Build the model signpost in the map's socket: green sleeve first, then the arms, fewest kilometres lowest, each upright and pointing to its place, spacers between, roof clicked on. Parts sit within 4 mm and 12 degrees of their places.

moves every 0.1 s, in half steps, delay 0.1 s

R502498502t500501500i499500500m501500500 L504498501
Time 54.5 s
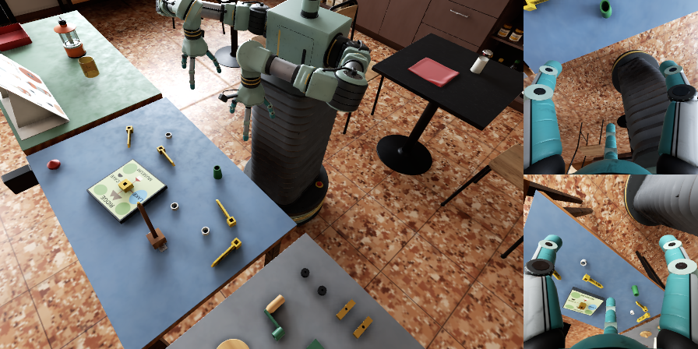C552 R444678509500600500578500437142t500418647i571541647m429541647e413639568 L496680446500600500422500562142t500582647i571459647m429459647e561627419

R494498499496508499500t500509500i492496500m508496500 L513494493
R479498498487518497500t500512500i490494500m510494500 L529488482
R456498495474538493500t500511500i491494500m509494500 L556476464
R433500489462560485500t500507499i491495499m509495499 L585466448
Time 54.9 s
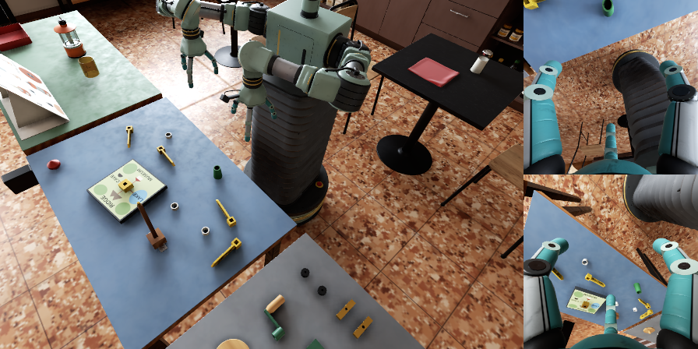C552 R441678508502600494572495431124t500430647i561535647m439535647e413641573 L500679443500600500422500562142t500582647i571459647m429459647e565626418

R415504485452576477500t500506500i491495500m509495500 L609458435
R404508481447584470500t500505500i491495500m509495500 L627456431
R401512475445586462500t500506500i490494500m510494500 L637456431
R400514471446586454500t500507500i490494500m510494500 L642460436
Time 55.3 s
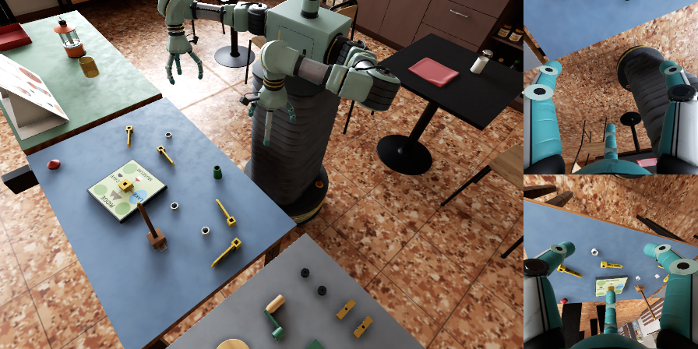C552 R426680504508593465533464413102t500437647i550529647m450529647e414652589 L518672432500600500422500562142t500582647i571459647m429459647e586623416

R401518467446582446500t500508500i490494500m510494500 L646464444
R403520463446578437500t500508500i490494500m510494500 L649468451
R406524460449572431500t500508500i490494500m510494500 L653470459
R407528456450568424500t500508500i490494500m510494500e514538530 L656474466
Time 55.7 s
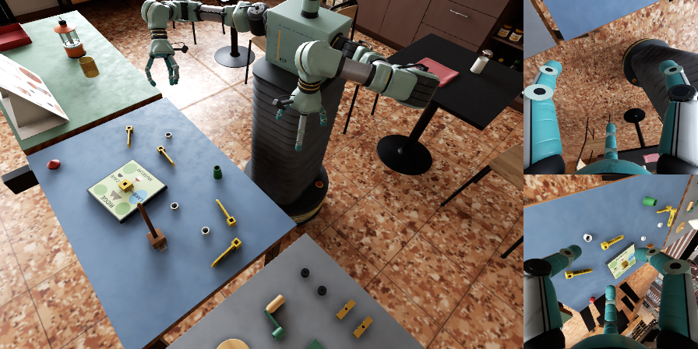C552 R411683497513575435478438425076t500448647i537522647m463522647e418660601 L542667423500600500422500562142t500582647i571459647m429459647e611622419

R410532451451562418500t500509500i489494500m511494500e511546512 L658478474
R412536446452556414500t500512500i490494500m510494500e506562489 L660482482
R413538444453548410500t500512500i495497500m505497500 L657486489
R413542442452542406500t500512500i496498500m504498500 L654490495
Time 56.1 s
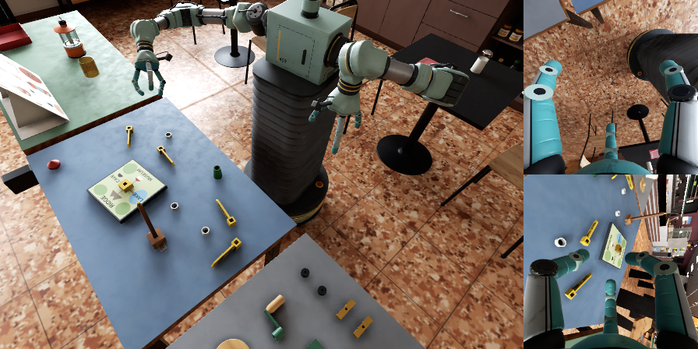C552 R394688487518542411424448460049t500463647i526515647m474515647e419669601 L571664419499600500422499562142t500582647i571459647m429459647e634627427

R416544439454534405500t500506500 L635494501
R420546439456526405500t500506498i489494496m511494496 L607496505
R434540446461516416500t500504500i499500500m501499500 L569498506
R448532455468510433500t500507498i493496497m507496497 L536498505
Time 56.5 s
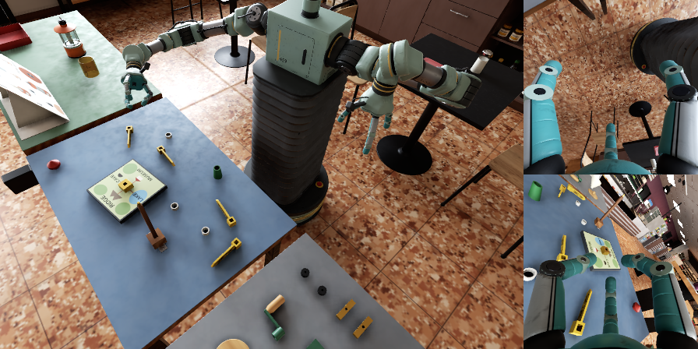C552 R382695477519510402403487480035t500470646i521512646m479512646e420686587 L587663420499600500422499563142t500582647i571459647m429459647e648635435

R468520472479506455500t500513496i487493494m513493494 L515496503
Rt500501500i501500500m499500500
Rt500496502i508505503m492505503
Ri511506504
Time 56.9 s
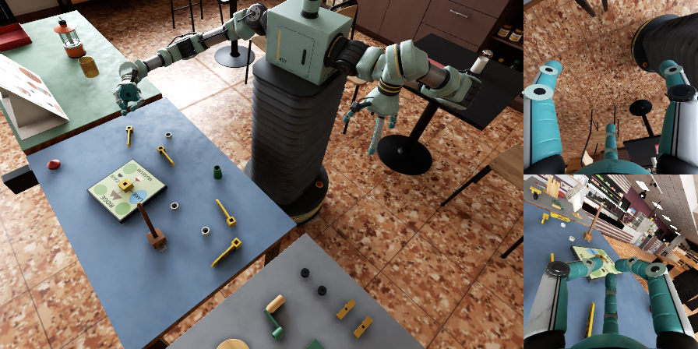C552 R378697475518500402402500482033t500473646i520512645m480512645e421691579 L588663420500600500422500562142t500582647i571459647m429459647e649636436

hold
hold
hold
hold
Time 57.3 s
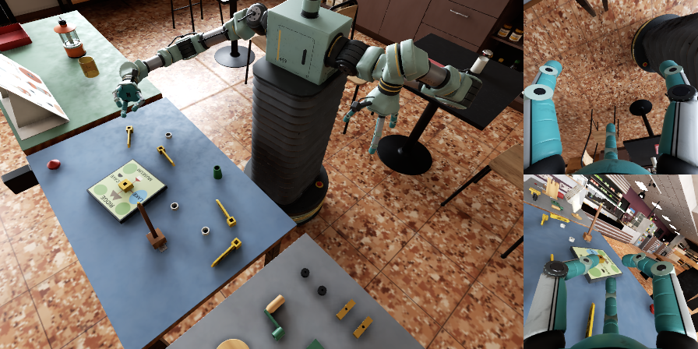C552 R378697475518500402402500482039t500472646i524514646m476514646e421691579 L588663420500600500422500562142t500582647i571459647m429459647e649636436

R500494502
L503496504
hold
R502496502
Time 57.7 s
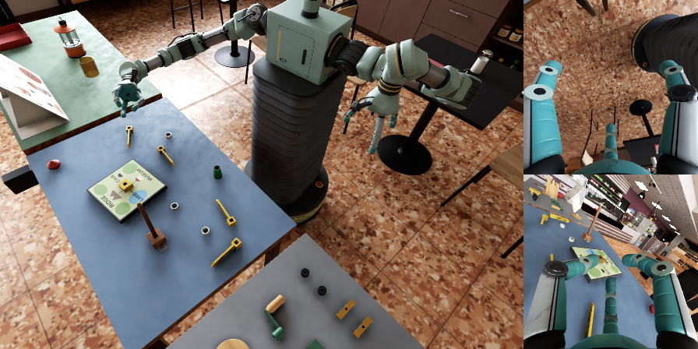C552 R378696475518500402402500482039t500472646i524514646m476514646e421691579 L588663420500600500422500562142t500582647i571459647m429459647e649636436

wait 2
B500500501
B502497507
B505491519
B509485532
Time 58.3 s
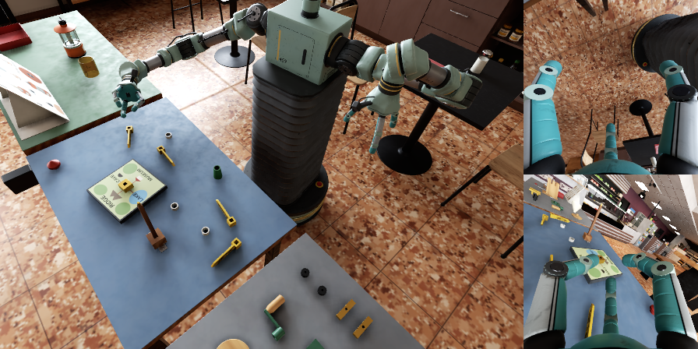C552 R379696470520501402402500480039t500472646i524514646m476514646e418691576 L591663421500600500420500560142t500582647i571459647m429459647e650636439

B513480544
B516476554
B518472563
B521469570
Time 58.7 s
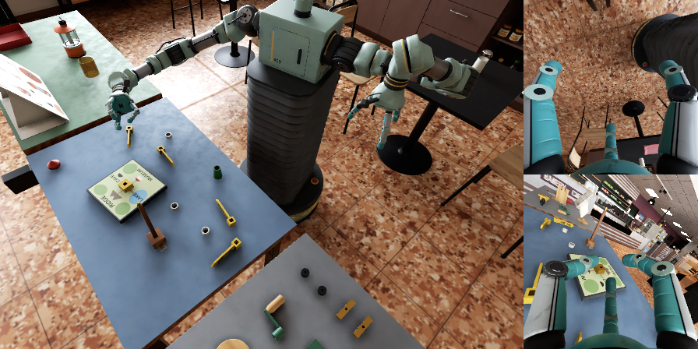C552 R379696450532500405405500468039t500472646i524514646m476514646e404691556 L595663427500600500413500550142t500582647i571459647m429459647e653636456

B523467575
B523466578
B523465578
B523466576
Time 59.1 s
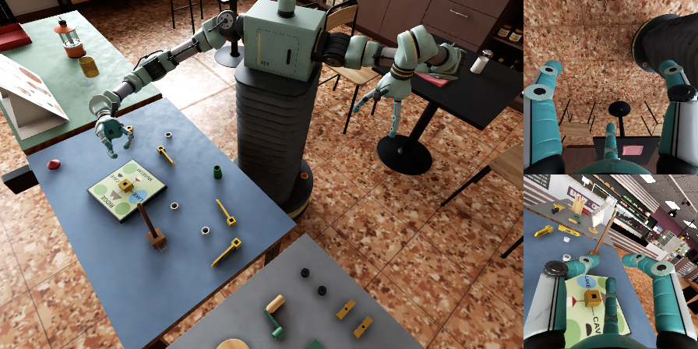C552 R388696414553500415415500447039t500472646i524514646m476514646e387691523 L603663441500600500404500529142t500582647i571459647m429459647e653636481

B522468572
B520471566
B517474558
B514479548
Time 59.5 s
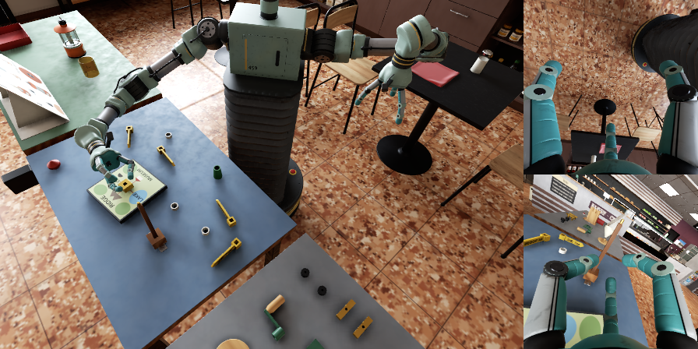C552 R401696384569500428428500431039t500472646i524514646m476514646e379691492 L607663454500600500400500509142t500582647i571459647m429459647e648636503

B510484537
B506489525
B503495512
hold
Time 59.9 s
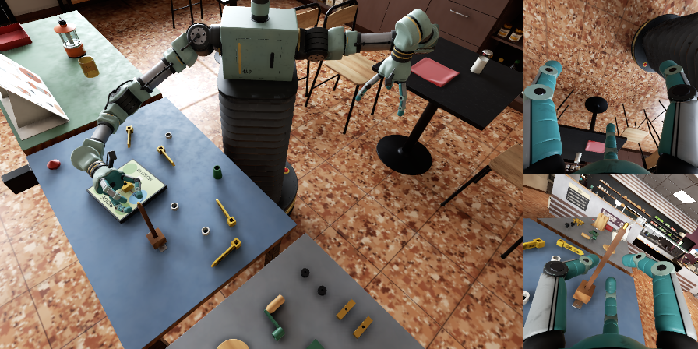C552 R411696371576500435435500424039t500472646i524514646m476514646e378691479 L608663461500600500400500499142t500582647i571459647m429459647e645636512

hold
hold
hold
hold
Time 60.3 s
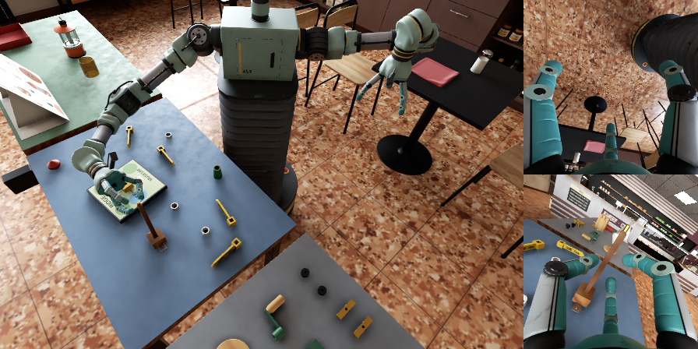C552 R411696371576500435435500424039t500472646i524514646m476514646e378691479 L609663461500600500400500499142t500582647i571459647m429459647e645636512

hold
hold
hold
R494506509
R488516513
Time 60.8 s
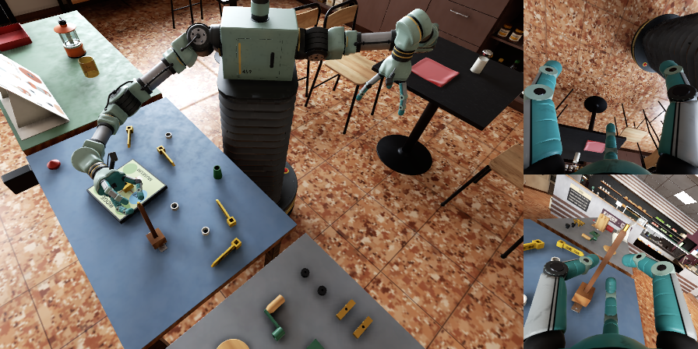C552 R411696371576500435435500424039t500472646i524514646m476514646e378691479 L609663461500600500400500499142t500582647i571459647m429459647e645636512

R493522506
R505518497
R513510491
R511504494
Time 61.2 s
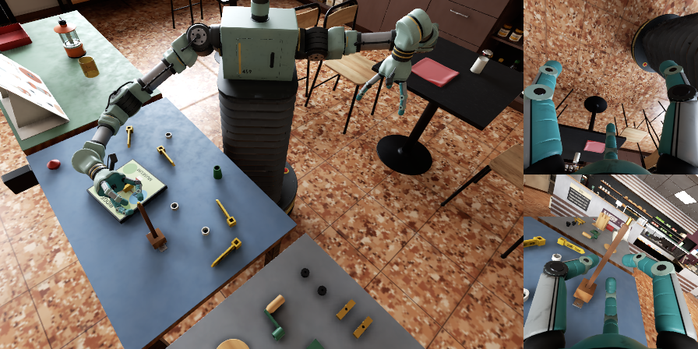C552 R410700371576500435435500424039t500472646i524514646m476514646e379692478 L609663461500600500400500499142t500582647i571459647m429459647e645636512

hold
hold
hold
R513498491500504500500
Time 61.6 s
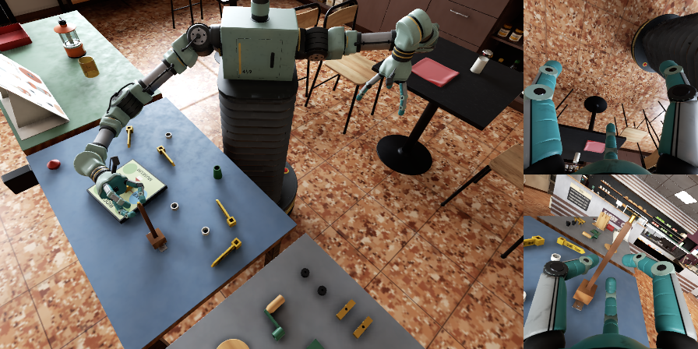C552 R411700370576500435435500424039t500472646i524514646m476514646e380693478 L609663461500600500400500499142t500582647i571459647m429459647e645636512

R524498479500506500500
R538498468
R543496463t500504500i497498500m503498500
R543496463500502500500
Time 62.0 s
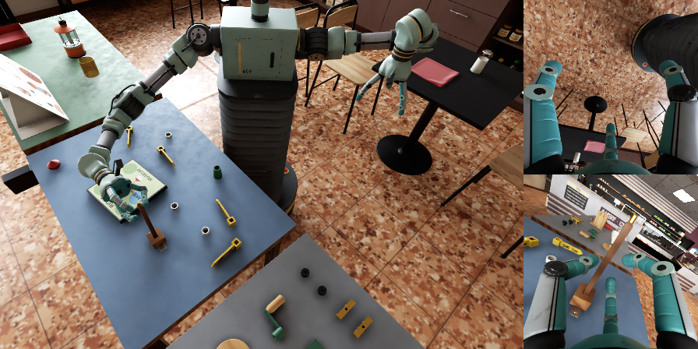C552 R417700365574500433433500426036t500474646i523513646m478513646e383694475 L609663461500600500400500499142t500582647i571459647m429459647e645636512

R538498466t500504500i496498500m504498500
R526496478t500504500i496498500m504498500
Rt500503499i497498499m503498499
Rt500510497i488493495m512493495
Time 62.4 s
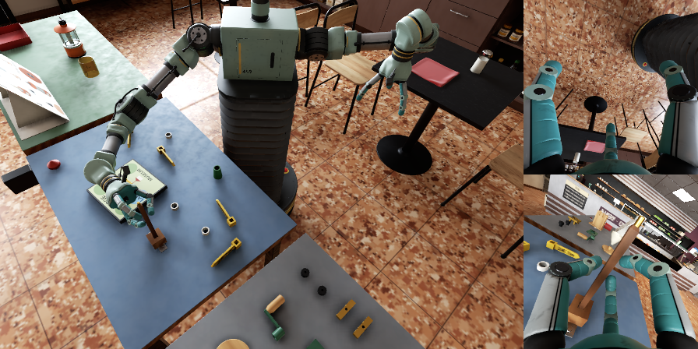C552 R421700361574500432432500426026t500479646i518511646m482511646e386694471 L609663461500600500400500499142t500582647i571459647m429459647e645636512

Rt500502499i498499499m502498499
Rt500506498i492495497m508495497
Rt500512494i486491492m514491492
Rt500517491i480488487m520488486
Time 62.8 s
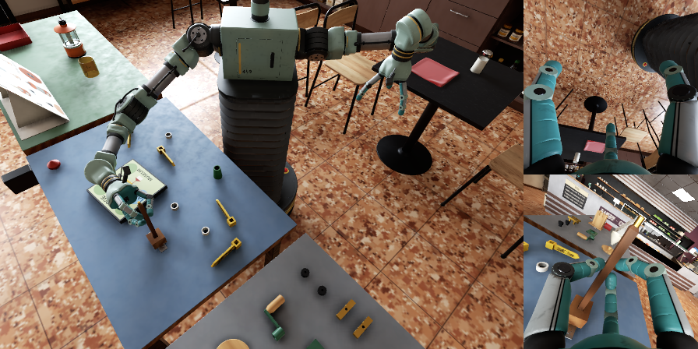C552 R421700361574500432432500426011t500483644i510507643m491507643e386694471 L609663461500600500400500499142t500582647i571459647m429459647e645636512

Rt500517491i485490489m515489489
Rt500517492i486489490m514489490
hold
hold
Rt500517491
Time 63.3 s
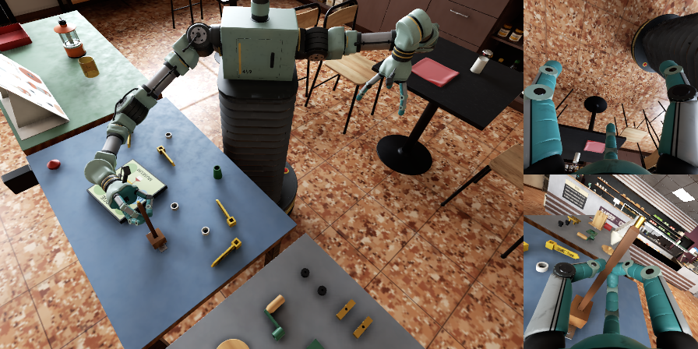C552 R421700361574500432432500426006t500484645i506507641m494507642e386694471 L609663461500600500400500499142t500582647i571459647m429459647e645636512

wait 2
R500480502
R500460502
R499438504
R498426509500500502500
R491416528502496512500e451436518
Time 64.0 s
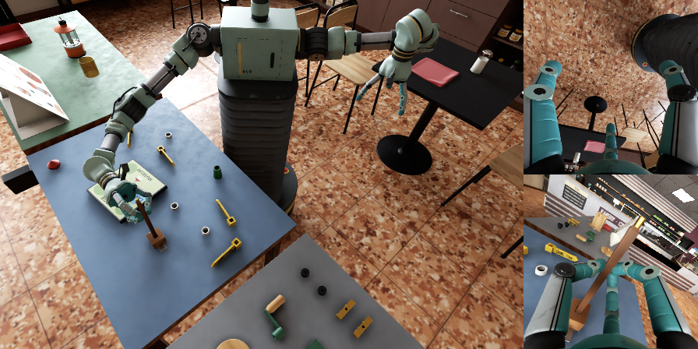C552 R421694361574501432432500426006t500484645i506507641m494507642e383691471 L609663461500600500400500499142t500582647i571459647m429459647e645636512

R484412550504494520500e426394535
R470428584506490529500e409370563
R456452617509486535500e409370586
R449480639510484537500e421394602
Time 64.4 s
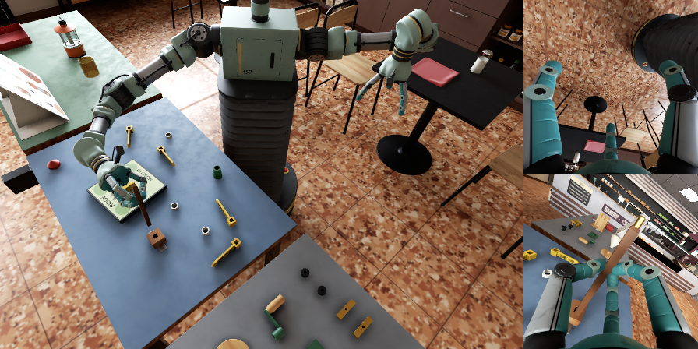C552 R419682369575511435435494424006t500484645i506506641m494507642e370672480 L609663461500600500400500499142t500582647i571459647m429459647e645636512

R445498650511482536500
R447510650511480536500
R450514645511478534500
R455520621508480529500
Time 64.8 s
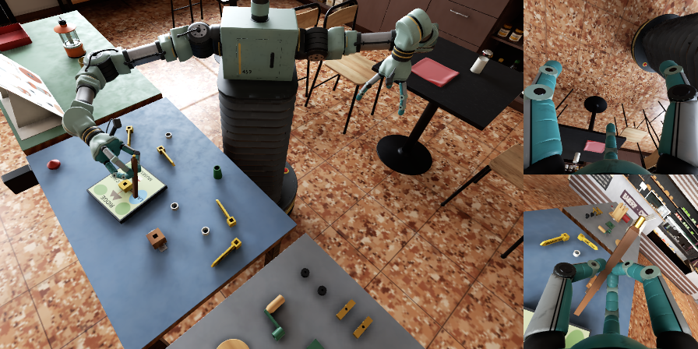C552 R409682396577532445446486417006t500484645i506506641m494507642e360660499 L609663461500600500400500499142t500582647i571459647m429459647e645636511

R464526585506486519500
R475526550502492512500
R486518523
R494508509
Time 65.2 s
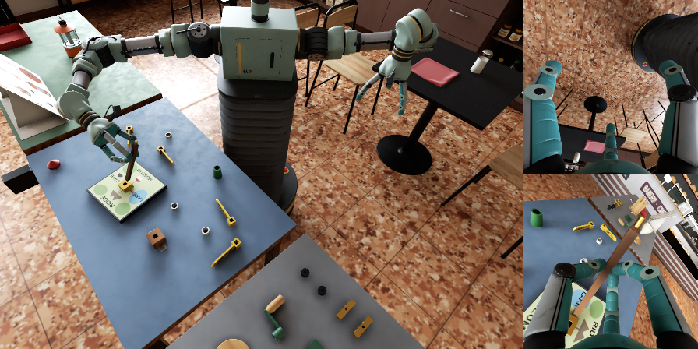C552 R404686407577540450452483414006t500484645i506506641m494507642e358657507 L609663461500600500400500499142t500582647i571459647m429459647e645636511

R497502505500498502500
hold
hold
hold
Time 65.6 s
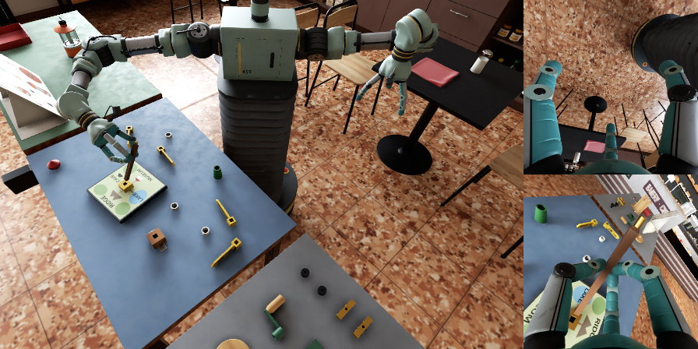C552 R403687407577541451453483413006t500484645i506506641m494507642e358657507 L609663461500600500400500499142t500582647i571459647m429459647e645636511

R495508503
R487518505
R481528508
R479530508
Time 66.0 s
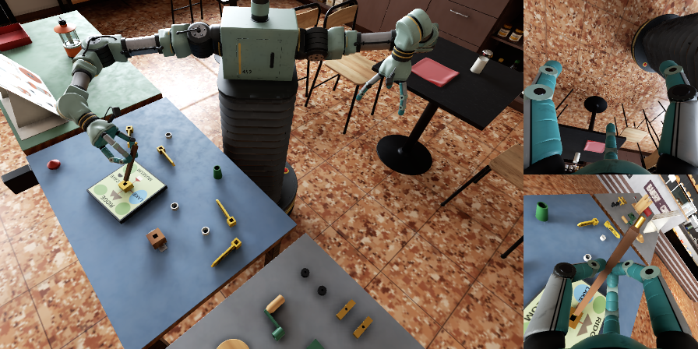C552 R402690408577541451453483413006t500484645i506506641m494507642e358657507 L609663461500600500400500499142t500582647i571459647m429459647e645636511

R483526506
R489522504
R496514503
R503508504
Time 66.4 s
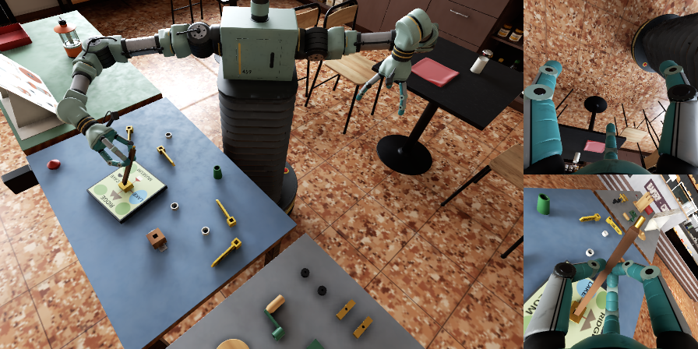C552 R399694408577541451453483413006t500484645i506506641m494507642e358658507 L609663461500600500400500499142t500582647i571459647m429459647e645636511

hold
R503500504499500496500
R487496507497500486500
R471494506497500474500
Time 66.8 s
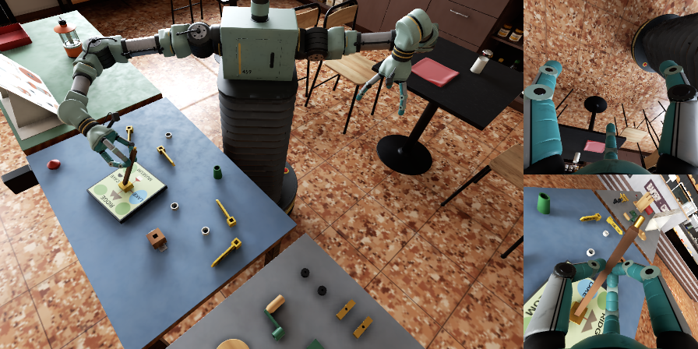C552 R399695409578539450453484413006t500484645i506506642m494507642e358659507 L609663461500600500400500499142t500582647i571459647m429459647e645636511

R455490507496500462500
R444492507495500456500
R440496508495500454500
R442498508494502458500
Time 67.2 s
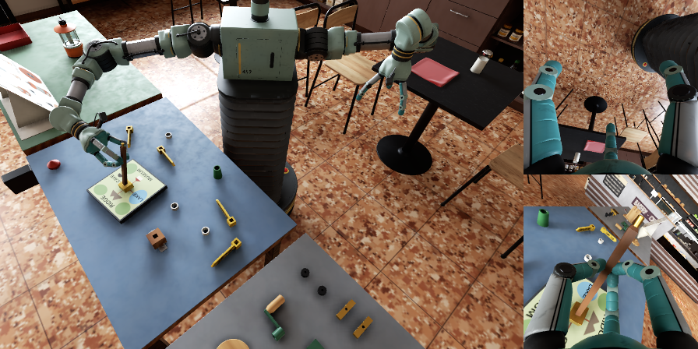C552 R391693410584520450450493413006t500484644i506506641m494507642e359662505 L609663461500600500400500499142t500582647i571459647m429459647e645636511

R460500506496502470500
R478498504
hold
hold
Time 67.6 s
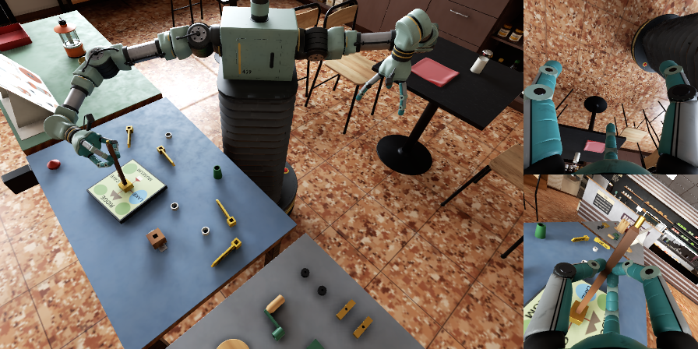C552 R386693410586508449449498414006t500484644i506506641m494507642e360666502 L609663461500600500400500499142t500582647i571459647m429459647e645636511

hold
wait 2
R495502503499500494500
R486506503498500488500
R484514503500500488500
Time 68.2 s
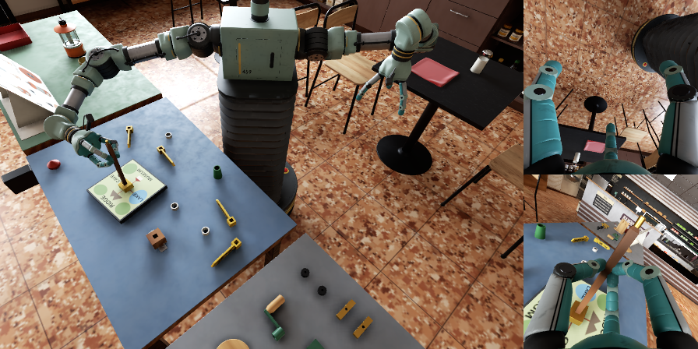C552 R386693410586506449449498414006t500484644i506506641m494507642e360667501 L609663461500600500400500499142t500582647i571459647m429459647e645636511

R488520502500500490500
R495526503
R499528504
R501520504
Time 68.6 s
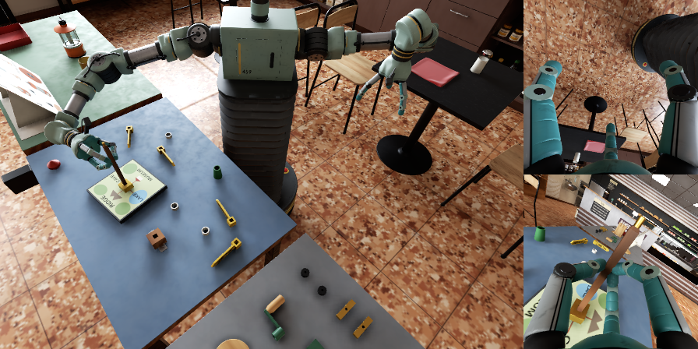C552 R384697410586501449449501414006t500484644i506506641m494507642e362670499 L609663461500600500400500499142t500582647i571459647m429459647e645636511

hold
hold
hold
hold
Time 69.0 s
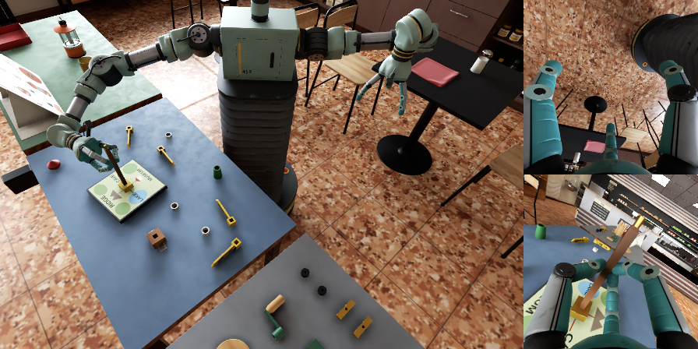C552 R384699410586501449449501414006t500484644i506506641m494507642e362671499 L609663461500600500400500499142t500582647i571459647m429459647e645636511

Rt500509496i493494495m507494495
Rt500499500i499500500m501500500
Rt500499500i501501500m499501500
Rt500498500i502501500m498501500
Rt500498500i502501500m498501500
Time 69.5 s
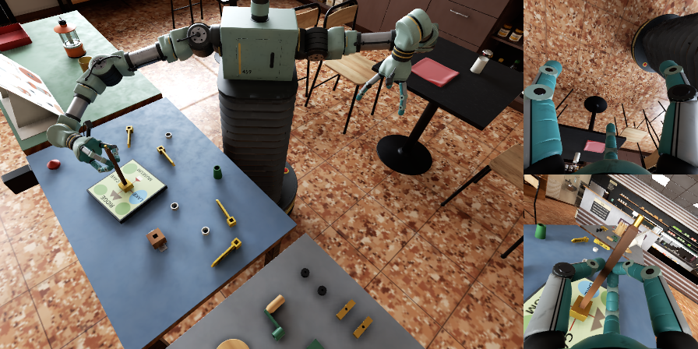C552 R384699410586501449449501414010t500482645i507508642m493508642e362671499 L609663461500600500400500499142t500582647i571459647m429459647e645636511

hold
Ri501500500
Ri505502502m494502502
Rt500498501i508502503m492502503
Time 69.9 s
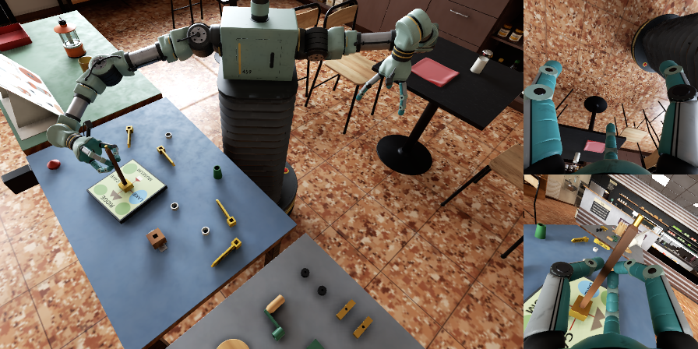C552 R384699410586501449449501414014t500480645i510509643m491509643e362671499 L609663461500600500400500499142t500582647i571459647m429459647e645636511

Ri508502503m491502503
Rt500498501i506502502m493502502
Ri504501502
Rt500499500i503501501
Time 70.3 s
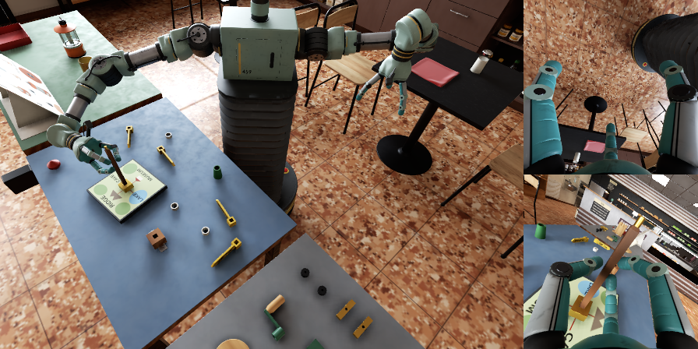C552 R384699410586501449449501414027t500478646i518511646m481511646e362671499 L609663461500600500400500499142t500582647i571459647m429459647e645636511

hold
Rt500499500
hold
R493498506t500493500i506504500m493503500
R477498515
R462496536495500507500i505503500
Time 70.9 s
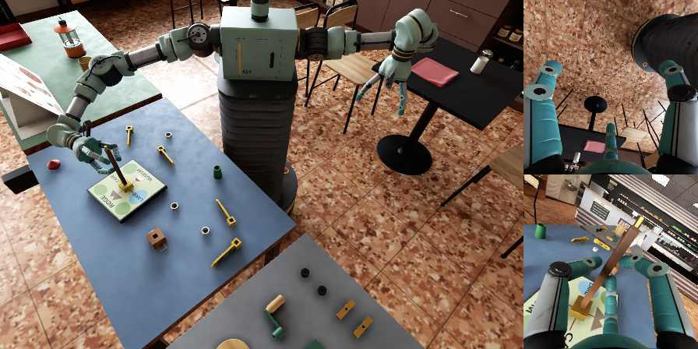C552 R383699411586501449449501414039t500472646i523514646m476514646e362671499 L609663461500600500400500499142t500582647i571459647m429459647e645636511

R460494563488498521500
R478492584476496542500
R518492590466492562500
R558492584457486578500
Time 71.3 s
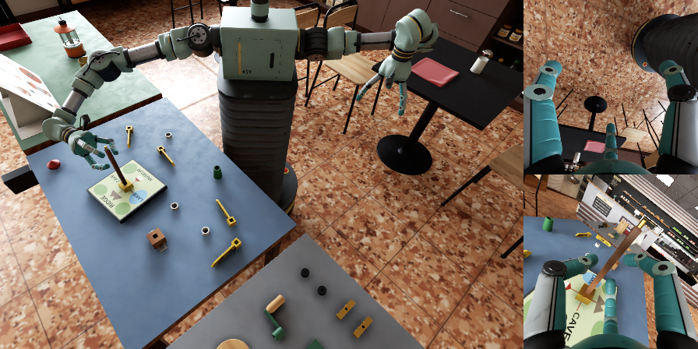C552 R378699420586509449451487414043t500471646i525515646m474515646e358663509 L608663461500600500400500499142t500582647i571459647m429459647e645636511

R594490569452478587500
R615490552449470592500
R630490537450462594500
R634492526453456591500
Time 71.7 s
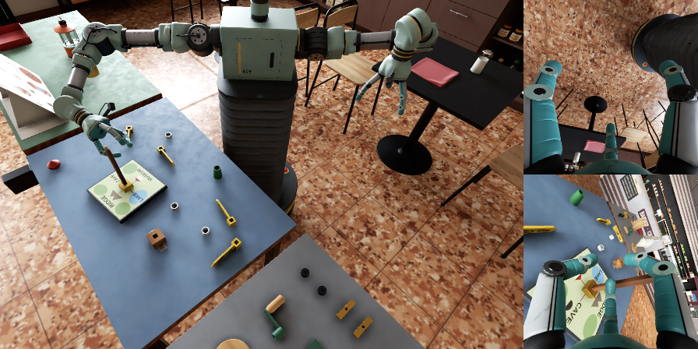C552 R392700431580538453478446419043t500471646i526515646m474515646e356648523 L609663461500600500400500499142t500582647i571459647m429459647e645636511

R631490514458452586500
R626490507463450577500
R625490501468448572500
R622492498471444569500
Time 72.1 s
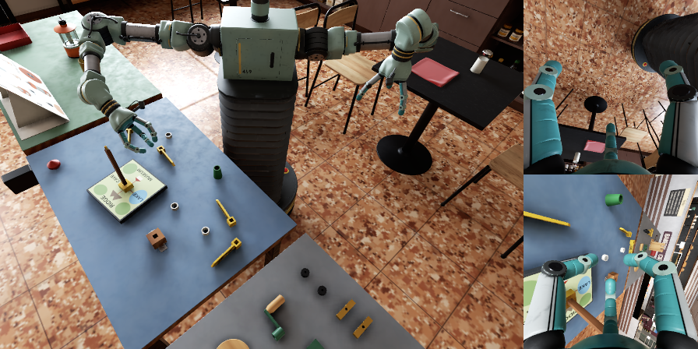C552 R416700434566566464535431437043t500470646i526515646m474515646e357648521 L609663461500600500400500499142t500582647i571459647m429459647e645636511

R623494493473440569500e516596376
R628496488475434570500
R638498486478428572500
R644500485482420573500
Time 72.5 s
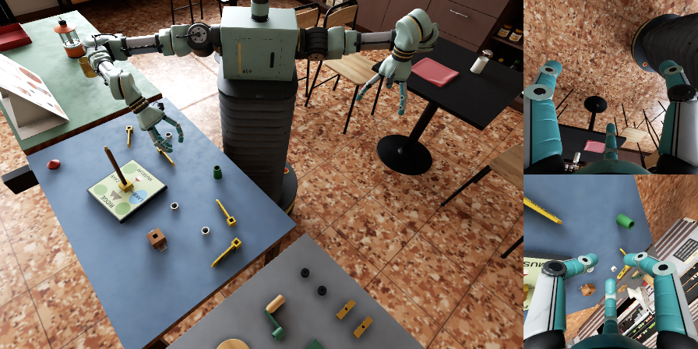C552 R434700433551582473573443462043t500470646i526515646m474515646e361664497 L609663461500600500400500499142t500582647i571459647m429459647e645636511

R642502487488414572500
R637510491495410568500
R621526494503408565500
R589558496510410559500
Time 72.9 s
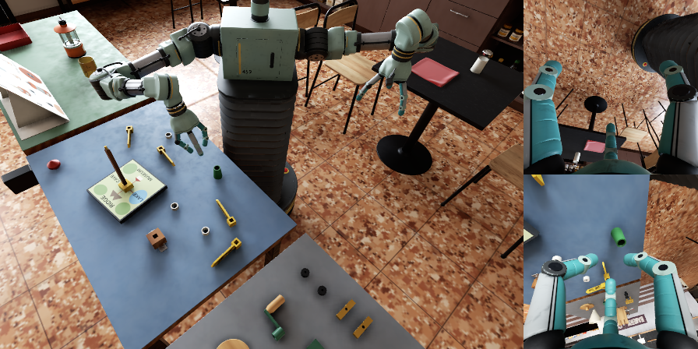C552 R459703431522597488597480514043t500470646i526515646m474515646e383664461 L609663460500600500400500499142t500582647i571459647m429459647e645636511

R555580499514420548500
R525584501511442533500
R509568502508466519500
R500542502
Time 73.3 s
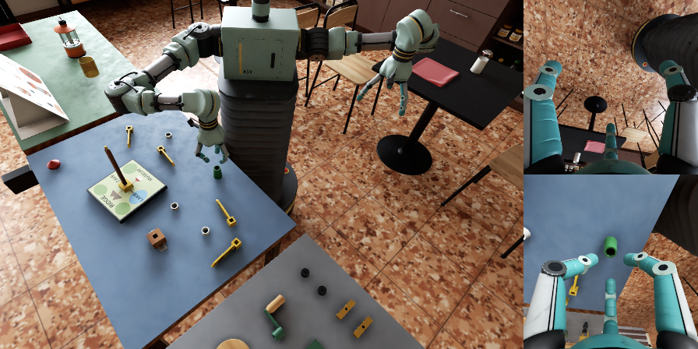C552 R466714430502600499588499547043t500470646i526515646m474515646e397662448 L609663461500600500400500499142t500582647i571459647m429459647e645636512

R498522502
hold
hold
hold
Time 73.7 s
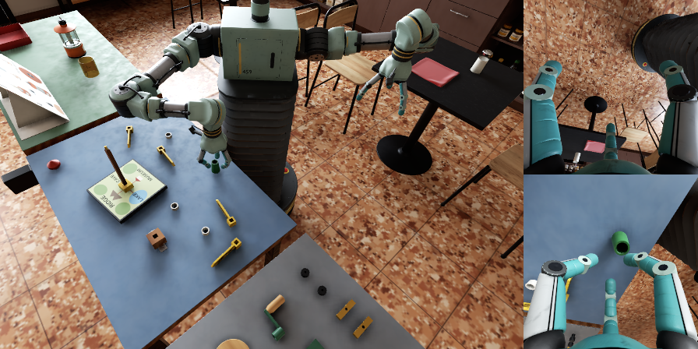C552 R466718430500600500586500550043t500470646i526515646m474515646e398664448 L609663461500600500400500499142t500582647i571459647m429459647e645636512

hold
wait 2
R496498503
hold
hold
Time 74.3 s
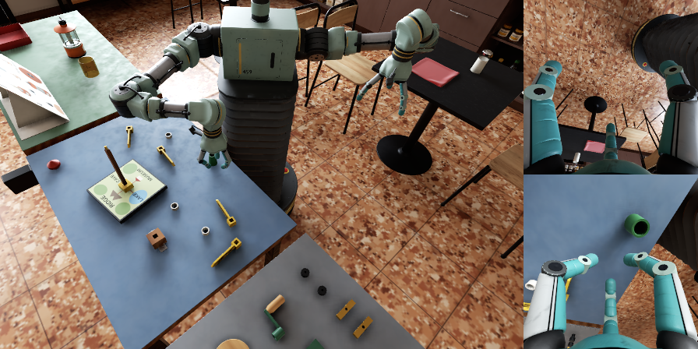C552 R466718430500600500587500550043t500470646i526515646m474515646e398664448 L609663461500600500400500499142t500582647i571459647m429459647e645636512

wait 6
R492492520500490500500
R482484542500480500500
R470472573500466500500
R462470593500458500500
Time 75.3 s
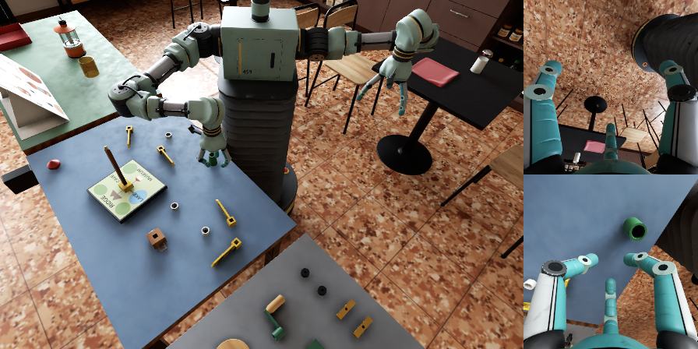C552 R464717434500600500583500556043t500470646i526515646m474515646e395662450 L609663461500600500400500499142t500582647i571459647m429459647e645636512

R468492582500462500500
R478516553500476500500
R489526525
R496518509502496500500
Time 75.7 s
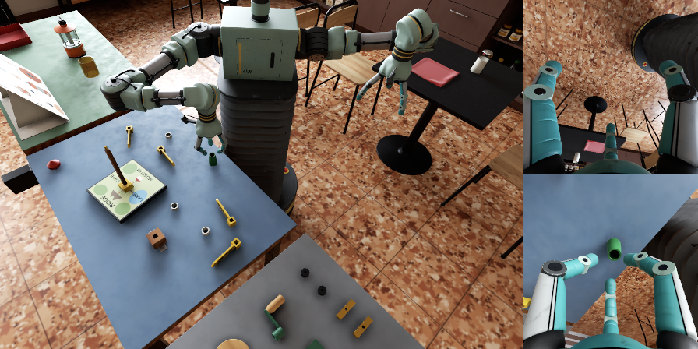C552 R460717446500600499571501570043t500470646i526515646m474515646e390662453 L609663461500600500400500499142t500582647i571459647m429459647e645636512

hold
R499502504
hold
hold
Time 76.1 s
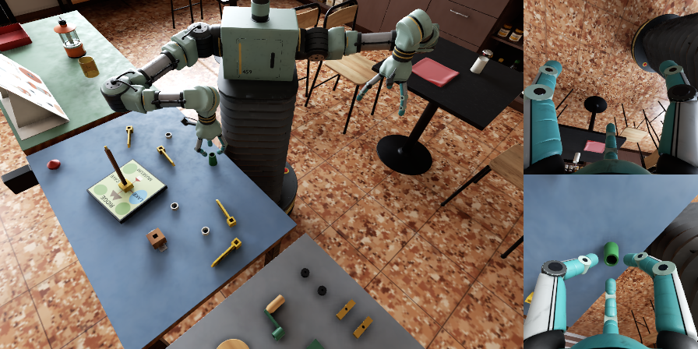C552 R460718446500600500571500571043t500470646i526515646m474515646e390663454 L609663461500600500400500499142t500582647i571459647m429459647e645636511

hold
hold
R498516502
R498534502t500503500i497498500m502499500
R498548502t500504500i496497500m503498500
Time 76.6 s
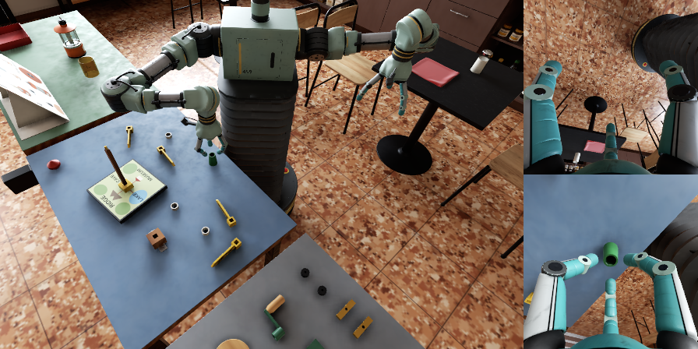C552 R460720447500600501571500571043t500471646i526515646m474515646e390664454 L609663461500600500400500499142t500582647i571459647m429459647e645636511

R498548502
R498534502t500503500m503498500
Ri497498499
R498506502t500505498i493496497m506497498
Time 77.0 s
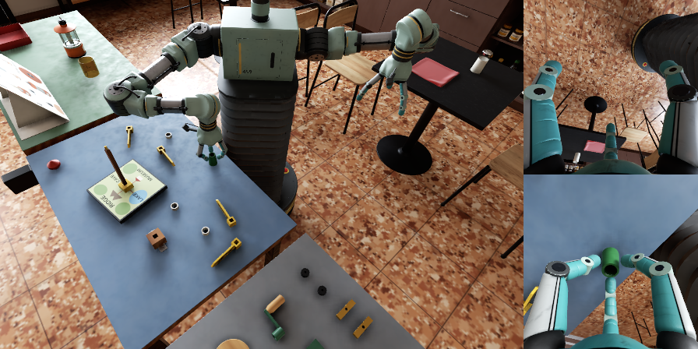C552 R459727447500600501571500571034t500475646i522512646m477513646e390668455 L609663461500600500400500499142t500582647i571459647m429459647e645636511

Rt500504501i496498501m503499501
Rt500503501i498499501m502499501
Rt500502501i499499501m502499501
Rt500505500i496498500m504498500
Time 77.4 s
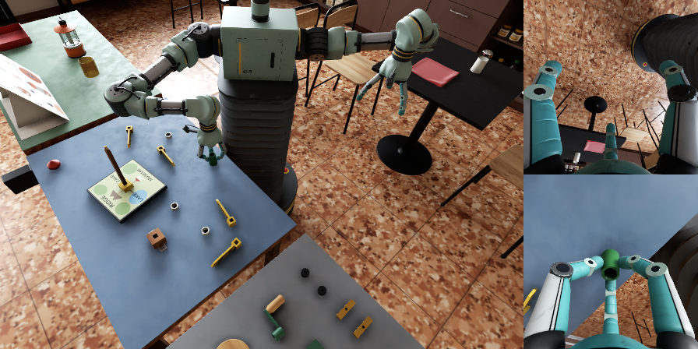C552 R460728447500600500571500571025t500480647i517510646m481511647e390669455 L609663461500600500400500499142t500582647i571459647m429459647e645636512

Rt500501500
Rt500502499i498499499m502499499
Rt500505497i494496496m506496496
R498498500t500506497m507496496
hold
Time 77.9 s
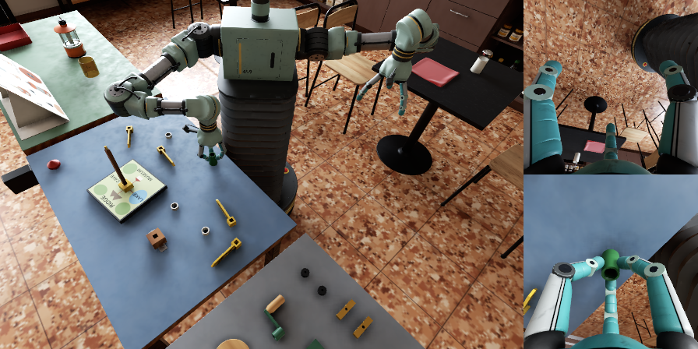C552 R460728447500600500571500571023t500481646i516509646m482510646e390669455 L609663461500600500400500499142t500582647i571459647m429459647e645636511

hold
hold
R496476501e499476496
R491450498e493460497
R469416488
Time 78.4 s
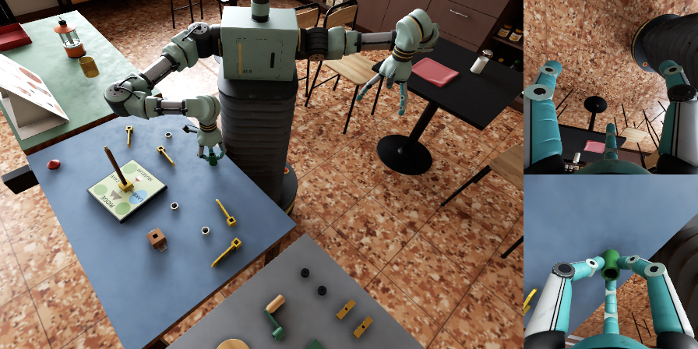C552 R459725446500600500571500571023t500481646i516509646m482510646e390666455 L609663461500600500400500499142t500582647i571459647m429459647e645636511

R444392475
R421376463
R408368457
R401366455
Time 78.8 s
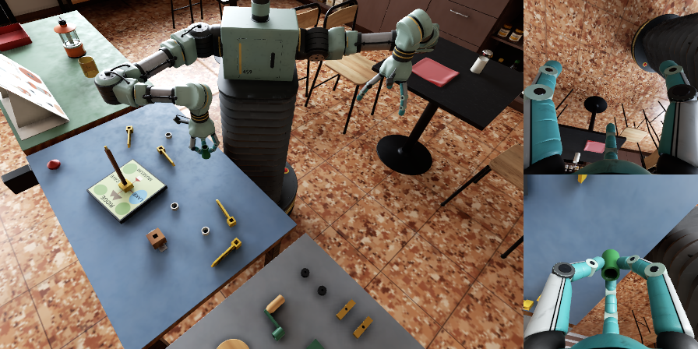C552 R451709442500600500571500571023t500481646i516509646m482510646e381653461 L609663461500600500400500499142t500582647i571459647m429459647e645636512

R399366453
R398366451
R396368452
R394370450
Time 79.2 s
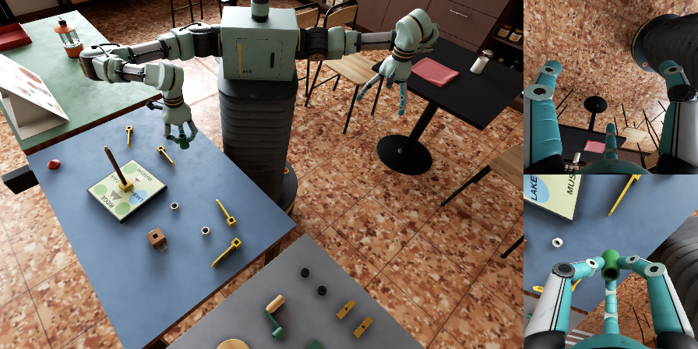C552 R434688434500600500571500571023t500481646i516509646m482510646e374640471 L609663461500600500400500499142t500582647i571459647m429459647e645636512

R390378449
R380394443
R369418439
R360448433
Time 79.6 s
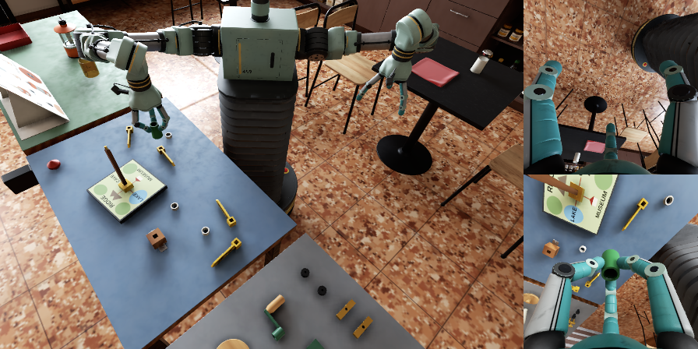C552 R416669425501600501571499571023t500481646i516509646m482510646e373629477 L609663461500600500400500499142t500582647i571459647m429459647e645636511

R358474433
R378490443
R406498458
R442500475
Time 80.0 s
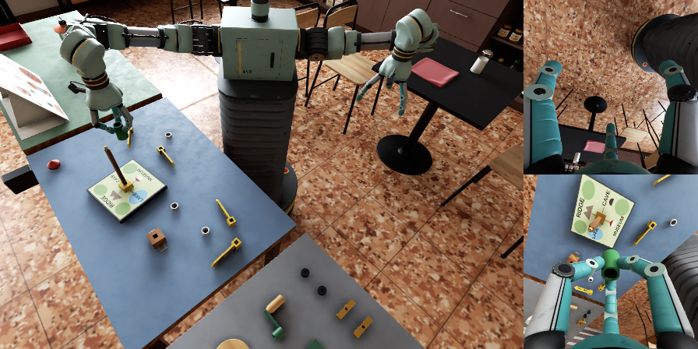C552 R394664414501600501571499571023t500481646i516509646m482510646e373626478 L609663461500600500400500499142t500582647i571459647m429459647e645636511

R471498488
R489498496
hold
R498498500
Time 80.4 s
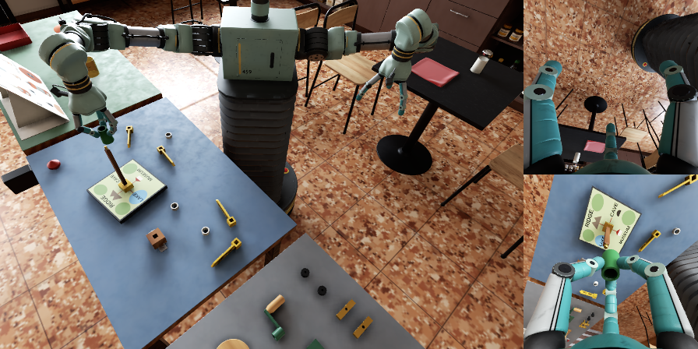C552 R389664412500600501571499571023t500481646i516509646m482510646e374626477 L609663461500600500400500499142t500582647i571459647m429459647e645636512

R498498502498500500500
hold
R500498502i494497497
hold
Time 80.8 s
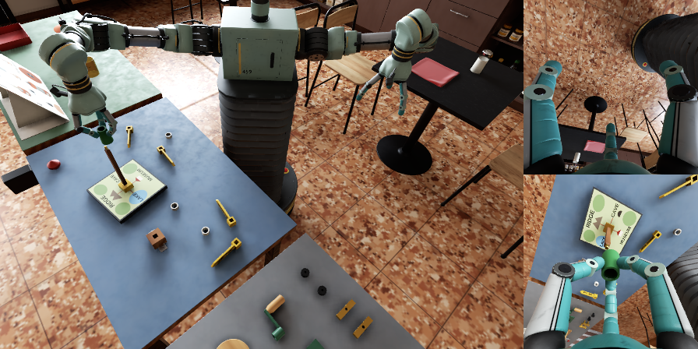C552 R389664412500600500570500571023t500481646i516509646m482510646e373626478 L609663461500600500400500499142t500582647i571459647m429459647e645636512

Rm505495498
hold
hold
R503496504
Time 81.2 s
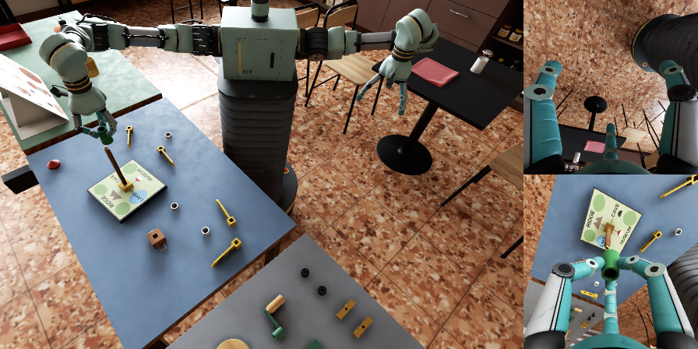C552 R389664411500600500570500571023t500481646i516510645m481510646e373626477 L609663461500600500400500499142t500582647i571459647m429459647e645636512

Ri495497498m507497497
hold
hold
R500498502
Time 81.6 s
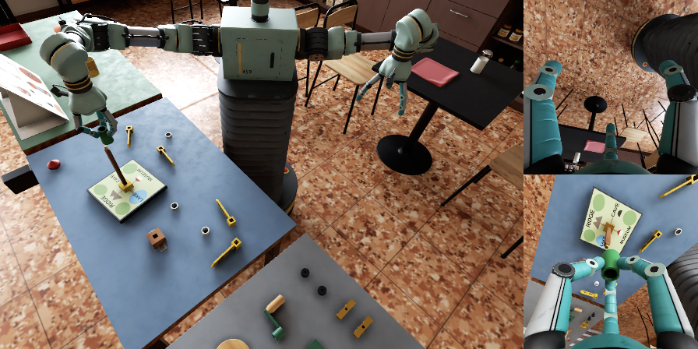C552 R389664412500600500571500571023t500481646i516510646m482510646e374626477 L609663461500600500400500499142t500582647i571459647m429459647e645636511

hold
hold
R487510498
R479524496
R477538497
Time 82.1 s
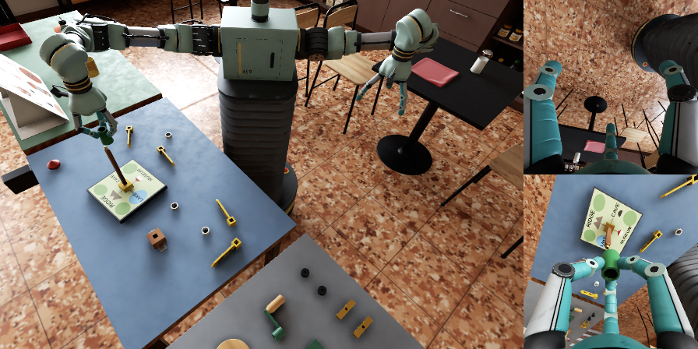C552 R388666411500600500570500571023t500481646i516510646m482510646e373627477 L609663461500600500400500499142t500582647i571459647m429459647e645636511

R483548497
R490560500
R494570501498500498500
R496584503485500497500
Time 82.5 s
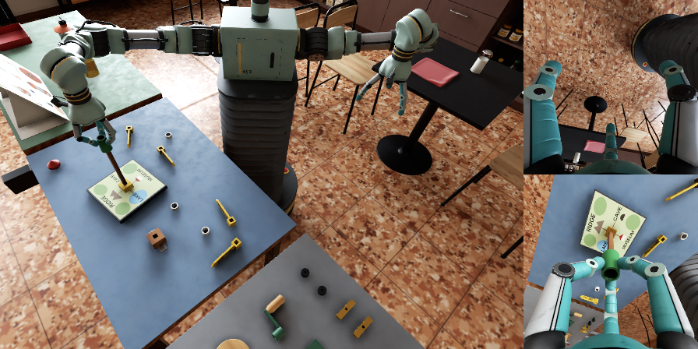C552 R385675410500600500571500571023t500481646i516510646m482510646e371632478 L609663461500600500400500499142t500582647i571459647m429459647e645636511

R499594506470500492500
R498594511450500486500
R497588515435500481500
R495580515426500478500
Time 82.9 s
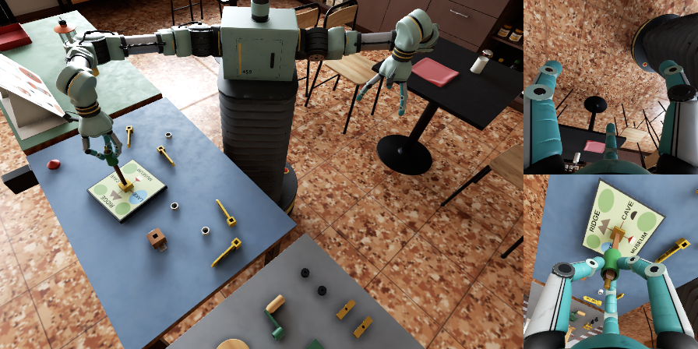C552 R385691410506597478571512570023t500481646i516510646m482510646e363646490 L609663461500600500400500499142t500582647i571459647m429459647e645636512

R497582515429500480500
R500586512439500482500
R504594509458500486500
R503596505
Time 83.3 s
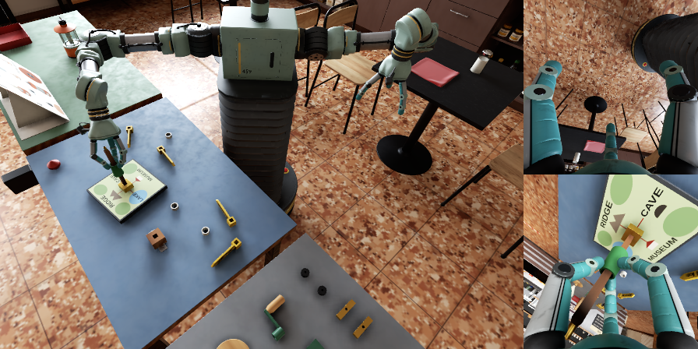C552 R385707412515582445573529562025t500480646i517510646m480511647e357653510 L609663461500600500400500499142t500582647i571459647m429459647e645636511

R502584502t500504499i496496499m506497498
R502562500t500502499i497498499m504498498
R502536500t500501500i499500500m501499500
Rt500499500i500501500m499500500
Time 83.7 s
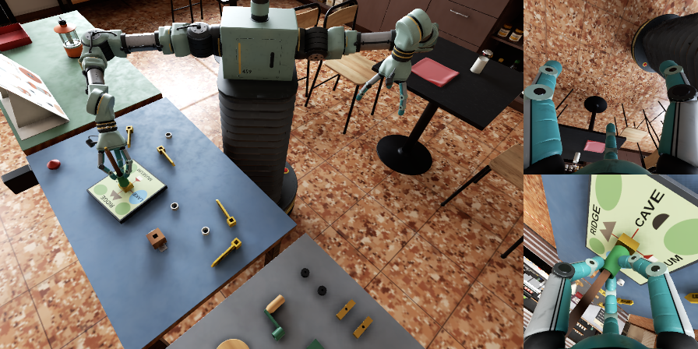C552 R385717412516581444573529562027t500480647i519510646m480512647e357655511 L609663461500600500400500499142t500582647i571459647m429459647e645636511

Rt500498500i501502500m498501500
Rt500496500i502502500m497501500
Rt500494500i504503500m496502500
Ri505504500m497502499
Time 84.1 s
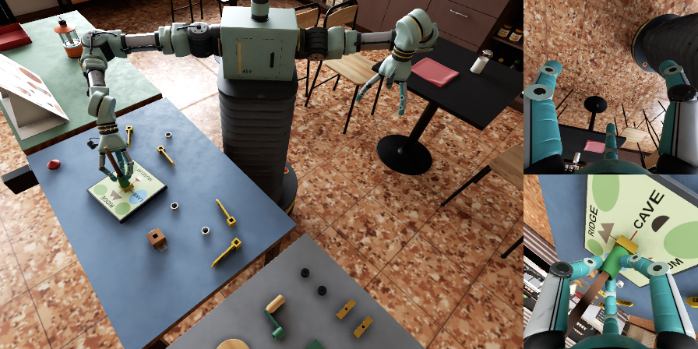C552 R385718411516581443573529562036t500474647i522512646m476513647e357655511 L609663461500600500400500499142t500582647i571459647m429459647e645636511

Ri505504500
Rt500498500i502502501
hold
Ri499499500
hold
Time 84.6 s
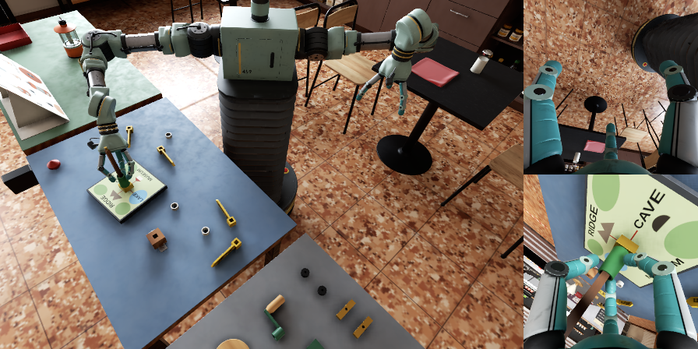C552 R385718411516581443573529562041t500471647i525514647m475514646e357655511 L609663461500600500400500499142t500582647i571459647m429459647e645636511

hold
R497482513
R495464526t500505500i496498500m503498500
R499446545500498502500t500504499i497498499m503498499
R512438559503494505500t500506498i493496498m507496498
R550450565509486513500t500501500i499499500m501500500
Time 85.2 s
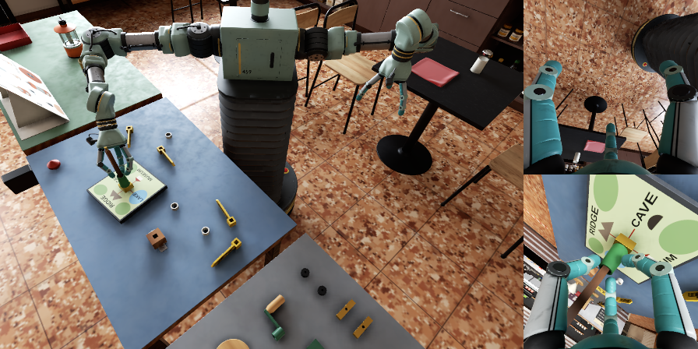C552 R385712416516581443573530562034t500475646i522513646m478513646e357653517 L609663461500600500400500499142t500582647i571459647m429459647e645636511

R594468561516478519500t500503499i496498499m503498499
R630486535521470524500t500499501i501501501m499501501
R648492505522466526500t500502500i497499500m502499500
R652496475523466524500t500499501i502501501m499501501
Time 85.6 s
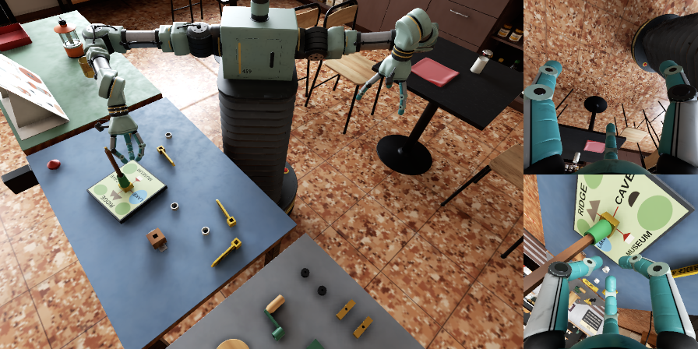C552 R400708424513587452561531573029t500477646i519511646m480512646e357653510 L609663461500600500400500499142t500582647i571459647m429459647e645636511

R652496457523466522500e554506314
R650496443522466520500e577496305
R646494436520466520500t500499500
R643496428520466518500
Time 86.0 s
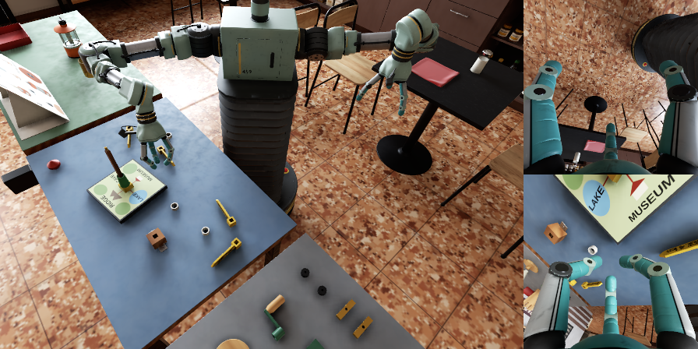C552 R424708417510594466542527587031t500477647i520512646m480512646e368654480 L609663460500600500400500499142t500582647i571459647m429459647e645636511

R642496424520468516500
R641500422522468516500
R641502422521466514500
R639508423523464514500
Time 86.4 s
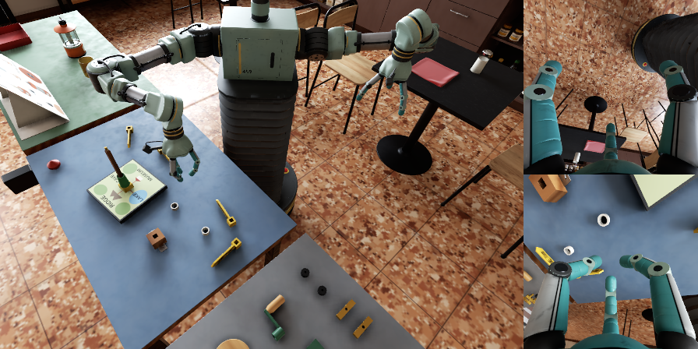C552 R447708404506598480522519596031t500476647i520512646m479512646e389651454 L609663461500600500400500499142t500582647i571459647m429459647e645636511

R634516426523464512500
R612542439522464510500
R585568454522466508500
R548580474515474505500
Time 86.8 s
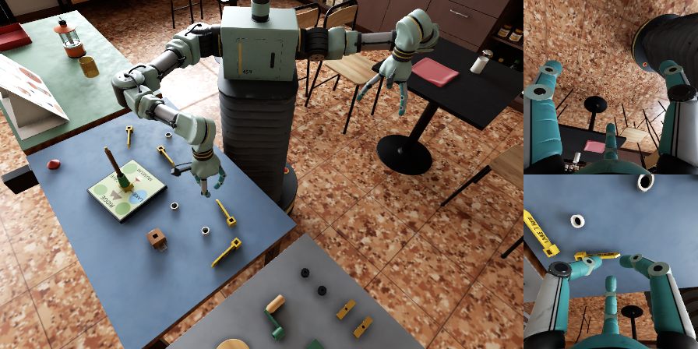C552 R468712393502600494501506600031t500476647i520512646m479512646e414651439 L609663461500600500400500499142t500582647i571459647m429459647e645636512

R520570488509486502500
R504546497
R498524502500498500500
hold
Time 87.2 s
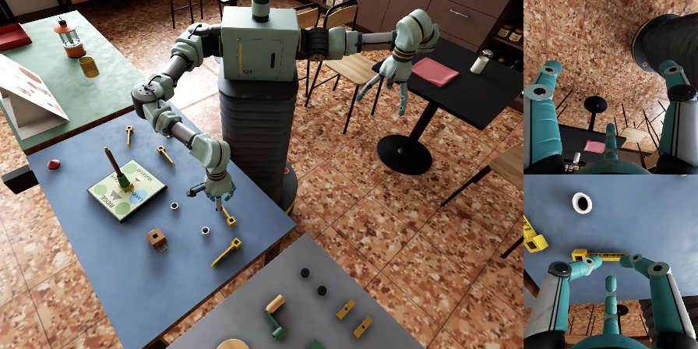C552 R472723390500600500493500600031t500476647i520512646m479512646e420656437 L609663461500600500400500499142t500582647i571459647m429459647e645636512

hold
hold
hold
hold
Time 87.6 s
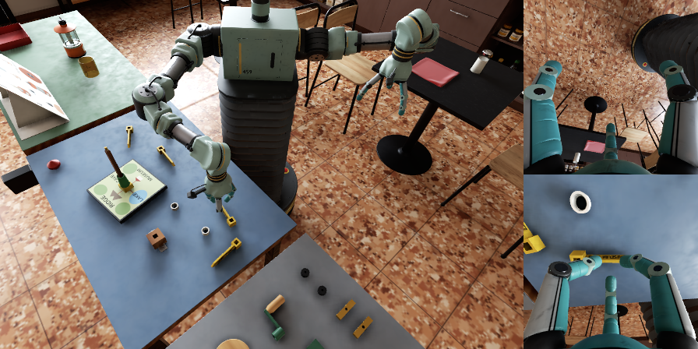C552 R473724390500600500492500600031t500476647i520512646m479512646e420656437 L609663461500600500400500499142t500582647i571459647m429459647e645636512

hold
hold
R496498501
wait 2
R496498503
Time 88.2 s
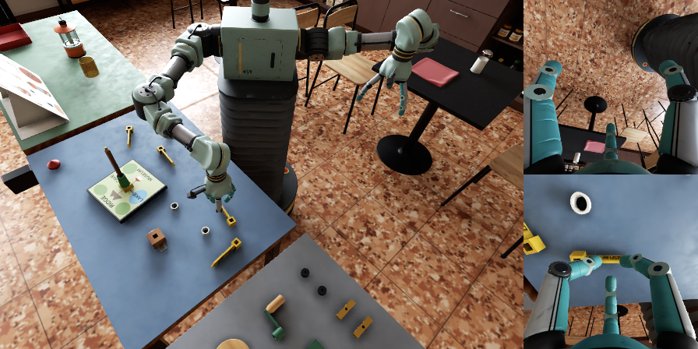C552 R472724390500600500492500600031t500476647i520512646m479512646e420656437 L609663461500600500400500499142t500582647i571459647m429459647e645636512

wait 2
R499508504
R501522504500502500500
R501534506
R501540504t500504500i497498500m503498500
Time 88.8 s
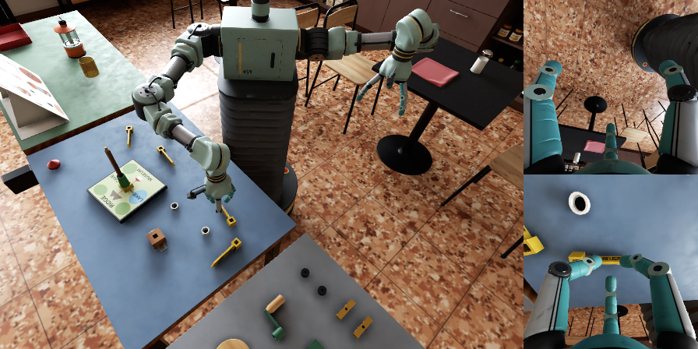C552 R472726391500600500493500600031t500476647i520512646m479512646e420658437 L609663461500600500400500499142t500582647i571459647m429459647e645636512

R499540504t500505500i496498500
R498536502t500505500i496498500m504498500
R498524502t500504500i496498500m504498500
Rt500502499i498499499m502499499
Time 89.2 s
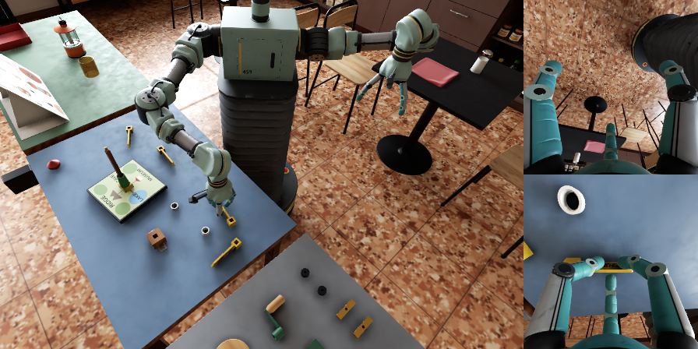C552 R472733391500600500493500600021t500482647i516510647m483510646e420662437 L609663461500600500400500499142t500582647i571459647m429459647e645636512

Rt500505498i493496497m506496497
Rt500504500i496498500m503498500
Ri498499501
Rt500502501i499499502m501499502
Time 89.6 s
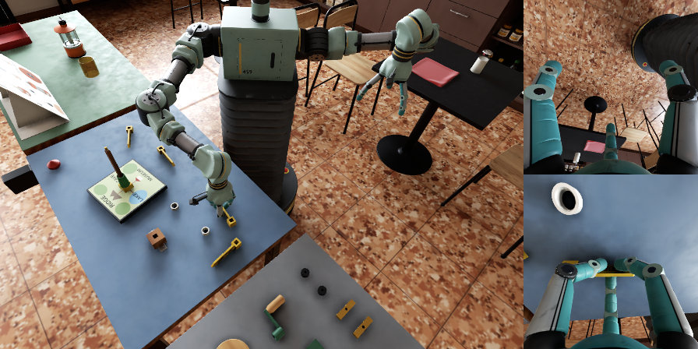C552 R473734391500600500493500600012t500486646i512507646m487508645e421662437 L609663461500600500400500499142t500582647i571459647m429459647e645636512

Rt500504501i497498501m503498501
Rt500504500i496497500m504498500
Ri495497500m501500500
Rt500499499i494497499
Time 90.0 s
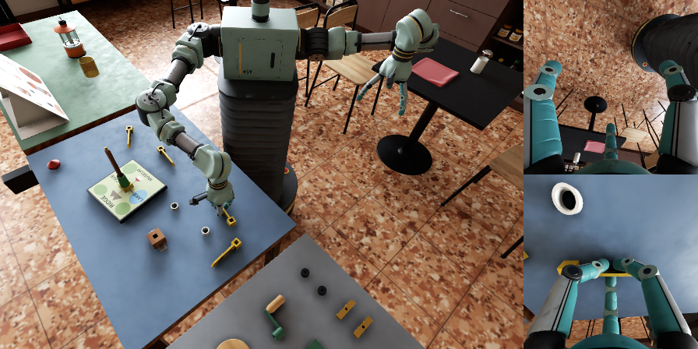C552 R473734391500600500493500600008t500489647i510505647m488507647e421662437 L609663461500600500400500499142t500582647i571459647m429459647e645636512

Ri494497499m500500499
Rt500504499i495498497m507496497
Rt500509497i491496494m512493494
Rt500512495i487494491m516491491
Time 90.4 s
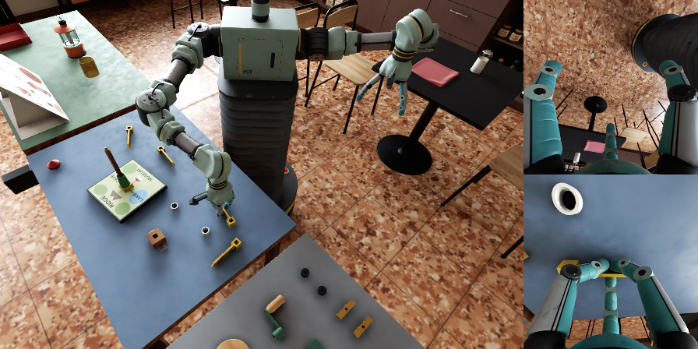C552 R472734391500600500493500600003t500491646i506503646m488507647e420662437 L609663461500600500400500499142t500582647i571459647m429459647e645636512

hold
hold
hold
R498474502
R495448503500504500500
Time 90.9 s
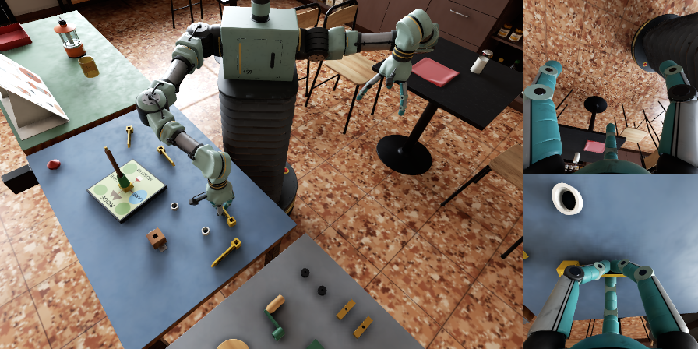C552 R472734391500600500493500600002t500492646i506502646m489507647e420662437 L609663461500600500400500499142t500582647i571459647m429459647e645636512

R483408507500514500500
R468378515500528498500
R455354519500538498500
R444342524502546498500
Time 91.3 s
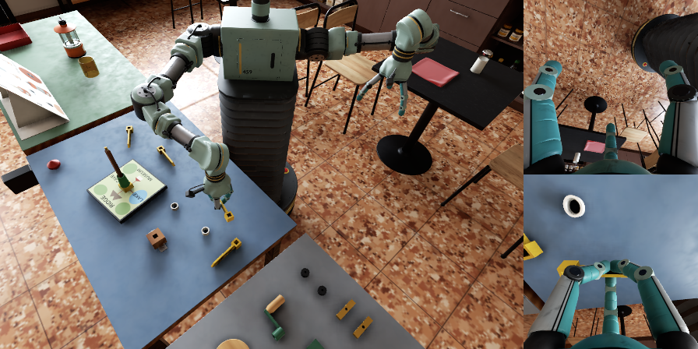C552 R470720392500600500502500600002t500492646i506502646m489507647e415652438 L609663461500600500400500499142t500582647i571459647m429459647e645636512

R434340528502550498500
R427342531502552498500
R415350536502554500500
R406358539502556500500
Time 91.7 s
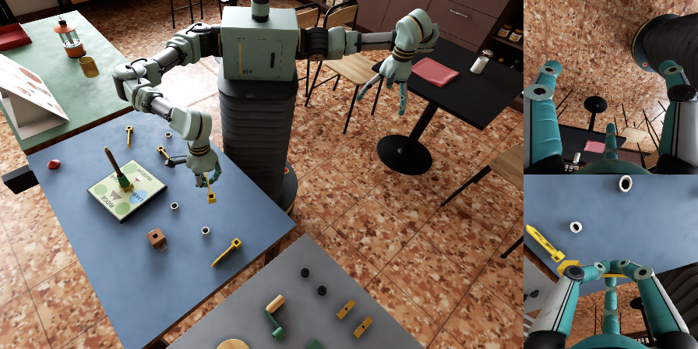C552 R459694396502600500530500595002t500492646i506502646m489507647e405637445 L609663461500600500400500499142t500582647i571459647m429459647e645636512

R391372545502558498500
R375390550500560498500
R360414555500560498500
R351438559500558498500
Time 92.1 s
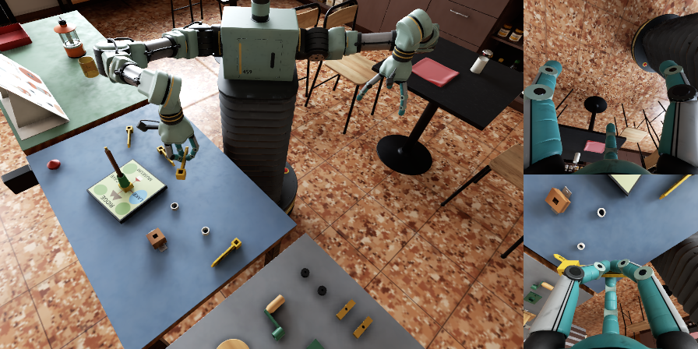C552 R439672404503600499563499578002t500492646i506502646m489507647e391628456 L609663461500600500400500499142t500582647i571459647m429459647e645636512

R343464562500554498500
R340482565500552500500
R340496565502550500500
R347504562502548500500
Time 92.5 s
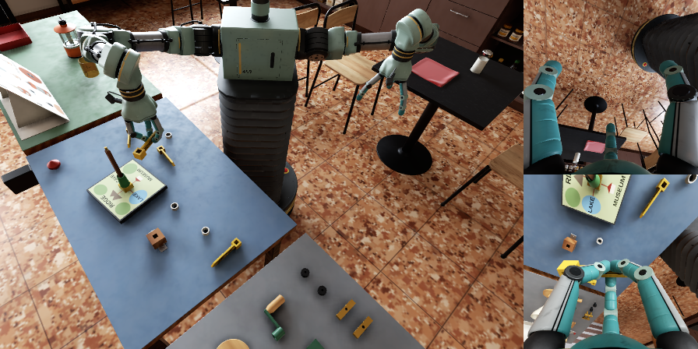C552 R416668413503600497581499558002t500492646i506502646m489507647e375628473 L609663461500600500400500499142t500582647i571459647m429459647e645636512

R376510552500540500500
R410514539500532500500
R448510523500520500500
R472506512
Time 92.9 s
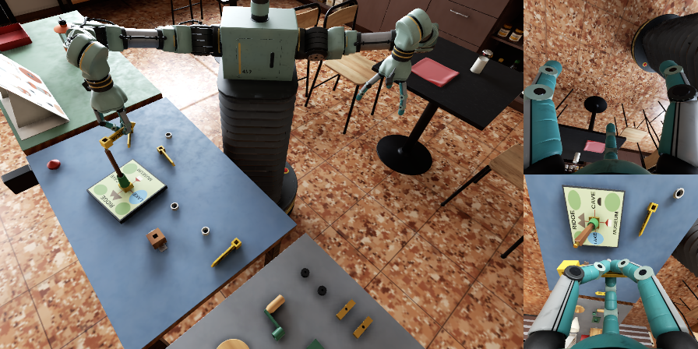C552 R396670420503600497592498539002t500492646i506502646m489507647e368632485 L609663461500600500400500499142t500582647i571459647m429459647e645636511

hold
R497498505500502502500
hold
hold
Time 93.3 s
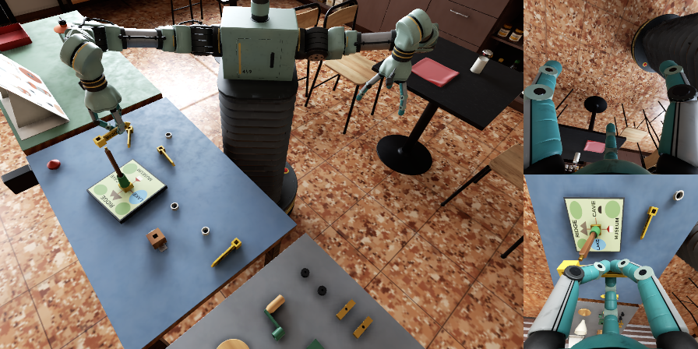C552 R394670421503600497593498536002t500492646i506502646m489507647e367632485 L609663461500600500400500499142t500582647i571459647m429459647e645636511

R500498502
hold
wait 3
R502498502
hold
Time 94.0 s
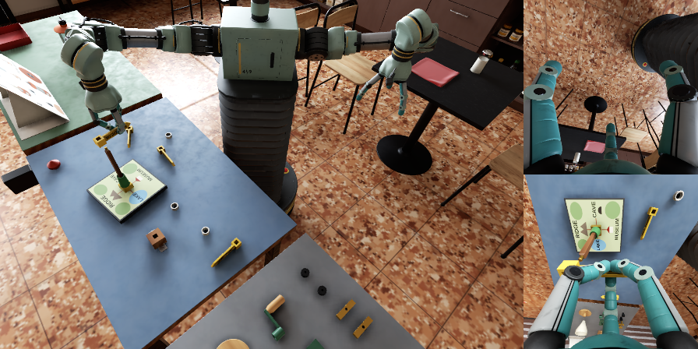C552 R394670421503600497593499536002t500492646i506502646m489507647e367632485 L609663461500600500400500499142t500582647i571459647m429459647e645636511

hold
hold
R505506505
R508516509502502502500
R508520509
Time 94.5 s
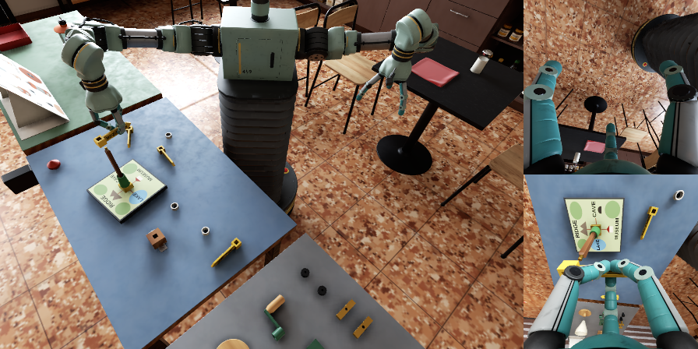C552 R395672421502600498594499535002t500492646i506502646m489507647e367633485 L609663461500600500400500499142t500582647i571459647m429459647e645636511

R506520507
R503524504
R501532504
R499542504
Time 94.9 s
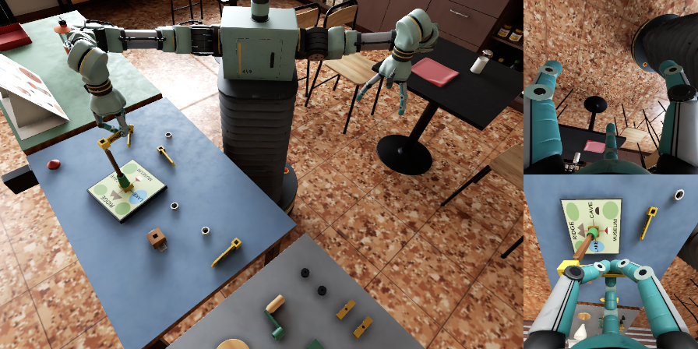C552 R396675422502600498594499535002t500492646i506502646m489507647e367635485 L609663461500600500400500499142t500582647i571459647m429459647e645636511

R499554504
R499572504500500498500
R499588504
R497598505498500498500
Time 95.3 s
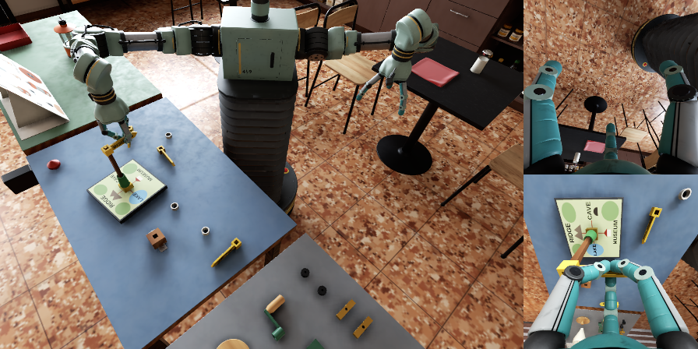C552 R396685422502600499594498535002t500492646i506502646m488507647e365640486 L609663461500600500400500499142t500582647i571459647m429459647e645636511

R497602505
R497600507498500498500
R497594507
R497574507498500498500
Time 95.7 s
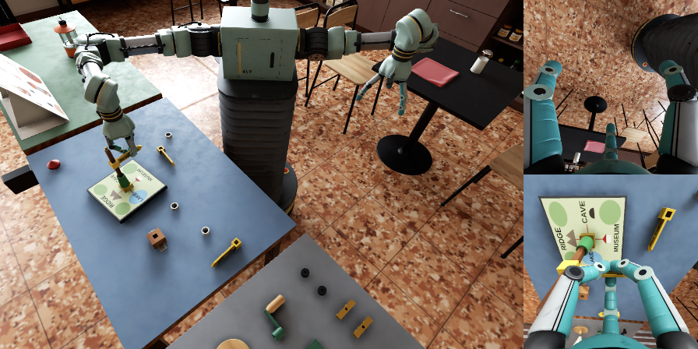C552 R395704423503600498594498535002t500492646i506502646m489507647e364648488 L609663461500600500400500499142t500582647i571459647m429459647e645636511

R499554504t500507496i491495494m511493494
R501530504t500502499i497498498m504498498
Rt500499500i501500500m499500500
R500502502t500498500i502501500m498501500
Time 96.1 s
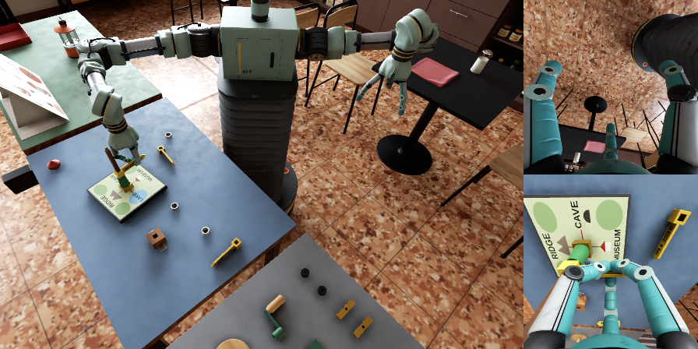C552 R395711423503600497594498535003t500491646i507502646m488507647e363650489 L609663461500600500400500499142t500582647i571459647m429459647e645636511

Rt500497500i503502500m498501500
Rt500496500i503502500m497502500
Rt500491500i509506500m494504499
Rm496503499
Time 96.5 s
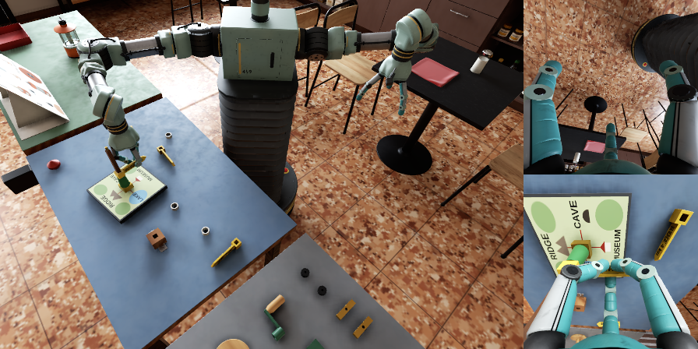C552 R395711423503600497594498535011t500487646i510504646m485509647e363650489 L609663461500600500400500499142t500582647i571459647m429459647e645636511

Rm499501500
hold
hold
Ri501501501
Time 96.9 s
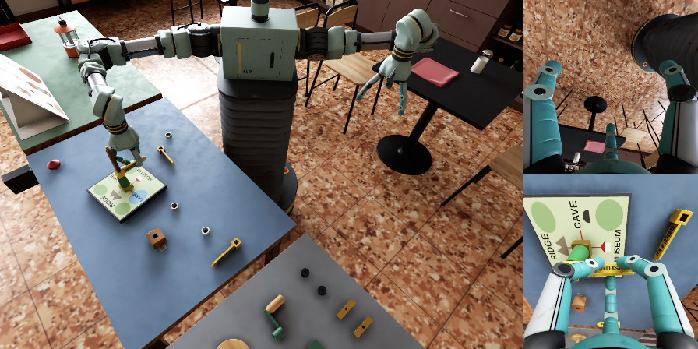C552 R395711423503600497594498535024t500481646i518510647m483510647e363650489 L609663461500600500400500499142t500582647i571459647m429459647e645636511

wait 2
R500474502t500492501i507504500m493504500
R500446502
R500402500500498500500
R504368501500496500500i502502500
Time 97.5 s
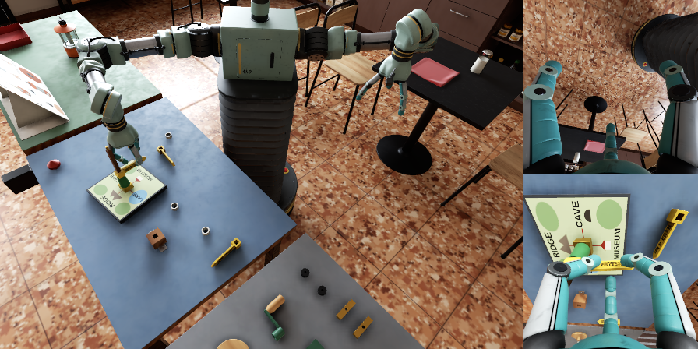C552 R395704423503600497594498535038t500473647i524513647m477514647e363648489 L609663461500600500400500499142t500582647i571459647m429459647e645636511

R516344501500494502500
R535338501502492502500
R566350501502492502500e535422452
R596374501502492502500e545422442
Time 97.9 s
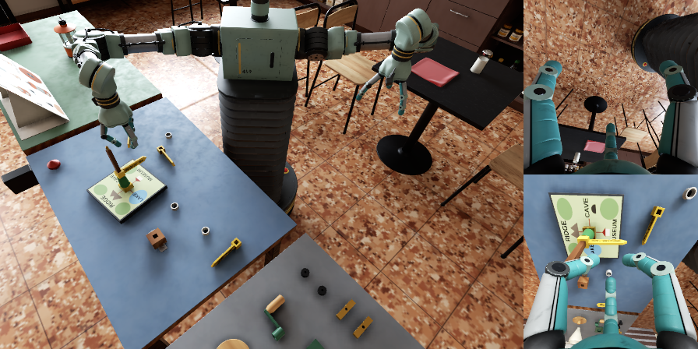C552 R399680423503600497592498538039t500473647i524514647m476514647e366638485 L609663461500600500400500499142t500582647i571459647m429459647e645636511

R628424497502492502500e553444428
R644476487502492502500
R634538467502492502500
R610584447502492502500
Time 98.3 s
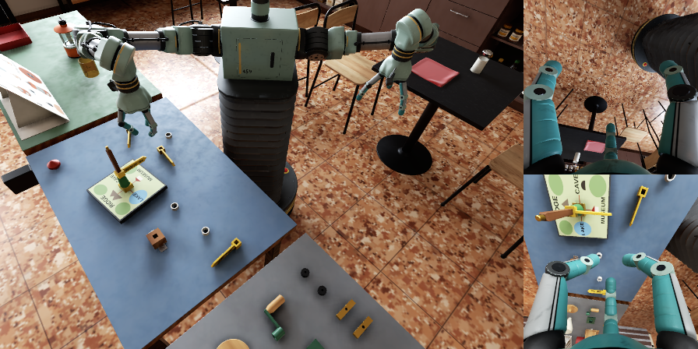C552 R421672420501600499590499543039t500473647i524514647m476514647e375631472 L609663461500600500400500499142t500582647i571459647m429459647e645636511

R574618432502492500500
R543634422500492500500
R520644418500492500500
R508648417498492500500
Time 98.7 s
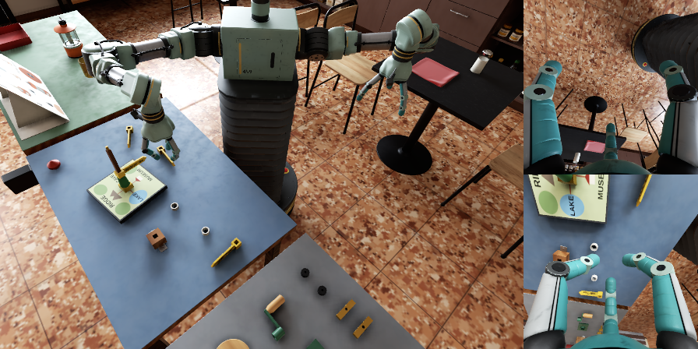C552 R431693408501600500588499547039t500473647i524514647m476514647e383641460 L609663461500600500400500499142t500582647i571459647m429459647e645636511

R500648418498494500500
R497642423498494500500
R495620444
R495592466
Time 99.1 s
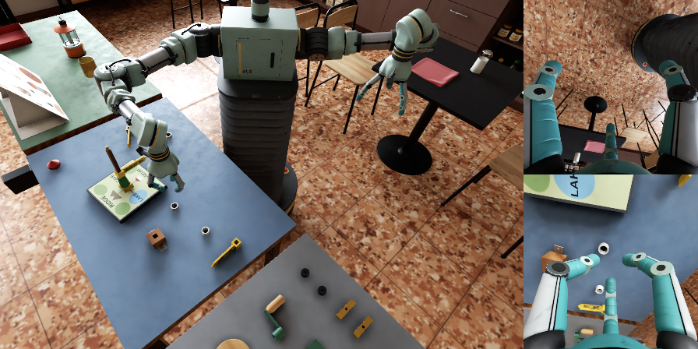C552 R431716395501600501587499550039t500473647i524514647m476514647e390654453 L609663461500600500400500499142t500582647i571459647m429459647e645636512

R495556485498498500500
R497528495
hold
R498502500
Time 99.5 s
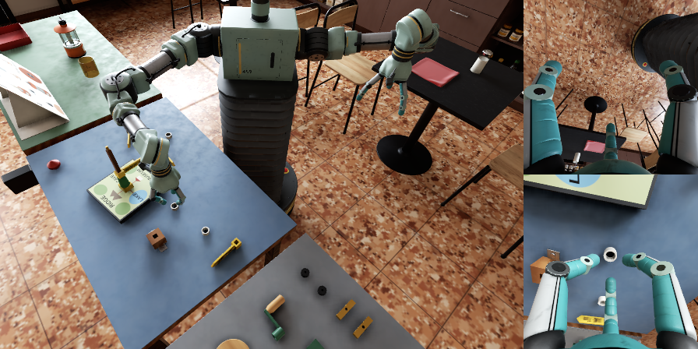C552 R431723393500600500586499550039t500473647i524514647m476514647e392658452 L609663461500600500400500499142t500582647i571459647m429459647e645636512

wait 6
R496498503
hold
hold
hold
R499510504
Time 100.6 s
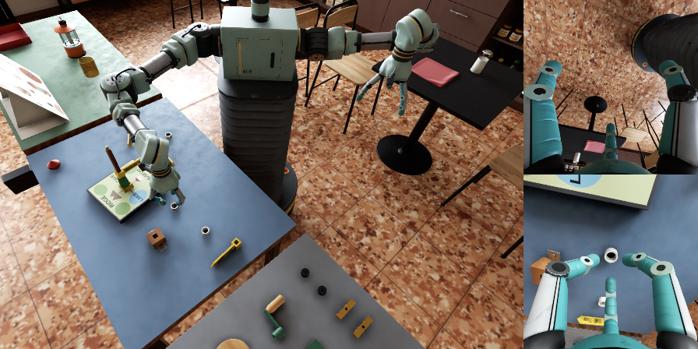C552 R431724393500600500586500550039t500473647i524514647m476514647e392658452 L609663461500600500400500499142t500582647i571459647m429459647e645636512

R501522504
R500534502
R500540502t500504500i496498500m504498500
R498540502t500504498i496497498m504497498
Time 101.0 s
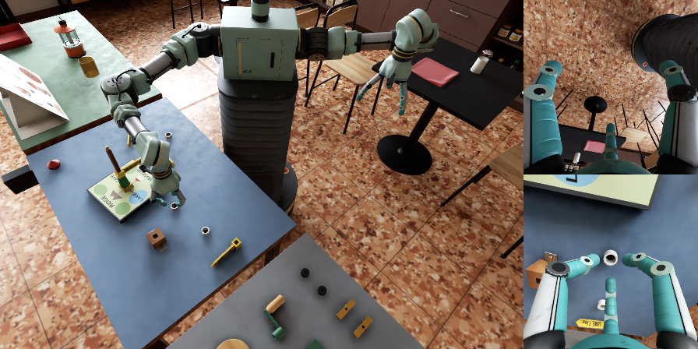C552 R431728393500600500586500550038t500473647i523514647m476514647e392661452 L609663461500600500400500499142t500582647i571459647m429459647e645636512

R498536502t500503500i497498500m503498500
R498524502t500503499i497498499m503498499
Rt500505499i494497498m506497498
Rt500499500i500500501m500500501
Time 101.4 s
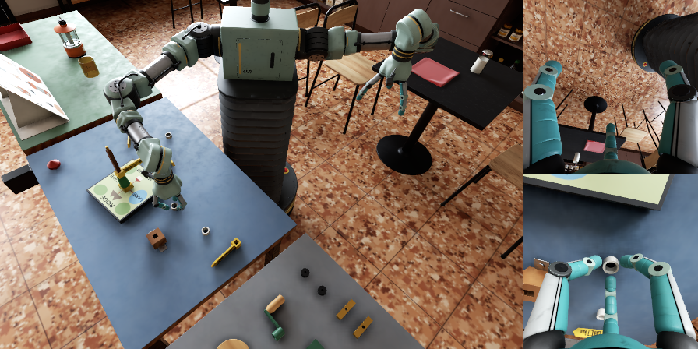C552 R431733393500600500586500550027t500479646i519511645m481511646e393664452 L609663461500600500400500499142t500582647i571459647m429459647e645636512

Rt500502501i499499501m501499501
Rt500503501i498499501m502499501
Ri496498500m504498500
Rt500505500i496498500m504498500
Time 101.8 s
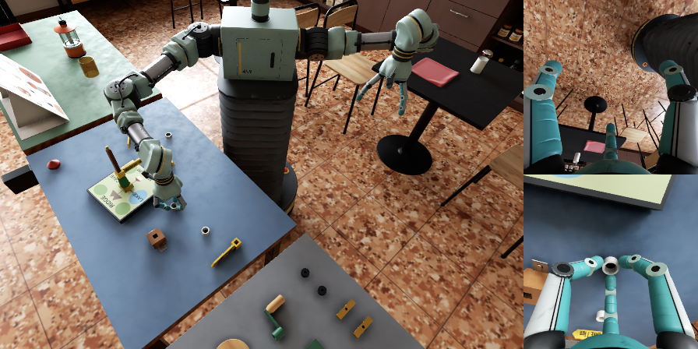C552 R431733393500600500586500550024t500480647i517510647m482510647e393664452 L609663461500600500400500499142t500582647i571459647m429459647e645636512

Rt500502499i498499499m502499499
Rt500505497i494496496m507496496
Rt500505497i493496496
hold
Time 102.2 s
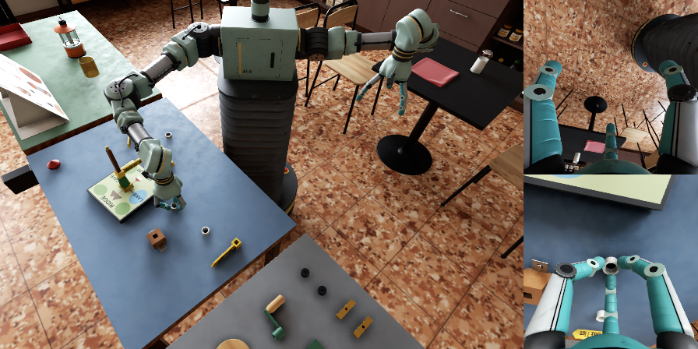C552 R431733393500600500586500550021t500482646i516509646m484510646e393664452 L609663461500600500400500499142t500582647i571459647m429459647e645636512

hold
R498476502
R493450504
R471412510500496500500
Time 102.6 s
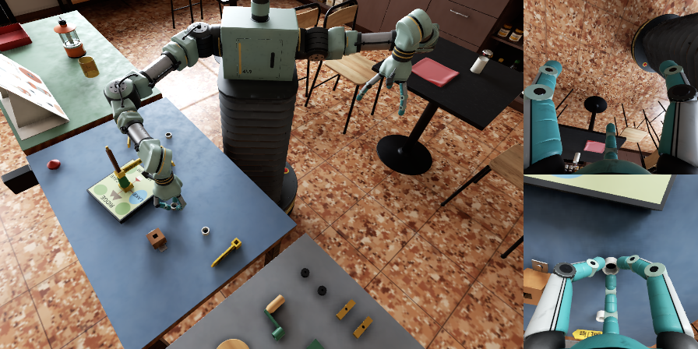C552 R431731393500600500586500550021t500482646i516509646m484510646e392662452 L609663461500600500400500499142t500582647i571459647m429459647e645636512

R449384519500492500500
R428364525500488500500
R416356529500486500500
R410354530500486500500
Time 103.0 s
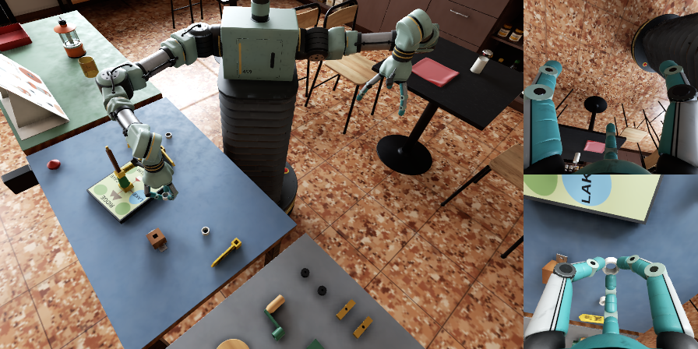C552 R423714396500600500584500554021t500482646i516509646m484510646e385650457 L609663461500600500400500499142t500582647i571459647m429459647e645636512

R408352531500486500500
R406352531500486500500
R404354532502484500500
R402360532502482500500
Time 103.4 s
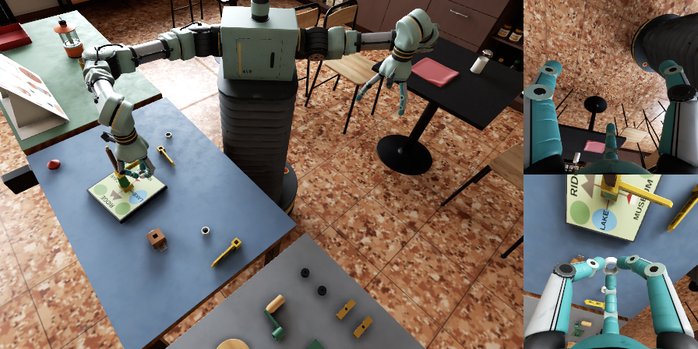C552 R408690400500600499579500561021t500482646i516509646m484510646e378637466 L609663461500600500400500499142t500582647i571459647m429459647e645636512

R402372532502482500500
R418414529500484500500
R437456523500486502500
R462488514500490502500
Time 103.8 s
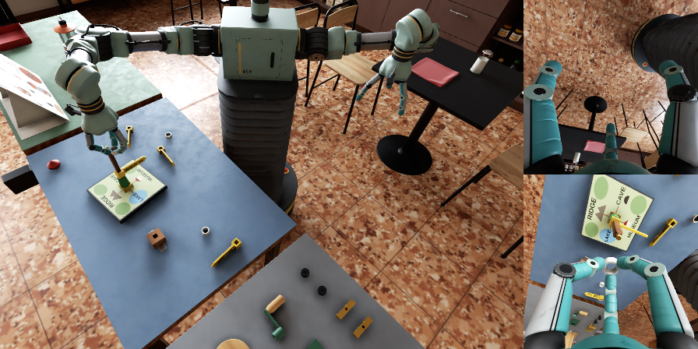C552 R392671406501600500572500569021t500482646i516509646m484510646e376628473 L609663461500600500400500499142t500582647i571459647m429459647e645636512

R479498508500494502500
Rm505496498
hold
hold
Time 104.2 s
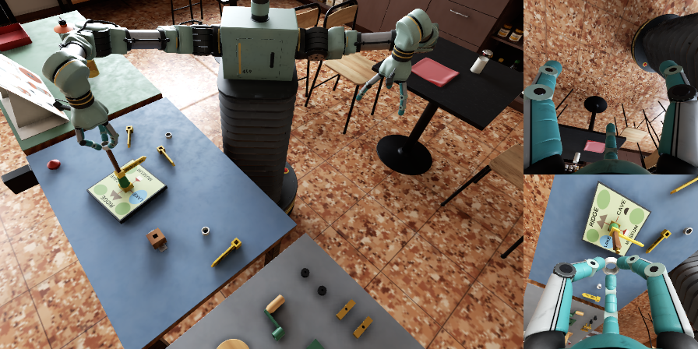C552 R389671406500600500571500571021t500482646i516509646m484509646e375628474 L609663461500600500400500499142t500582647i571459647m429459647e645636511

hold
hold
R500498502
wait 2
R493506514
R486516523
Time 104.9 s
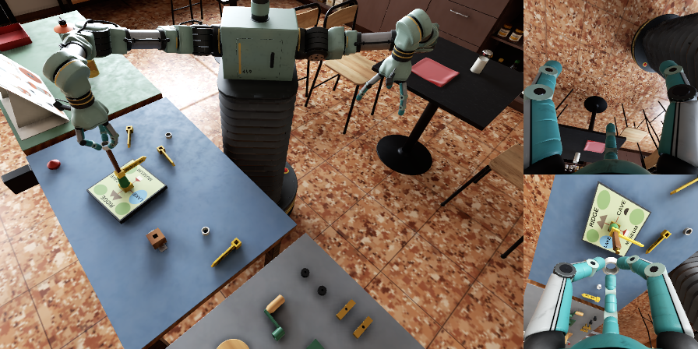C552 R389672406500600500570500571021t500482646i516509646m483509646e375628474 L609663461500600500400500499142t500582647i571459647m429459647e645636512

R483528526
R486538521
R492546512
R495556507
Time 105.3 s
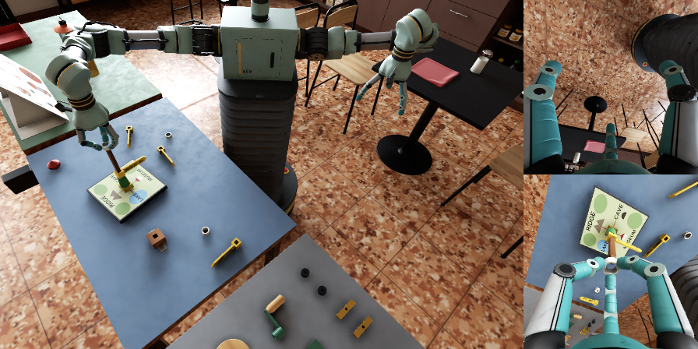C552 R387677410500600500571500571021t500482646i516509646m483509646e372632477 L609663461500600500400500499142t500582647i571459647m429459647e645636512

R496570503
R496584503
R495592503
R497590505
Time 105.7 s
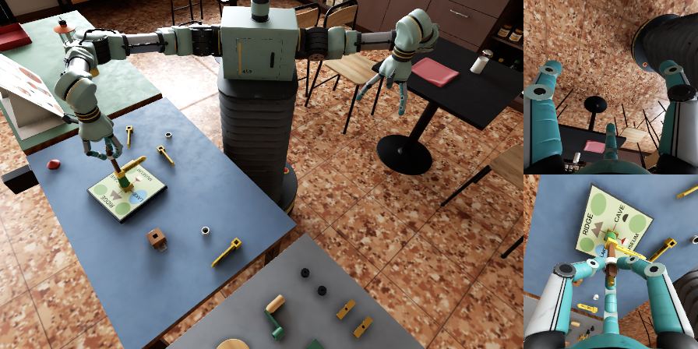C552 R386690410500600500570500571021t500482646i516509646m483509646e370639478 L609663461500600500400500499142t500582647i571459647m429459647e645636512

R497574505
R496554503t500504499i496498499m505497498
R498530502t500501499i498499499m502499499
Rt500499500i501500500m499500500
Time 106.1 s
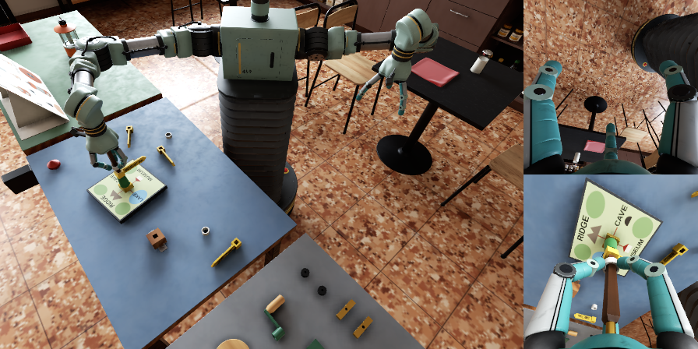C552 R386701410500600500571500571022t500481647i517510646m483510646e369644478 L609663461500600500400500499142t500582647i571459647m429459647e645636512

Rt500498500i502501500m498501500
Rt500497500i503502500m497502500
Rt500496500i503502500m497502500
hold
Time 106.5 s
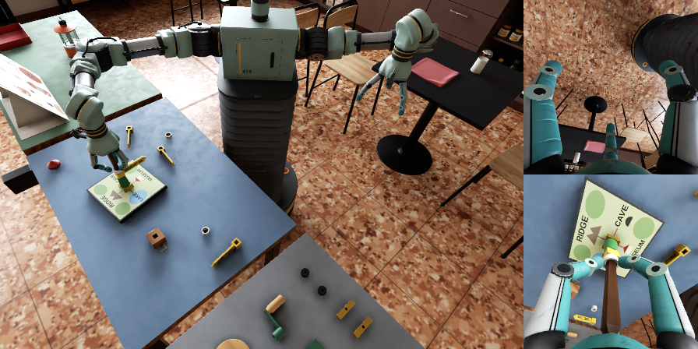C552 R386702410500600500571500571028t500478646i519511646m480511646e369644479 L609663461500600500400500499142t500582647i571459647m429459647e645636512

Rt500498500
Rt500499500i501501500
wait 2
R500476502
R500450502
R500410502
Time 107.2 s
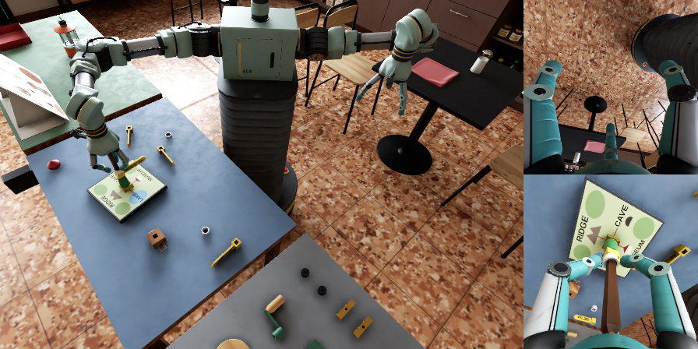C552 R386700410500600500571500571032t500476647i521512646m479512647e369643479 L609663461500600500400500499142t500582647i571459647m429459647e645636512

R498380502
R498358511500498500500
R495360526500496500500
R486412562500488500500
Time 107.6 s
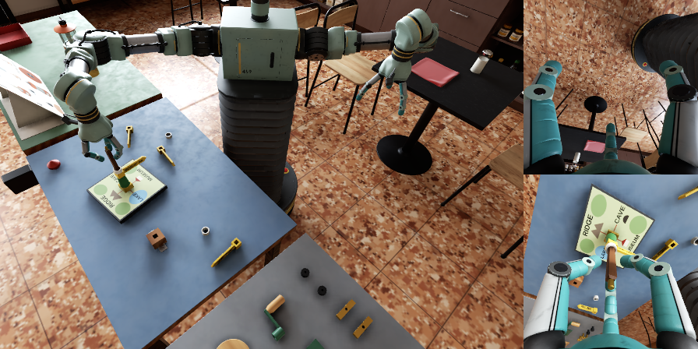C552 R385682411500600500570500571032t500476647i521512646m479512647e370633479 L609663461500600500400500499142t500582647i571459647m429459647e645636512

R475478599500480500500
R468540623502474500500
R465576628502474500500
R466594625502474500500
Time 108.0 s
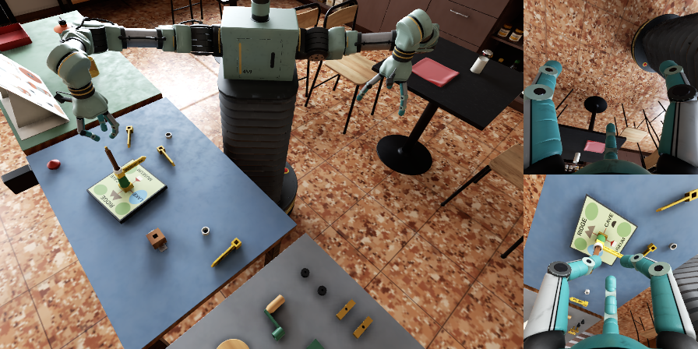C552 R382678425500600500562500578032t500476647i521512646m479512647e363637494 L609663461500600500400500499142t500582647i571459647m429459647e645636512

R468600623502474500500
R471602620500474500500
R471602620500474498500
R471604620500474500500
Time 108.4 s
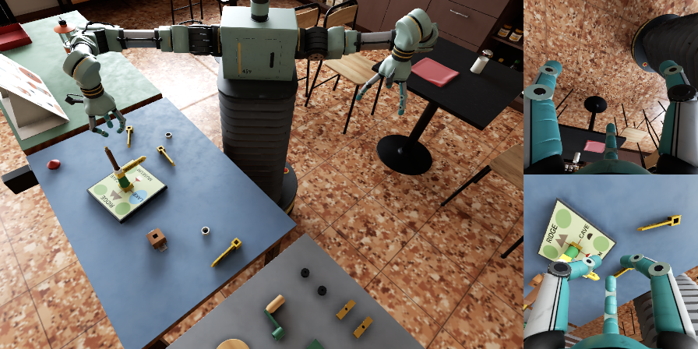C552 R376695445500600500550500587032t500476647i521512646m479512647e357650514 L609663461500600500400500499142t500582647i571459647m429459647e645636511

R471604618500474500500e499570627
R472604614500474500500e508566619
R474600605500476500500e514560611
R483588577500482500500e515546583
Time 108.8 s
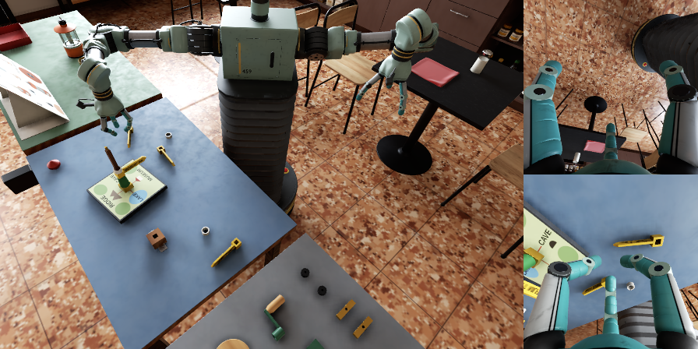C552 R372712464500600500537500593032t500476647i521512646m479512647e357661535 L609663461500600500400500499142t500582647i571459647m429459647e645636511

R490570549e510524551
R497544523e506512519
R498524511
hold
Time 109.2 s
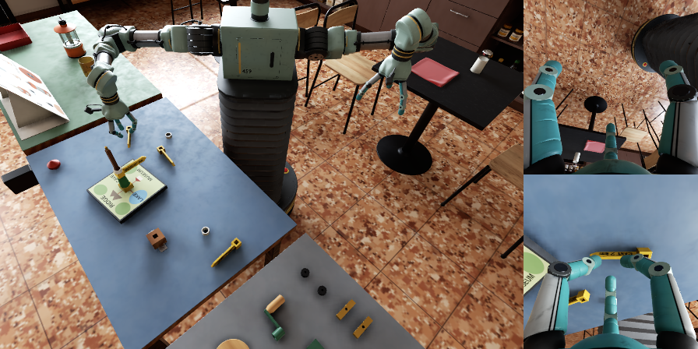C552 R370723472500600500531500595032t500476647i521512646m479512647e359664541 L609663461500600500400500499142t500582647i571459647m429459647e645636511

R500502502500500500500
hold
R500498502
hold
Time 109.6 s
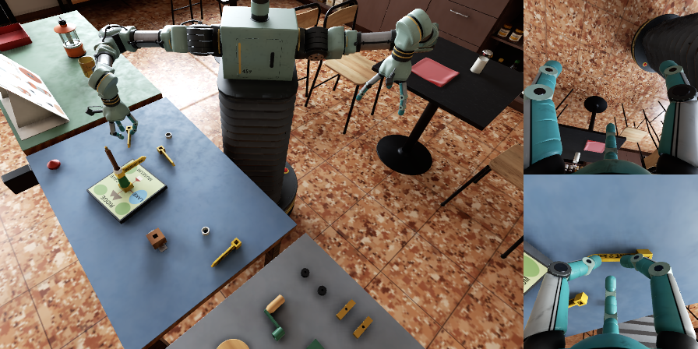C552 R370724472500600500531500595032t500476647i521512646m479512647e359664542 L609663461500600500400500499142t500582647i571459647m429459647e645636511

hold
R500510502500498500500
R498522502
R498534502
R498538502t500504500i497498500m504498500
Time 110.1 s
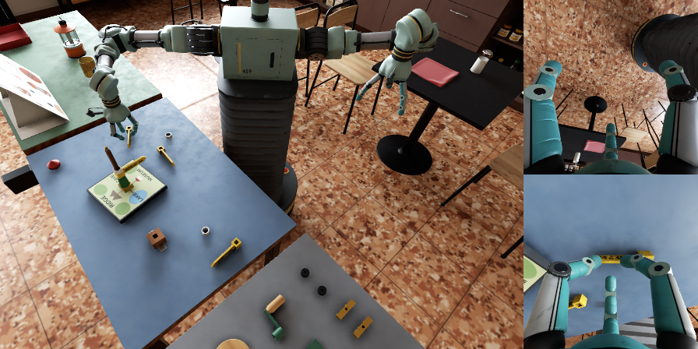C552 R369728472500600500530500595032t500476647i521512646m479512647e359665541 L609663461500600500400500499142t500582647i571459647m429459647e645636511

R498538502t500505500i496498500
R500534502t500505500i496498500m504498500
R500524502t500504500i496497500m504498500
Rt500502499i497498499m503498499
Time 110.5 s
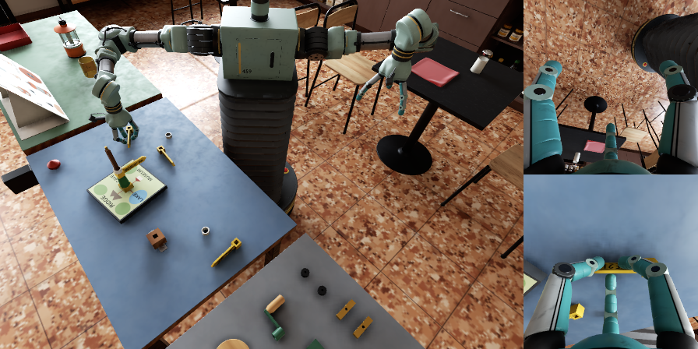C552 R369733472500600500530500595022t500481647i517510646m483510647e359665541 L609663461500600500400500499142t500582647i571459647m429459647e645636511

Rt500506498i493496497m508495497
Rt500501499i498499499m502499499
Rt500504499i496497498m505497498
Rt500502502i499499502m501499502
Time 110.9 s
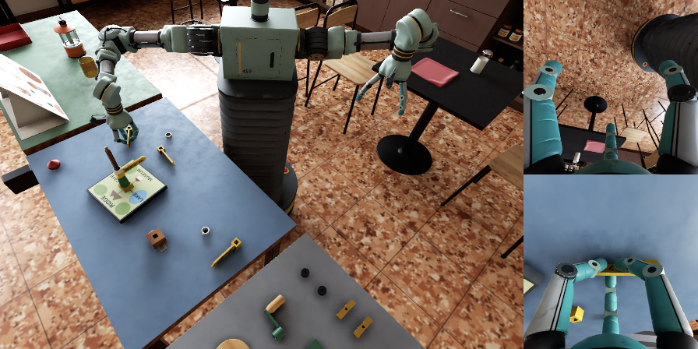C552 R369734472500600500530500595013t500485645i513507645m488507645e359665541 L609663461500600500400500499142t500582647i571459647m429459647e645636511

hold
Rt500503501i499500502m497502501
Rt500506500i496498501
Rt500501500i495498500
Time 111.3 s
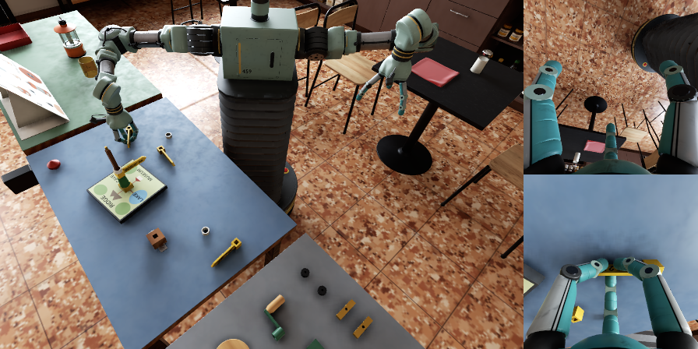C552 R369734472500600500530500595010t500489647i511506647m486508647e359665541 L609663461500600500400500499142t500582647i571459647m429459647e645636511

Ri495497500
Ri494497499
Rt500504499i496498498m503498499
Rt500509496i493496495m509495496
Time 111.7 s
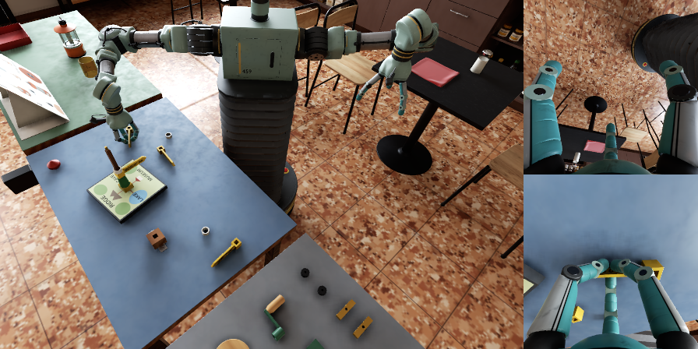C552 R369734472500600500530500595007t500489647i506503647m485508647e359665541 L609663461500600500400500499142t500582647i571459647m429459647e645636511

Rt500512494i489494492m513492493
Ri488493491m513493492
Ri489494492m512493493
Rt500509495
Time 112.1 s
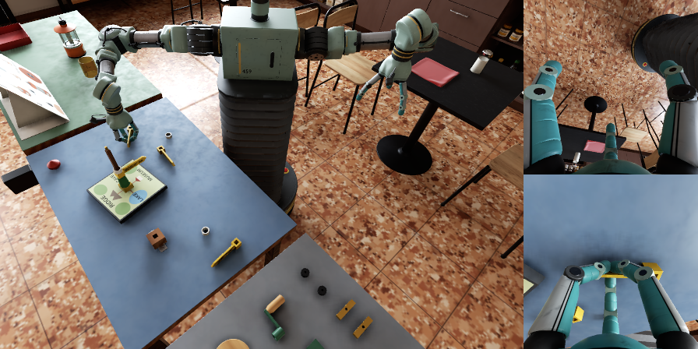C552 R369734472500600500530500595002t500492646i505503645m488507645e359665541 L609663461500600500400500499142t500582647i571459647m429459647e645636511

hold
hold
R500474502
R500448500500506500500
R501406496500532498500
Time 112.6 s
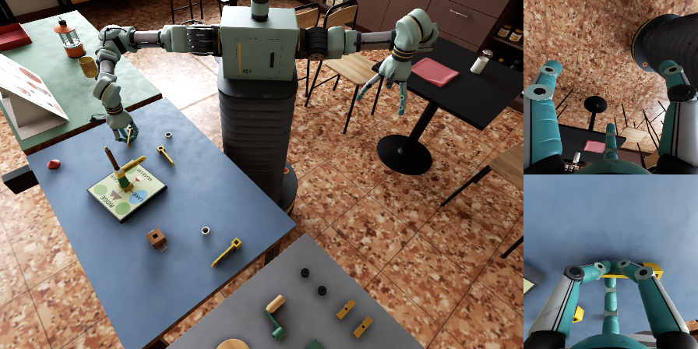C552 R369732472500600500530500595002t500493645i505503645m488507645e359665541 L609663461500600500400500499142t500582647i571459647m429459647e645636511

R502374491500562498500e496484489
R503348485500590498500e493480475
R504334479500606498500e491478455
R505330473500618498500
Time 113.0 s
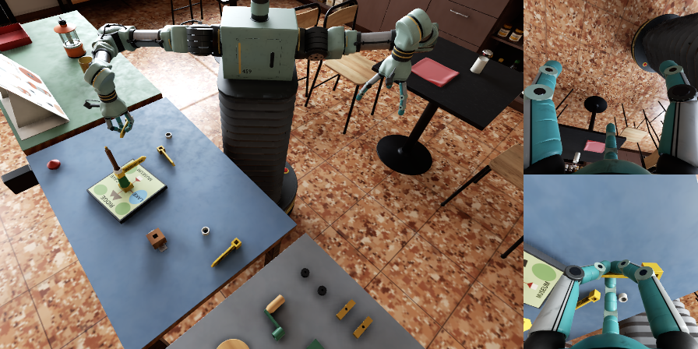C552 R369713470501600499561500579002t500493645i505503645m488507645e358662539 L609663461500600500400500499142t500582647i571459647m429459647e645636511

R507330466500622498500
R508340458500626498500
R510352447498624498500
R512378440498612498500
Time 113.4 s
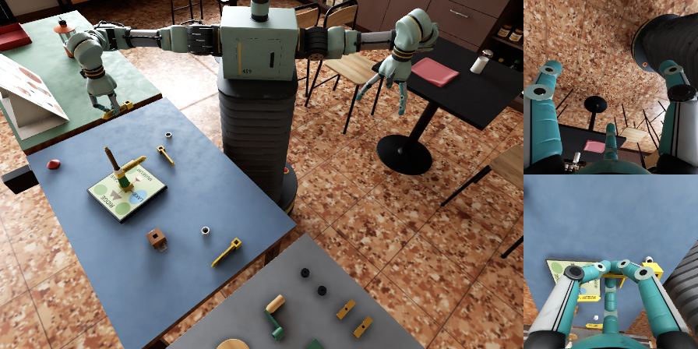C552 R370686464501600498597500523002t500493645i505503645m488507645e356654527 L609663461500600500400500499142t500582647i571459647m429459647e645636511

R513404434498600498500
R512426430498590500500
R513450412498588500500e515450411
R517470392498590500500
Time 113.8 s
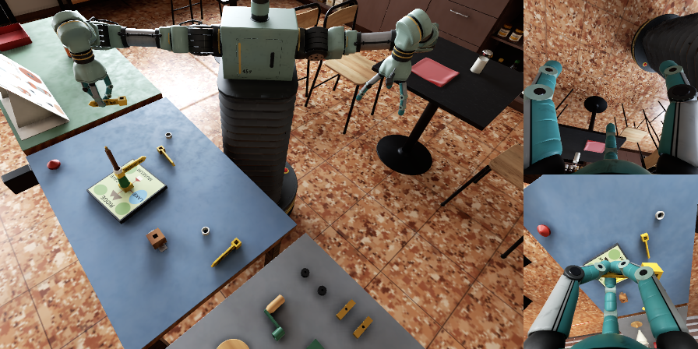C552 R372670453500600496594499466002t500493645i505503645m488507645e357646512 L609663461500600500400500499142t500582647i571459647m429459647e645636511

R519486372498596500500
R522500357498602502500e539452380
R521508363498596502500e544456385
R518510386496580503500e541464408
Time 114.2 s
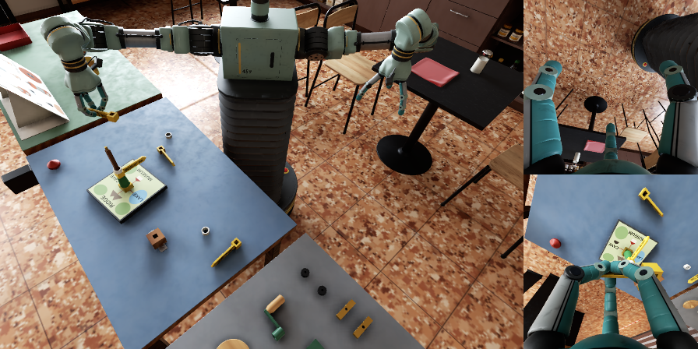C552 R374669432497600498564500423002t500493645i505503645m488507645e363638493 L609663461500600500400500499142t500582647i571459647m429459647e645636511

R513506424496556501500e530478437
R506504458496532501500
R503500483
hold
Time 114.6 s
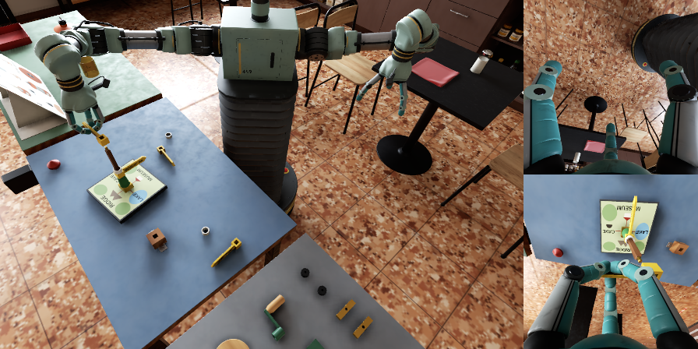C552 R376670419496600498537499407002t500493645i505503645m488507645e366635486 L609663461500600500400500499142t500582647i571459647m429459647e645636512

hold
hold
R493508507500496498500
R490516512501492496500
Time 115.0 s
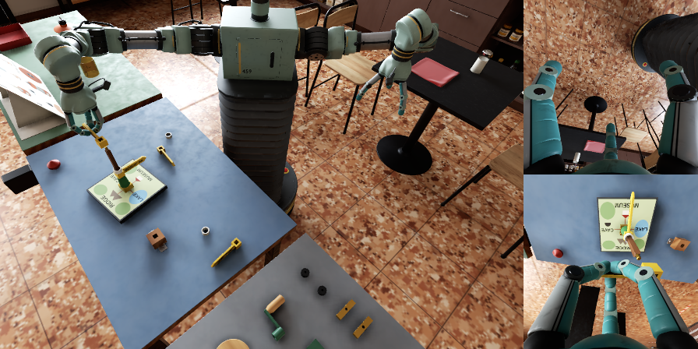C552 R376670419496600497536499407002t500493645i505503645m488507645e366635486 L609663461500600500400500499142t500582647i571459647m429459647e645636512

R489522515503492495500
R492522510
R495526507502496498500
R499532504
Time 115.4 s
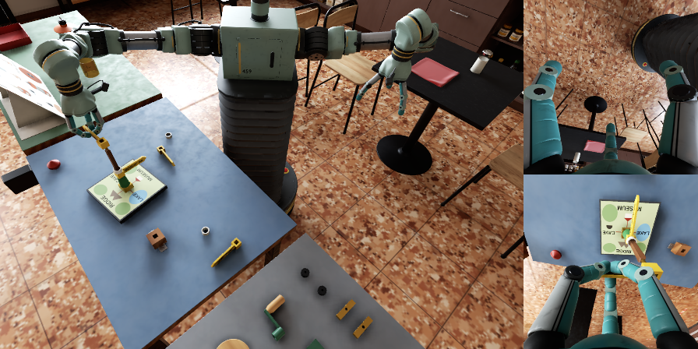C552 R375674420498600498540499408002t500493645i505503645m488507645e365638487 L609663461500600500400500499142t500582647i571459647m429459647e645636512

R500542502
R500552502
R498570502
R498586502
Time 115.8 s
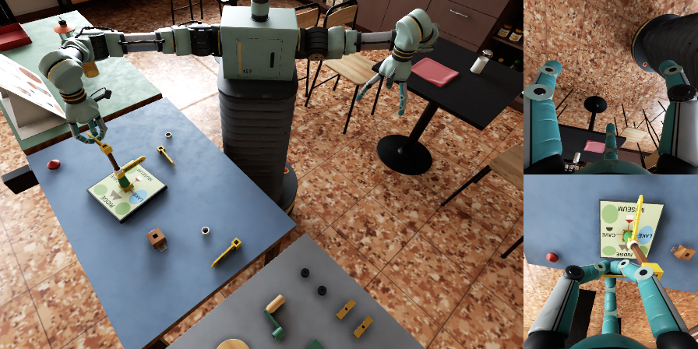C552 R375683420498600498540499409002t500493645i505503645m488507645e364642488 L609663461500600500400500499142t500582647i571459647m429459647e645636512

R499594504
R499590504
R499574504
R498554502
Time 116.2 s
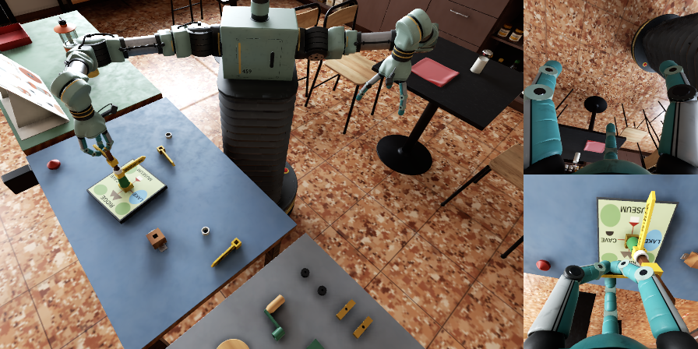C552 R374698420498600499540500408002t500493645i505503645m488507645e363648490 L609663461500600500400500499142t500582647i571459647m429459647e645636512

R498530502t500504497i495497496m508496496
R500512502500500498500t500495500i505503500m501500499
Rt500488501i511507501m496503501
Rt500488501i512507502m495503501
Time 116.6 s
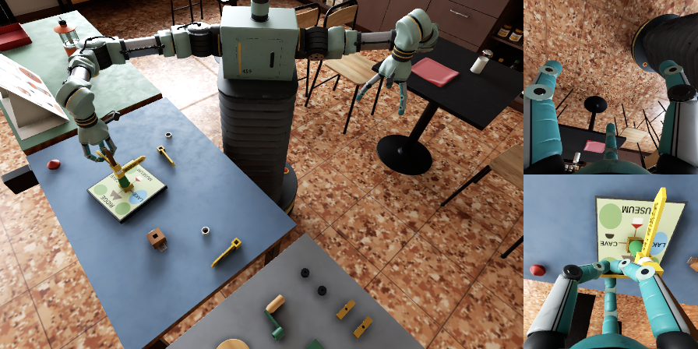C552 R374702420499600498540499408010t500487646i509505645m487508646e363650490 L609663461500600500400500499142t500582647i571459647m429459647e645636512

Rt500491501i509506502m495503501
Rt500497501i504502501m498501501
hold
Rt500501500
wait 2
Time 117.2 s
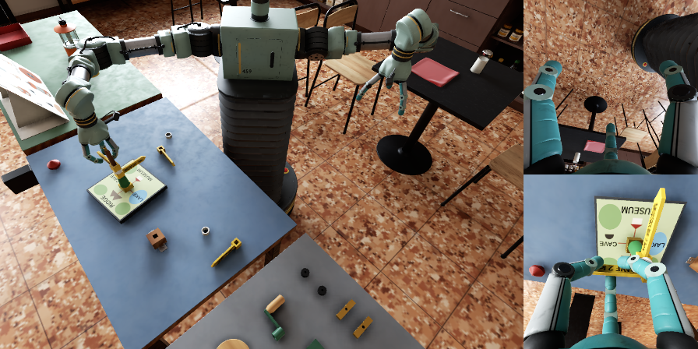C552 R374702420499600499540499408024t500480647i518510647m483510647e363650490 L609663461500600500400500499142t500582647i571459647m429459647e645636511

R500474502t500492500i507504500m493504500
R507446505500498500500
R527408513498486500500t500494500
R550382525500472500500
R573366536500458500500
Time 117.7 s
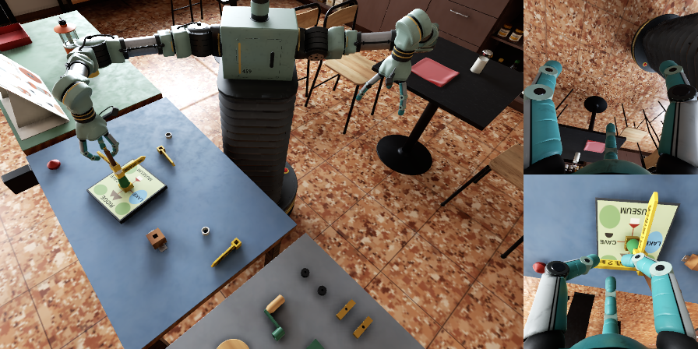C552 R376693421499600498544499410039t500472647i524514647m476514647e363646490 L609663461500600500400500499142t500582647i571459647m429459647e645636511

R586362544500452500500
R600368549500448500500
R608380551502444500500
R624414550502442500500
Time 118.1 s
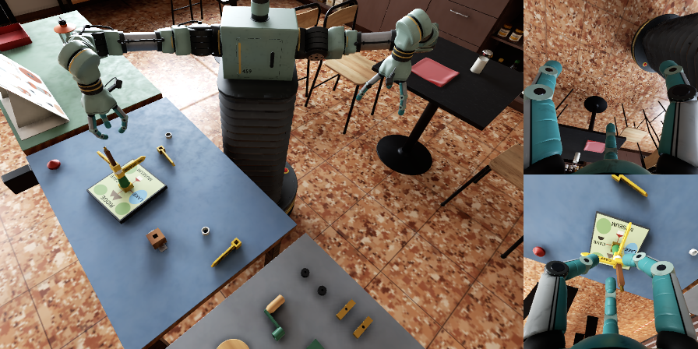C552 R391671428500600497566498425040t500472647i524514647m476514647e365637489 L609663461500600500400500499142t500582647i571459647m429459647e645636511

R637454540502440500500
R637506503502440500500e539486431
R629548462502440500500
R616578426502440500500
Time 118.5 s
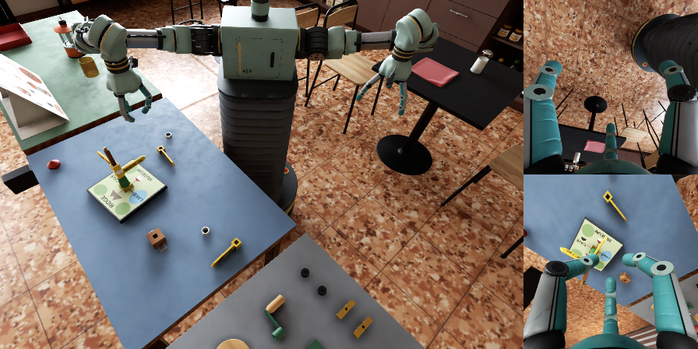C552 R412665432500600498587499451040t500472647i524514647m476514647e370633479 L609663461500600500400500499142t500582647i571459647m429459647e645636511

R603590406502442500500
R593594393502444498500
R586596389500446498500
R581598386500448498500
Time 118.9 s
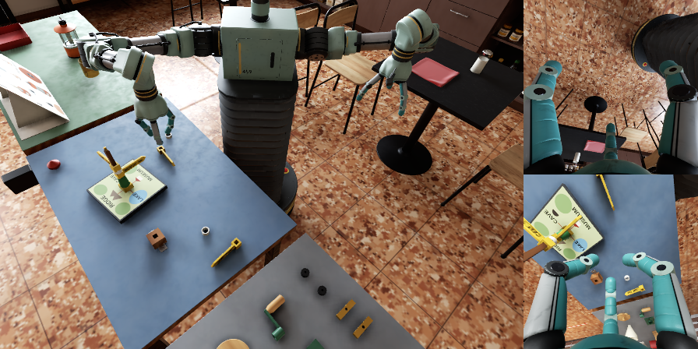C552 R429679416500600500598500482040t500472647i524514647m476514647e382638462 L609663460500600500400500499142t500582647i571459647m429459647e645636511

R577598384498448498500
R574598383498450500500
R574598381498450500500
R573598379498450500500
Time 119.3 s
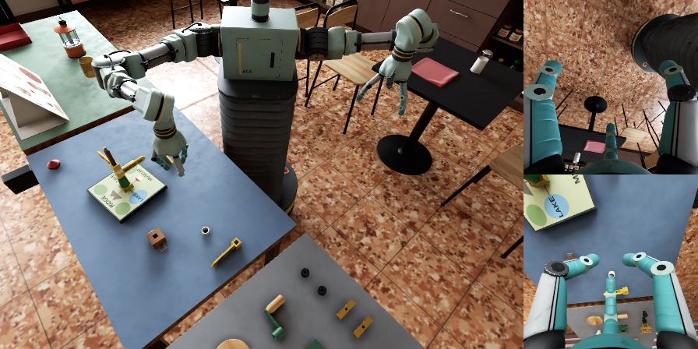C552 R442695397500600501599499511040t500472647i524514647m476514647e398645448 L609663461500600500400500499142t500582647i571459647m429459647e645636512

R572598381498450500500
R567592388498452500500
R561588398496456501500
R547578421496466501500
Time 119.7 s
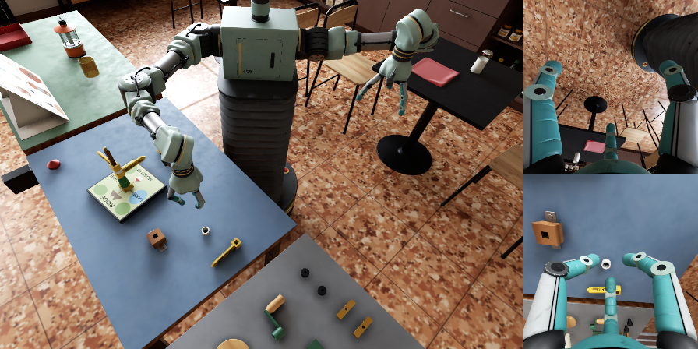C552 R456713376500600502591499541040t500472647i524514647m476514647e421652436 L609663461500600500400500499142t500582647i571459647m429459647e645636512

R530570447496478501500
R512554471496488501500
R502534487
R497516496498498498500
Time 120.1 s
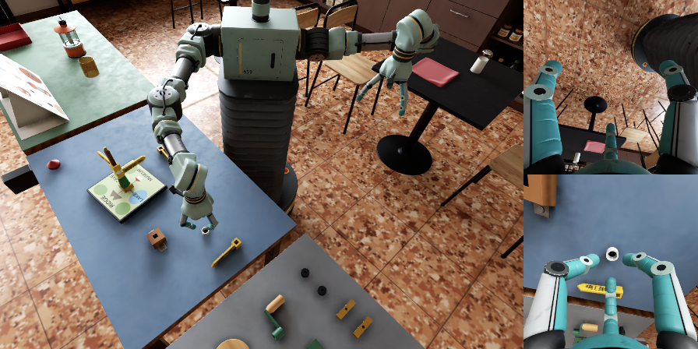C552 R460723368500600501587500550040t500472647i524514647m476514647e433658434 L609663461500600500400500499142t500582647i571459647m429459647e645636512

hold
hold
hold
hold
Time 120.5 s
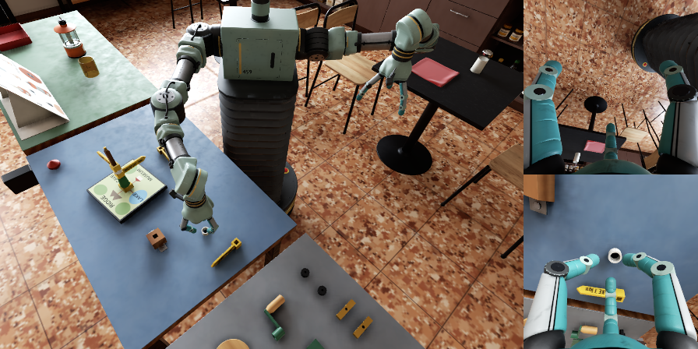C552 R460724368500600500586500550040t500472647i524514647m476514647e433658434 L609663461500600500400500499142t500582647i571459647m429459647e645636512

hold
R497496505
R495496505
hold
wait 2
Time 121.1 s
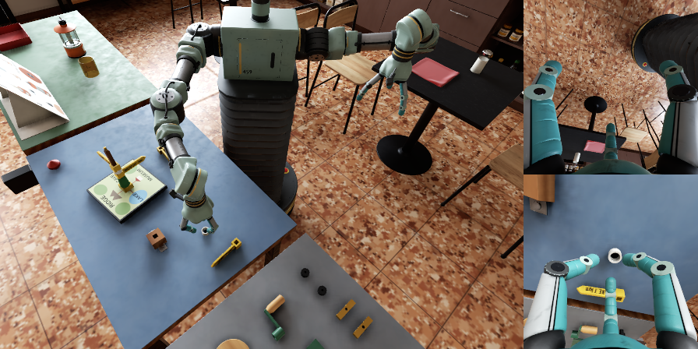C552 R460724368500600500586500550040t500472647i524514647m476514647e433658434 L609663461500600500400500499142t500582647i571459647m429459647e645636512

R502508510
R505520513
R505534515
R502540512t500504500i496498500m504498500
R500542508t500503499i496498499m505497498
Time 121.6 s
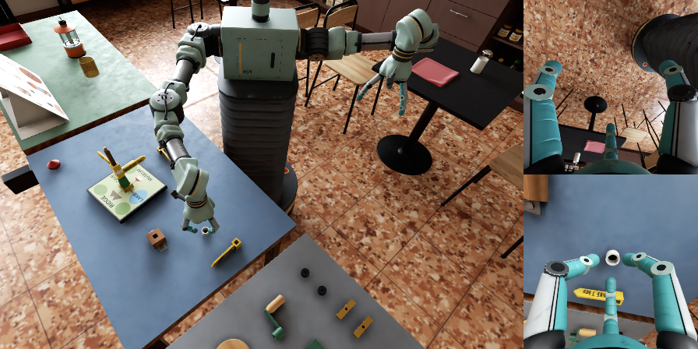C552 R461728369500600500586500550040t500472647i524514647m476514647e432661434 L609663461500600500400500499142t500582647i571459647m429459647e645636512

R499538506500500500500t500506498i492496497m508495497
R499524504t500501499i498499499m502499499
Rt500503499i496498499m504498499
Rt500499501i501501501m499501501
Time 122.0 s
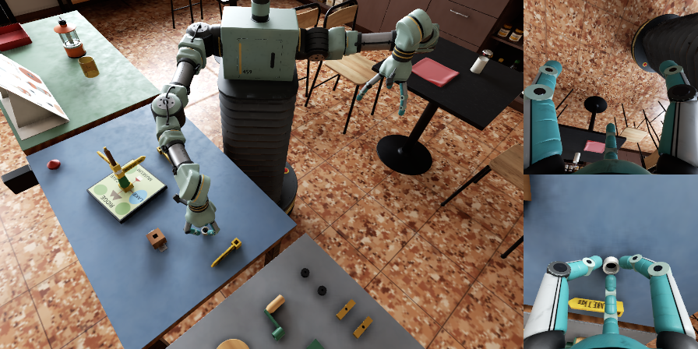C552 R461734370500600500586500550027t500477645i519511645m482510645e433664434 L609663461500600500400500499142t500582647i571459647m429459647e645636512

Rt500502500i497498499m503498499
Rt500502501i499499501m501499501
Rt500503501m502499501
Rt500503501i499499502
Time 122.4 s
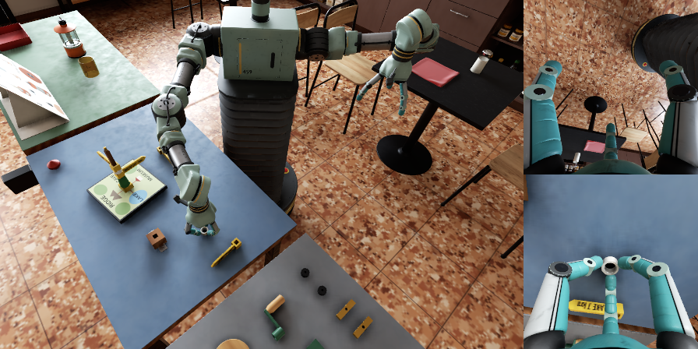C552 R461734370500600500586500550024t500479646i517510646m483510646e433664434 L609663461500600500400500499142t500582647i571459647m429459647e645636512

Ri497498501m503498501
Rt500501500i499500500m500499500
Rt500504498i496498497m504497498
R498498502t500506497i493496496m507496496
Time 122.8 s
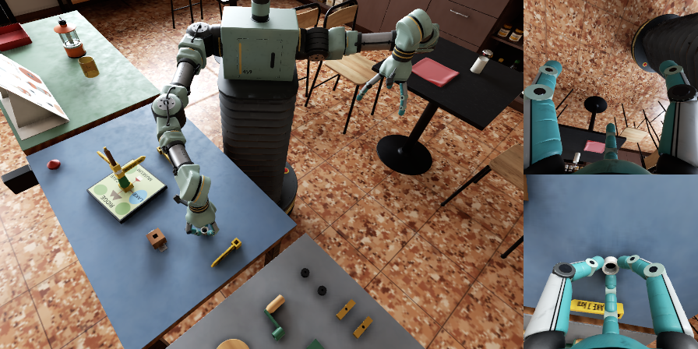C552 R461734370500600500586500550022t500480647i517510647m484509647e433664434 L609663461500600500400500499142t500582647i571459647m429459647e645636512

hold
hold
hold
R499474504
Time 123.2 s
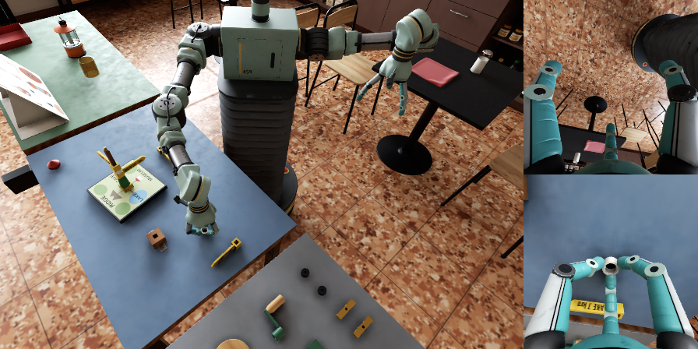C552 R461734370500600500586500550021t500481646i516510646m485509646e433664434 L609663461500600500400500499142t500582647i571459647m429459647e645636512

R495448507500494500500
R482408512500476500500
R467378521500454500500
R453354530500434500500
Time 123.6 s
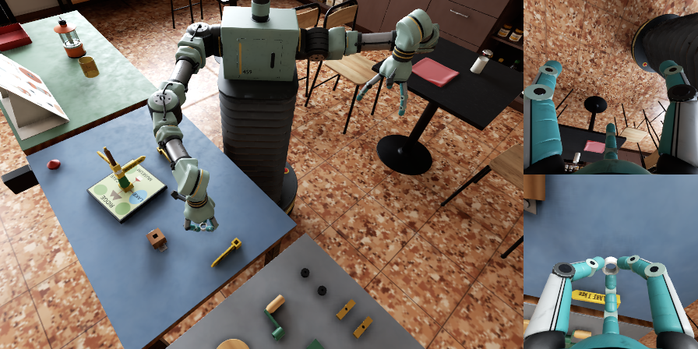C552 R459722371500600500580500559021t500481646i516510646m485509646e428657435 L609663461500600500400500499142t500582647i571459647m429459647e645636512

R446344535500422500500
R439342539502414500500
R433342542502410500500
R426346546502408500500
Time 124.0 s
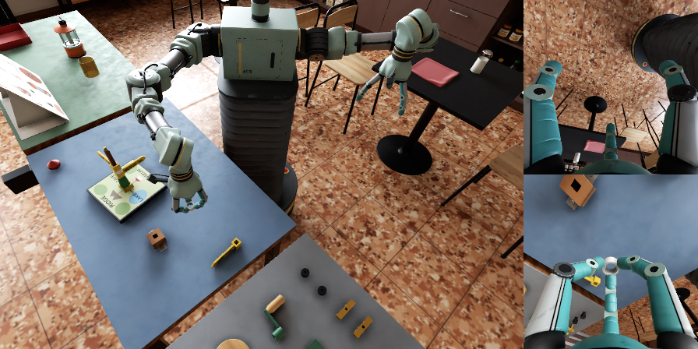C552 R450697376500600500546500589021t500481646i516510646m485509646e416640439 L609663461500600500400500499142t500582647i571459647m429459647e645636512

R419354551502406500500
R402374561500402500500
R386398570500402500500
R369436580502404500500
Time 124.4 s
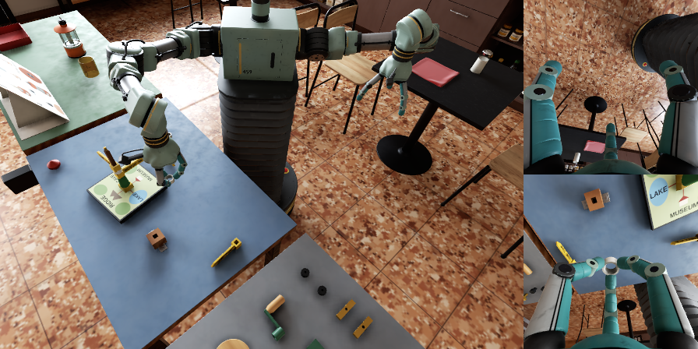C552 R432674387500600499486501599021t500481646i516510646m485509646e403625449 L609663461500600500400500499142t500582647i571459647m429459647e645636512

R358466586502408500500
R351488589502412500500
R349496592502414500500
R351498591502416500500
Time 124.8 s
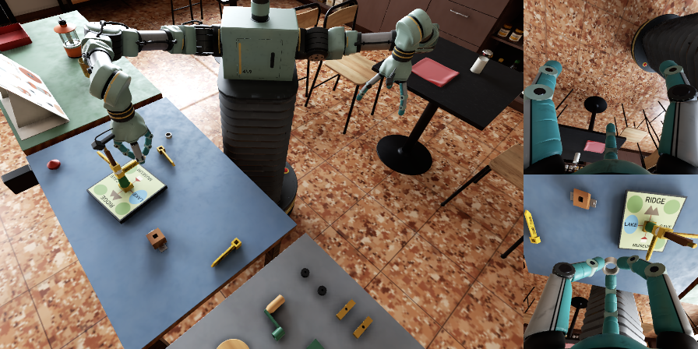C552 R411672399500600500446500584021t500481646i516510646m485509646e385622464 L609663461500600500400500499142t500582647i571459647m429459647e645636512

R361498587500418500500
R384498572500432500500
R413500554500448500500
R448500533502468502500
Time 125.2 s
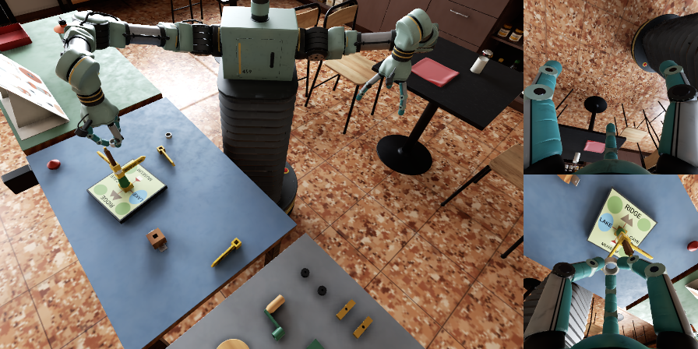C552 R391672411500600500417501556021t500481646i516510646m485509646e373623479 L609663461500600500400500499142t500582647i571459647m429459647e645636512

R473498518
hold
R497498505500498500500
hold
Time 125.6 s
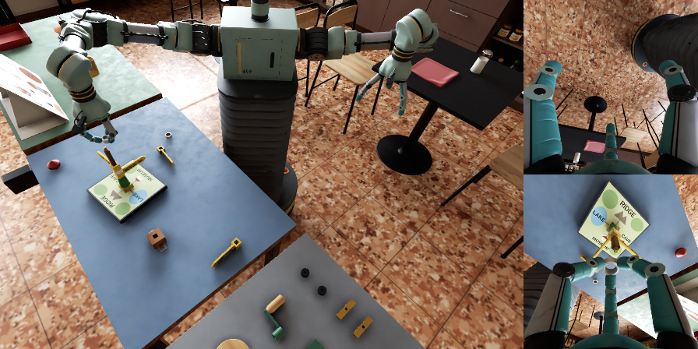C552 R388672413500600501413500550021t500481646i516510646m485509646e372623481 L609663461500600500400500499142t500582647i571459647m429459647e645636511

hold
hold
hold
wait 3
R502498502
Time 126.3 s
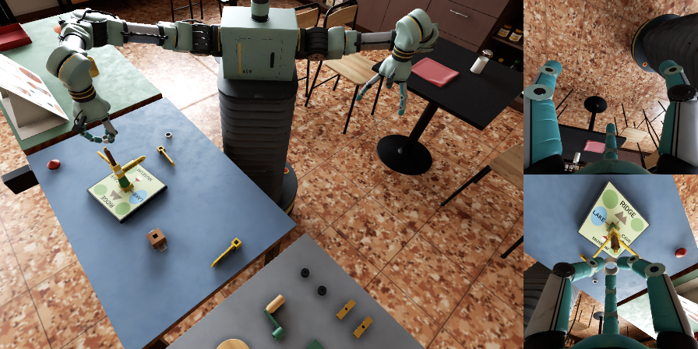C552 R388672413500600500413500550021t500481646i516510646m485509646e372623481 L609663461500600500400500499142t500582647i571459647m429459647e645636511

hold
hold
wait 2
R494506489
R487516476
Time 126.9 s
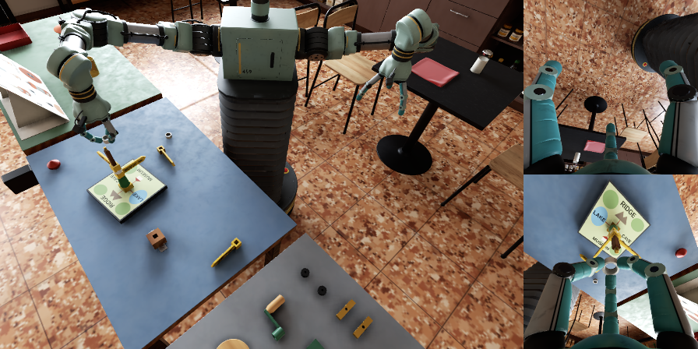C552 R388672413500600500413500550021t500481646i516510646m485509646e372624481 L609663461500600500400500499142t500582647i571459647m429459647e645636511

R487530474
R490540482
R495552495
R498564502
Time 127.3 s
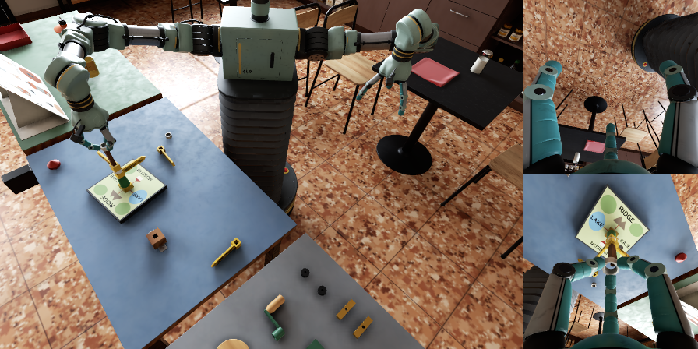C552 R386679409500600501413500550021t500481646i516510646m485509646e373626478 L609663460500600500400500499142t500582647i571459647m429459647e645636511

R499578506
R499586506
R501578506
R501558506t500503499i495497498m505498498
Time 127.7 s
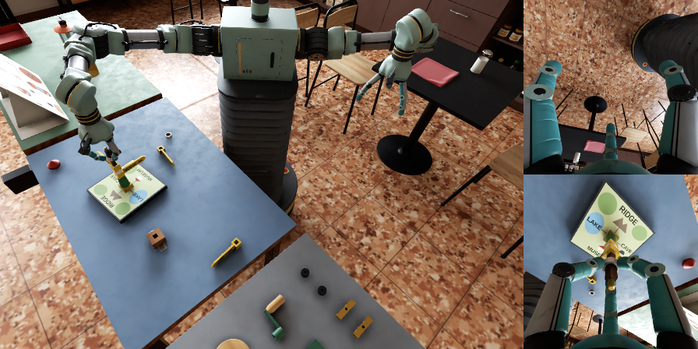C552 R386692410500600501413500550021t500481646i516510646m485509646e371633478 L609663461500600500400500499142t500582647i571459647m429459647e645636512

R501534506t500501499i498499499m502499499
Rt500499500i501500500m499500500
Rt500498500i502501500m498501500
R500498502t500497500i503502500m497502500
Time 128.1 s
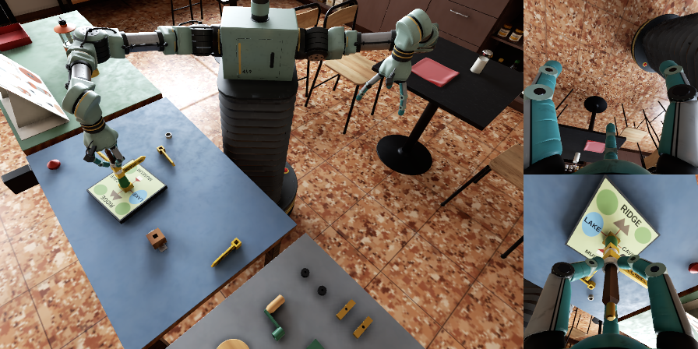C552 R386696410500600500413500550024t500479646i518510646m483510646e370635479 L609663461500600500400500499142t500582647i571459647m429459647e645636512

Rt500497500i503502500m497502500
Rm497502500
Rt500498500m497501500
Rm498501500
hold
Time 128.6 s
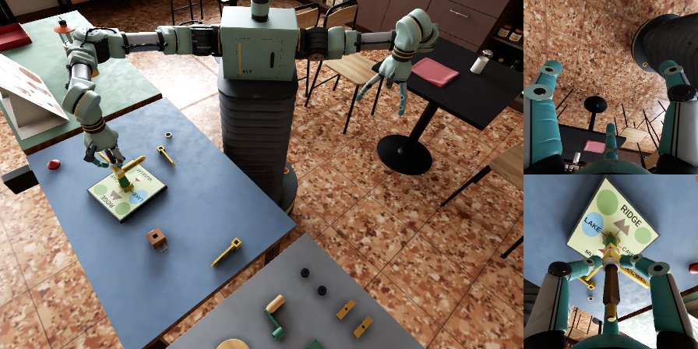C552 R386696410500600500413500550032t500476646i521512646m479512646e370635479 L609663461500600500400500499142t500582647i571459647m429459647e645636511

hold
R500476502i501500500
R500450502i499500500
R500410502t500503499i495497498m505497498
R499380506t500499500i500501500m499500500
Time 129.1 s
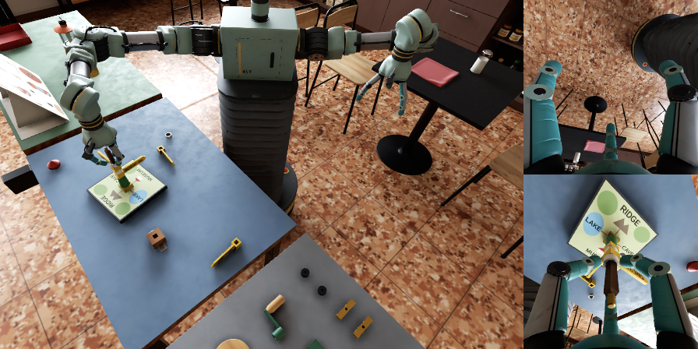C552 R386688410500600500413500550028t500477646i519511646m481511646e371633479 L609663461500600500400500499142t500582647i571459647m429459647e645636511

R496368521500498500500t500500501i501501501m499500501
R495376544500496500500m498501501
R487414586500494500500
R484458622500494500500
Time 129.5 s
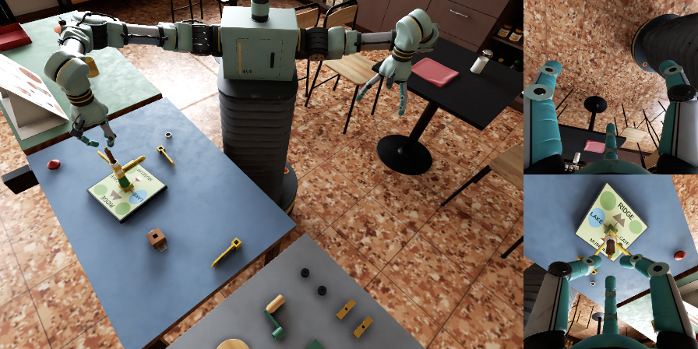C552 R385671415500600500412500548032t500476647i521512647m479512647e370624484 L609663461500600500400500499142t500582647i571459647m429459647e645636512

R497512637502492500500
R520554631502490500500
R548590607502488500500
R569610580502490500500
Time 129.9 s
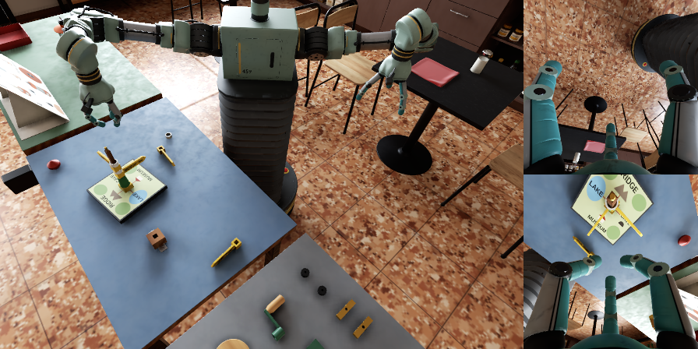C552 R387676436500600500410500543032t500476647i521512647m479512647e362633500 L609663461500600500400500499142t500582647i571459647m429459647e645636511

R584622554502490500500
R590626541500490500500
R594628532500490500500
R594628530500492498500
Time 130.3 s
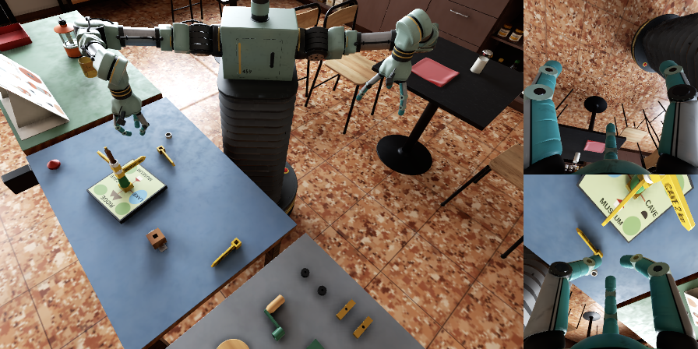C552 R401697444499600500408499538032t500476647i521512647m479512647e360640500 L609663461500600500400500499142t500582647i571459647m429459647e645636511

R591626526500492498500e517516443
R584620524499492496500
R563602518
R537580513
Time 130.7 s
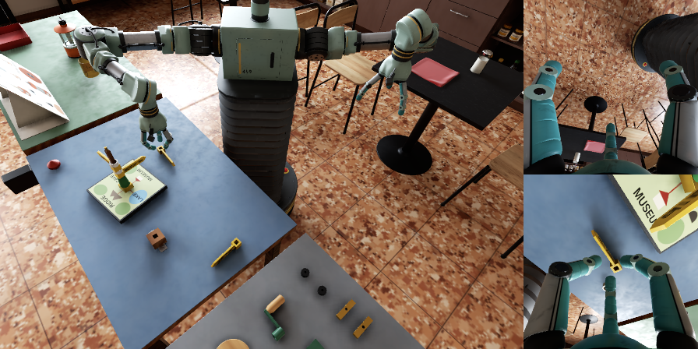C552 R415717447499600501406499534032t500476647i521512647m479512647e363643491 L609663461500600500400500499142t500582647i571459647m429459647e645636511

R518550507
R505526503
hold
R500502502
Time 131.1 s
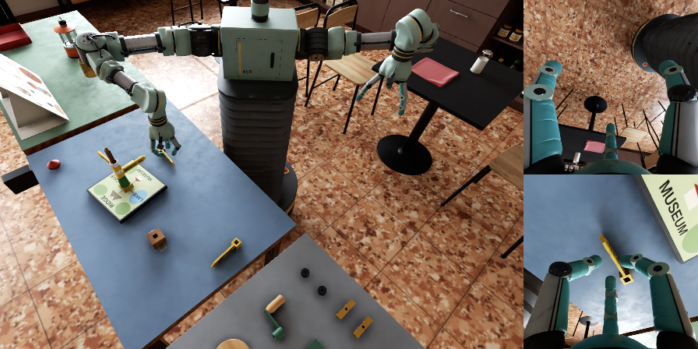C552 R417724448500600500406500534032t500476647i521512647m479512647e363646489 L609663461500600500400500499142t500582647i571459647m429459647e645636511

hold
R500498502
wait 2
R498510502
R498522502500502500500
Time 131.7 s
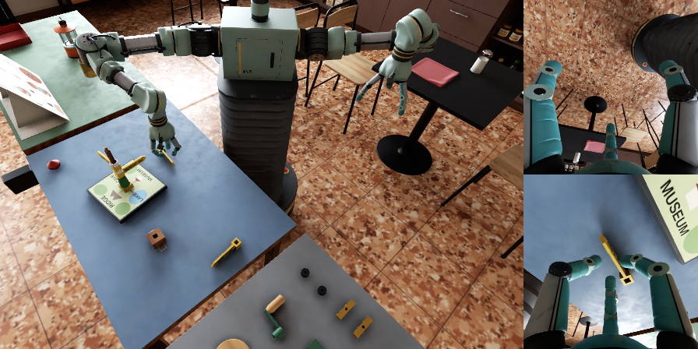C552 R417724448500600500406500534032t500476647i521512647m479512647e363646489 L609663461500600500400500499142t500582647i571459647m429459647e645636511

R499536504
R499540504t500505500i496497500m504498500
R498540502t500506500i495497500
R498536502t500506499i495497499m504498500
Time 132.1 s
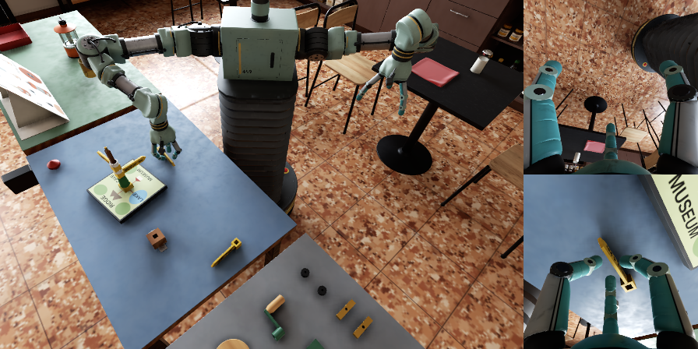C552 R417731448500600501406500535025t500480647i518511647m481511647e364648488 L609663461500600500400500499142t500582647i571459647m429459647e645636511

R498526502t500502499i498499499m501499499
Rt500505498i494496497m506497498
Rt500501500i499499500m502499500
Rt500502499i497498499m503499499
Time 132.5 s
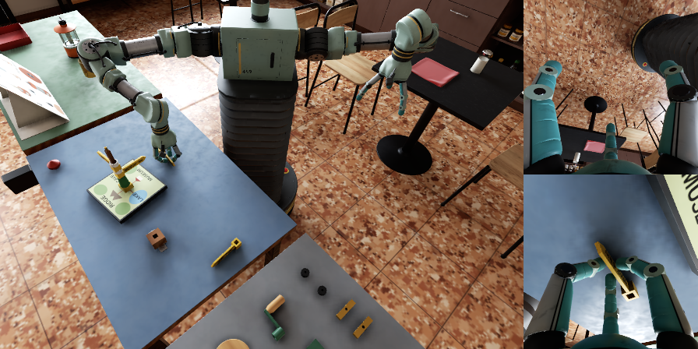C552 R417734448500600500406500535015t500485646i513508645m486508645e364650487 L609663461500600500400500499142t500582647i571459647m429459647e645636511

Rt500501501i500500501m500500501
Rt500503501i498499501m503498501
Rt500503501i498499501
Rt500504500i497498500m504498500
Rt500505500i496498500m505497500
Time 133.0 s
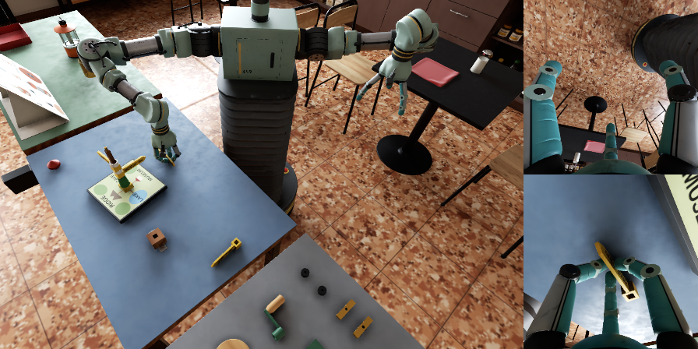C552 R417734448500600500406500535010t500488647i512507647m489507647e364650487 L609663461500600500400500499142t500582647i571459647m429459647e645636511

Rt500500499i500500499
Rt500499500m505497500
Ri500500499m506497499
Rt500501499i498499499m503499498
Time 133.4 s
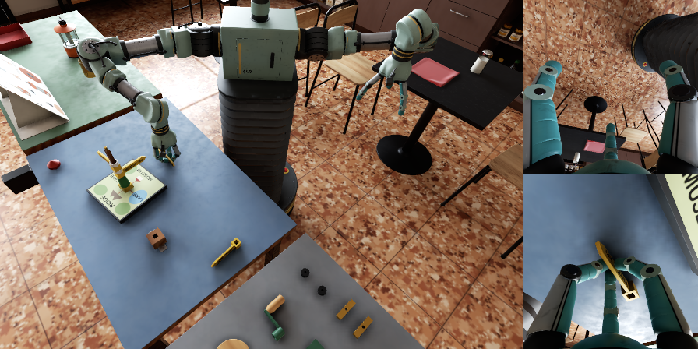C552 R417734448500600500406500535008t500488647i513507647m492504647e364650487 L609663461500600500400500499142t500582647i571459647m429459647e645636511

Rt500506498i492496497m506497496
Rt500509496i487493494m511495493
Rt500510495i486492492m513494492
hold
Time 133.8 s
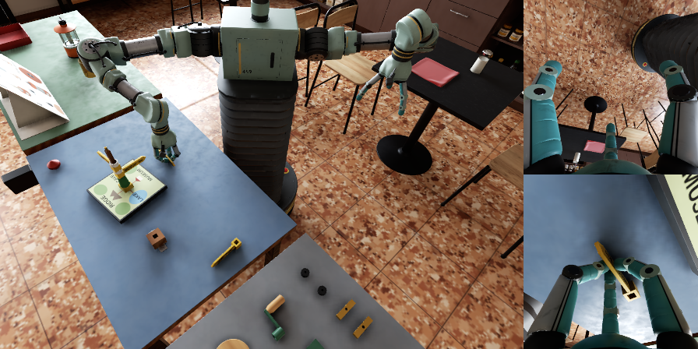C552 R417734448500600500406500535003t500491645i512506646m494502646e364650487 L609663461500600500400500499142t500582647i571459647m429459647e645636511

hold
R500476502
R498448500500504500500
R494406491500518500500
R488374482500534502500e497452515
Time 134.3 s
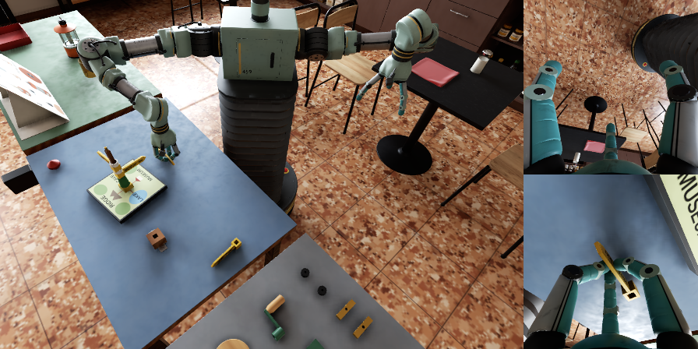C552 R417730448500600500407500536002t500491645i512506646m494502646e363648489 L609663461500600500400500499142t500582647i571459647m429459647e645636511

R484350473498548502500e499442515
R481338467500558502500
R478334462500562502500
R475332456501564504500
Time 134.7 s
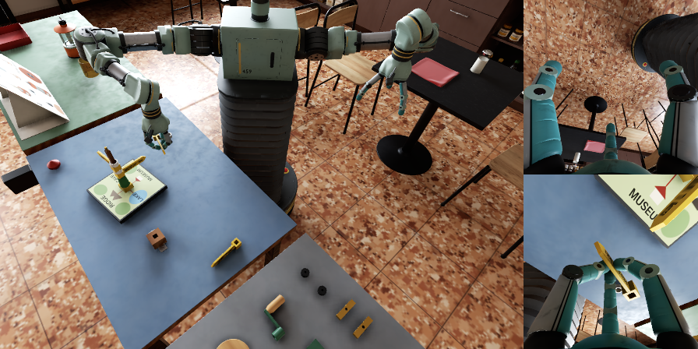C552 R414706443499600500419500559002t500491645i512506646m494502646e363638491 L609663461500600500400500499142t500582647i571459647m429459647e645636511

R471334449501566504500
R468340441501570504500
R461352426502572502500
R451370410502574502500
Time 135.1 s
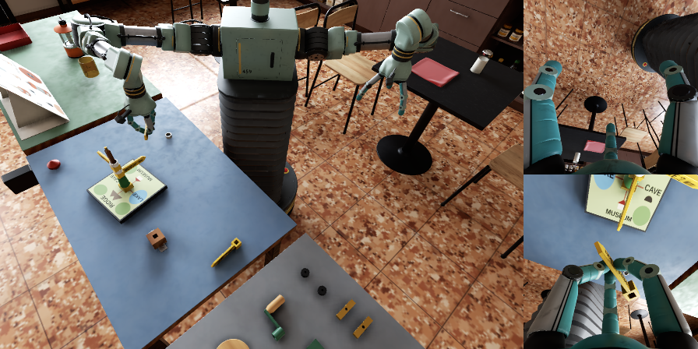C552 R409680434498600501447498585002t500491645i512506646m494502646e367627488 L609663461500600500400500499142t500582647i571459647m429459647e645636511

R437406388502572502500
R427444372501570504500
R422474365501562504500
R424492368501556504500
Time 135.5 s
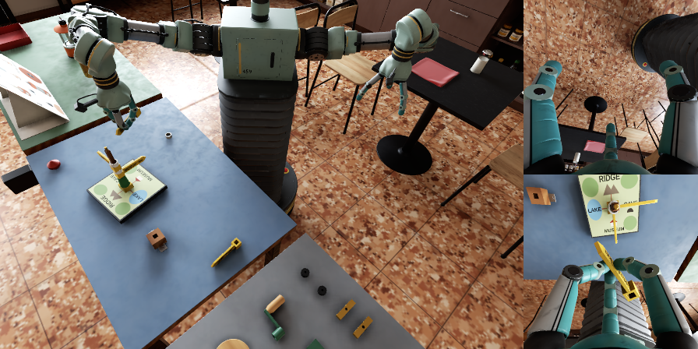C552 R399665416499600503485497599002t500491645i512506646m494502646e377619477 L609663461500600500400500499142t500582647i571459647m429459647e645636511

R434498387499546504500
R448500413498538502500
R464500444498524502500
R480500469498514502500
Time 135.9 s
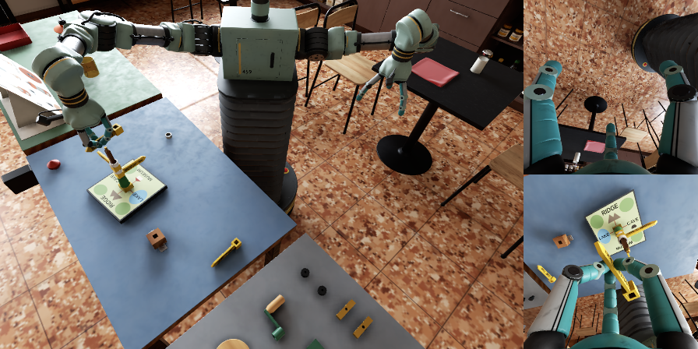C552 R388664397499600505513495599002t500491645i512506646m494502646e388618464 L609663460500600500400500499142t500582647i571459647m429459647e645636512

R489500488
hold
hold
hold
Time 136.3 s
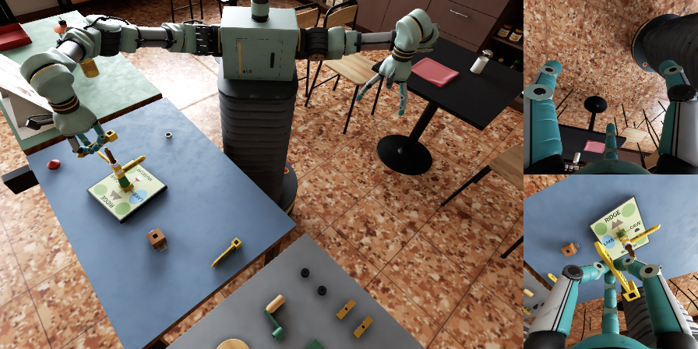C552 R387664395498600504516496599002t500491645i512506646m494502646e390618462 L609663461500600500400500499142t500582647i571459647m429459647e645636512

hold
R491508504
R479518506500500502500
R467530507501502504500
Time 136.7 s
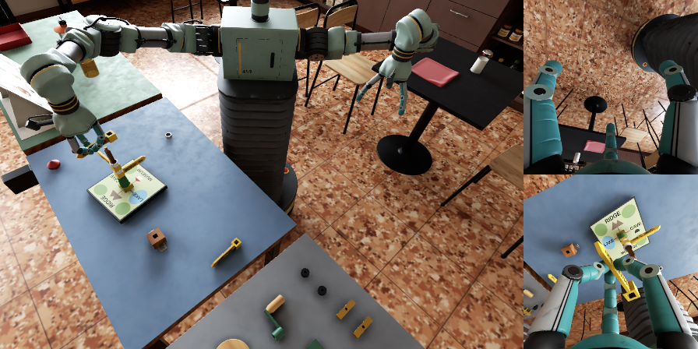C552 R386666395498600504516496599002t500491645i512506646m494502646e389619462 L609663461500600500400500499142t500582647i571459647m429459647e645636512

R461536508503502504500
R461536508503502504500
R465532507
R473526508
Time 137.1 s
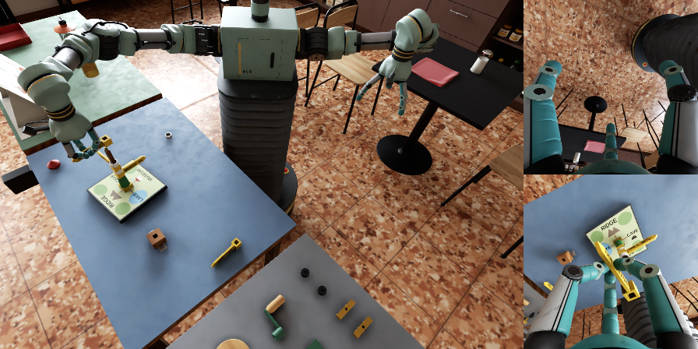C552 R380672395496600506517495598002t500491645i512506646m494502646e387622462 L609663461500600500400500499142t500582647i571459647m429459647e645636512

R479522508500500502500
R489524506500500502500
R495530503
R498542502
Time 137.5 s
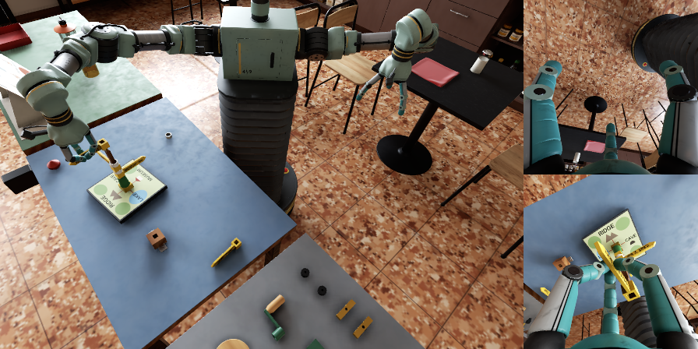C552 R377676396495600506517495598002t500491645i512506646m494502646e385625463 L609663461500600500400500499142t500582647i571459647m429459647e645636512

R499552504
R497566505
R497572507498500498500
R497566507
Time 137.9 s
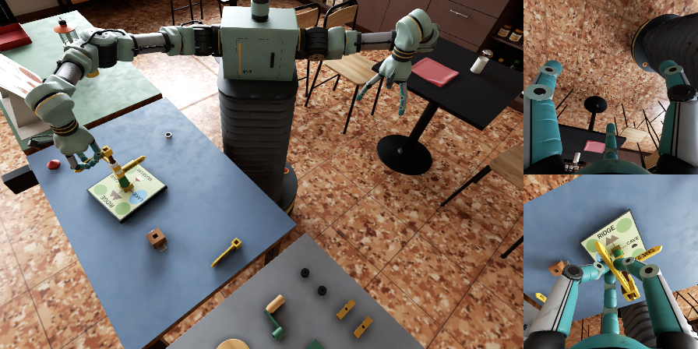C552 R377686396495600506517495598002t500491645i512506646m494502645e383630463 L609663461500600500400500499142t500582647i571459647m429459647e645636512

R497550507m511495493
R499530504t500503497i491495495m506498495
Rt500495500i499500498m496504499
Rt500490501i505503500m490508501
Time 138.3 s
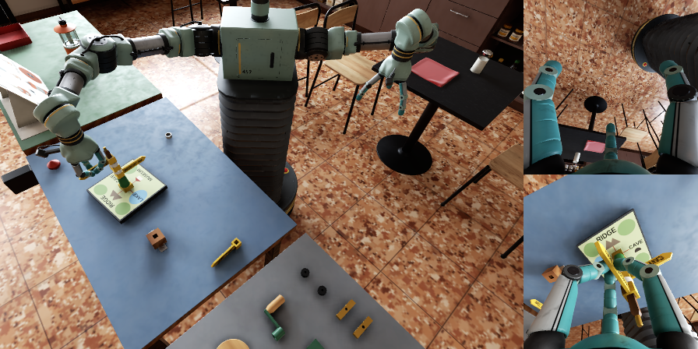C552 R376693397496600505517495598006t500489645i512507646m492503644e381634464 L609663461500600500400500499142t500582647i571459647m429459647e645636512

Rt500489502i506504501m489509502
Ri506504501m490508502
Rt500497501i503502501m496503501
Ri501500500m499500500
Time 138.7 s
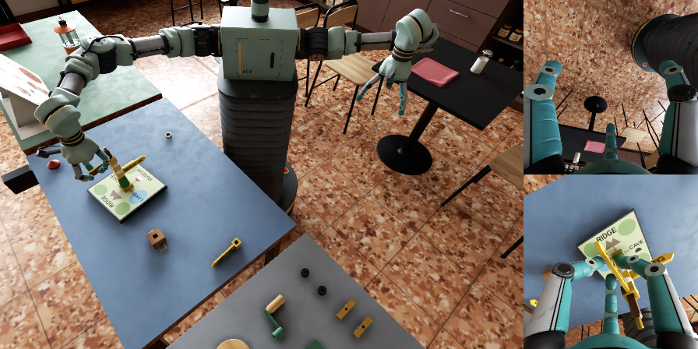C552 R376693397496600505517495598024t500480647i517510647m482510646e381634464 L609663461500600500400500499142t500582647i571459647m429459647e645636512

Rt500501500
Ri499500500
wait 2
R500474502t500492500i507504500m494504500
R499446504500502500500
R499404515500508498500
R497378533500514498500m497501500
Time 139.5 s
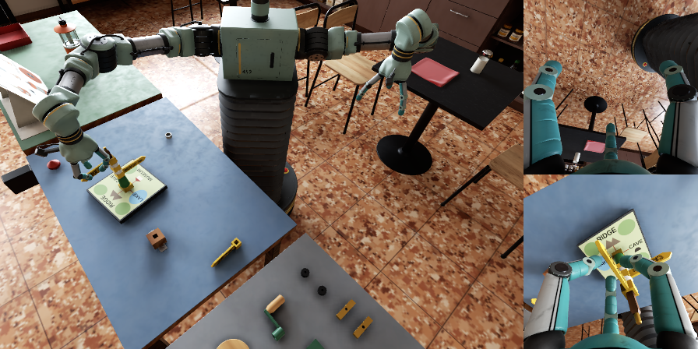C552 R376689397496600505517495598037t500473647i523513647m478513646e381631465 L609663461500600500400500499142t500582647i571459647m429459647e645636512

R491382575498520498500
R485406617498524498500
R480444651498524498500
R479478668500524498500
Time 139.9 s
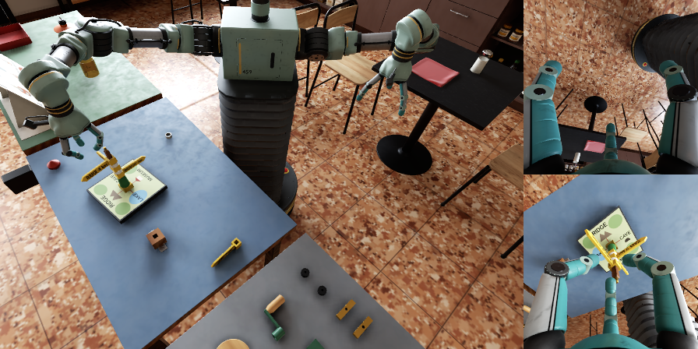C552 R375671409497600504528497596040t500472647i524514647m476514646e373623479 L609663461500600500400500499142t500582647i571459647m429459647e645636512

R485516668500524498500
R494548662500524498500
R507582646500524498500
R518608629500524498500
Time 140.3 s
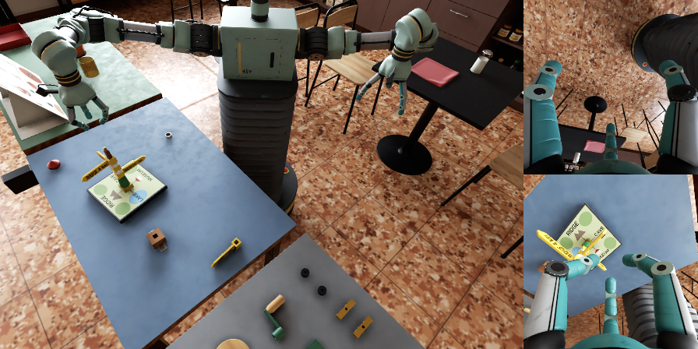C552 R372674435498600503541498591040t500472647i524514647m476514646e360635503 L609663461500600500400500499142t500582647i571459647m429459647e645636511

R526628609500524498500
R528634590500522498500
R528616568500518498500
R522590547500514498500
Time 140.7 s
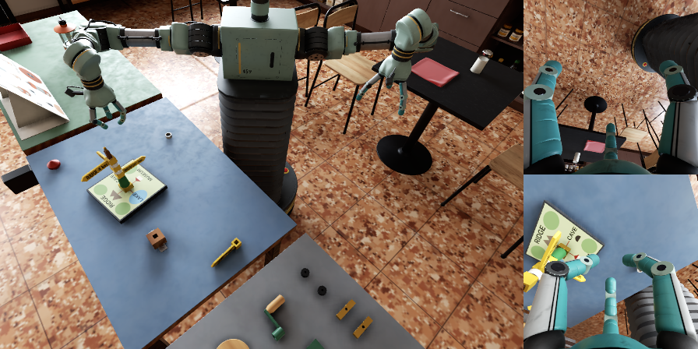C552 R377697454499600502553498585040t500472647i524514647m476514646e357652518 L609663461500600500400500499142t500582647i571459647m429459647e645636511

R516554527
hold
hold
hold
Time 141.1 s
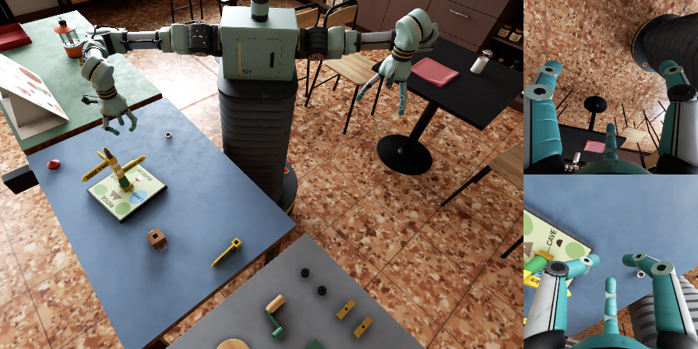C552 R379704457500600502556498583040t500472647i524514647m476514646e356656521 L609663461500600500400500499142t500582647i571459647m429459647e645636511

hold
B501501499
B505505494
B512514485
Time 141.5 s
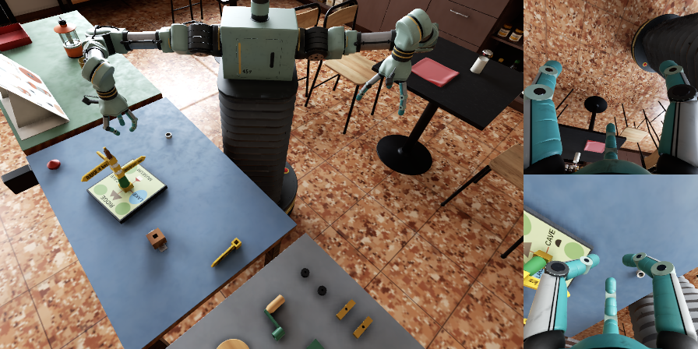C552 R379704457500600502557498582040t500472647i524514647m476514646e357656521 L608663460500600500400500500142t500582647i571459647m429459647e646636510

B521524475
R509496494500500502500 B529533465
B536540457
B541544451
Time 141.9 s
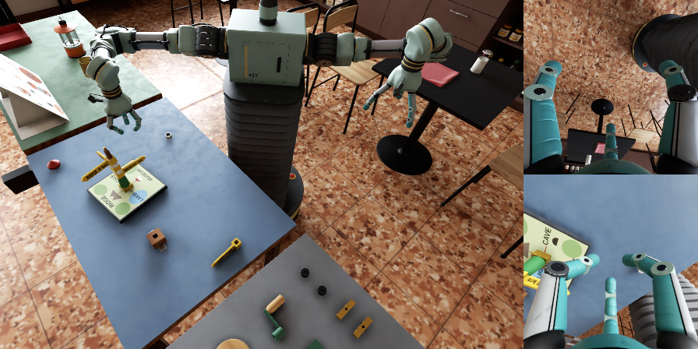C552 R386704458500600502566498575040t500472647i524514647m476514646e369655523 L615663434500600500401500511142t500582647i571459647m429459647e656636485

R500498500 B544546449
B544546448
B541544451
B536539456
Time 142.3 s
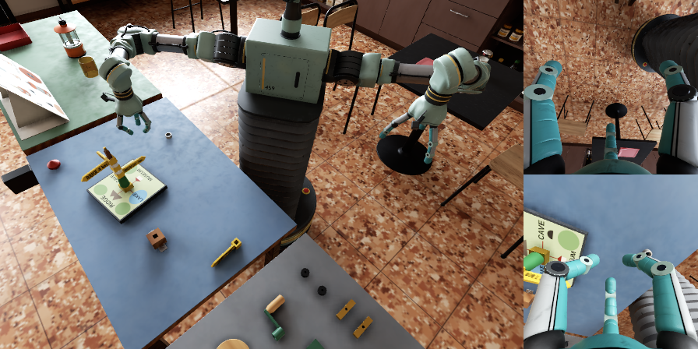C552 R394704457500600502575498566040t500472647i524514647m476514646e388656525 L618663403500600501403500524142t500582647i571459647m429459647e665636443

B530533464
B523525473
B514516483
hold
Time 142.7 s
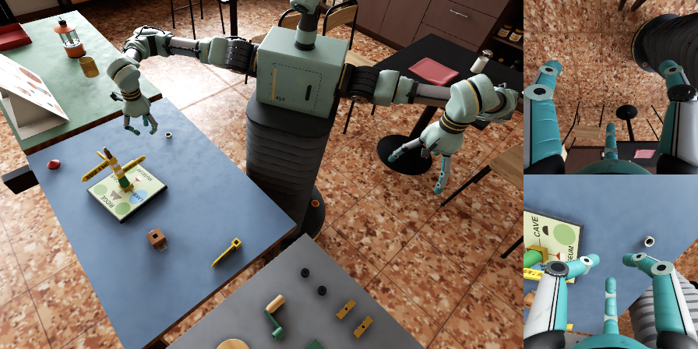C552 R399703456500600502580498559040t500472647i524514647m476514646e399656525 L617664383500600501405500532142t500582647i571459647m429459647e668636420

hold
hold
hold
hold
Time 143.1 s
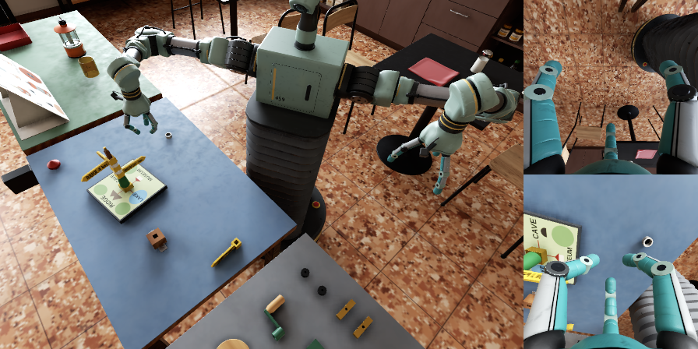C552 R398704458501600502581498559040t500472647i524514647m476514646e399656525 L616663385500600500406500533142t500582647i571459647m429459647e668636419

hold
hold
hold
hold
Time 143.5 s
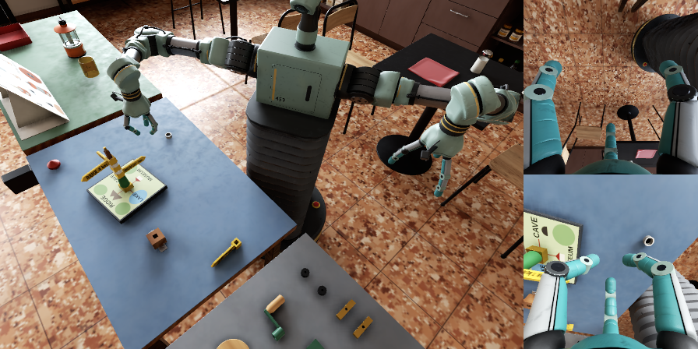C552 R399704456501600502581498559040t500472647i524514647m476514646e399656525 L617663384500600500405500533142t500582647i571459647m429459647e668636419

R506508519500504500500
R514520538498508500500
R526540568498514500500
R535556593498518500500
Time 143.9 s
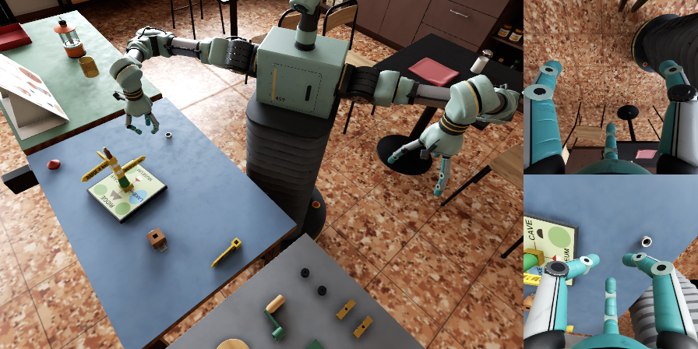C552 R400707461500600502583499556040t500472647i524514647m476514646e401660530 L617663384500600500405500533142t500582647i571459647m429459647e668636419

R541568610498522500500
R541574610498522500500
R532570585498518500500e563544587
R519560553e542520557
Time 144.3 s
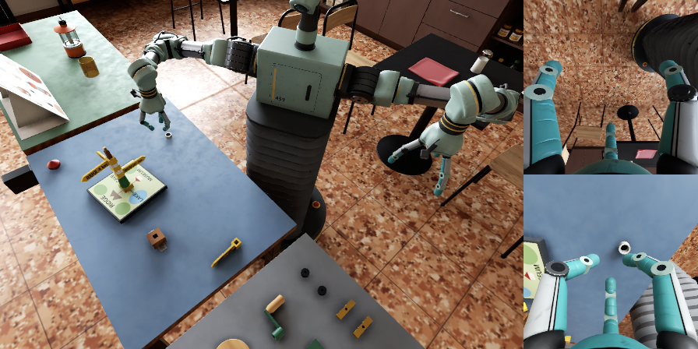C552 R407719478500600500589500546040t500472647i524514647m476514646e412672547 L617663384500600500405500533142t500582647i571459647m429459647e668636419

R509540525500506500500e520504527
R504522509
hold
hold
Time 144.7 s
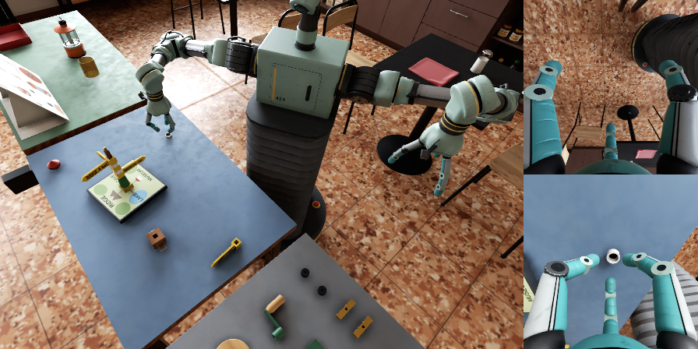C552 R408724481500600500590500544040t500472647i524514647m476514646e415673550 L617663384500600500405500533142t500582647i571459647m429459647e668636419

hold
hold
hold
hold
R505510503e500496502
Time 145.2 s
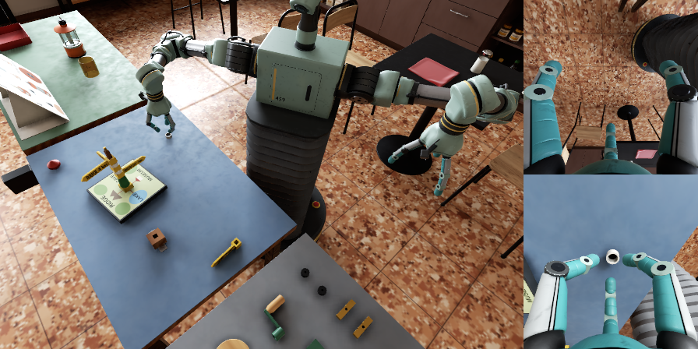C552 R408724481500600500590500544040t500472647i524514647m476514646e415673550 L617663384500600500405500533142t500582647i571459647m429459647e668636419

R509522504e501490506
R511534506e501486506
R509540504t500504500i496498500m503498500e499484504
R505540503t500503499i497498499m503498499e498488500
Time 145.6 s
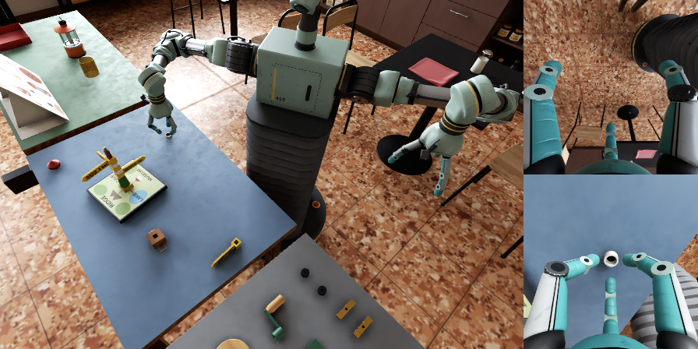C552 R409730481500600500590499544036t500474647i523513647m477513646e415671551 L617663384500600500405500533142t500582647i571459647m429459647e668636419

R502536502t500506498i493496498m507496498e496488499
R500524502t500501500i499499500m501500500
Rt500503499i496498499m503498499
Rt500499501i501500501m499501501
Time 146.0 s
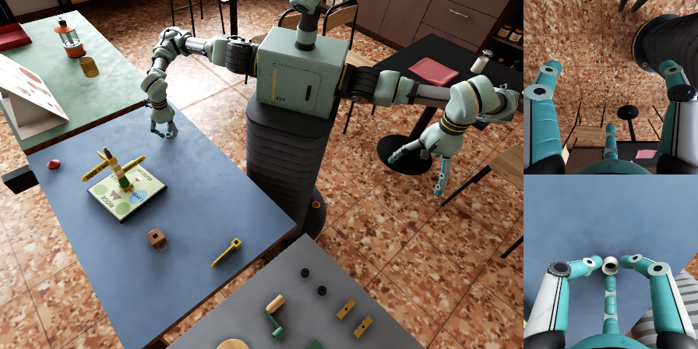C552 R409734481500600500590500544029t500477646i519511646m480511645e414669551 L617663384500600500405500533142t500582647i571459647m429459647e668636419

Rt500501500i498498500m502499500
R502498502t500501501i499499501m500500501
Rt500504501i497498501m503498501
Ri497498501
Rt500505500i496498500m504498500
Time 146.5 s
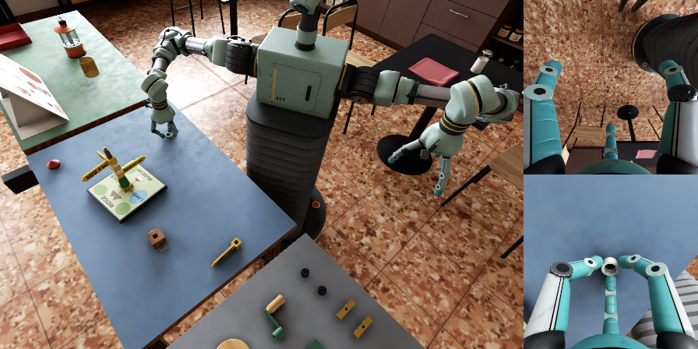C552 R409734481500600500590500544025t500480647i517510647m482511647e415669551 L617663384500600500405500533142t500582647i571459647m429459647e668636419

Rt500501499i498499499m501500499
Rt500504498i494497497m505497498
Rt500506497i492495496m508495496
hold
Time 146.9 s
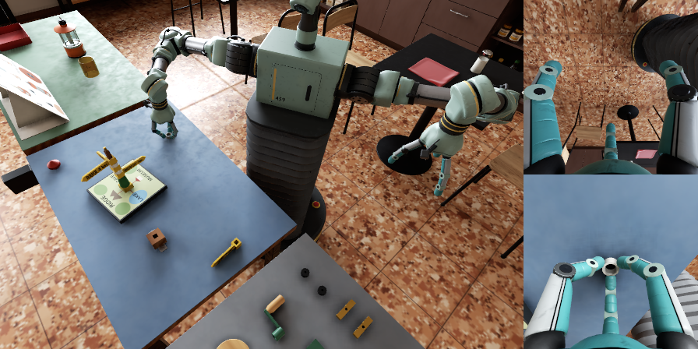C552 R409734481500600500590500544022t500481647i516509647m483510647e415669551 L617663384500600500405500533142t500582647i571459647m429459647e668636419

Ri493496497m507496497
Rm507497497
hold
hold
R500476500
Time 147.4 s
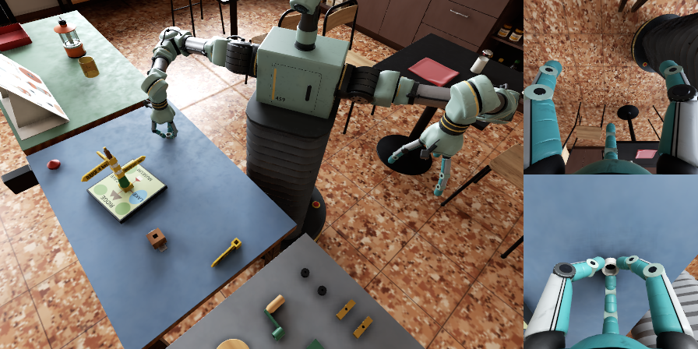C552 R409734481500600500590500544021t500481646i515509647m483509646e415669551 L617663384500600500405500533142t500582647i571459647m429459647e668636419

R499450494500502500500
R498416472500508500500
R495390446500516500500e456470444
R494372422500524500500e440458416
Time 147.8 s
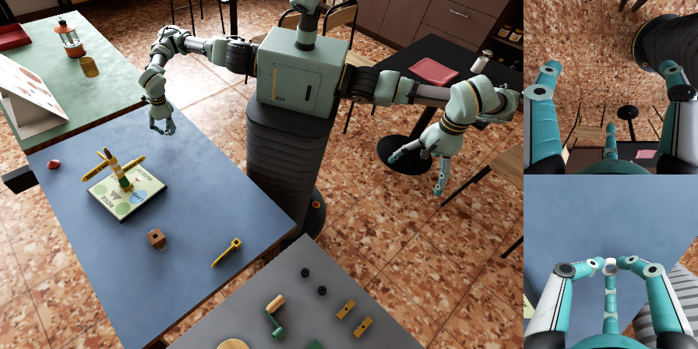C552 R409723478500600500591500540021t500481646i515509647m483509646e411666548 L617663384500600500405500533142t500582647i571459647m429459647e668636419

R492362408500528500500e436452395
R492358402500530500500
R492356400500532500500
R492358400500532500500
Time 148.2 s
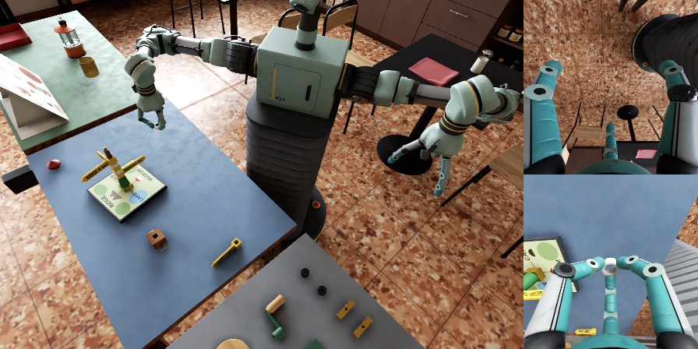C552 R407701462500600500597500525021t500481646i515509647m483509646e401657530 L617663384500600500405500533142t500582647i571459647m429459647e668636419

R490360398500532500500
R487364395500532500500
R482368389500532500500
R474376383500532500500
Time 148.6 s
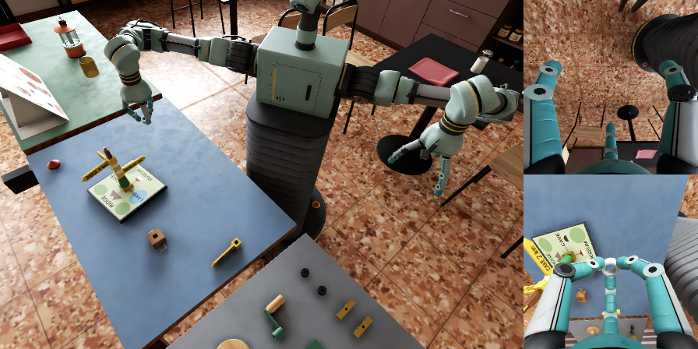C552 R404676442500600500600500504021t500481646i515509647m483509646e396643510 L617663384500600500405500533142t500582647i571459647m429459647e668636419

R465386378500534500500
R451408371500534502500
R436436366498534502500
R426482368498534502500
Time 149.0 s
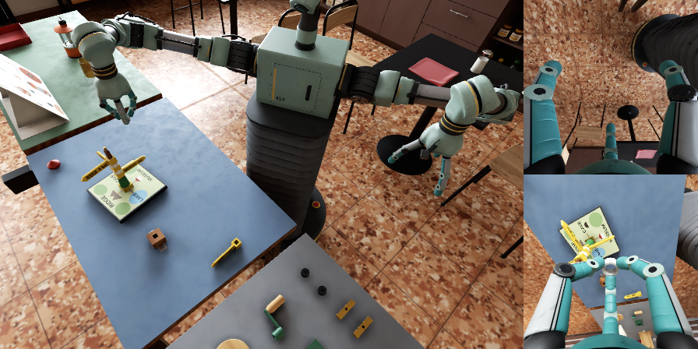C552 R396662421501600500599500485021t500481646i515509647m483509646e398629489 L617663384500600500405500533142t500582647i571459647m429459647e668636419

R423524381498536502500i494495497
R440554416498530502500
R461562451498522502500
R480548482498514502500
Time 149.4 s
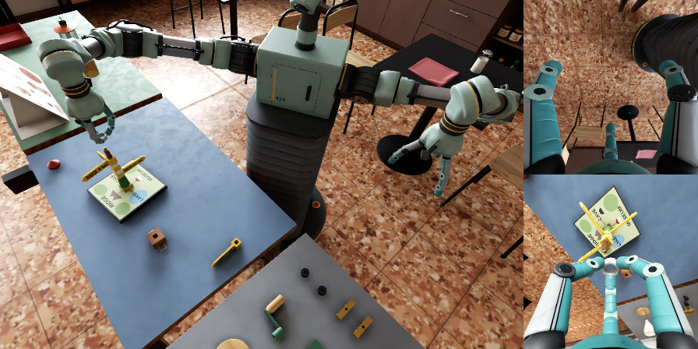C552 R386669407500600501595500470021t500481646i516508647m483510646e401629473 L617663383500600500405500533142t500582647i571459647m429459647e668636419

R491528496
hold
R500504502
hold
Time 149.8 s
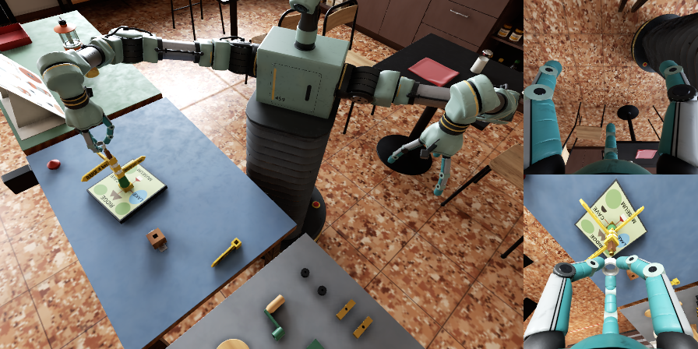C552 R386672406500600500595500467021t500481646i516508647m483510646e400632473 L617663384500600500405500533142t500582647i571459647m429459647e668636420

hold
hold
hold
R501508514
R499518525
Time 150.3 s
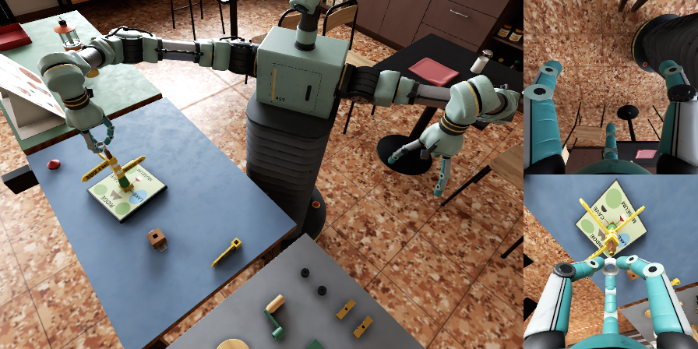C552 R386673407499600500595501468021t500481646i516508647m483510646e400632473 L617663384500600500405500533142t500582647i571459647m429459647e668636419

R499532525
R500542518
R500550512
R502556510
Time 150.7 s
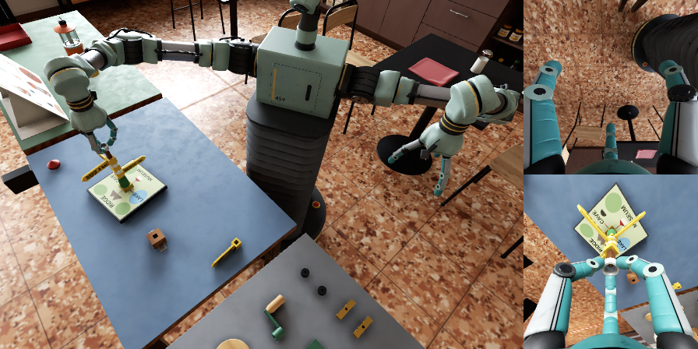C552 R385679410499600500595501467021t500481646i516508647m483510646e398636477 L617663384500600500405500533142t500582647i571459647m429459647e668636419

R502552508
R501544506t500504499i495497498m505497498
R501528506t500501499i498499499m502499499
Rt500499500i501500500m499500500
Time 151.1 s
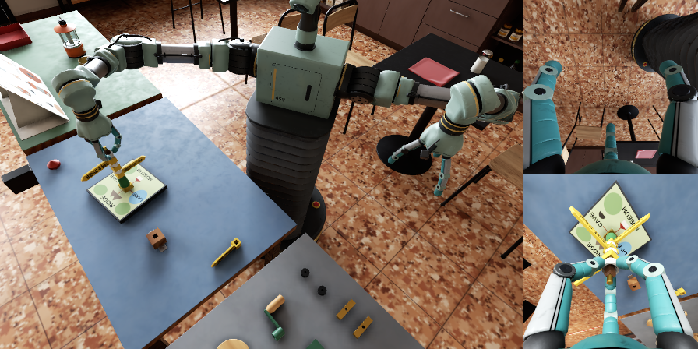C552 R385687410499600500595501468022t500481647i516509647m483510646e397641479 L617663384500600500405500533142t500582647i571459647m429459647e668636419

Rt500498500i502501500m498501500
Rt500497500i503502500m497502500
Rt500496500i503502500m497502500
Ri504502500
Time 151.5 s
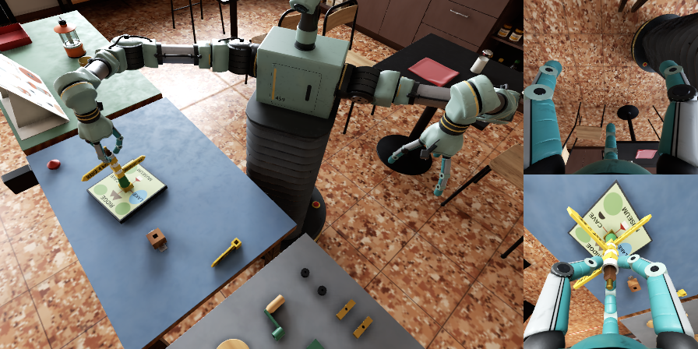C552 R386688410500600500595500468030t500477647i519511647m480511646e397641479 L617663384500600500405500533142t500582647i571459647m429459647e668636419

Ri503502500
hold
hold
R500476502
R502452498i499500500
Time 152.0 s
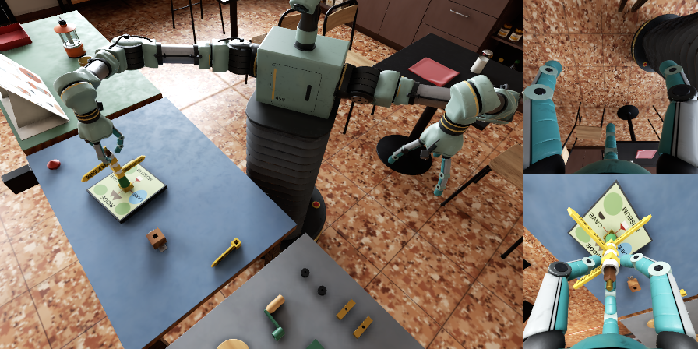C552 R386687410500600500595500468033t500476647i522512647m479512646e397641479 L617663384500600500405500533142t500582647i571459647m429459647e668636419

R501420485500498500500
R505408464500494500500
R522432426500488500500
R544474393500482500500
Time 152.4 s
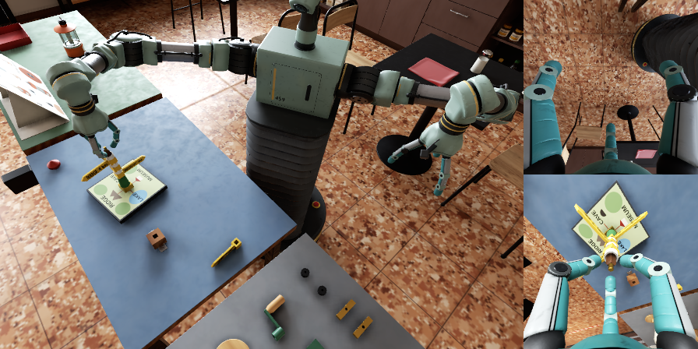C552 R386676407500600500595500469032t500476647i521512647m479512646e400633472 L617663384500600500405500533142t500582647i571459647m429459647e668636419

R572516381500478500500
R593540385500476500500
R608552399500474500500
R619558413498474500500
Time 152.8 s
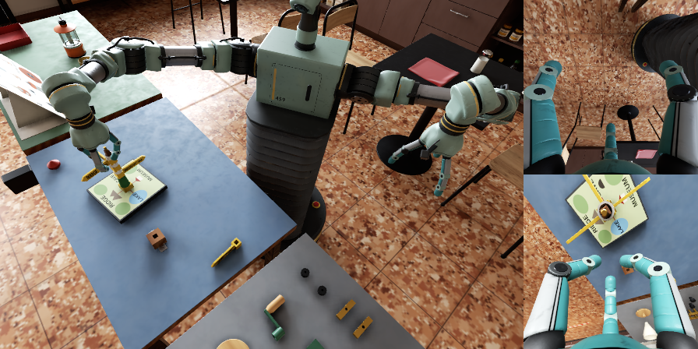C552 R399679386500600501598500483032t500476647i521512647m479512646e407634455 L617663383500600500405500533142t500582647i571459647m429459647e668636419

R625562424498476500500
R628564429498476500500
R632566435500478498500
R634568438500478498500
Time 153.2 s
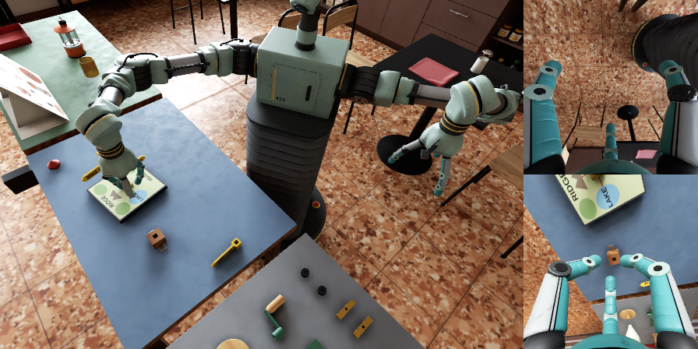C552 R420690373499600500600501497032t500476647i521512647m479512646e413640443 L617663384500600500405500533142t500582647i571459647m429459647e668636420

R635568440500478498500
R635568442498478500500
R634568444498476500500
R634566444498478498500
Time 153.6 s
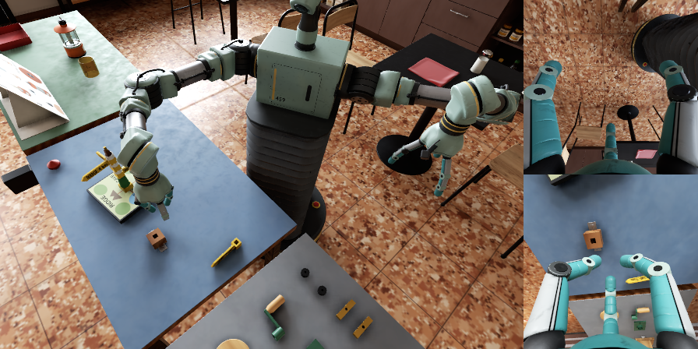C552 R442701363499600500600501509032t500476647i521512647m479512646e423647431 L617663384500600500405500533142t500582647i571459647m429459647e668636420

R634568444500478498500
R634568444500478498500
R630568445498478500500
R621568451498480500500
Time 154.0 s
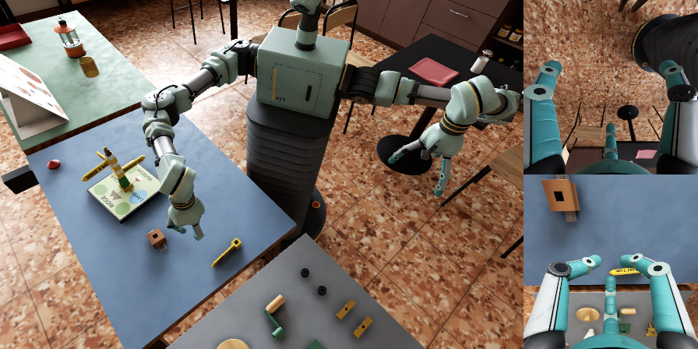C552 R464713353500600501598500522032t500476647i521512647m479512646e438654419 L617663384500600500405500533142t500582647i571459647m429459647e668636420

R589564464498486500500
R555556479498490500500
R525540493
R510522500
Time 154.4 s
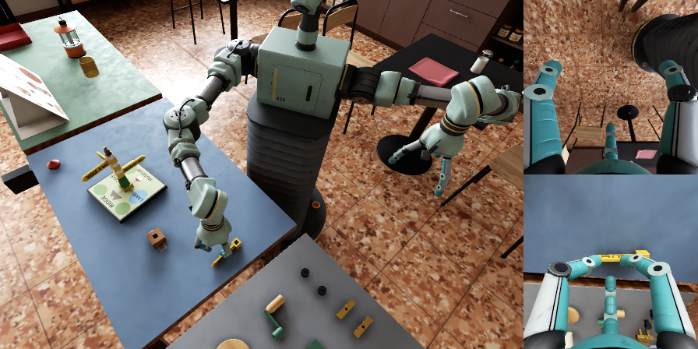C552 R475722348499600500596500528032t500476647i521512647m479512646e449660413 L617663384500600500405500533142t500582647i571459647m429459647e668636419

hold
hold
hold
R498510502
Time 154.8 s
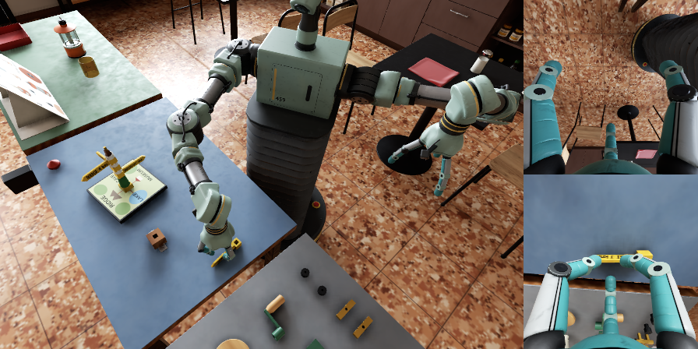C552 R476724348500600500596500529032t500476647i521512647m479512646e450661413 L617663384500600500405500533142t500582647i571459647m429459647e668636419

R498522502
R498534502
R498540502t500504500i496498500m504498500
R499540504500498500500t500505500i495497500
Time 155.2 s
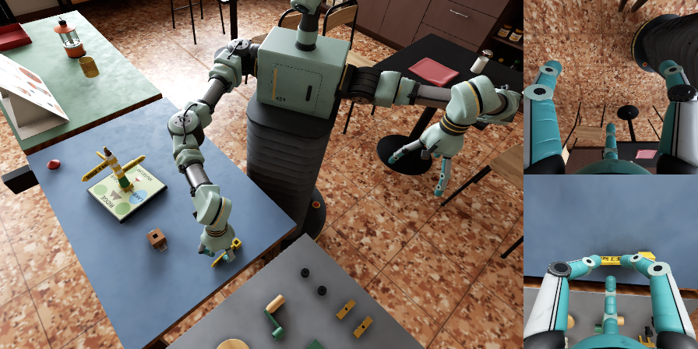C552 R476728347500600500596500529032t500476647i521512647m479512646e450664413 L617663384500600500405500533142t500582647i571459647m429459647e668636419

R499536504t500505500i495497500m504498500
R499524504t500501500i499499500m501500500
Rt500504499i495497498m505497498
Rt500502500i499499500m503499500
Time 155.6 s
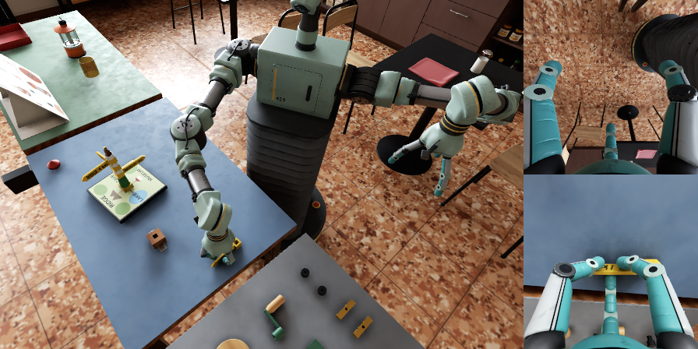C552 R476734347500600500596500529022t500481647i516509647m483510646e451667414 L617663384500600500405500533142t500582647i571459647m429459647e668636419

Rt500503499i496498498m503498499
Rt500502501i498499501m501499501
Rt500504501i497498501m503498501
Rt500504501i497499501
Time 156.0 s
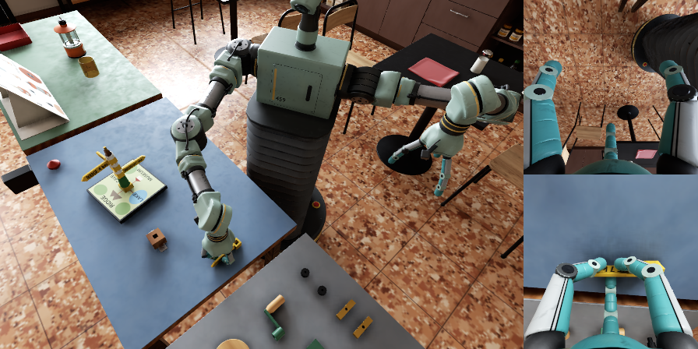C552 R476734348500600500596500529014t500485647i513507647m486508647e451667414 L617663384500600500405500533142t500582647i571459647m429459647e668636419

Rt500506500i495497500m504498500
Rt500506500i495497500m505497500
Rt500507499i495497499m501499499
Ri498499499m503498499
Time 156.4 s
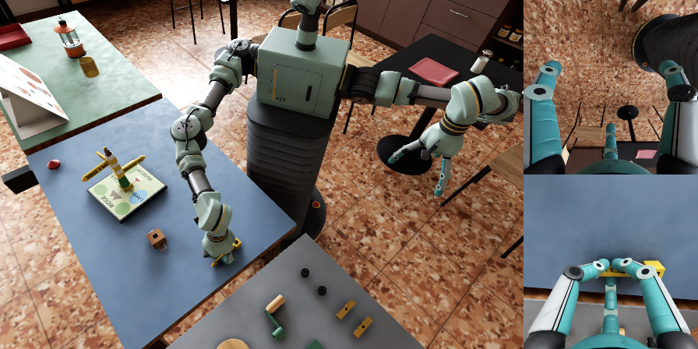C552 R476734348500600500596500529005t500491648i508504647m487507648e451667414 L617663384500600500405500533142t500582647i571459647m429459647e668636419

Rt500505496i494497496m508495495
Rt500508495i489494493m514492492
Rt500510494i486493491m517490490
hold
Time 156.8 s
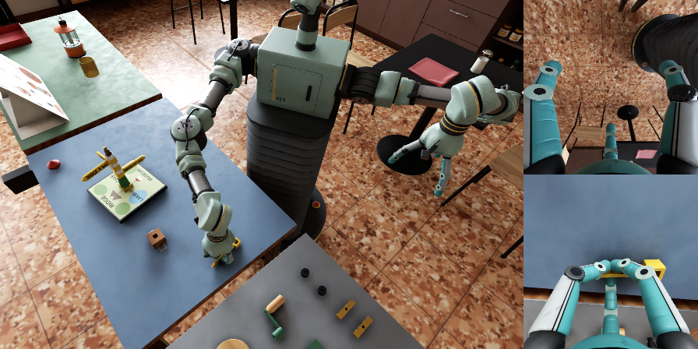C552 R476734347500600500596500529002t500492646i507503646m489507647e451667414 L617663384500600500405500533142t500582647i571459647m429459647e668636419

Ri488495493
Rm515490491
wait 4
R496496503
hold
hold
hold
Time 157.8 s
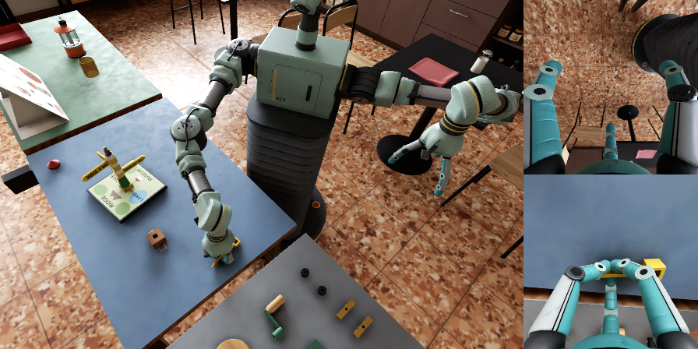C552 R476734347500600500596500529002t500493646i507502646m489507647e451667414 L617663384500600500405500533142t500582647i571459647m429459647e668636419

hold
R499474504
R495450507500496498500i488496493m515489491
R479412517500484498500
R459384531500468498500
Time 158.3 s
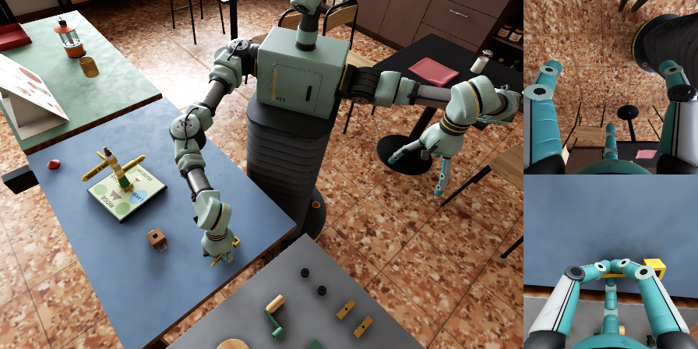C552 R475730348500600500595500530002t500492646i507502645m489507647e449663414 L617663384500600500405500533142t500582647i571459647m429459647e668636419

R441362541500454498500
R432352548500446498500
R429350551500442498500
R427348552500440498500
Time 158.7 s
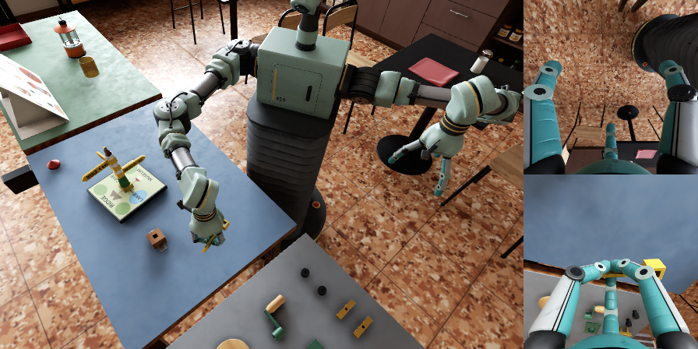C552 R466708354501600499585500553002t500492646i507502645m489506647e436648420 L617663384500600500405500533142t500582647i571459647m429459647e668636419

R423352554502438498500
R419354555502438498500i488497494m515489490
R414360560502436498500
R409364563502436498500
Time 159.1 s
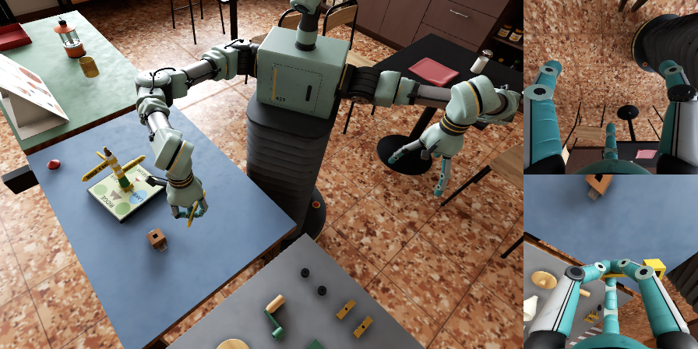C552 R454684362502600500562499579002t500493646i506503646m489506647e428631430 L617663384500600500405500533142t500582647i571459647m429459647e668636420

R398376570502434498500
R389392576502432498500
R376422584502432498500
R367452590502434498500
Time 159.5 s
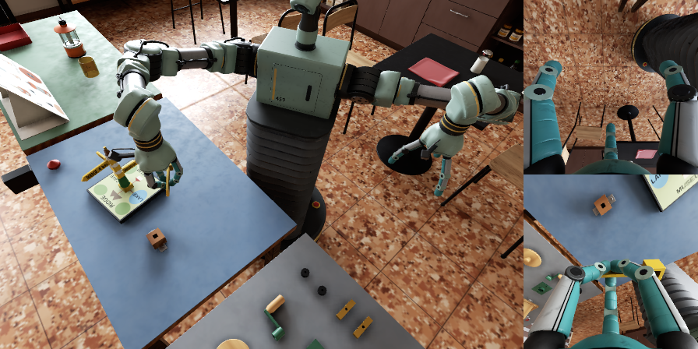C552 R437665373503600501529498596002t500492646i506503646m489506647e421618442 L617663384500600500405500533142t500582647i571459647m429459647e668636420

R360484596502436498500e442496587
R358510596502438498500
R362532595502438500500
R369542588502442500500
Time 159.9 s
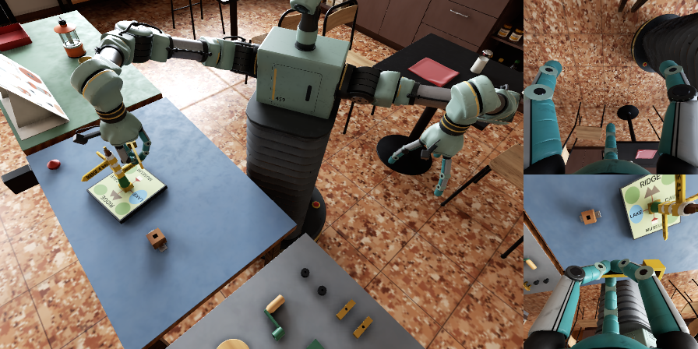C552 R415663388504600503493498600002t500492646i506503646m489506647e411618457 L617663384500600500405500533142t500582647i571459647m429459647e668636419

R394542572500452500500
R423536554500464500500
R456522533500478500500
R477512519500488502500
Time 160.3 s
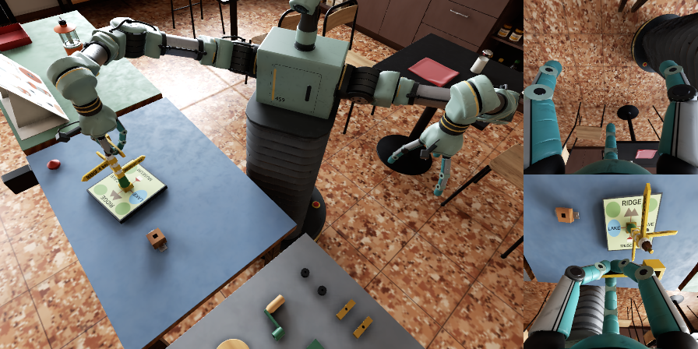C552 R397670400503600504466498594002t500492646i506503646m489506647e405622467 L617663384500600500405500533142t500582647i571459647m429459647e668636419

hold
R497500505
hold
Ri488498493m516488489
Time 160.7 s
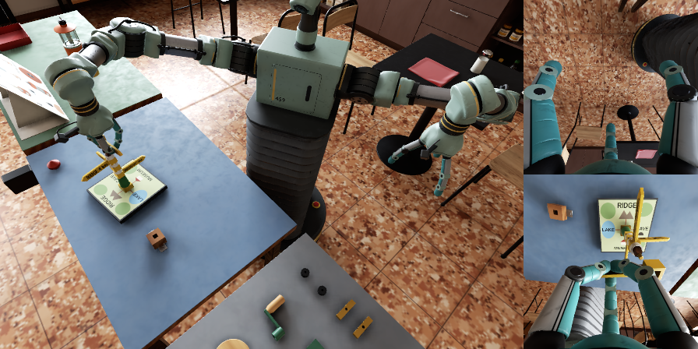C552 R396671400502600504464497593002t500492646i506503646m489506647e405622467 L617663384500600500405500533142t500582647i571459647m429459647e668636419

hold
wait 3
R502498502
hold
R502498502
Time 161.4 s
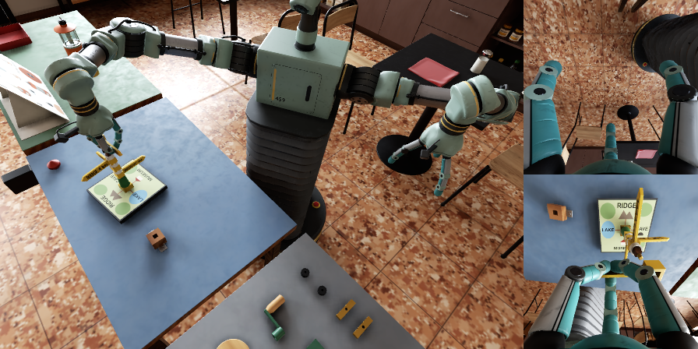C552 R396671400502600504465497593002t500493646i506503645m489506647e405622467 L617663384500600500405500533142t500582647i571459647m429459647e668636419

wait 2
R505506495502500498500i488498494
R508516488503500495500
R507520486
R506522491
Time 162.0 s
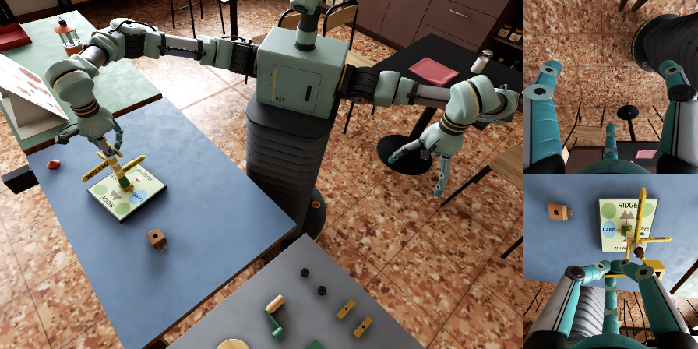C552 R397672399504600505465497593002t500493646i506503645m489506647e405623465 L617663384500600500405500533142t500582647i571459647m429459647e668636419

R504524497
R502530502500502500500
R501536504
R501538504
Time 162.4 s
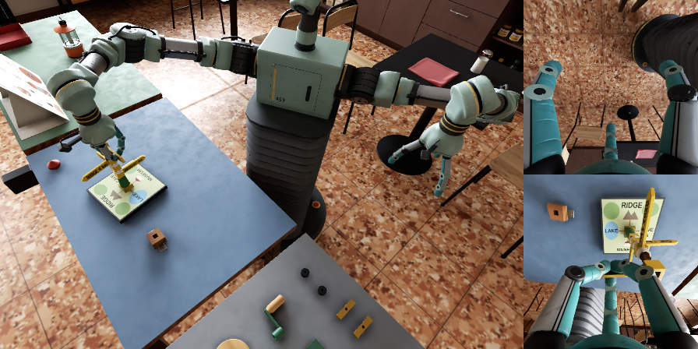C552 R397677398505600506465496594002t500493646i506503645m489506647e405626464 L617663384500600500405500533142t500582647i571459647m429459647e668636419

R501538504498500500500
R501534506t500507497i491499496m513491492
R501522506t500502499i497500499m504497498
Rt500499500i501500500m499500500
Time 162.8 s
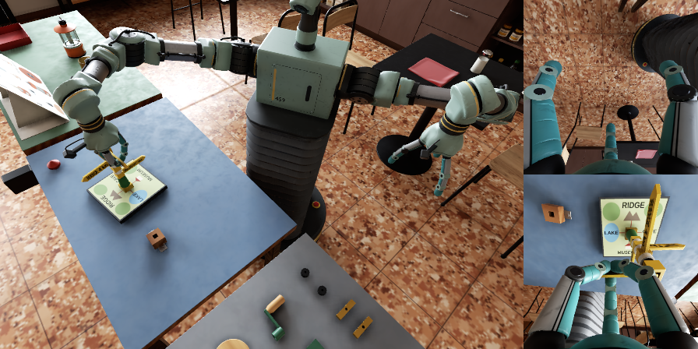C552 R397684398504600505465497594003t500492646i507503646m488507647e403629466 L617663384500600500405500533142t500582647i571459647m429459647e668636419

Rt500498500i502501500m498501500
Rt500497500i503502500m498501500
Rt500496500i503502500m497502500
Rt500490500i508505500m494504499
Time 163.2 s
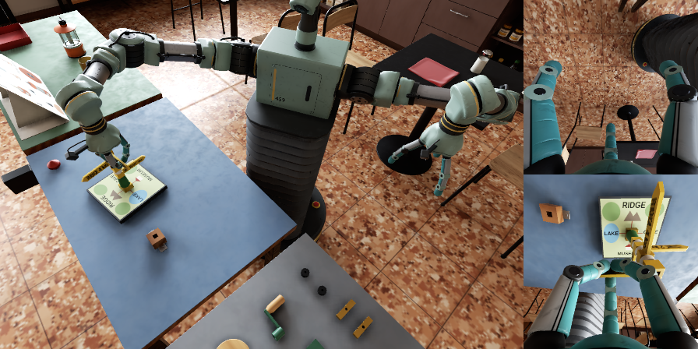C552 R398684399504600505465497594008t500489647i509504646m486508648e403630466 L617663384500600500405500533142t500582647i571459647m429459647e668636419

Ri507505500m496502499
Ri506504501m499501500
hold
Rm501500500
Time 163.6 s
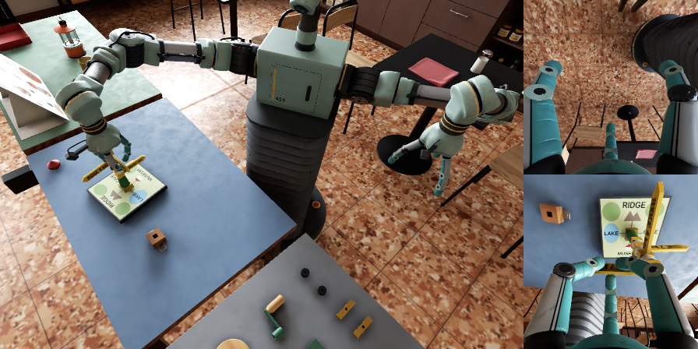C552 R398684399504600505465497594023t500480647i517509646m482510647e403630466 L617663384500600500405500533142t500582647i571459647m429459647e668636419

hold
Ri500501500
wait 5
R500480502t500493500i506503500m494503500
R499458506t500485500i513507500m487507500
R488430523t500485500i514508500m486508500
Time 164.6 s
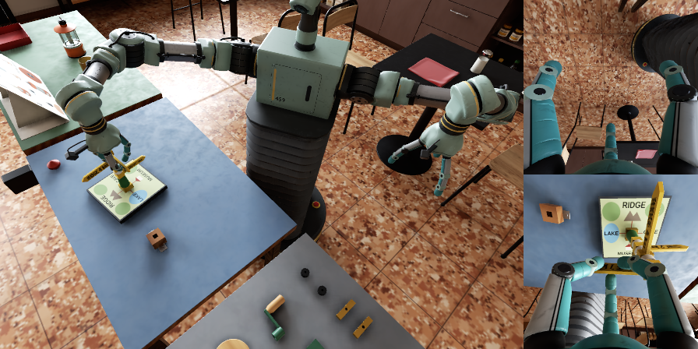C552 R397683399504600505465497594030t500476647i520511647m480512647e403628466 L617663384500600500405500533142t500582647i571459647m429459647e668636419

R477416546498502500500t500490500
R457424578498504502500
R442444606498506502500
R431466622
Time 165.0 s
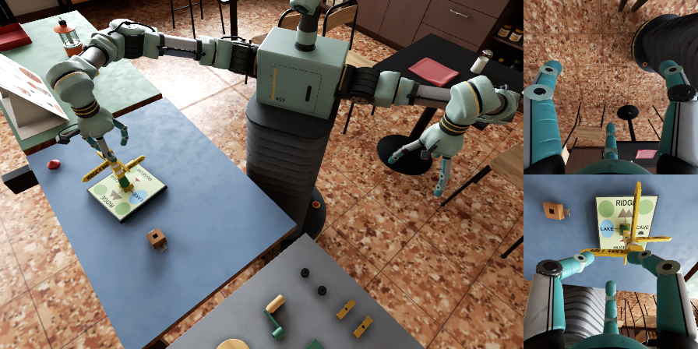C552 R392670409503600504467498594057t500463647i532518647m468518647e402623475 L617663384500600500405500533142t500582647i571459647m429459647e668636419

R428480629500504500500
R428488627500504500500
R432492620500504500500
R447494599500504502500
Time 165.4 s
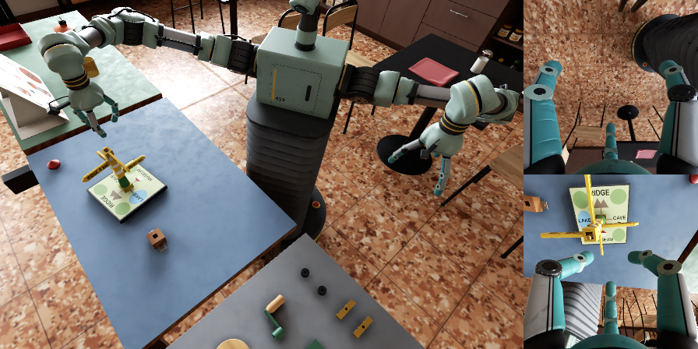C552 R381668427503600503469498595058t500463647i532518647m468519647e399625493 L617663384500600500405500533142t500582647i571459647m429459647e668636419

R460496573
R479498545
R490498522
hold
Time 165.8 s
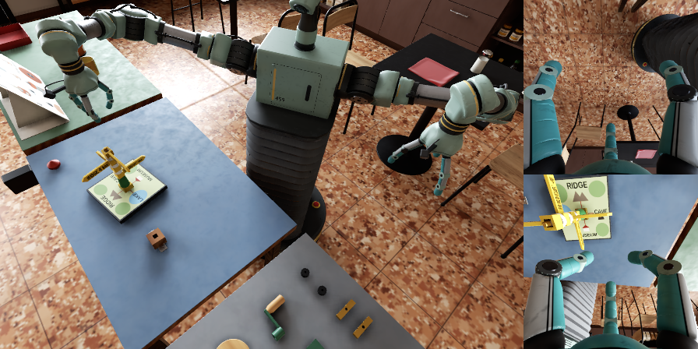C552 R375667438503600503470498595058t500463647i532518647m468519647e398627500 L617663384500600500405500533142t500582647i571459647m429459647e668636419

hold
hold
hold
B499499502
B494496508
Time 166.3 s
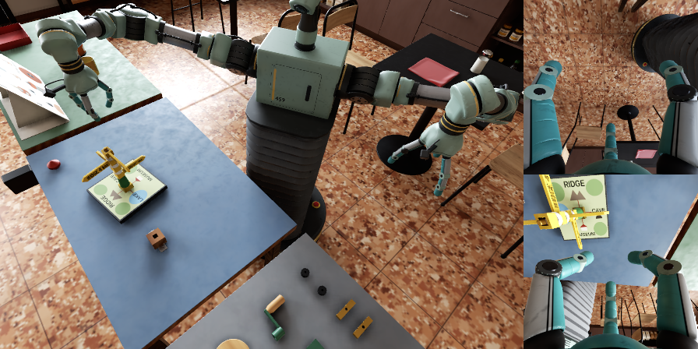C552 R375667438503600503470498595058t500463647i532518647m468519647e398627500 L617663384500600500405500533142t500582647i571459647m429459647e668636420

B487490516
B479485525
B473480534
B467475542
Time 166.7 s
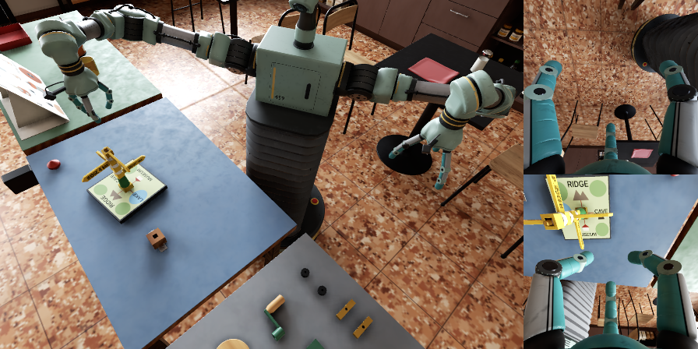C552 R376667436502600504465497594058t500463647i532518647m468519647e395627500 L620663395500600501404500527142t500582647i571459647m429459647e670636438

B461470548
B456466555
B453463561
B450460565
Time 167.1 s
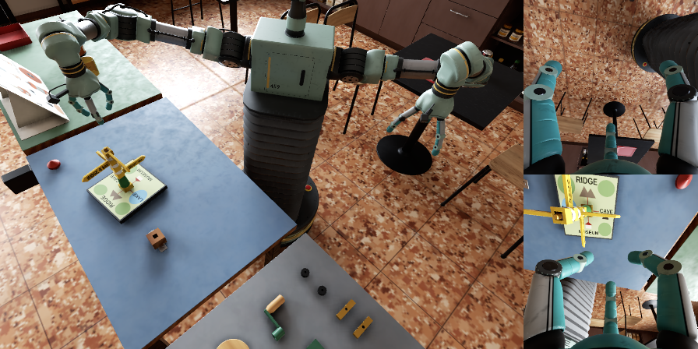C552 R378667433502600504451497587058t500463647i532518647m468519647e387627497 L626663429500600500401500513142t500582647i571459647m429459647e668636481

B447458568
B445456571
B444455572
B443455572
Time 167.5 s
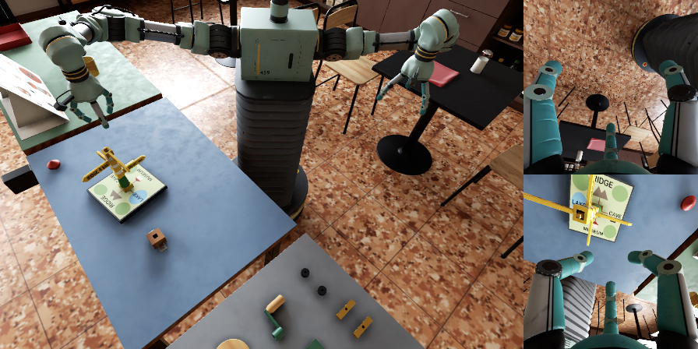C552 R382667428501600504435497576058t500463647i532518647m468519647e378627493 L626663474500600500400500492142t500582647i571459647m429459647e656636534

B444455572
B446456570
B449459566
B452462562
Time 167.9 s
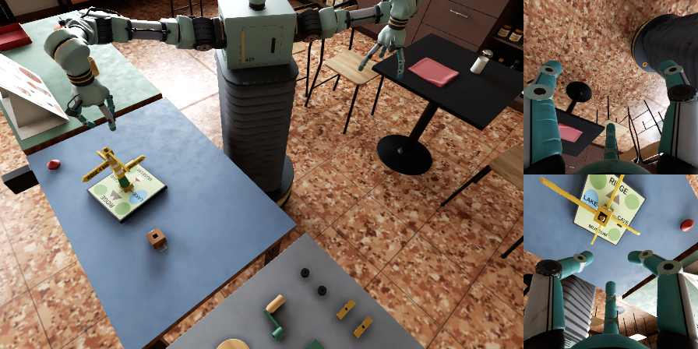C552 R386667424500600504420498560058t500463647i532518647m468519647e369627486 L615663520500600500404500472142t500582647i571459647m429459647e633636584

B455465557
B459469551
B465473544
B471478537
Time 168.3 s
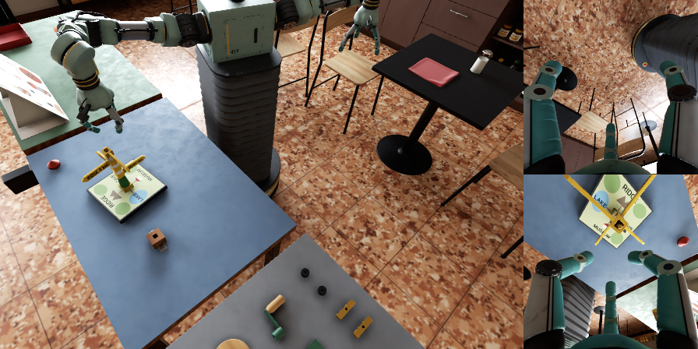C552 R390667421500600504411498546058t500463647i532518647m468519647e364627480 L600663554500600500410500456142t500582647i571459647m429459647e610636618

B477483529
B484488520
R504496501 B491493511
hold
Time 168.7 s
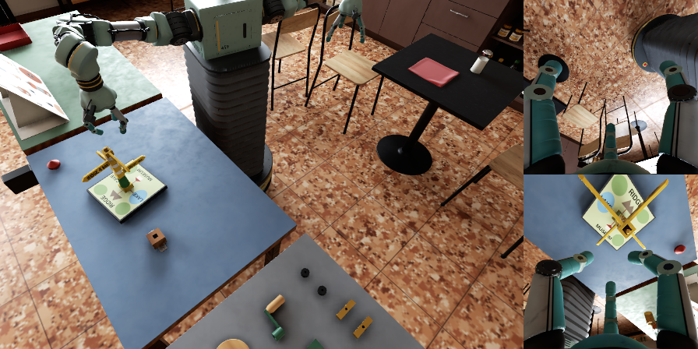C552 R392667420499600504408498539058t500463647i532518647m468519647e362627478 L591663568500600500414500450142t500582647i571459647m429459647e598636631

hold
hold
hold
hold
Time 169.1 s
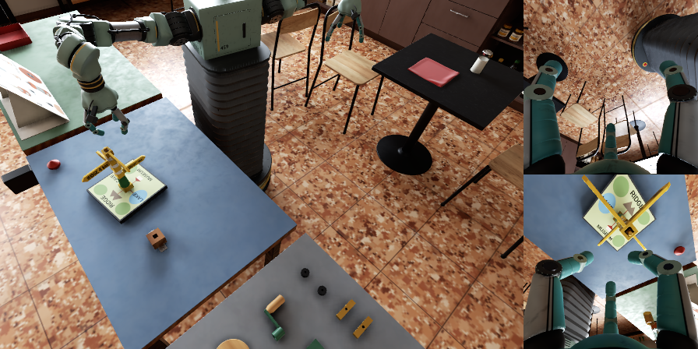C552 R393667420499600504408497539058t500463647i532518647m468519647e362627478 L592663568500600500414500449142t500582647i571459647m429459647e598636631

hold
hold
hold
hold
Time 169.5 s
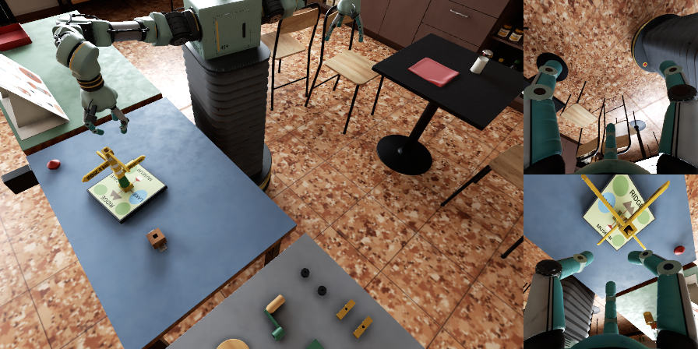C552 R393667420499600504408498539058t500463647i532518647m468519647e362627478 L592663569500600500414500449142t500582647i571459647m429459647e598636631

hold
hold
hold
R480498490
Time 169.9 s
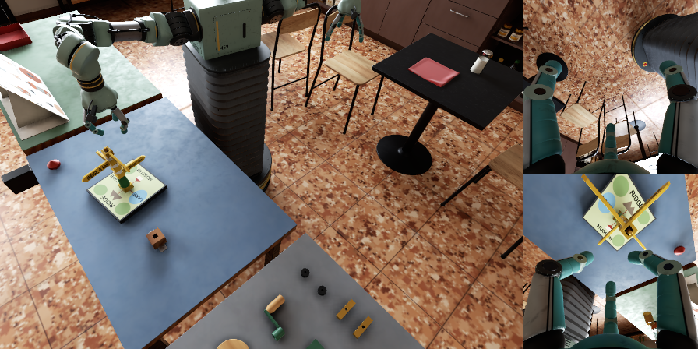C552 R393667420499600504408498539058t500463647i532518647m468519647e362627478 L592663569500600500414500449142t500582647i571459647m429459647e598636631

R456502474500502500500
R418510457498504500500
R384522450e505516487
R359538457498504500500
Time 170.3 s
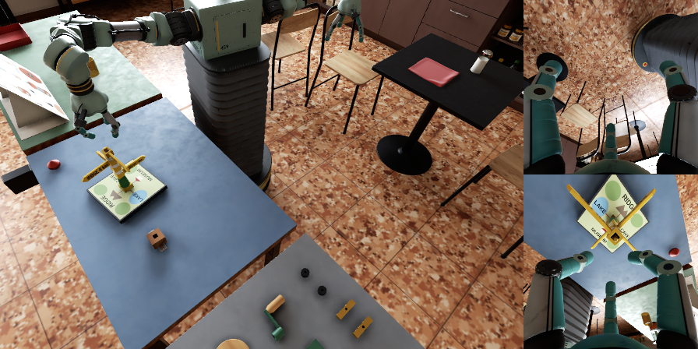C552 R382669414499600504409498541058t500463647i532518647m468519647e362627477 L592663569500600500414500449142t500582647i571459647m429459647e598636631

R345554472498506500500
R346568495496506501500
R348580516496506501500
R356588535496506501500
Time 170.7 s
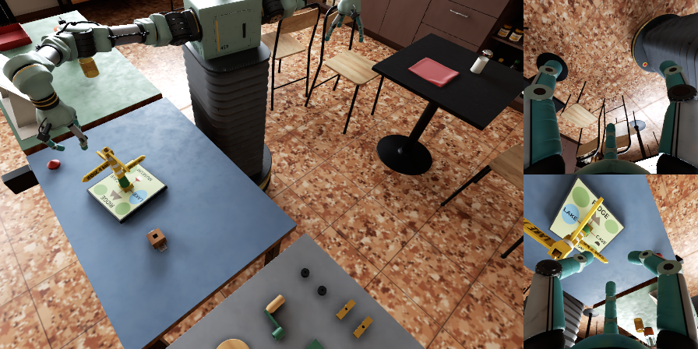C552 R355681412500600503410499544058t500463647i532518647m468519647e358634479 L592663569500600500414500449142t500582647i571459647m429459647e598636631

R363594550
R371598559498504500500
R377602566498504500500
R379602567498506500500
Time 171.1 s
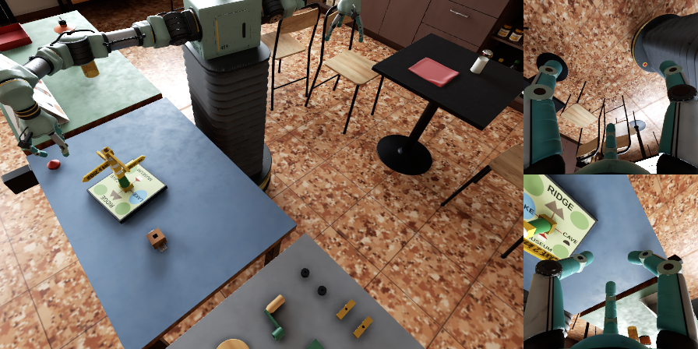C552 R336696420500600502411500546058t500463647i532518647m468519647e349646487 L592663569500600500414500449142t500582647i571459647m429459647e598636631

R381602569498506500500
R383602569e469550547
R391598565498504500500
R417586552
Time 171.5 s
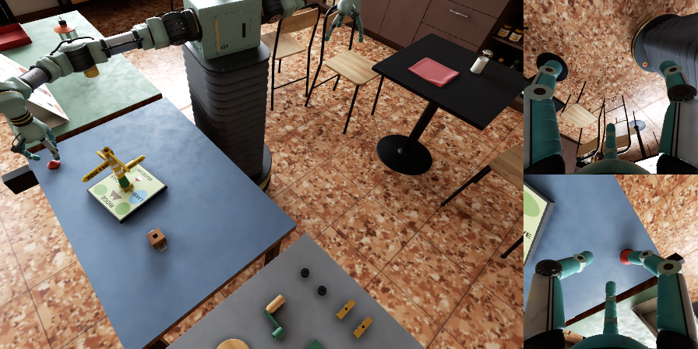C552 R317713430501600501412500548058t500463647i532518647m468519647e343656495 L592663569500600500414500449142t500582647i571459647m429459647e598636631

R448570533
R475546517498502502500
R491524508
R498508502
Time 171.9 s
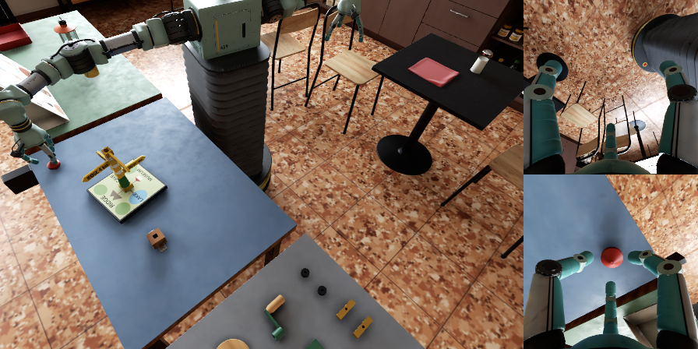C552 R310723434500600501413500549058t500463647i532518647m468519647e343657496 L592663569500600500414500449142t500582647i571459647m429459647e598636631

R500500502498500500500
hold
hold
hold
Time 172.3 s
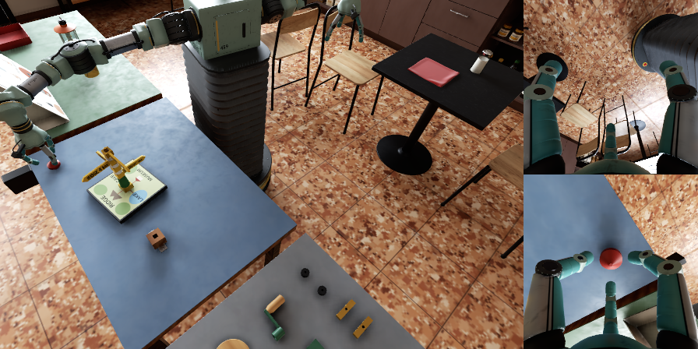C552 R310723434500600500413500549058t500463647i532518647m468519647e343658496 L592663569500600500414500449142t500582647i571459647m429459647e598636631

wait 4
R503496504
hold
hold
hold
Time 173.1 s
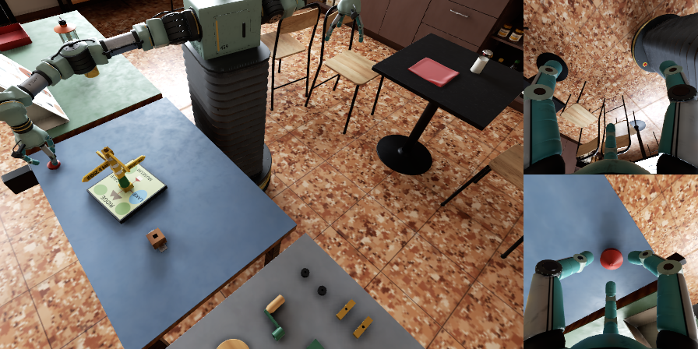C552 R310723434500600500413500549058t500463647i532518647m468519647e342658496 L592663569500600500414500449142t500582647i571459647m429459647e598636631

R500508508e496496503
R498520513e495496505
R499532515e496496503
R498538511t500504500i496498500m504498500e500494498
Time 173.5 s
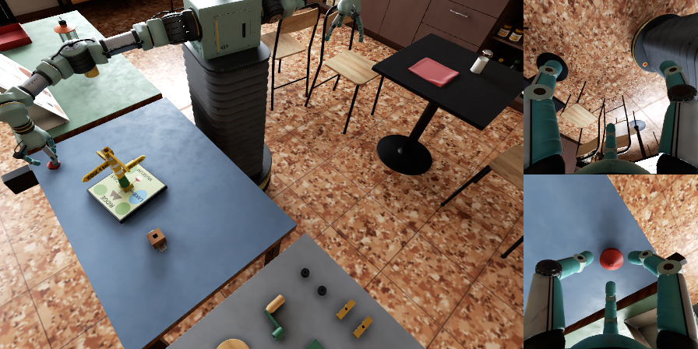C552 R310727436500600500413500549057t500463647i532518647m468519647e342657497 L592663569500600500414500449142t500582647i571459647m429459647e598636631

R501538506t500504499i496498499m505497499
R501536504t500503500i497498500m503498500
R500522502t500503499i496498499m504497499
Rt500507498i491495497m509495497
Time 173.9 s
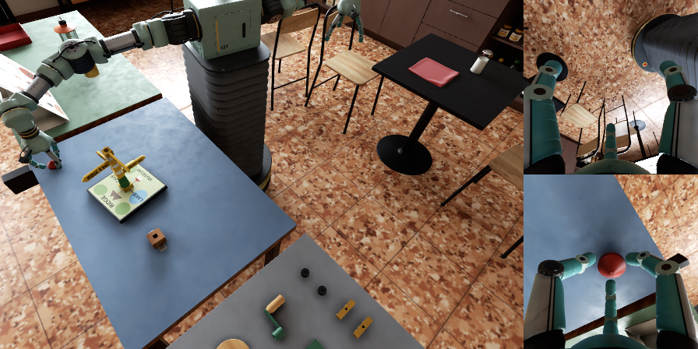C552 R310733436500600500413500549049t500467646i528516646m472516646e343657496 L592663569500600500414500449142t500582647i571459647m429459647e598636631

Rt500500501i500500501m499500500
Rt500501501i499499501m501499501
Ri499499500m502499500
Rt500507498i491495497m509495497
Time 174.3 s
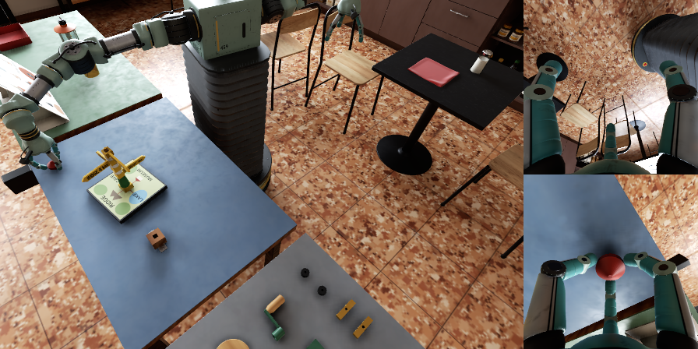C552 R310733436500600500413500549042t500470647i525515646m475514646e343657496 L592663569500600500414500449142t500582647i571459647m429459647e598636631

Rt500511497i486492495m514492495
Rt500511496m513493495
hold
Ri488493495
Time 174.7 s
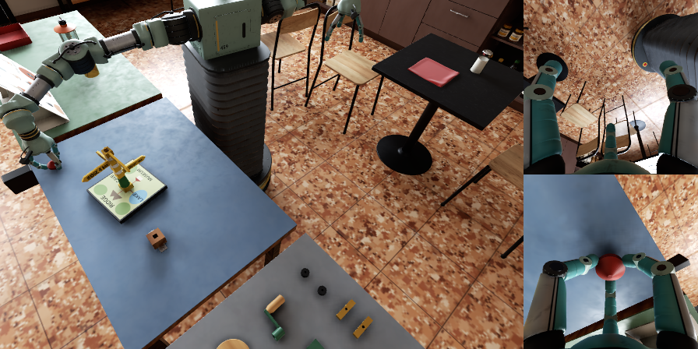C552 R310733436500600500413500549038t500472646i524514646m477513646e343657496 L592663569500600500414500449142t500582647i571459647m429459647e598636631

Rt500509497
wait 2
R504476501
R510450500
R534418489
R561394477500500500500
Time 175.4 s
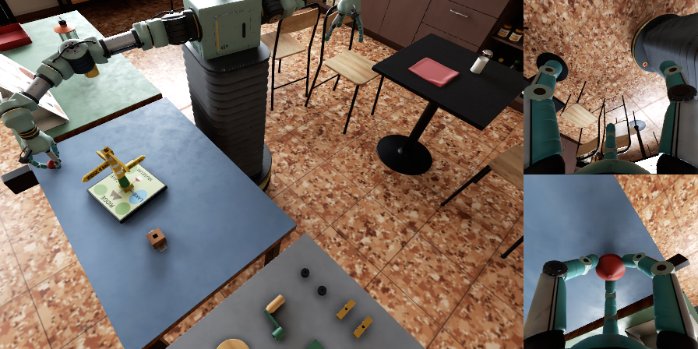C552 R311729435500600500413500549038t500472646i524514646m477513646e341657498 L592663569500600500414500449142t500582647i571459647m429459647e598636631

R587380466
R600372459
R607372456
R611370455
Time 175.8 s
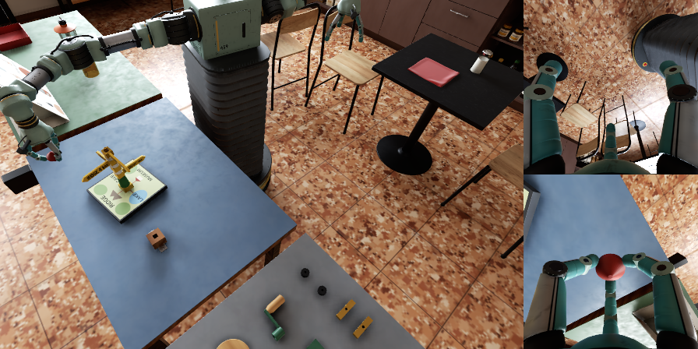C552 R324710430500600500413500549038t500472646i524514646m477513646e342654497 L592663569500600500414500449142t500582647i571459647m429459647e598636631

R613372455
R616374456
R618378458
R624382458e556446434 Le500498498
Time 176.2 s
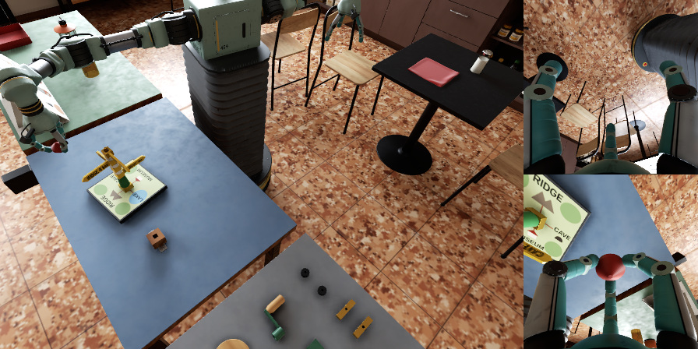C552 R342690422500600500413500549038t500472646i524514646m477513646e348649488 L592663569500600500414500449142t500582647i571459647m429459647e598636631

R631390461e561434437
R638398466e561424447
R644420475e558426456
R646444485e552436465
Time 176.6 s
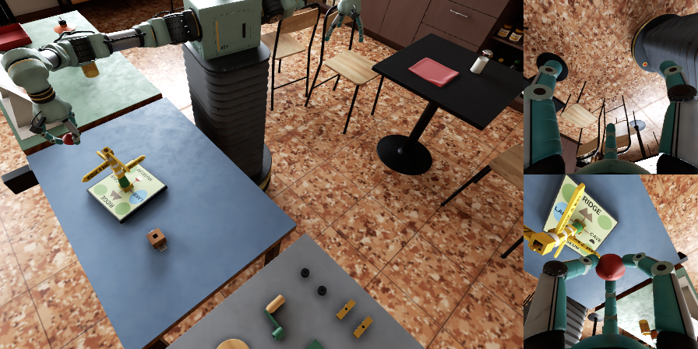C552 R367671414500600500413500549038t500472646i524514646m477513646e357638479 L592663569500600500414500449142t500582647i571459647m429459647e598636631

R626474495e540458474
R595496503
R558506507
R530506506
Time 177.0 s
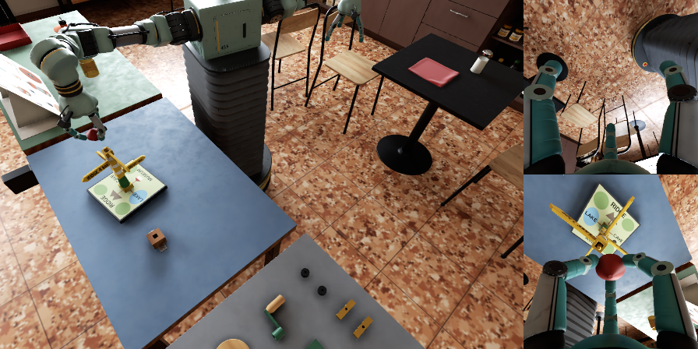C552 R385669413499600500413500549038t500472646i524514646m477513646e362633476 L592663569500600500414500449142t500582647i571459647m429459647e598636631

R511502504
hold
hold
hold
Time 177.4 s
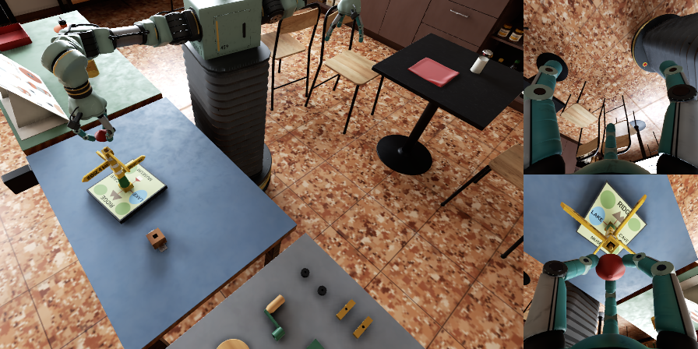C552 R386670413500600500413500549038t500472646i524514646m477513646e362633476 L592663569500600500414500449142t500582647i571459647m429459647e598636631

hold
hold
hold
R496498503
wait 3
R497506486t500511496i484491493m515492494
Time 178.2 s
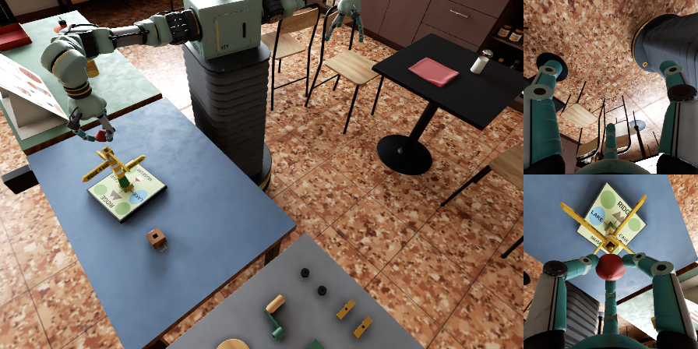C552 R386670413500600500413500549038t500472646i524514646m477513646e362633476 L592663569500600500414500449142t500582647i571459647m429459647e598636631

R499514474t500519492i475486486m524486487
R498518472t500522490i471484483m528484484
R500518480
R498514492t500522490i472484483
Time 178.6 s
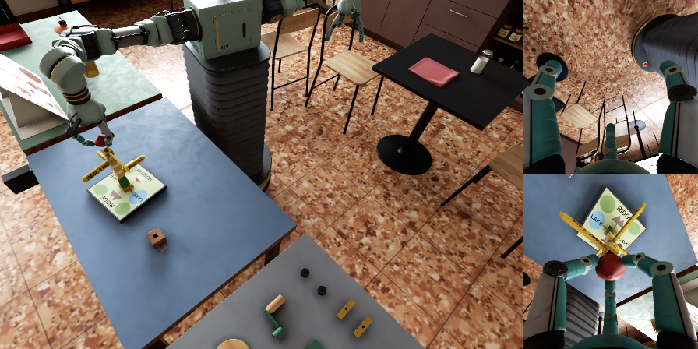C552 R386673409500600500413500549037t500472646i523513645m477512645e364633473 L592663569500600500414500449142t500582647i571459647m429459647e598636631

R498510498
R498508502
R501508504
R501508504
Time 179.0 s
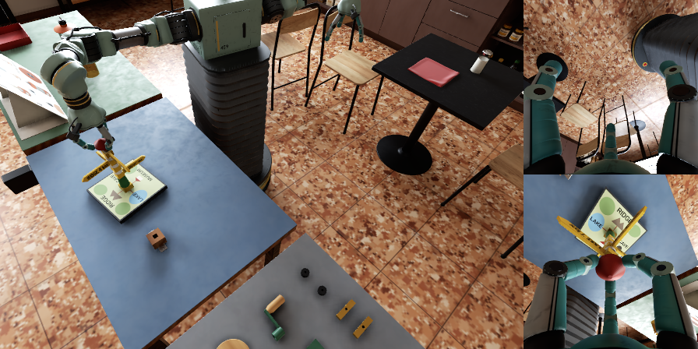C552 R385675409500600500413500549037t500472646i523513645m477512645e364635473 L592663569500600500414500449142t500582647i571459647m429459647e598636631

R500508502
R498506502
hold
hold
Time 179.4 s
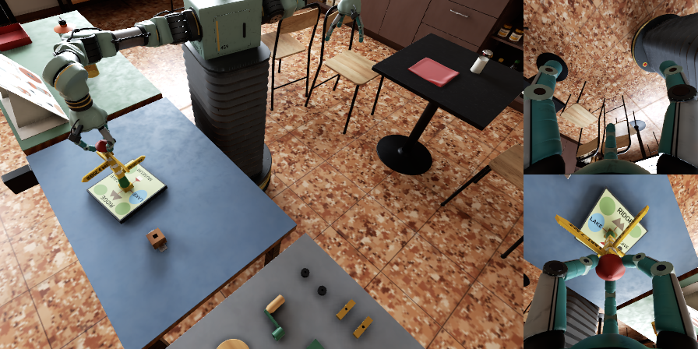C552 R385676409500600500413500549037t500472646i523513645m477512645e364635473 L592663569500600500414500449142t500582647i571459647m429459647e598636631

hold
R499500506
R500504510
R500508512
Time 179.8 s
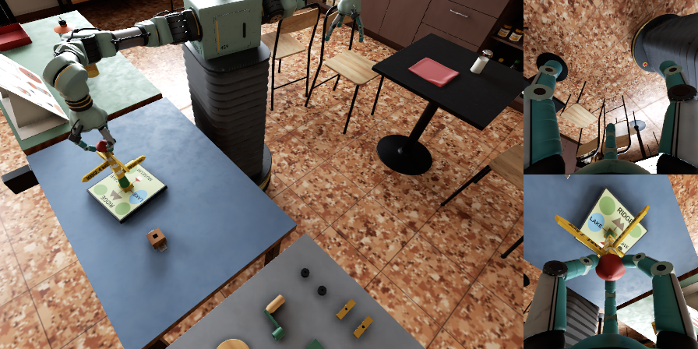C552 R385677409500600500413500549037t500472646i523513645m477512645e363636474 L592663569500600500414500449142t500582647i571459647m429459647e598636631

R500512508
R499514506
R498518502
R496518503
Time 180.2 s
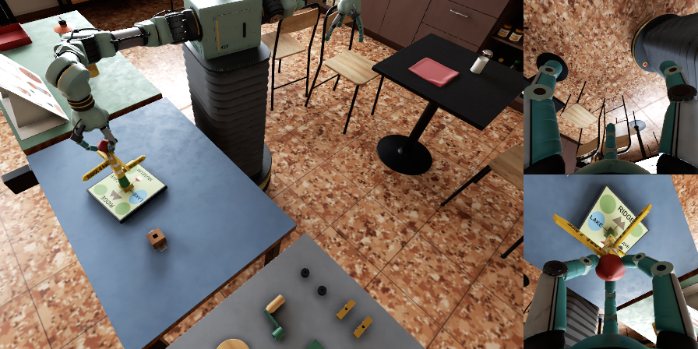C552 R386678410500600499413501549037t500473645i523513645m477512645e362637474 L592663569500600500414500449142t500582647i571459647m429459647e598636631

Ri473483484m529486484
hold
R494516499
hold
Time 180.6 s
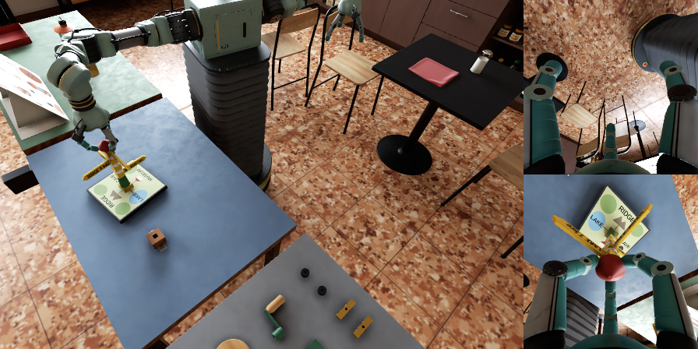C552 R386678410500600499413501549037t500473645i523513645m478513645e362637474 L592663569500600500414500449142t500582647i571459647m429459647e598636631

hold
R494504499
R492494502
R493492506496500499500
R494492511491500498500
R497492513489500498500
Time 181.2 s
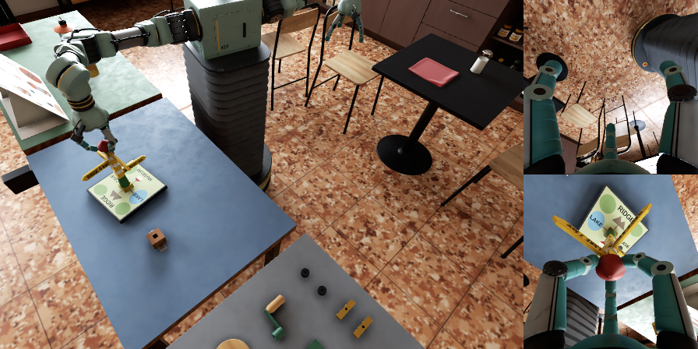C552 R386677410500600499413501549037t500473645i523513645m478513645e361637475 L592663568500600500414500449142t500582647i571459647m429459647e598636631

hold
R499496506
R500500502i471483482m527485484
hold
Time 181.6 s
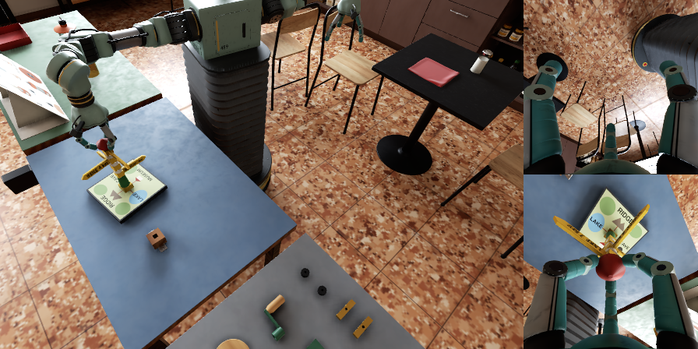C552 R385677412501600495413503549037t500473645i523513645m478513645e359638477 L592663569500600500414500449142t500582647i571459647m429459647e598636631

hold
hold
hold
Rt500511496i484491493m515492494
Rt500499500i499500500m501500500
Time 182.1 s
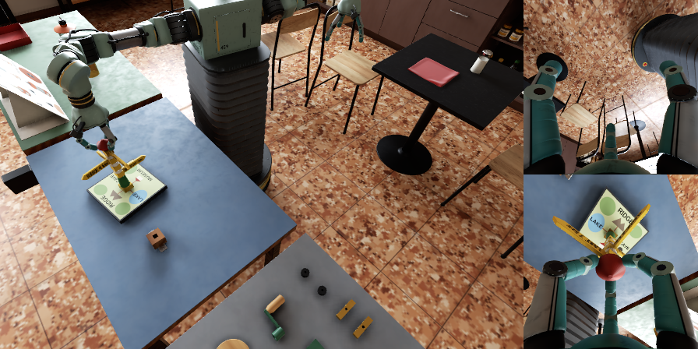C552 R385677411501600495413503549038t500472646i524513646m478513645e359638477 L592663569500600500414500449142t500582647i571459647m429459647e598636631

Rt500499500i501501500m499501500
Rt500498500i502501500m498501500
Rt500497500i502501500m497502500
Rt500495500i505503500m494503500
hold
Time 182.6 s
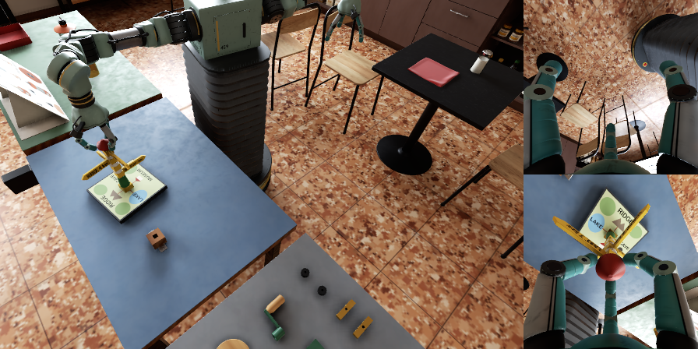C552 R385677411501600495413503549047t500467646i527515646m474515645e359638477 L592663569500600500414500449142t500582647i571459647m429459647e598636631

Rm496503501
hold
Rt500499501m498501501
R498488502
R498470502
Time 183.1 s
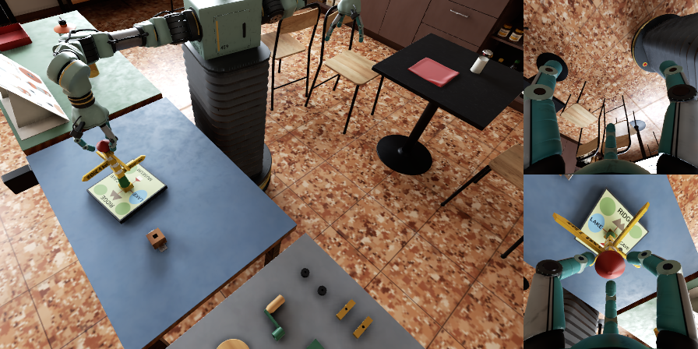C552 R385677411501600495413503549054t500464646i531517646m469518647e359638477 L592663569500600500414500449142t500582647i571459647m429459647e598636631

R503442505502500500500i501501501
R509414513504500501500
R514406518507500503500e531436492
R512416520507500503500e528436496
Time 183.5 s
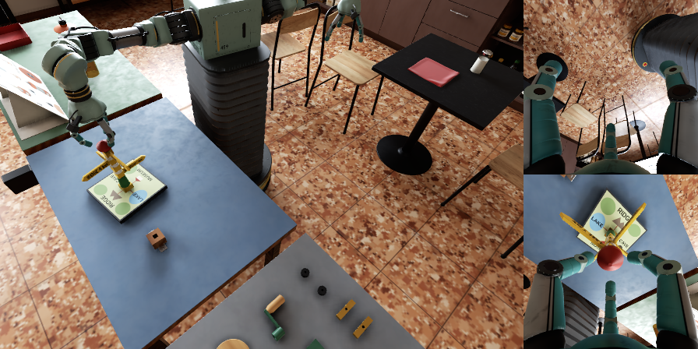C552 R386668412501600496413503549056t500464647i532518647m469518647e362632476 L592663569500600500414500449142t500582647i571459647m429459647e598636631

R510440518
R505464513504500501500
R502482508
hold
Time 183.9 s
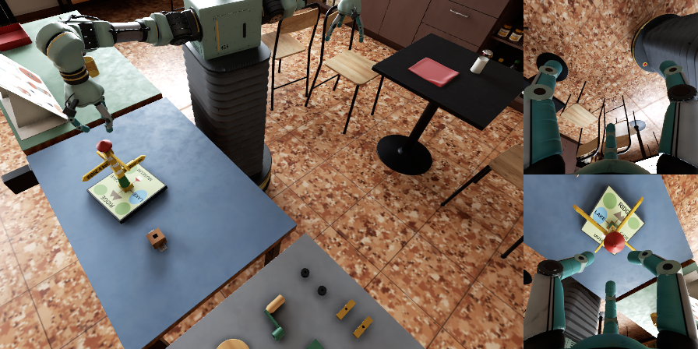C552 R388659415500600500413500549056t500464647i532518647m469518647e364626476 L592663569500600500414500449142t500582647i571459647m429459647e598636631

hold
R500496502
hold
hold
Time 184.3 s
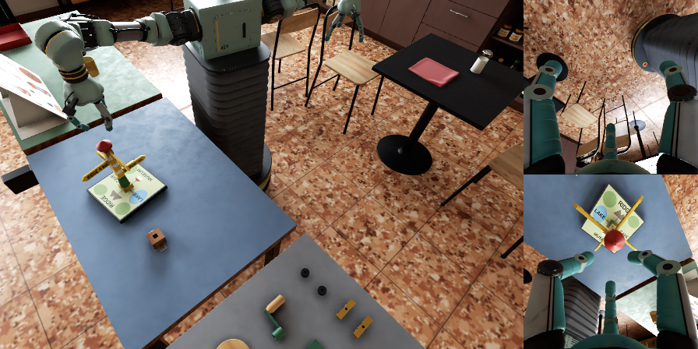C552 R388659415500600500413500549056t500464647i532518647m469518647e364625476 L592663569500600500414500449142t500582647i571459647m429459647e598636631

hold
hold
hold
hold
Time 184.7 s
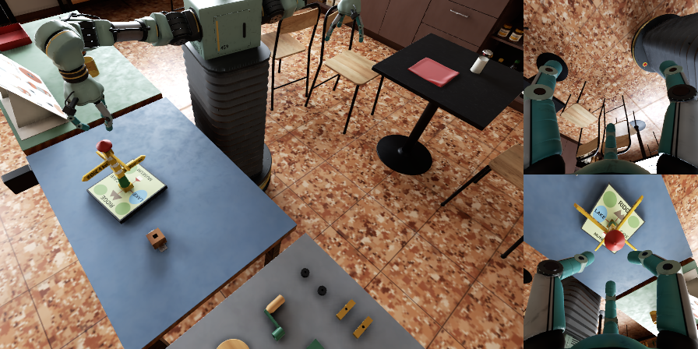C552 R388659415500600500413500549056t500464647i532518647m469518647e365625476 L592663569500600500414500449142t500582647i571459647m429459647e598636631

hold
hold
hold
hold
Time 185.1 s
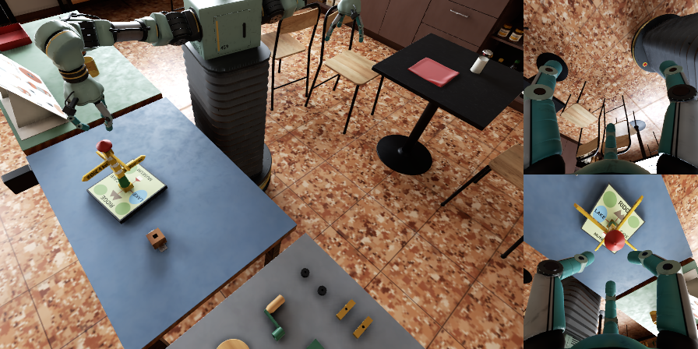C552 R388659415500600500413500549056t500464647i532518647m469518647e365625476 L592663569500600500414500449142t500582647i571459647m429459647e598636631

done
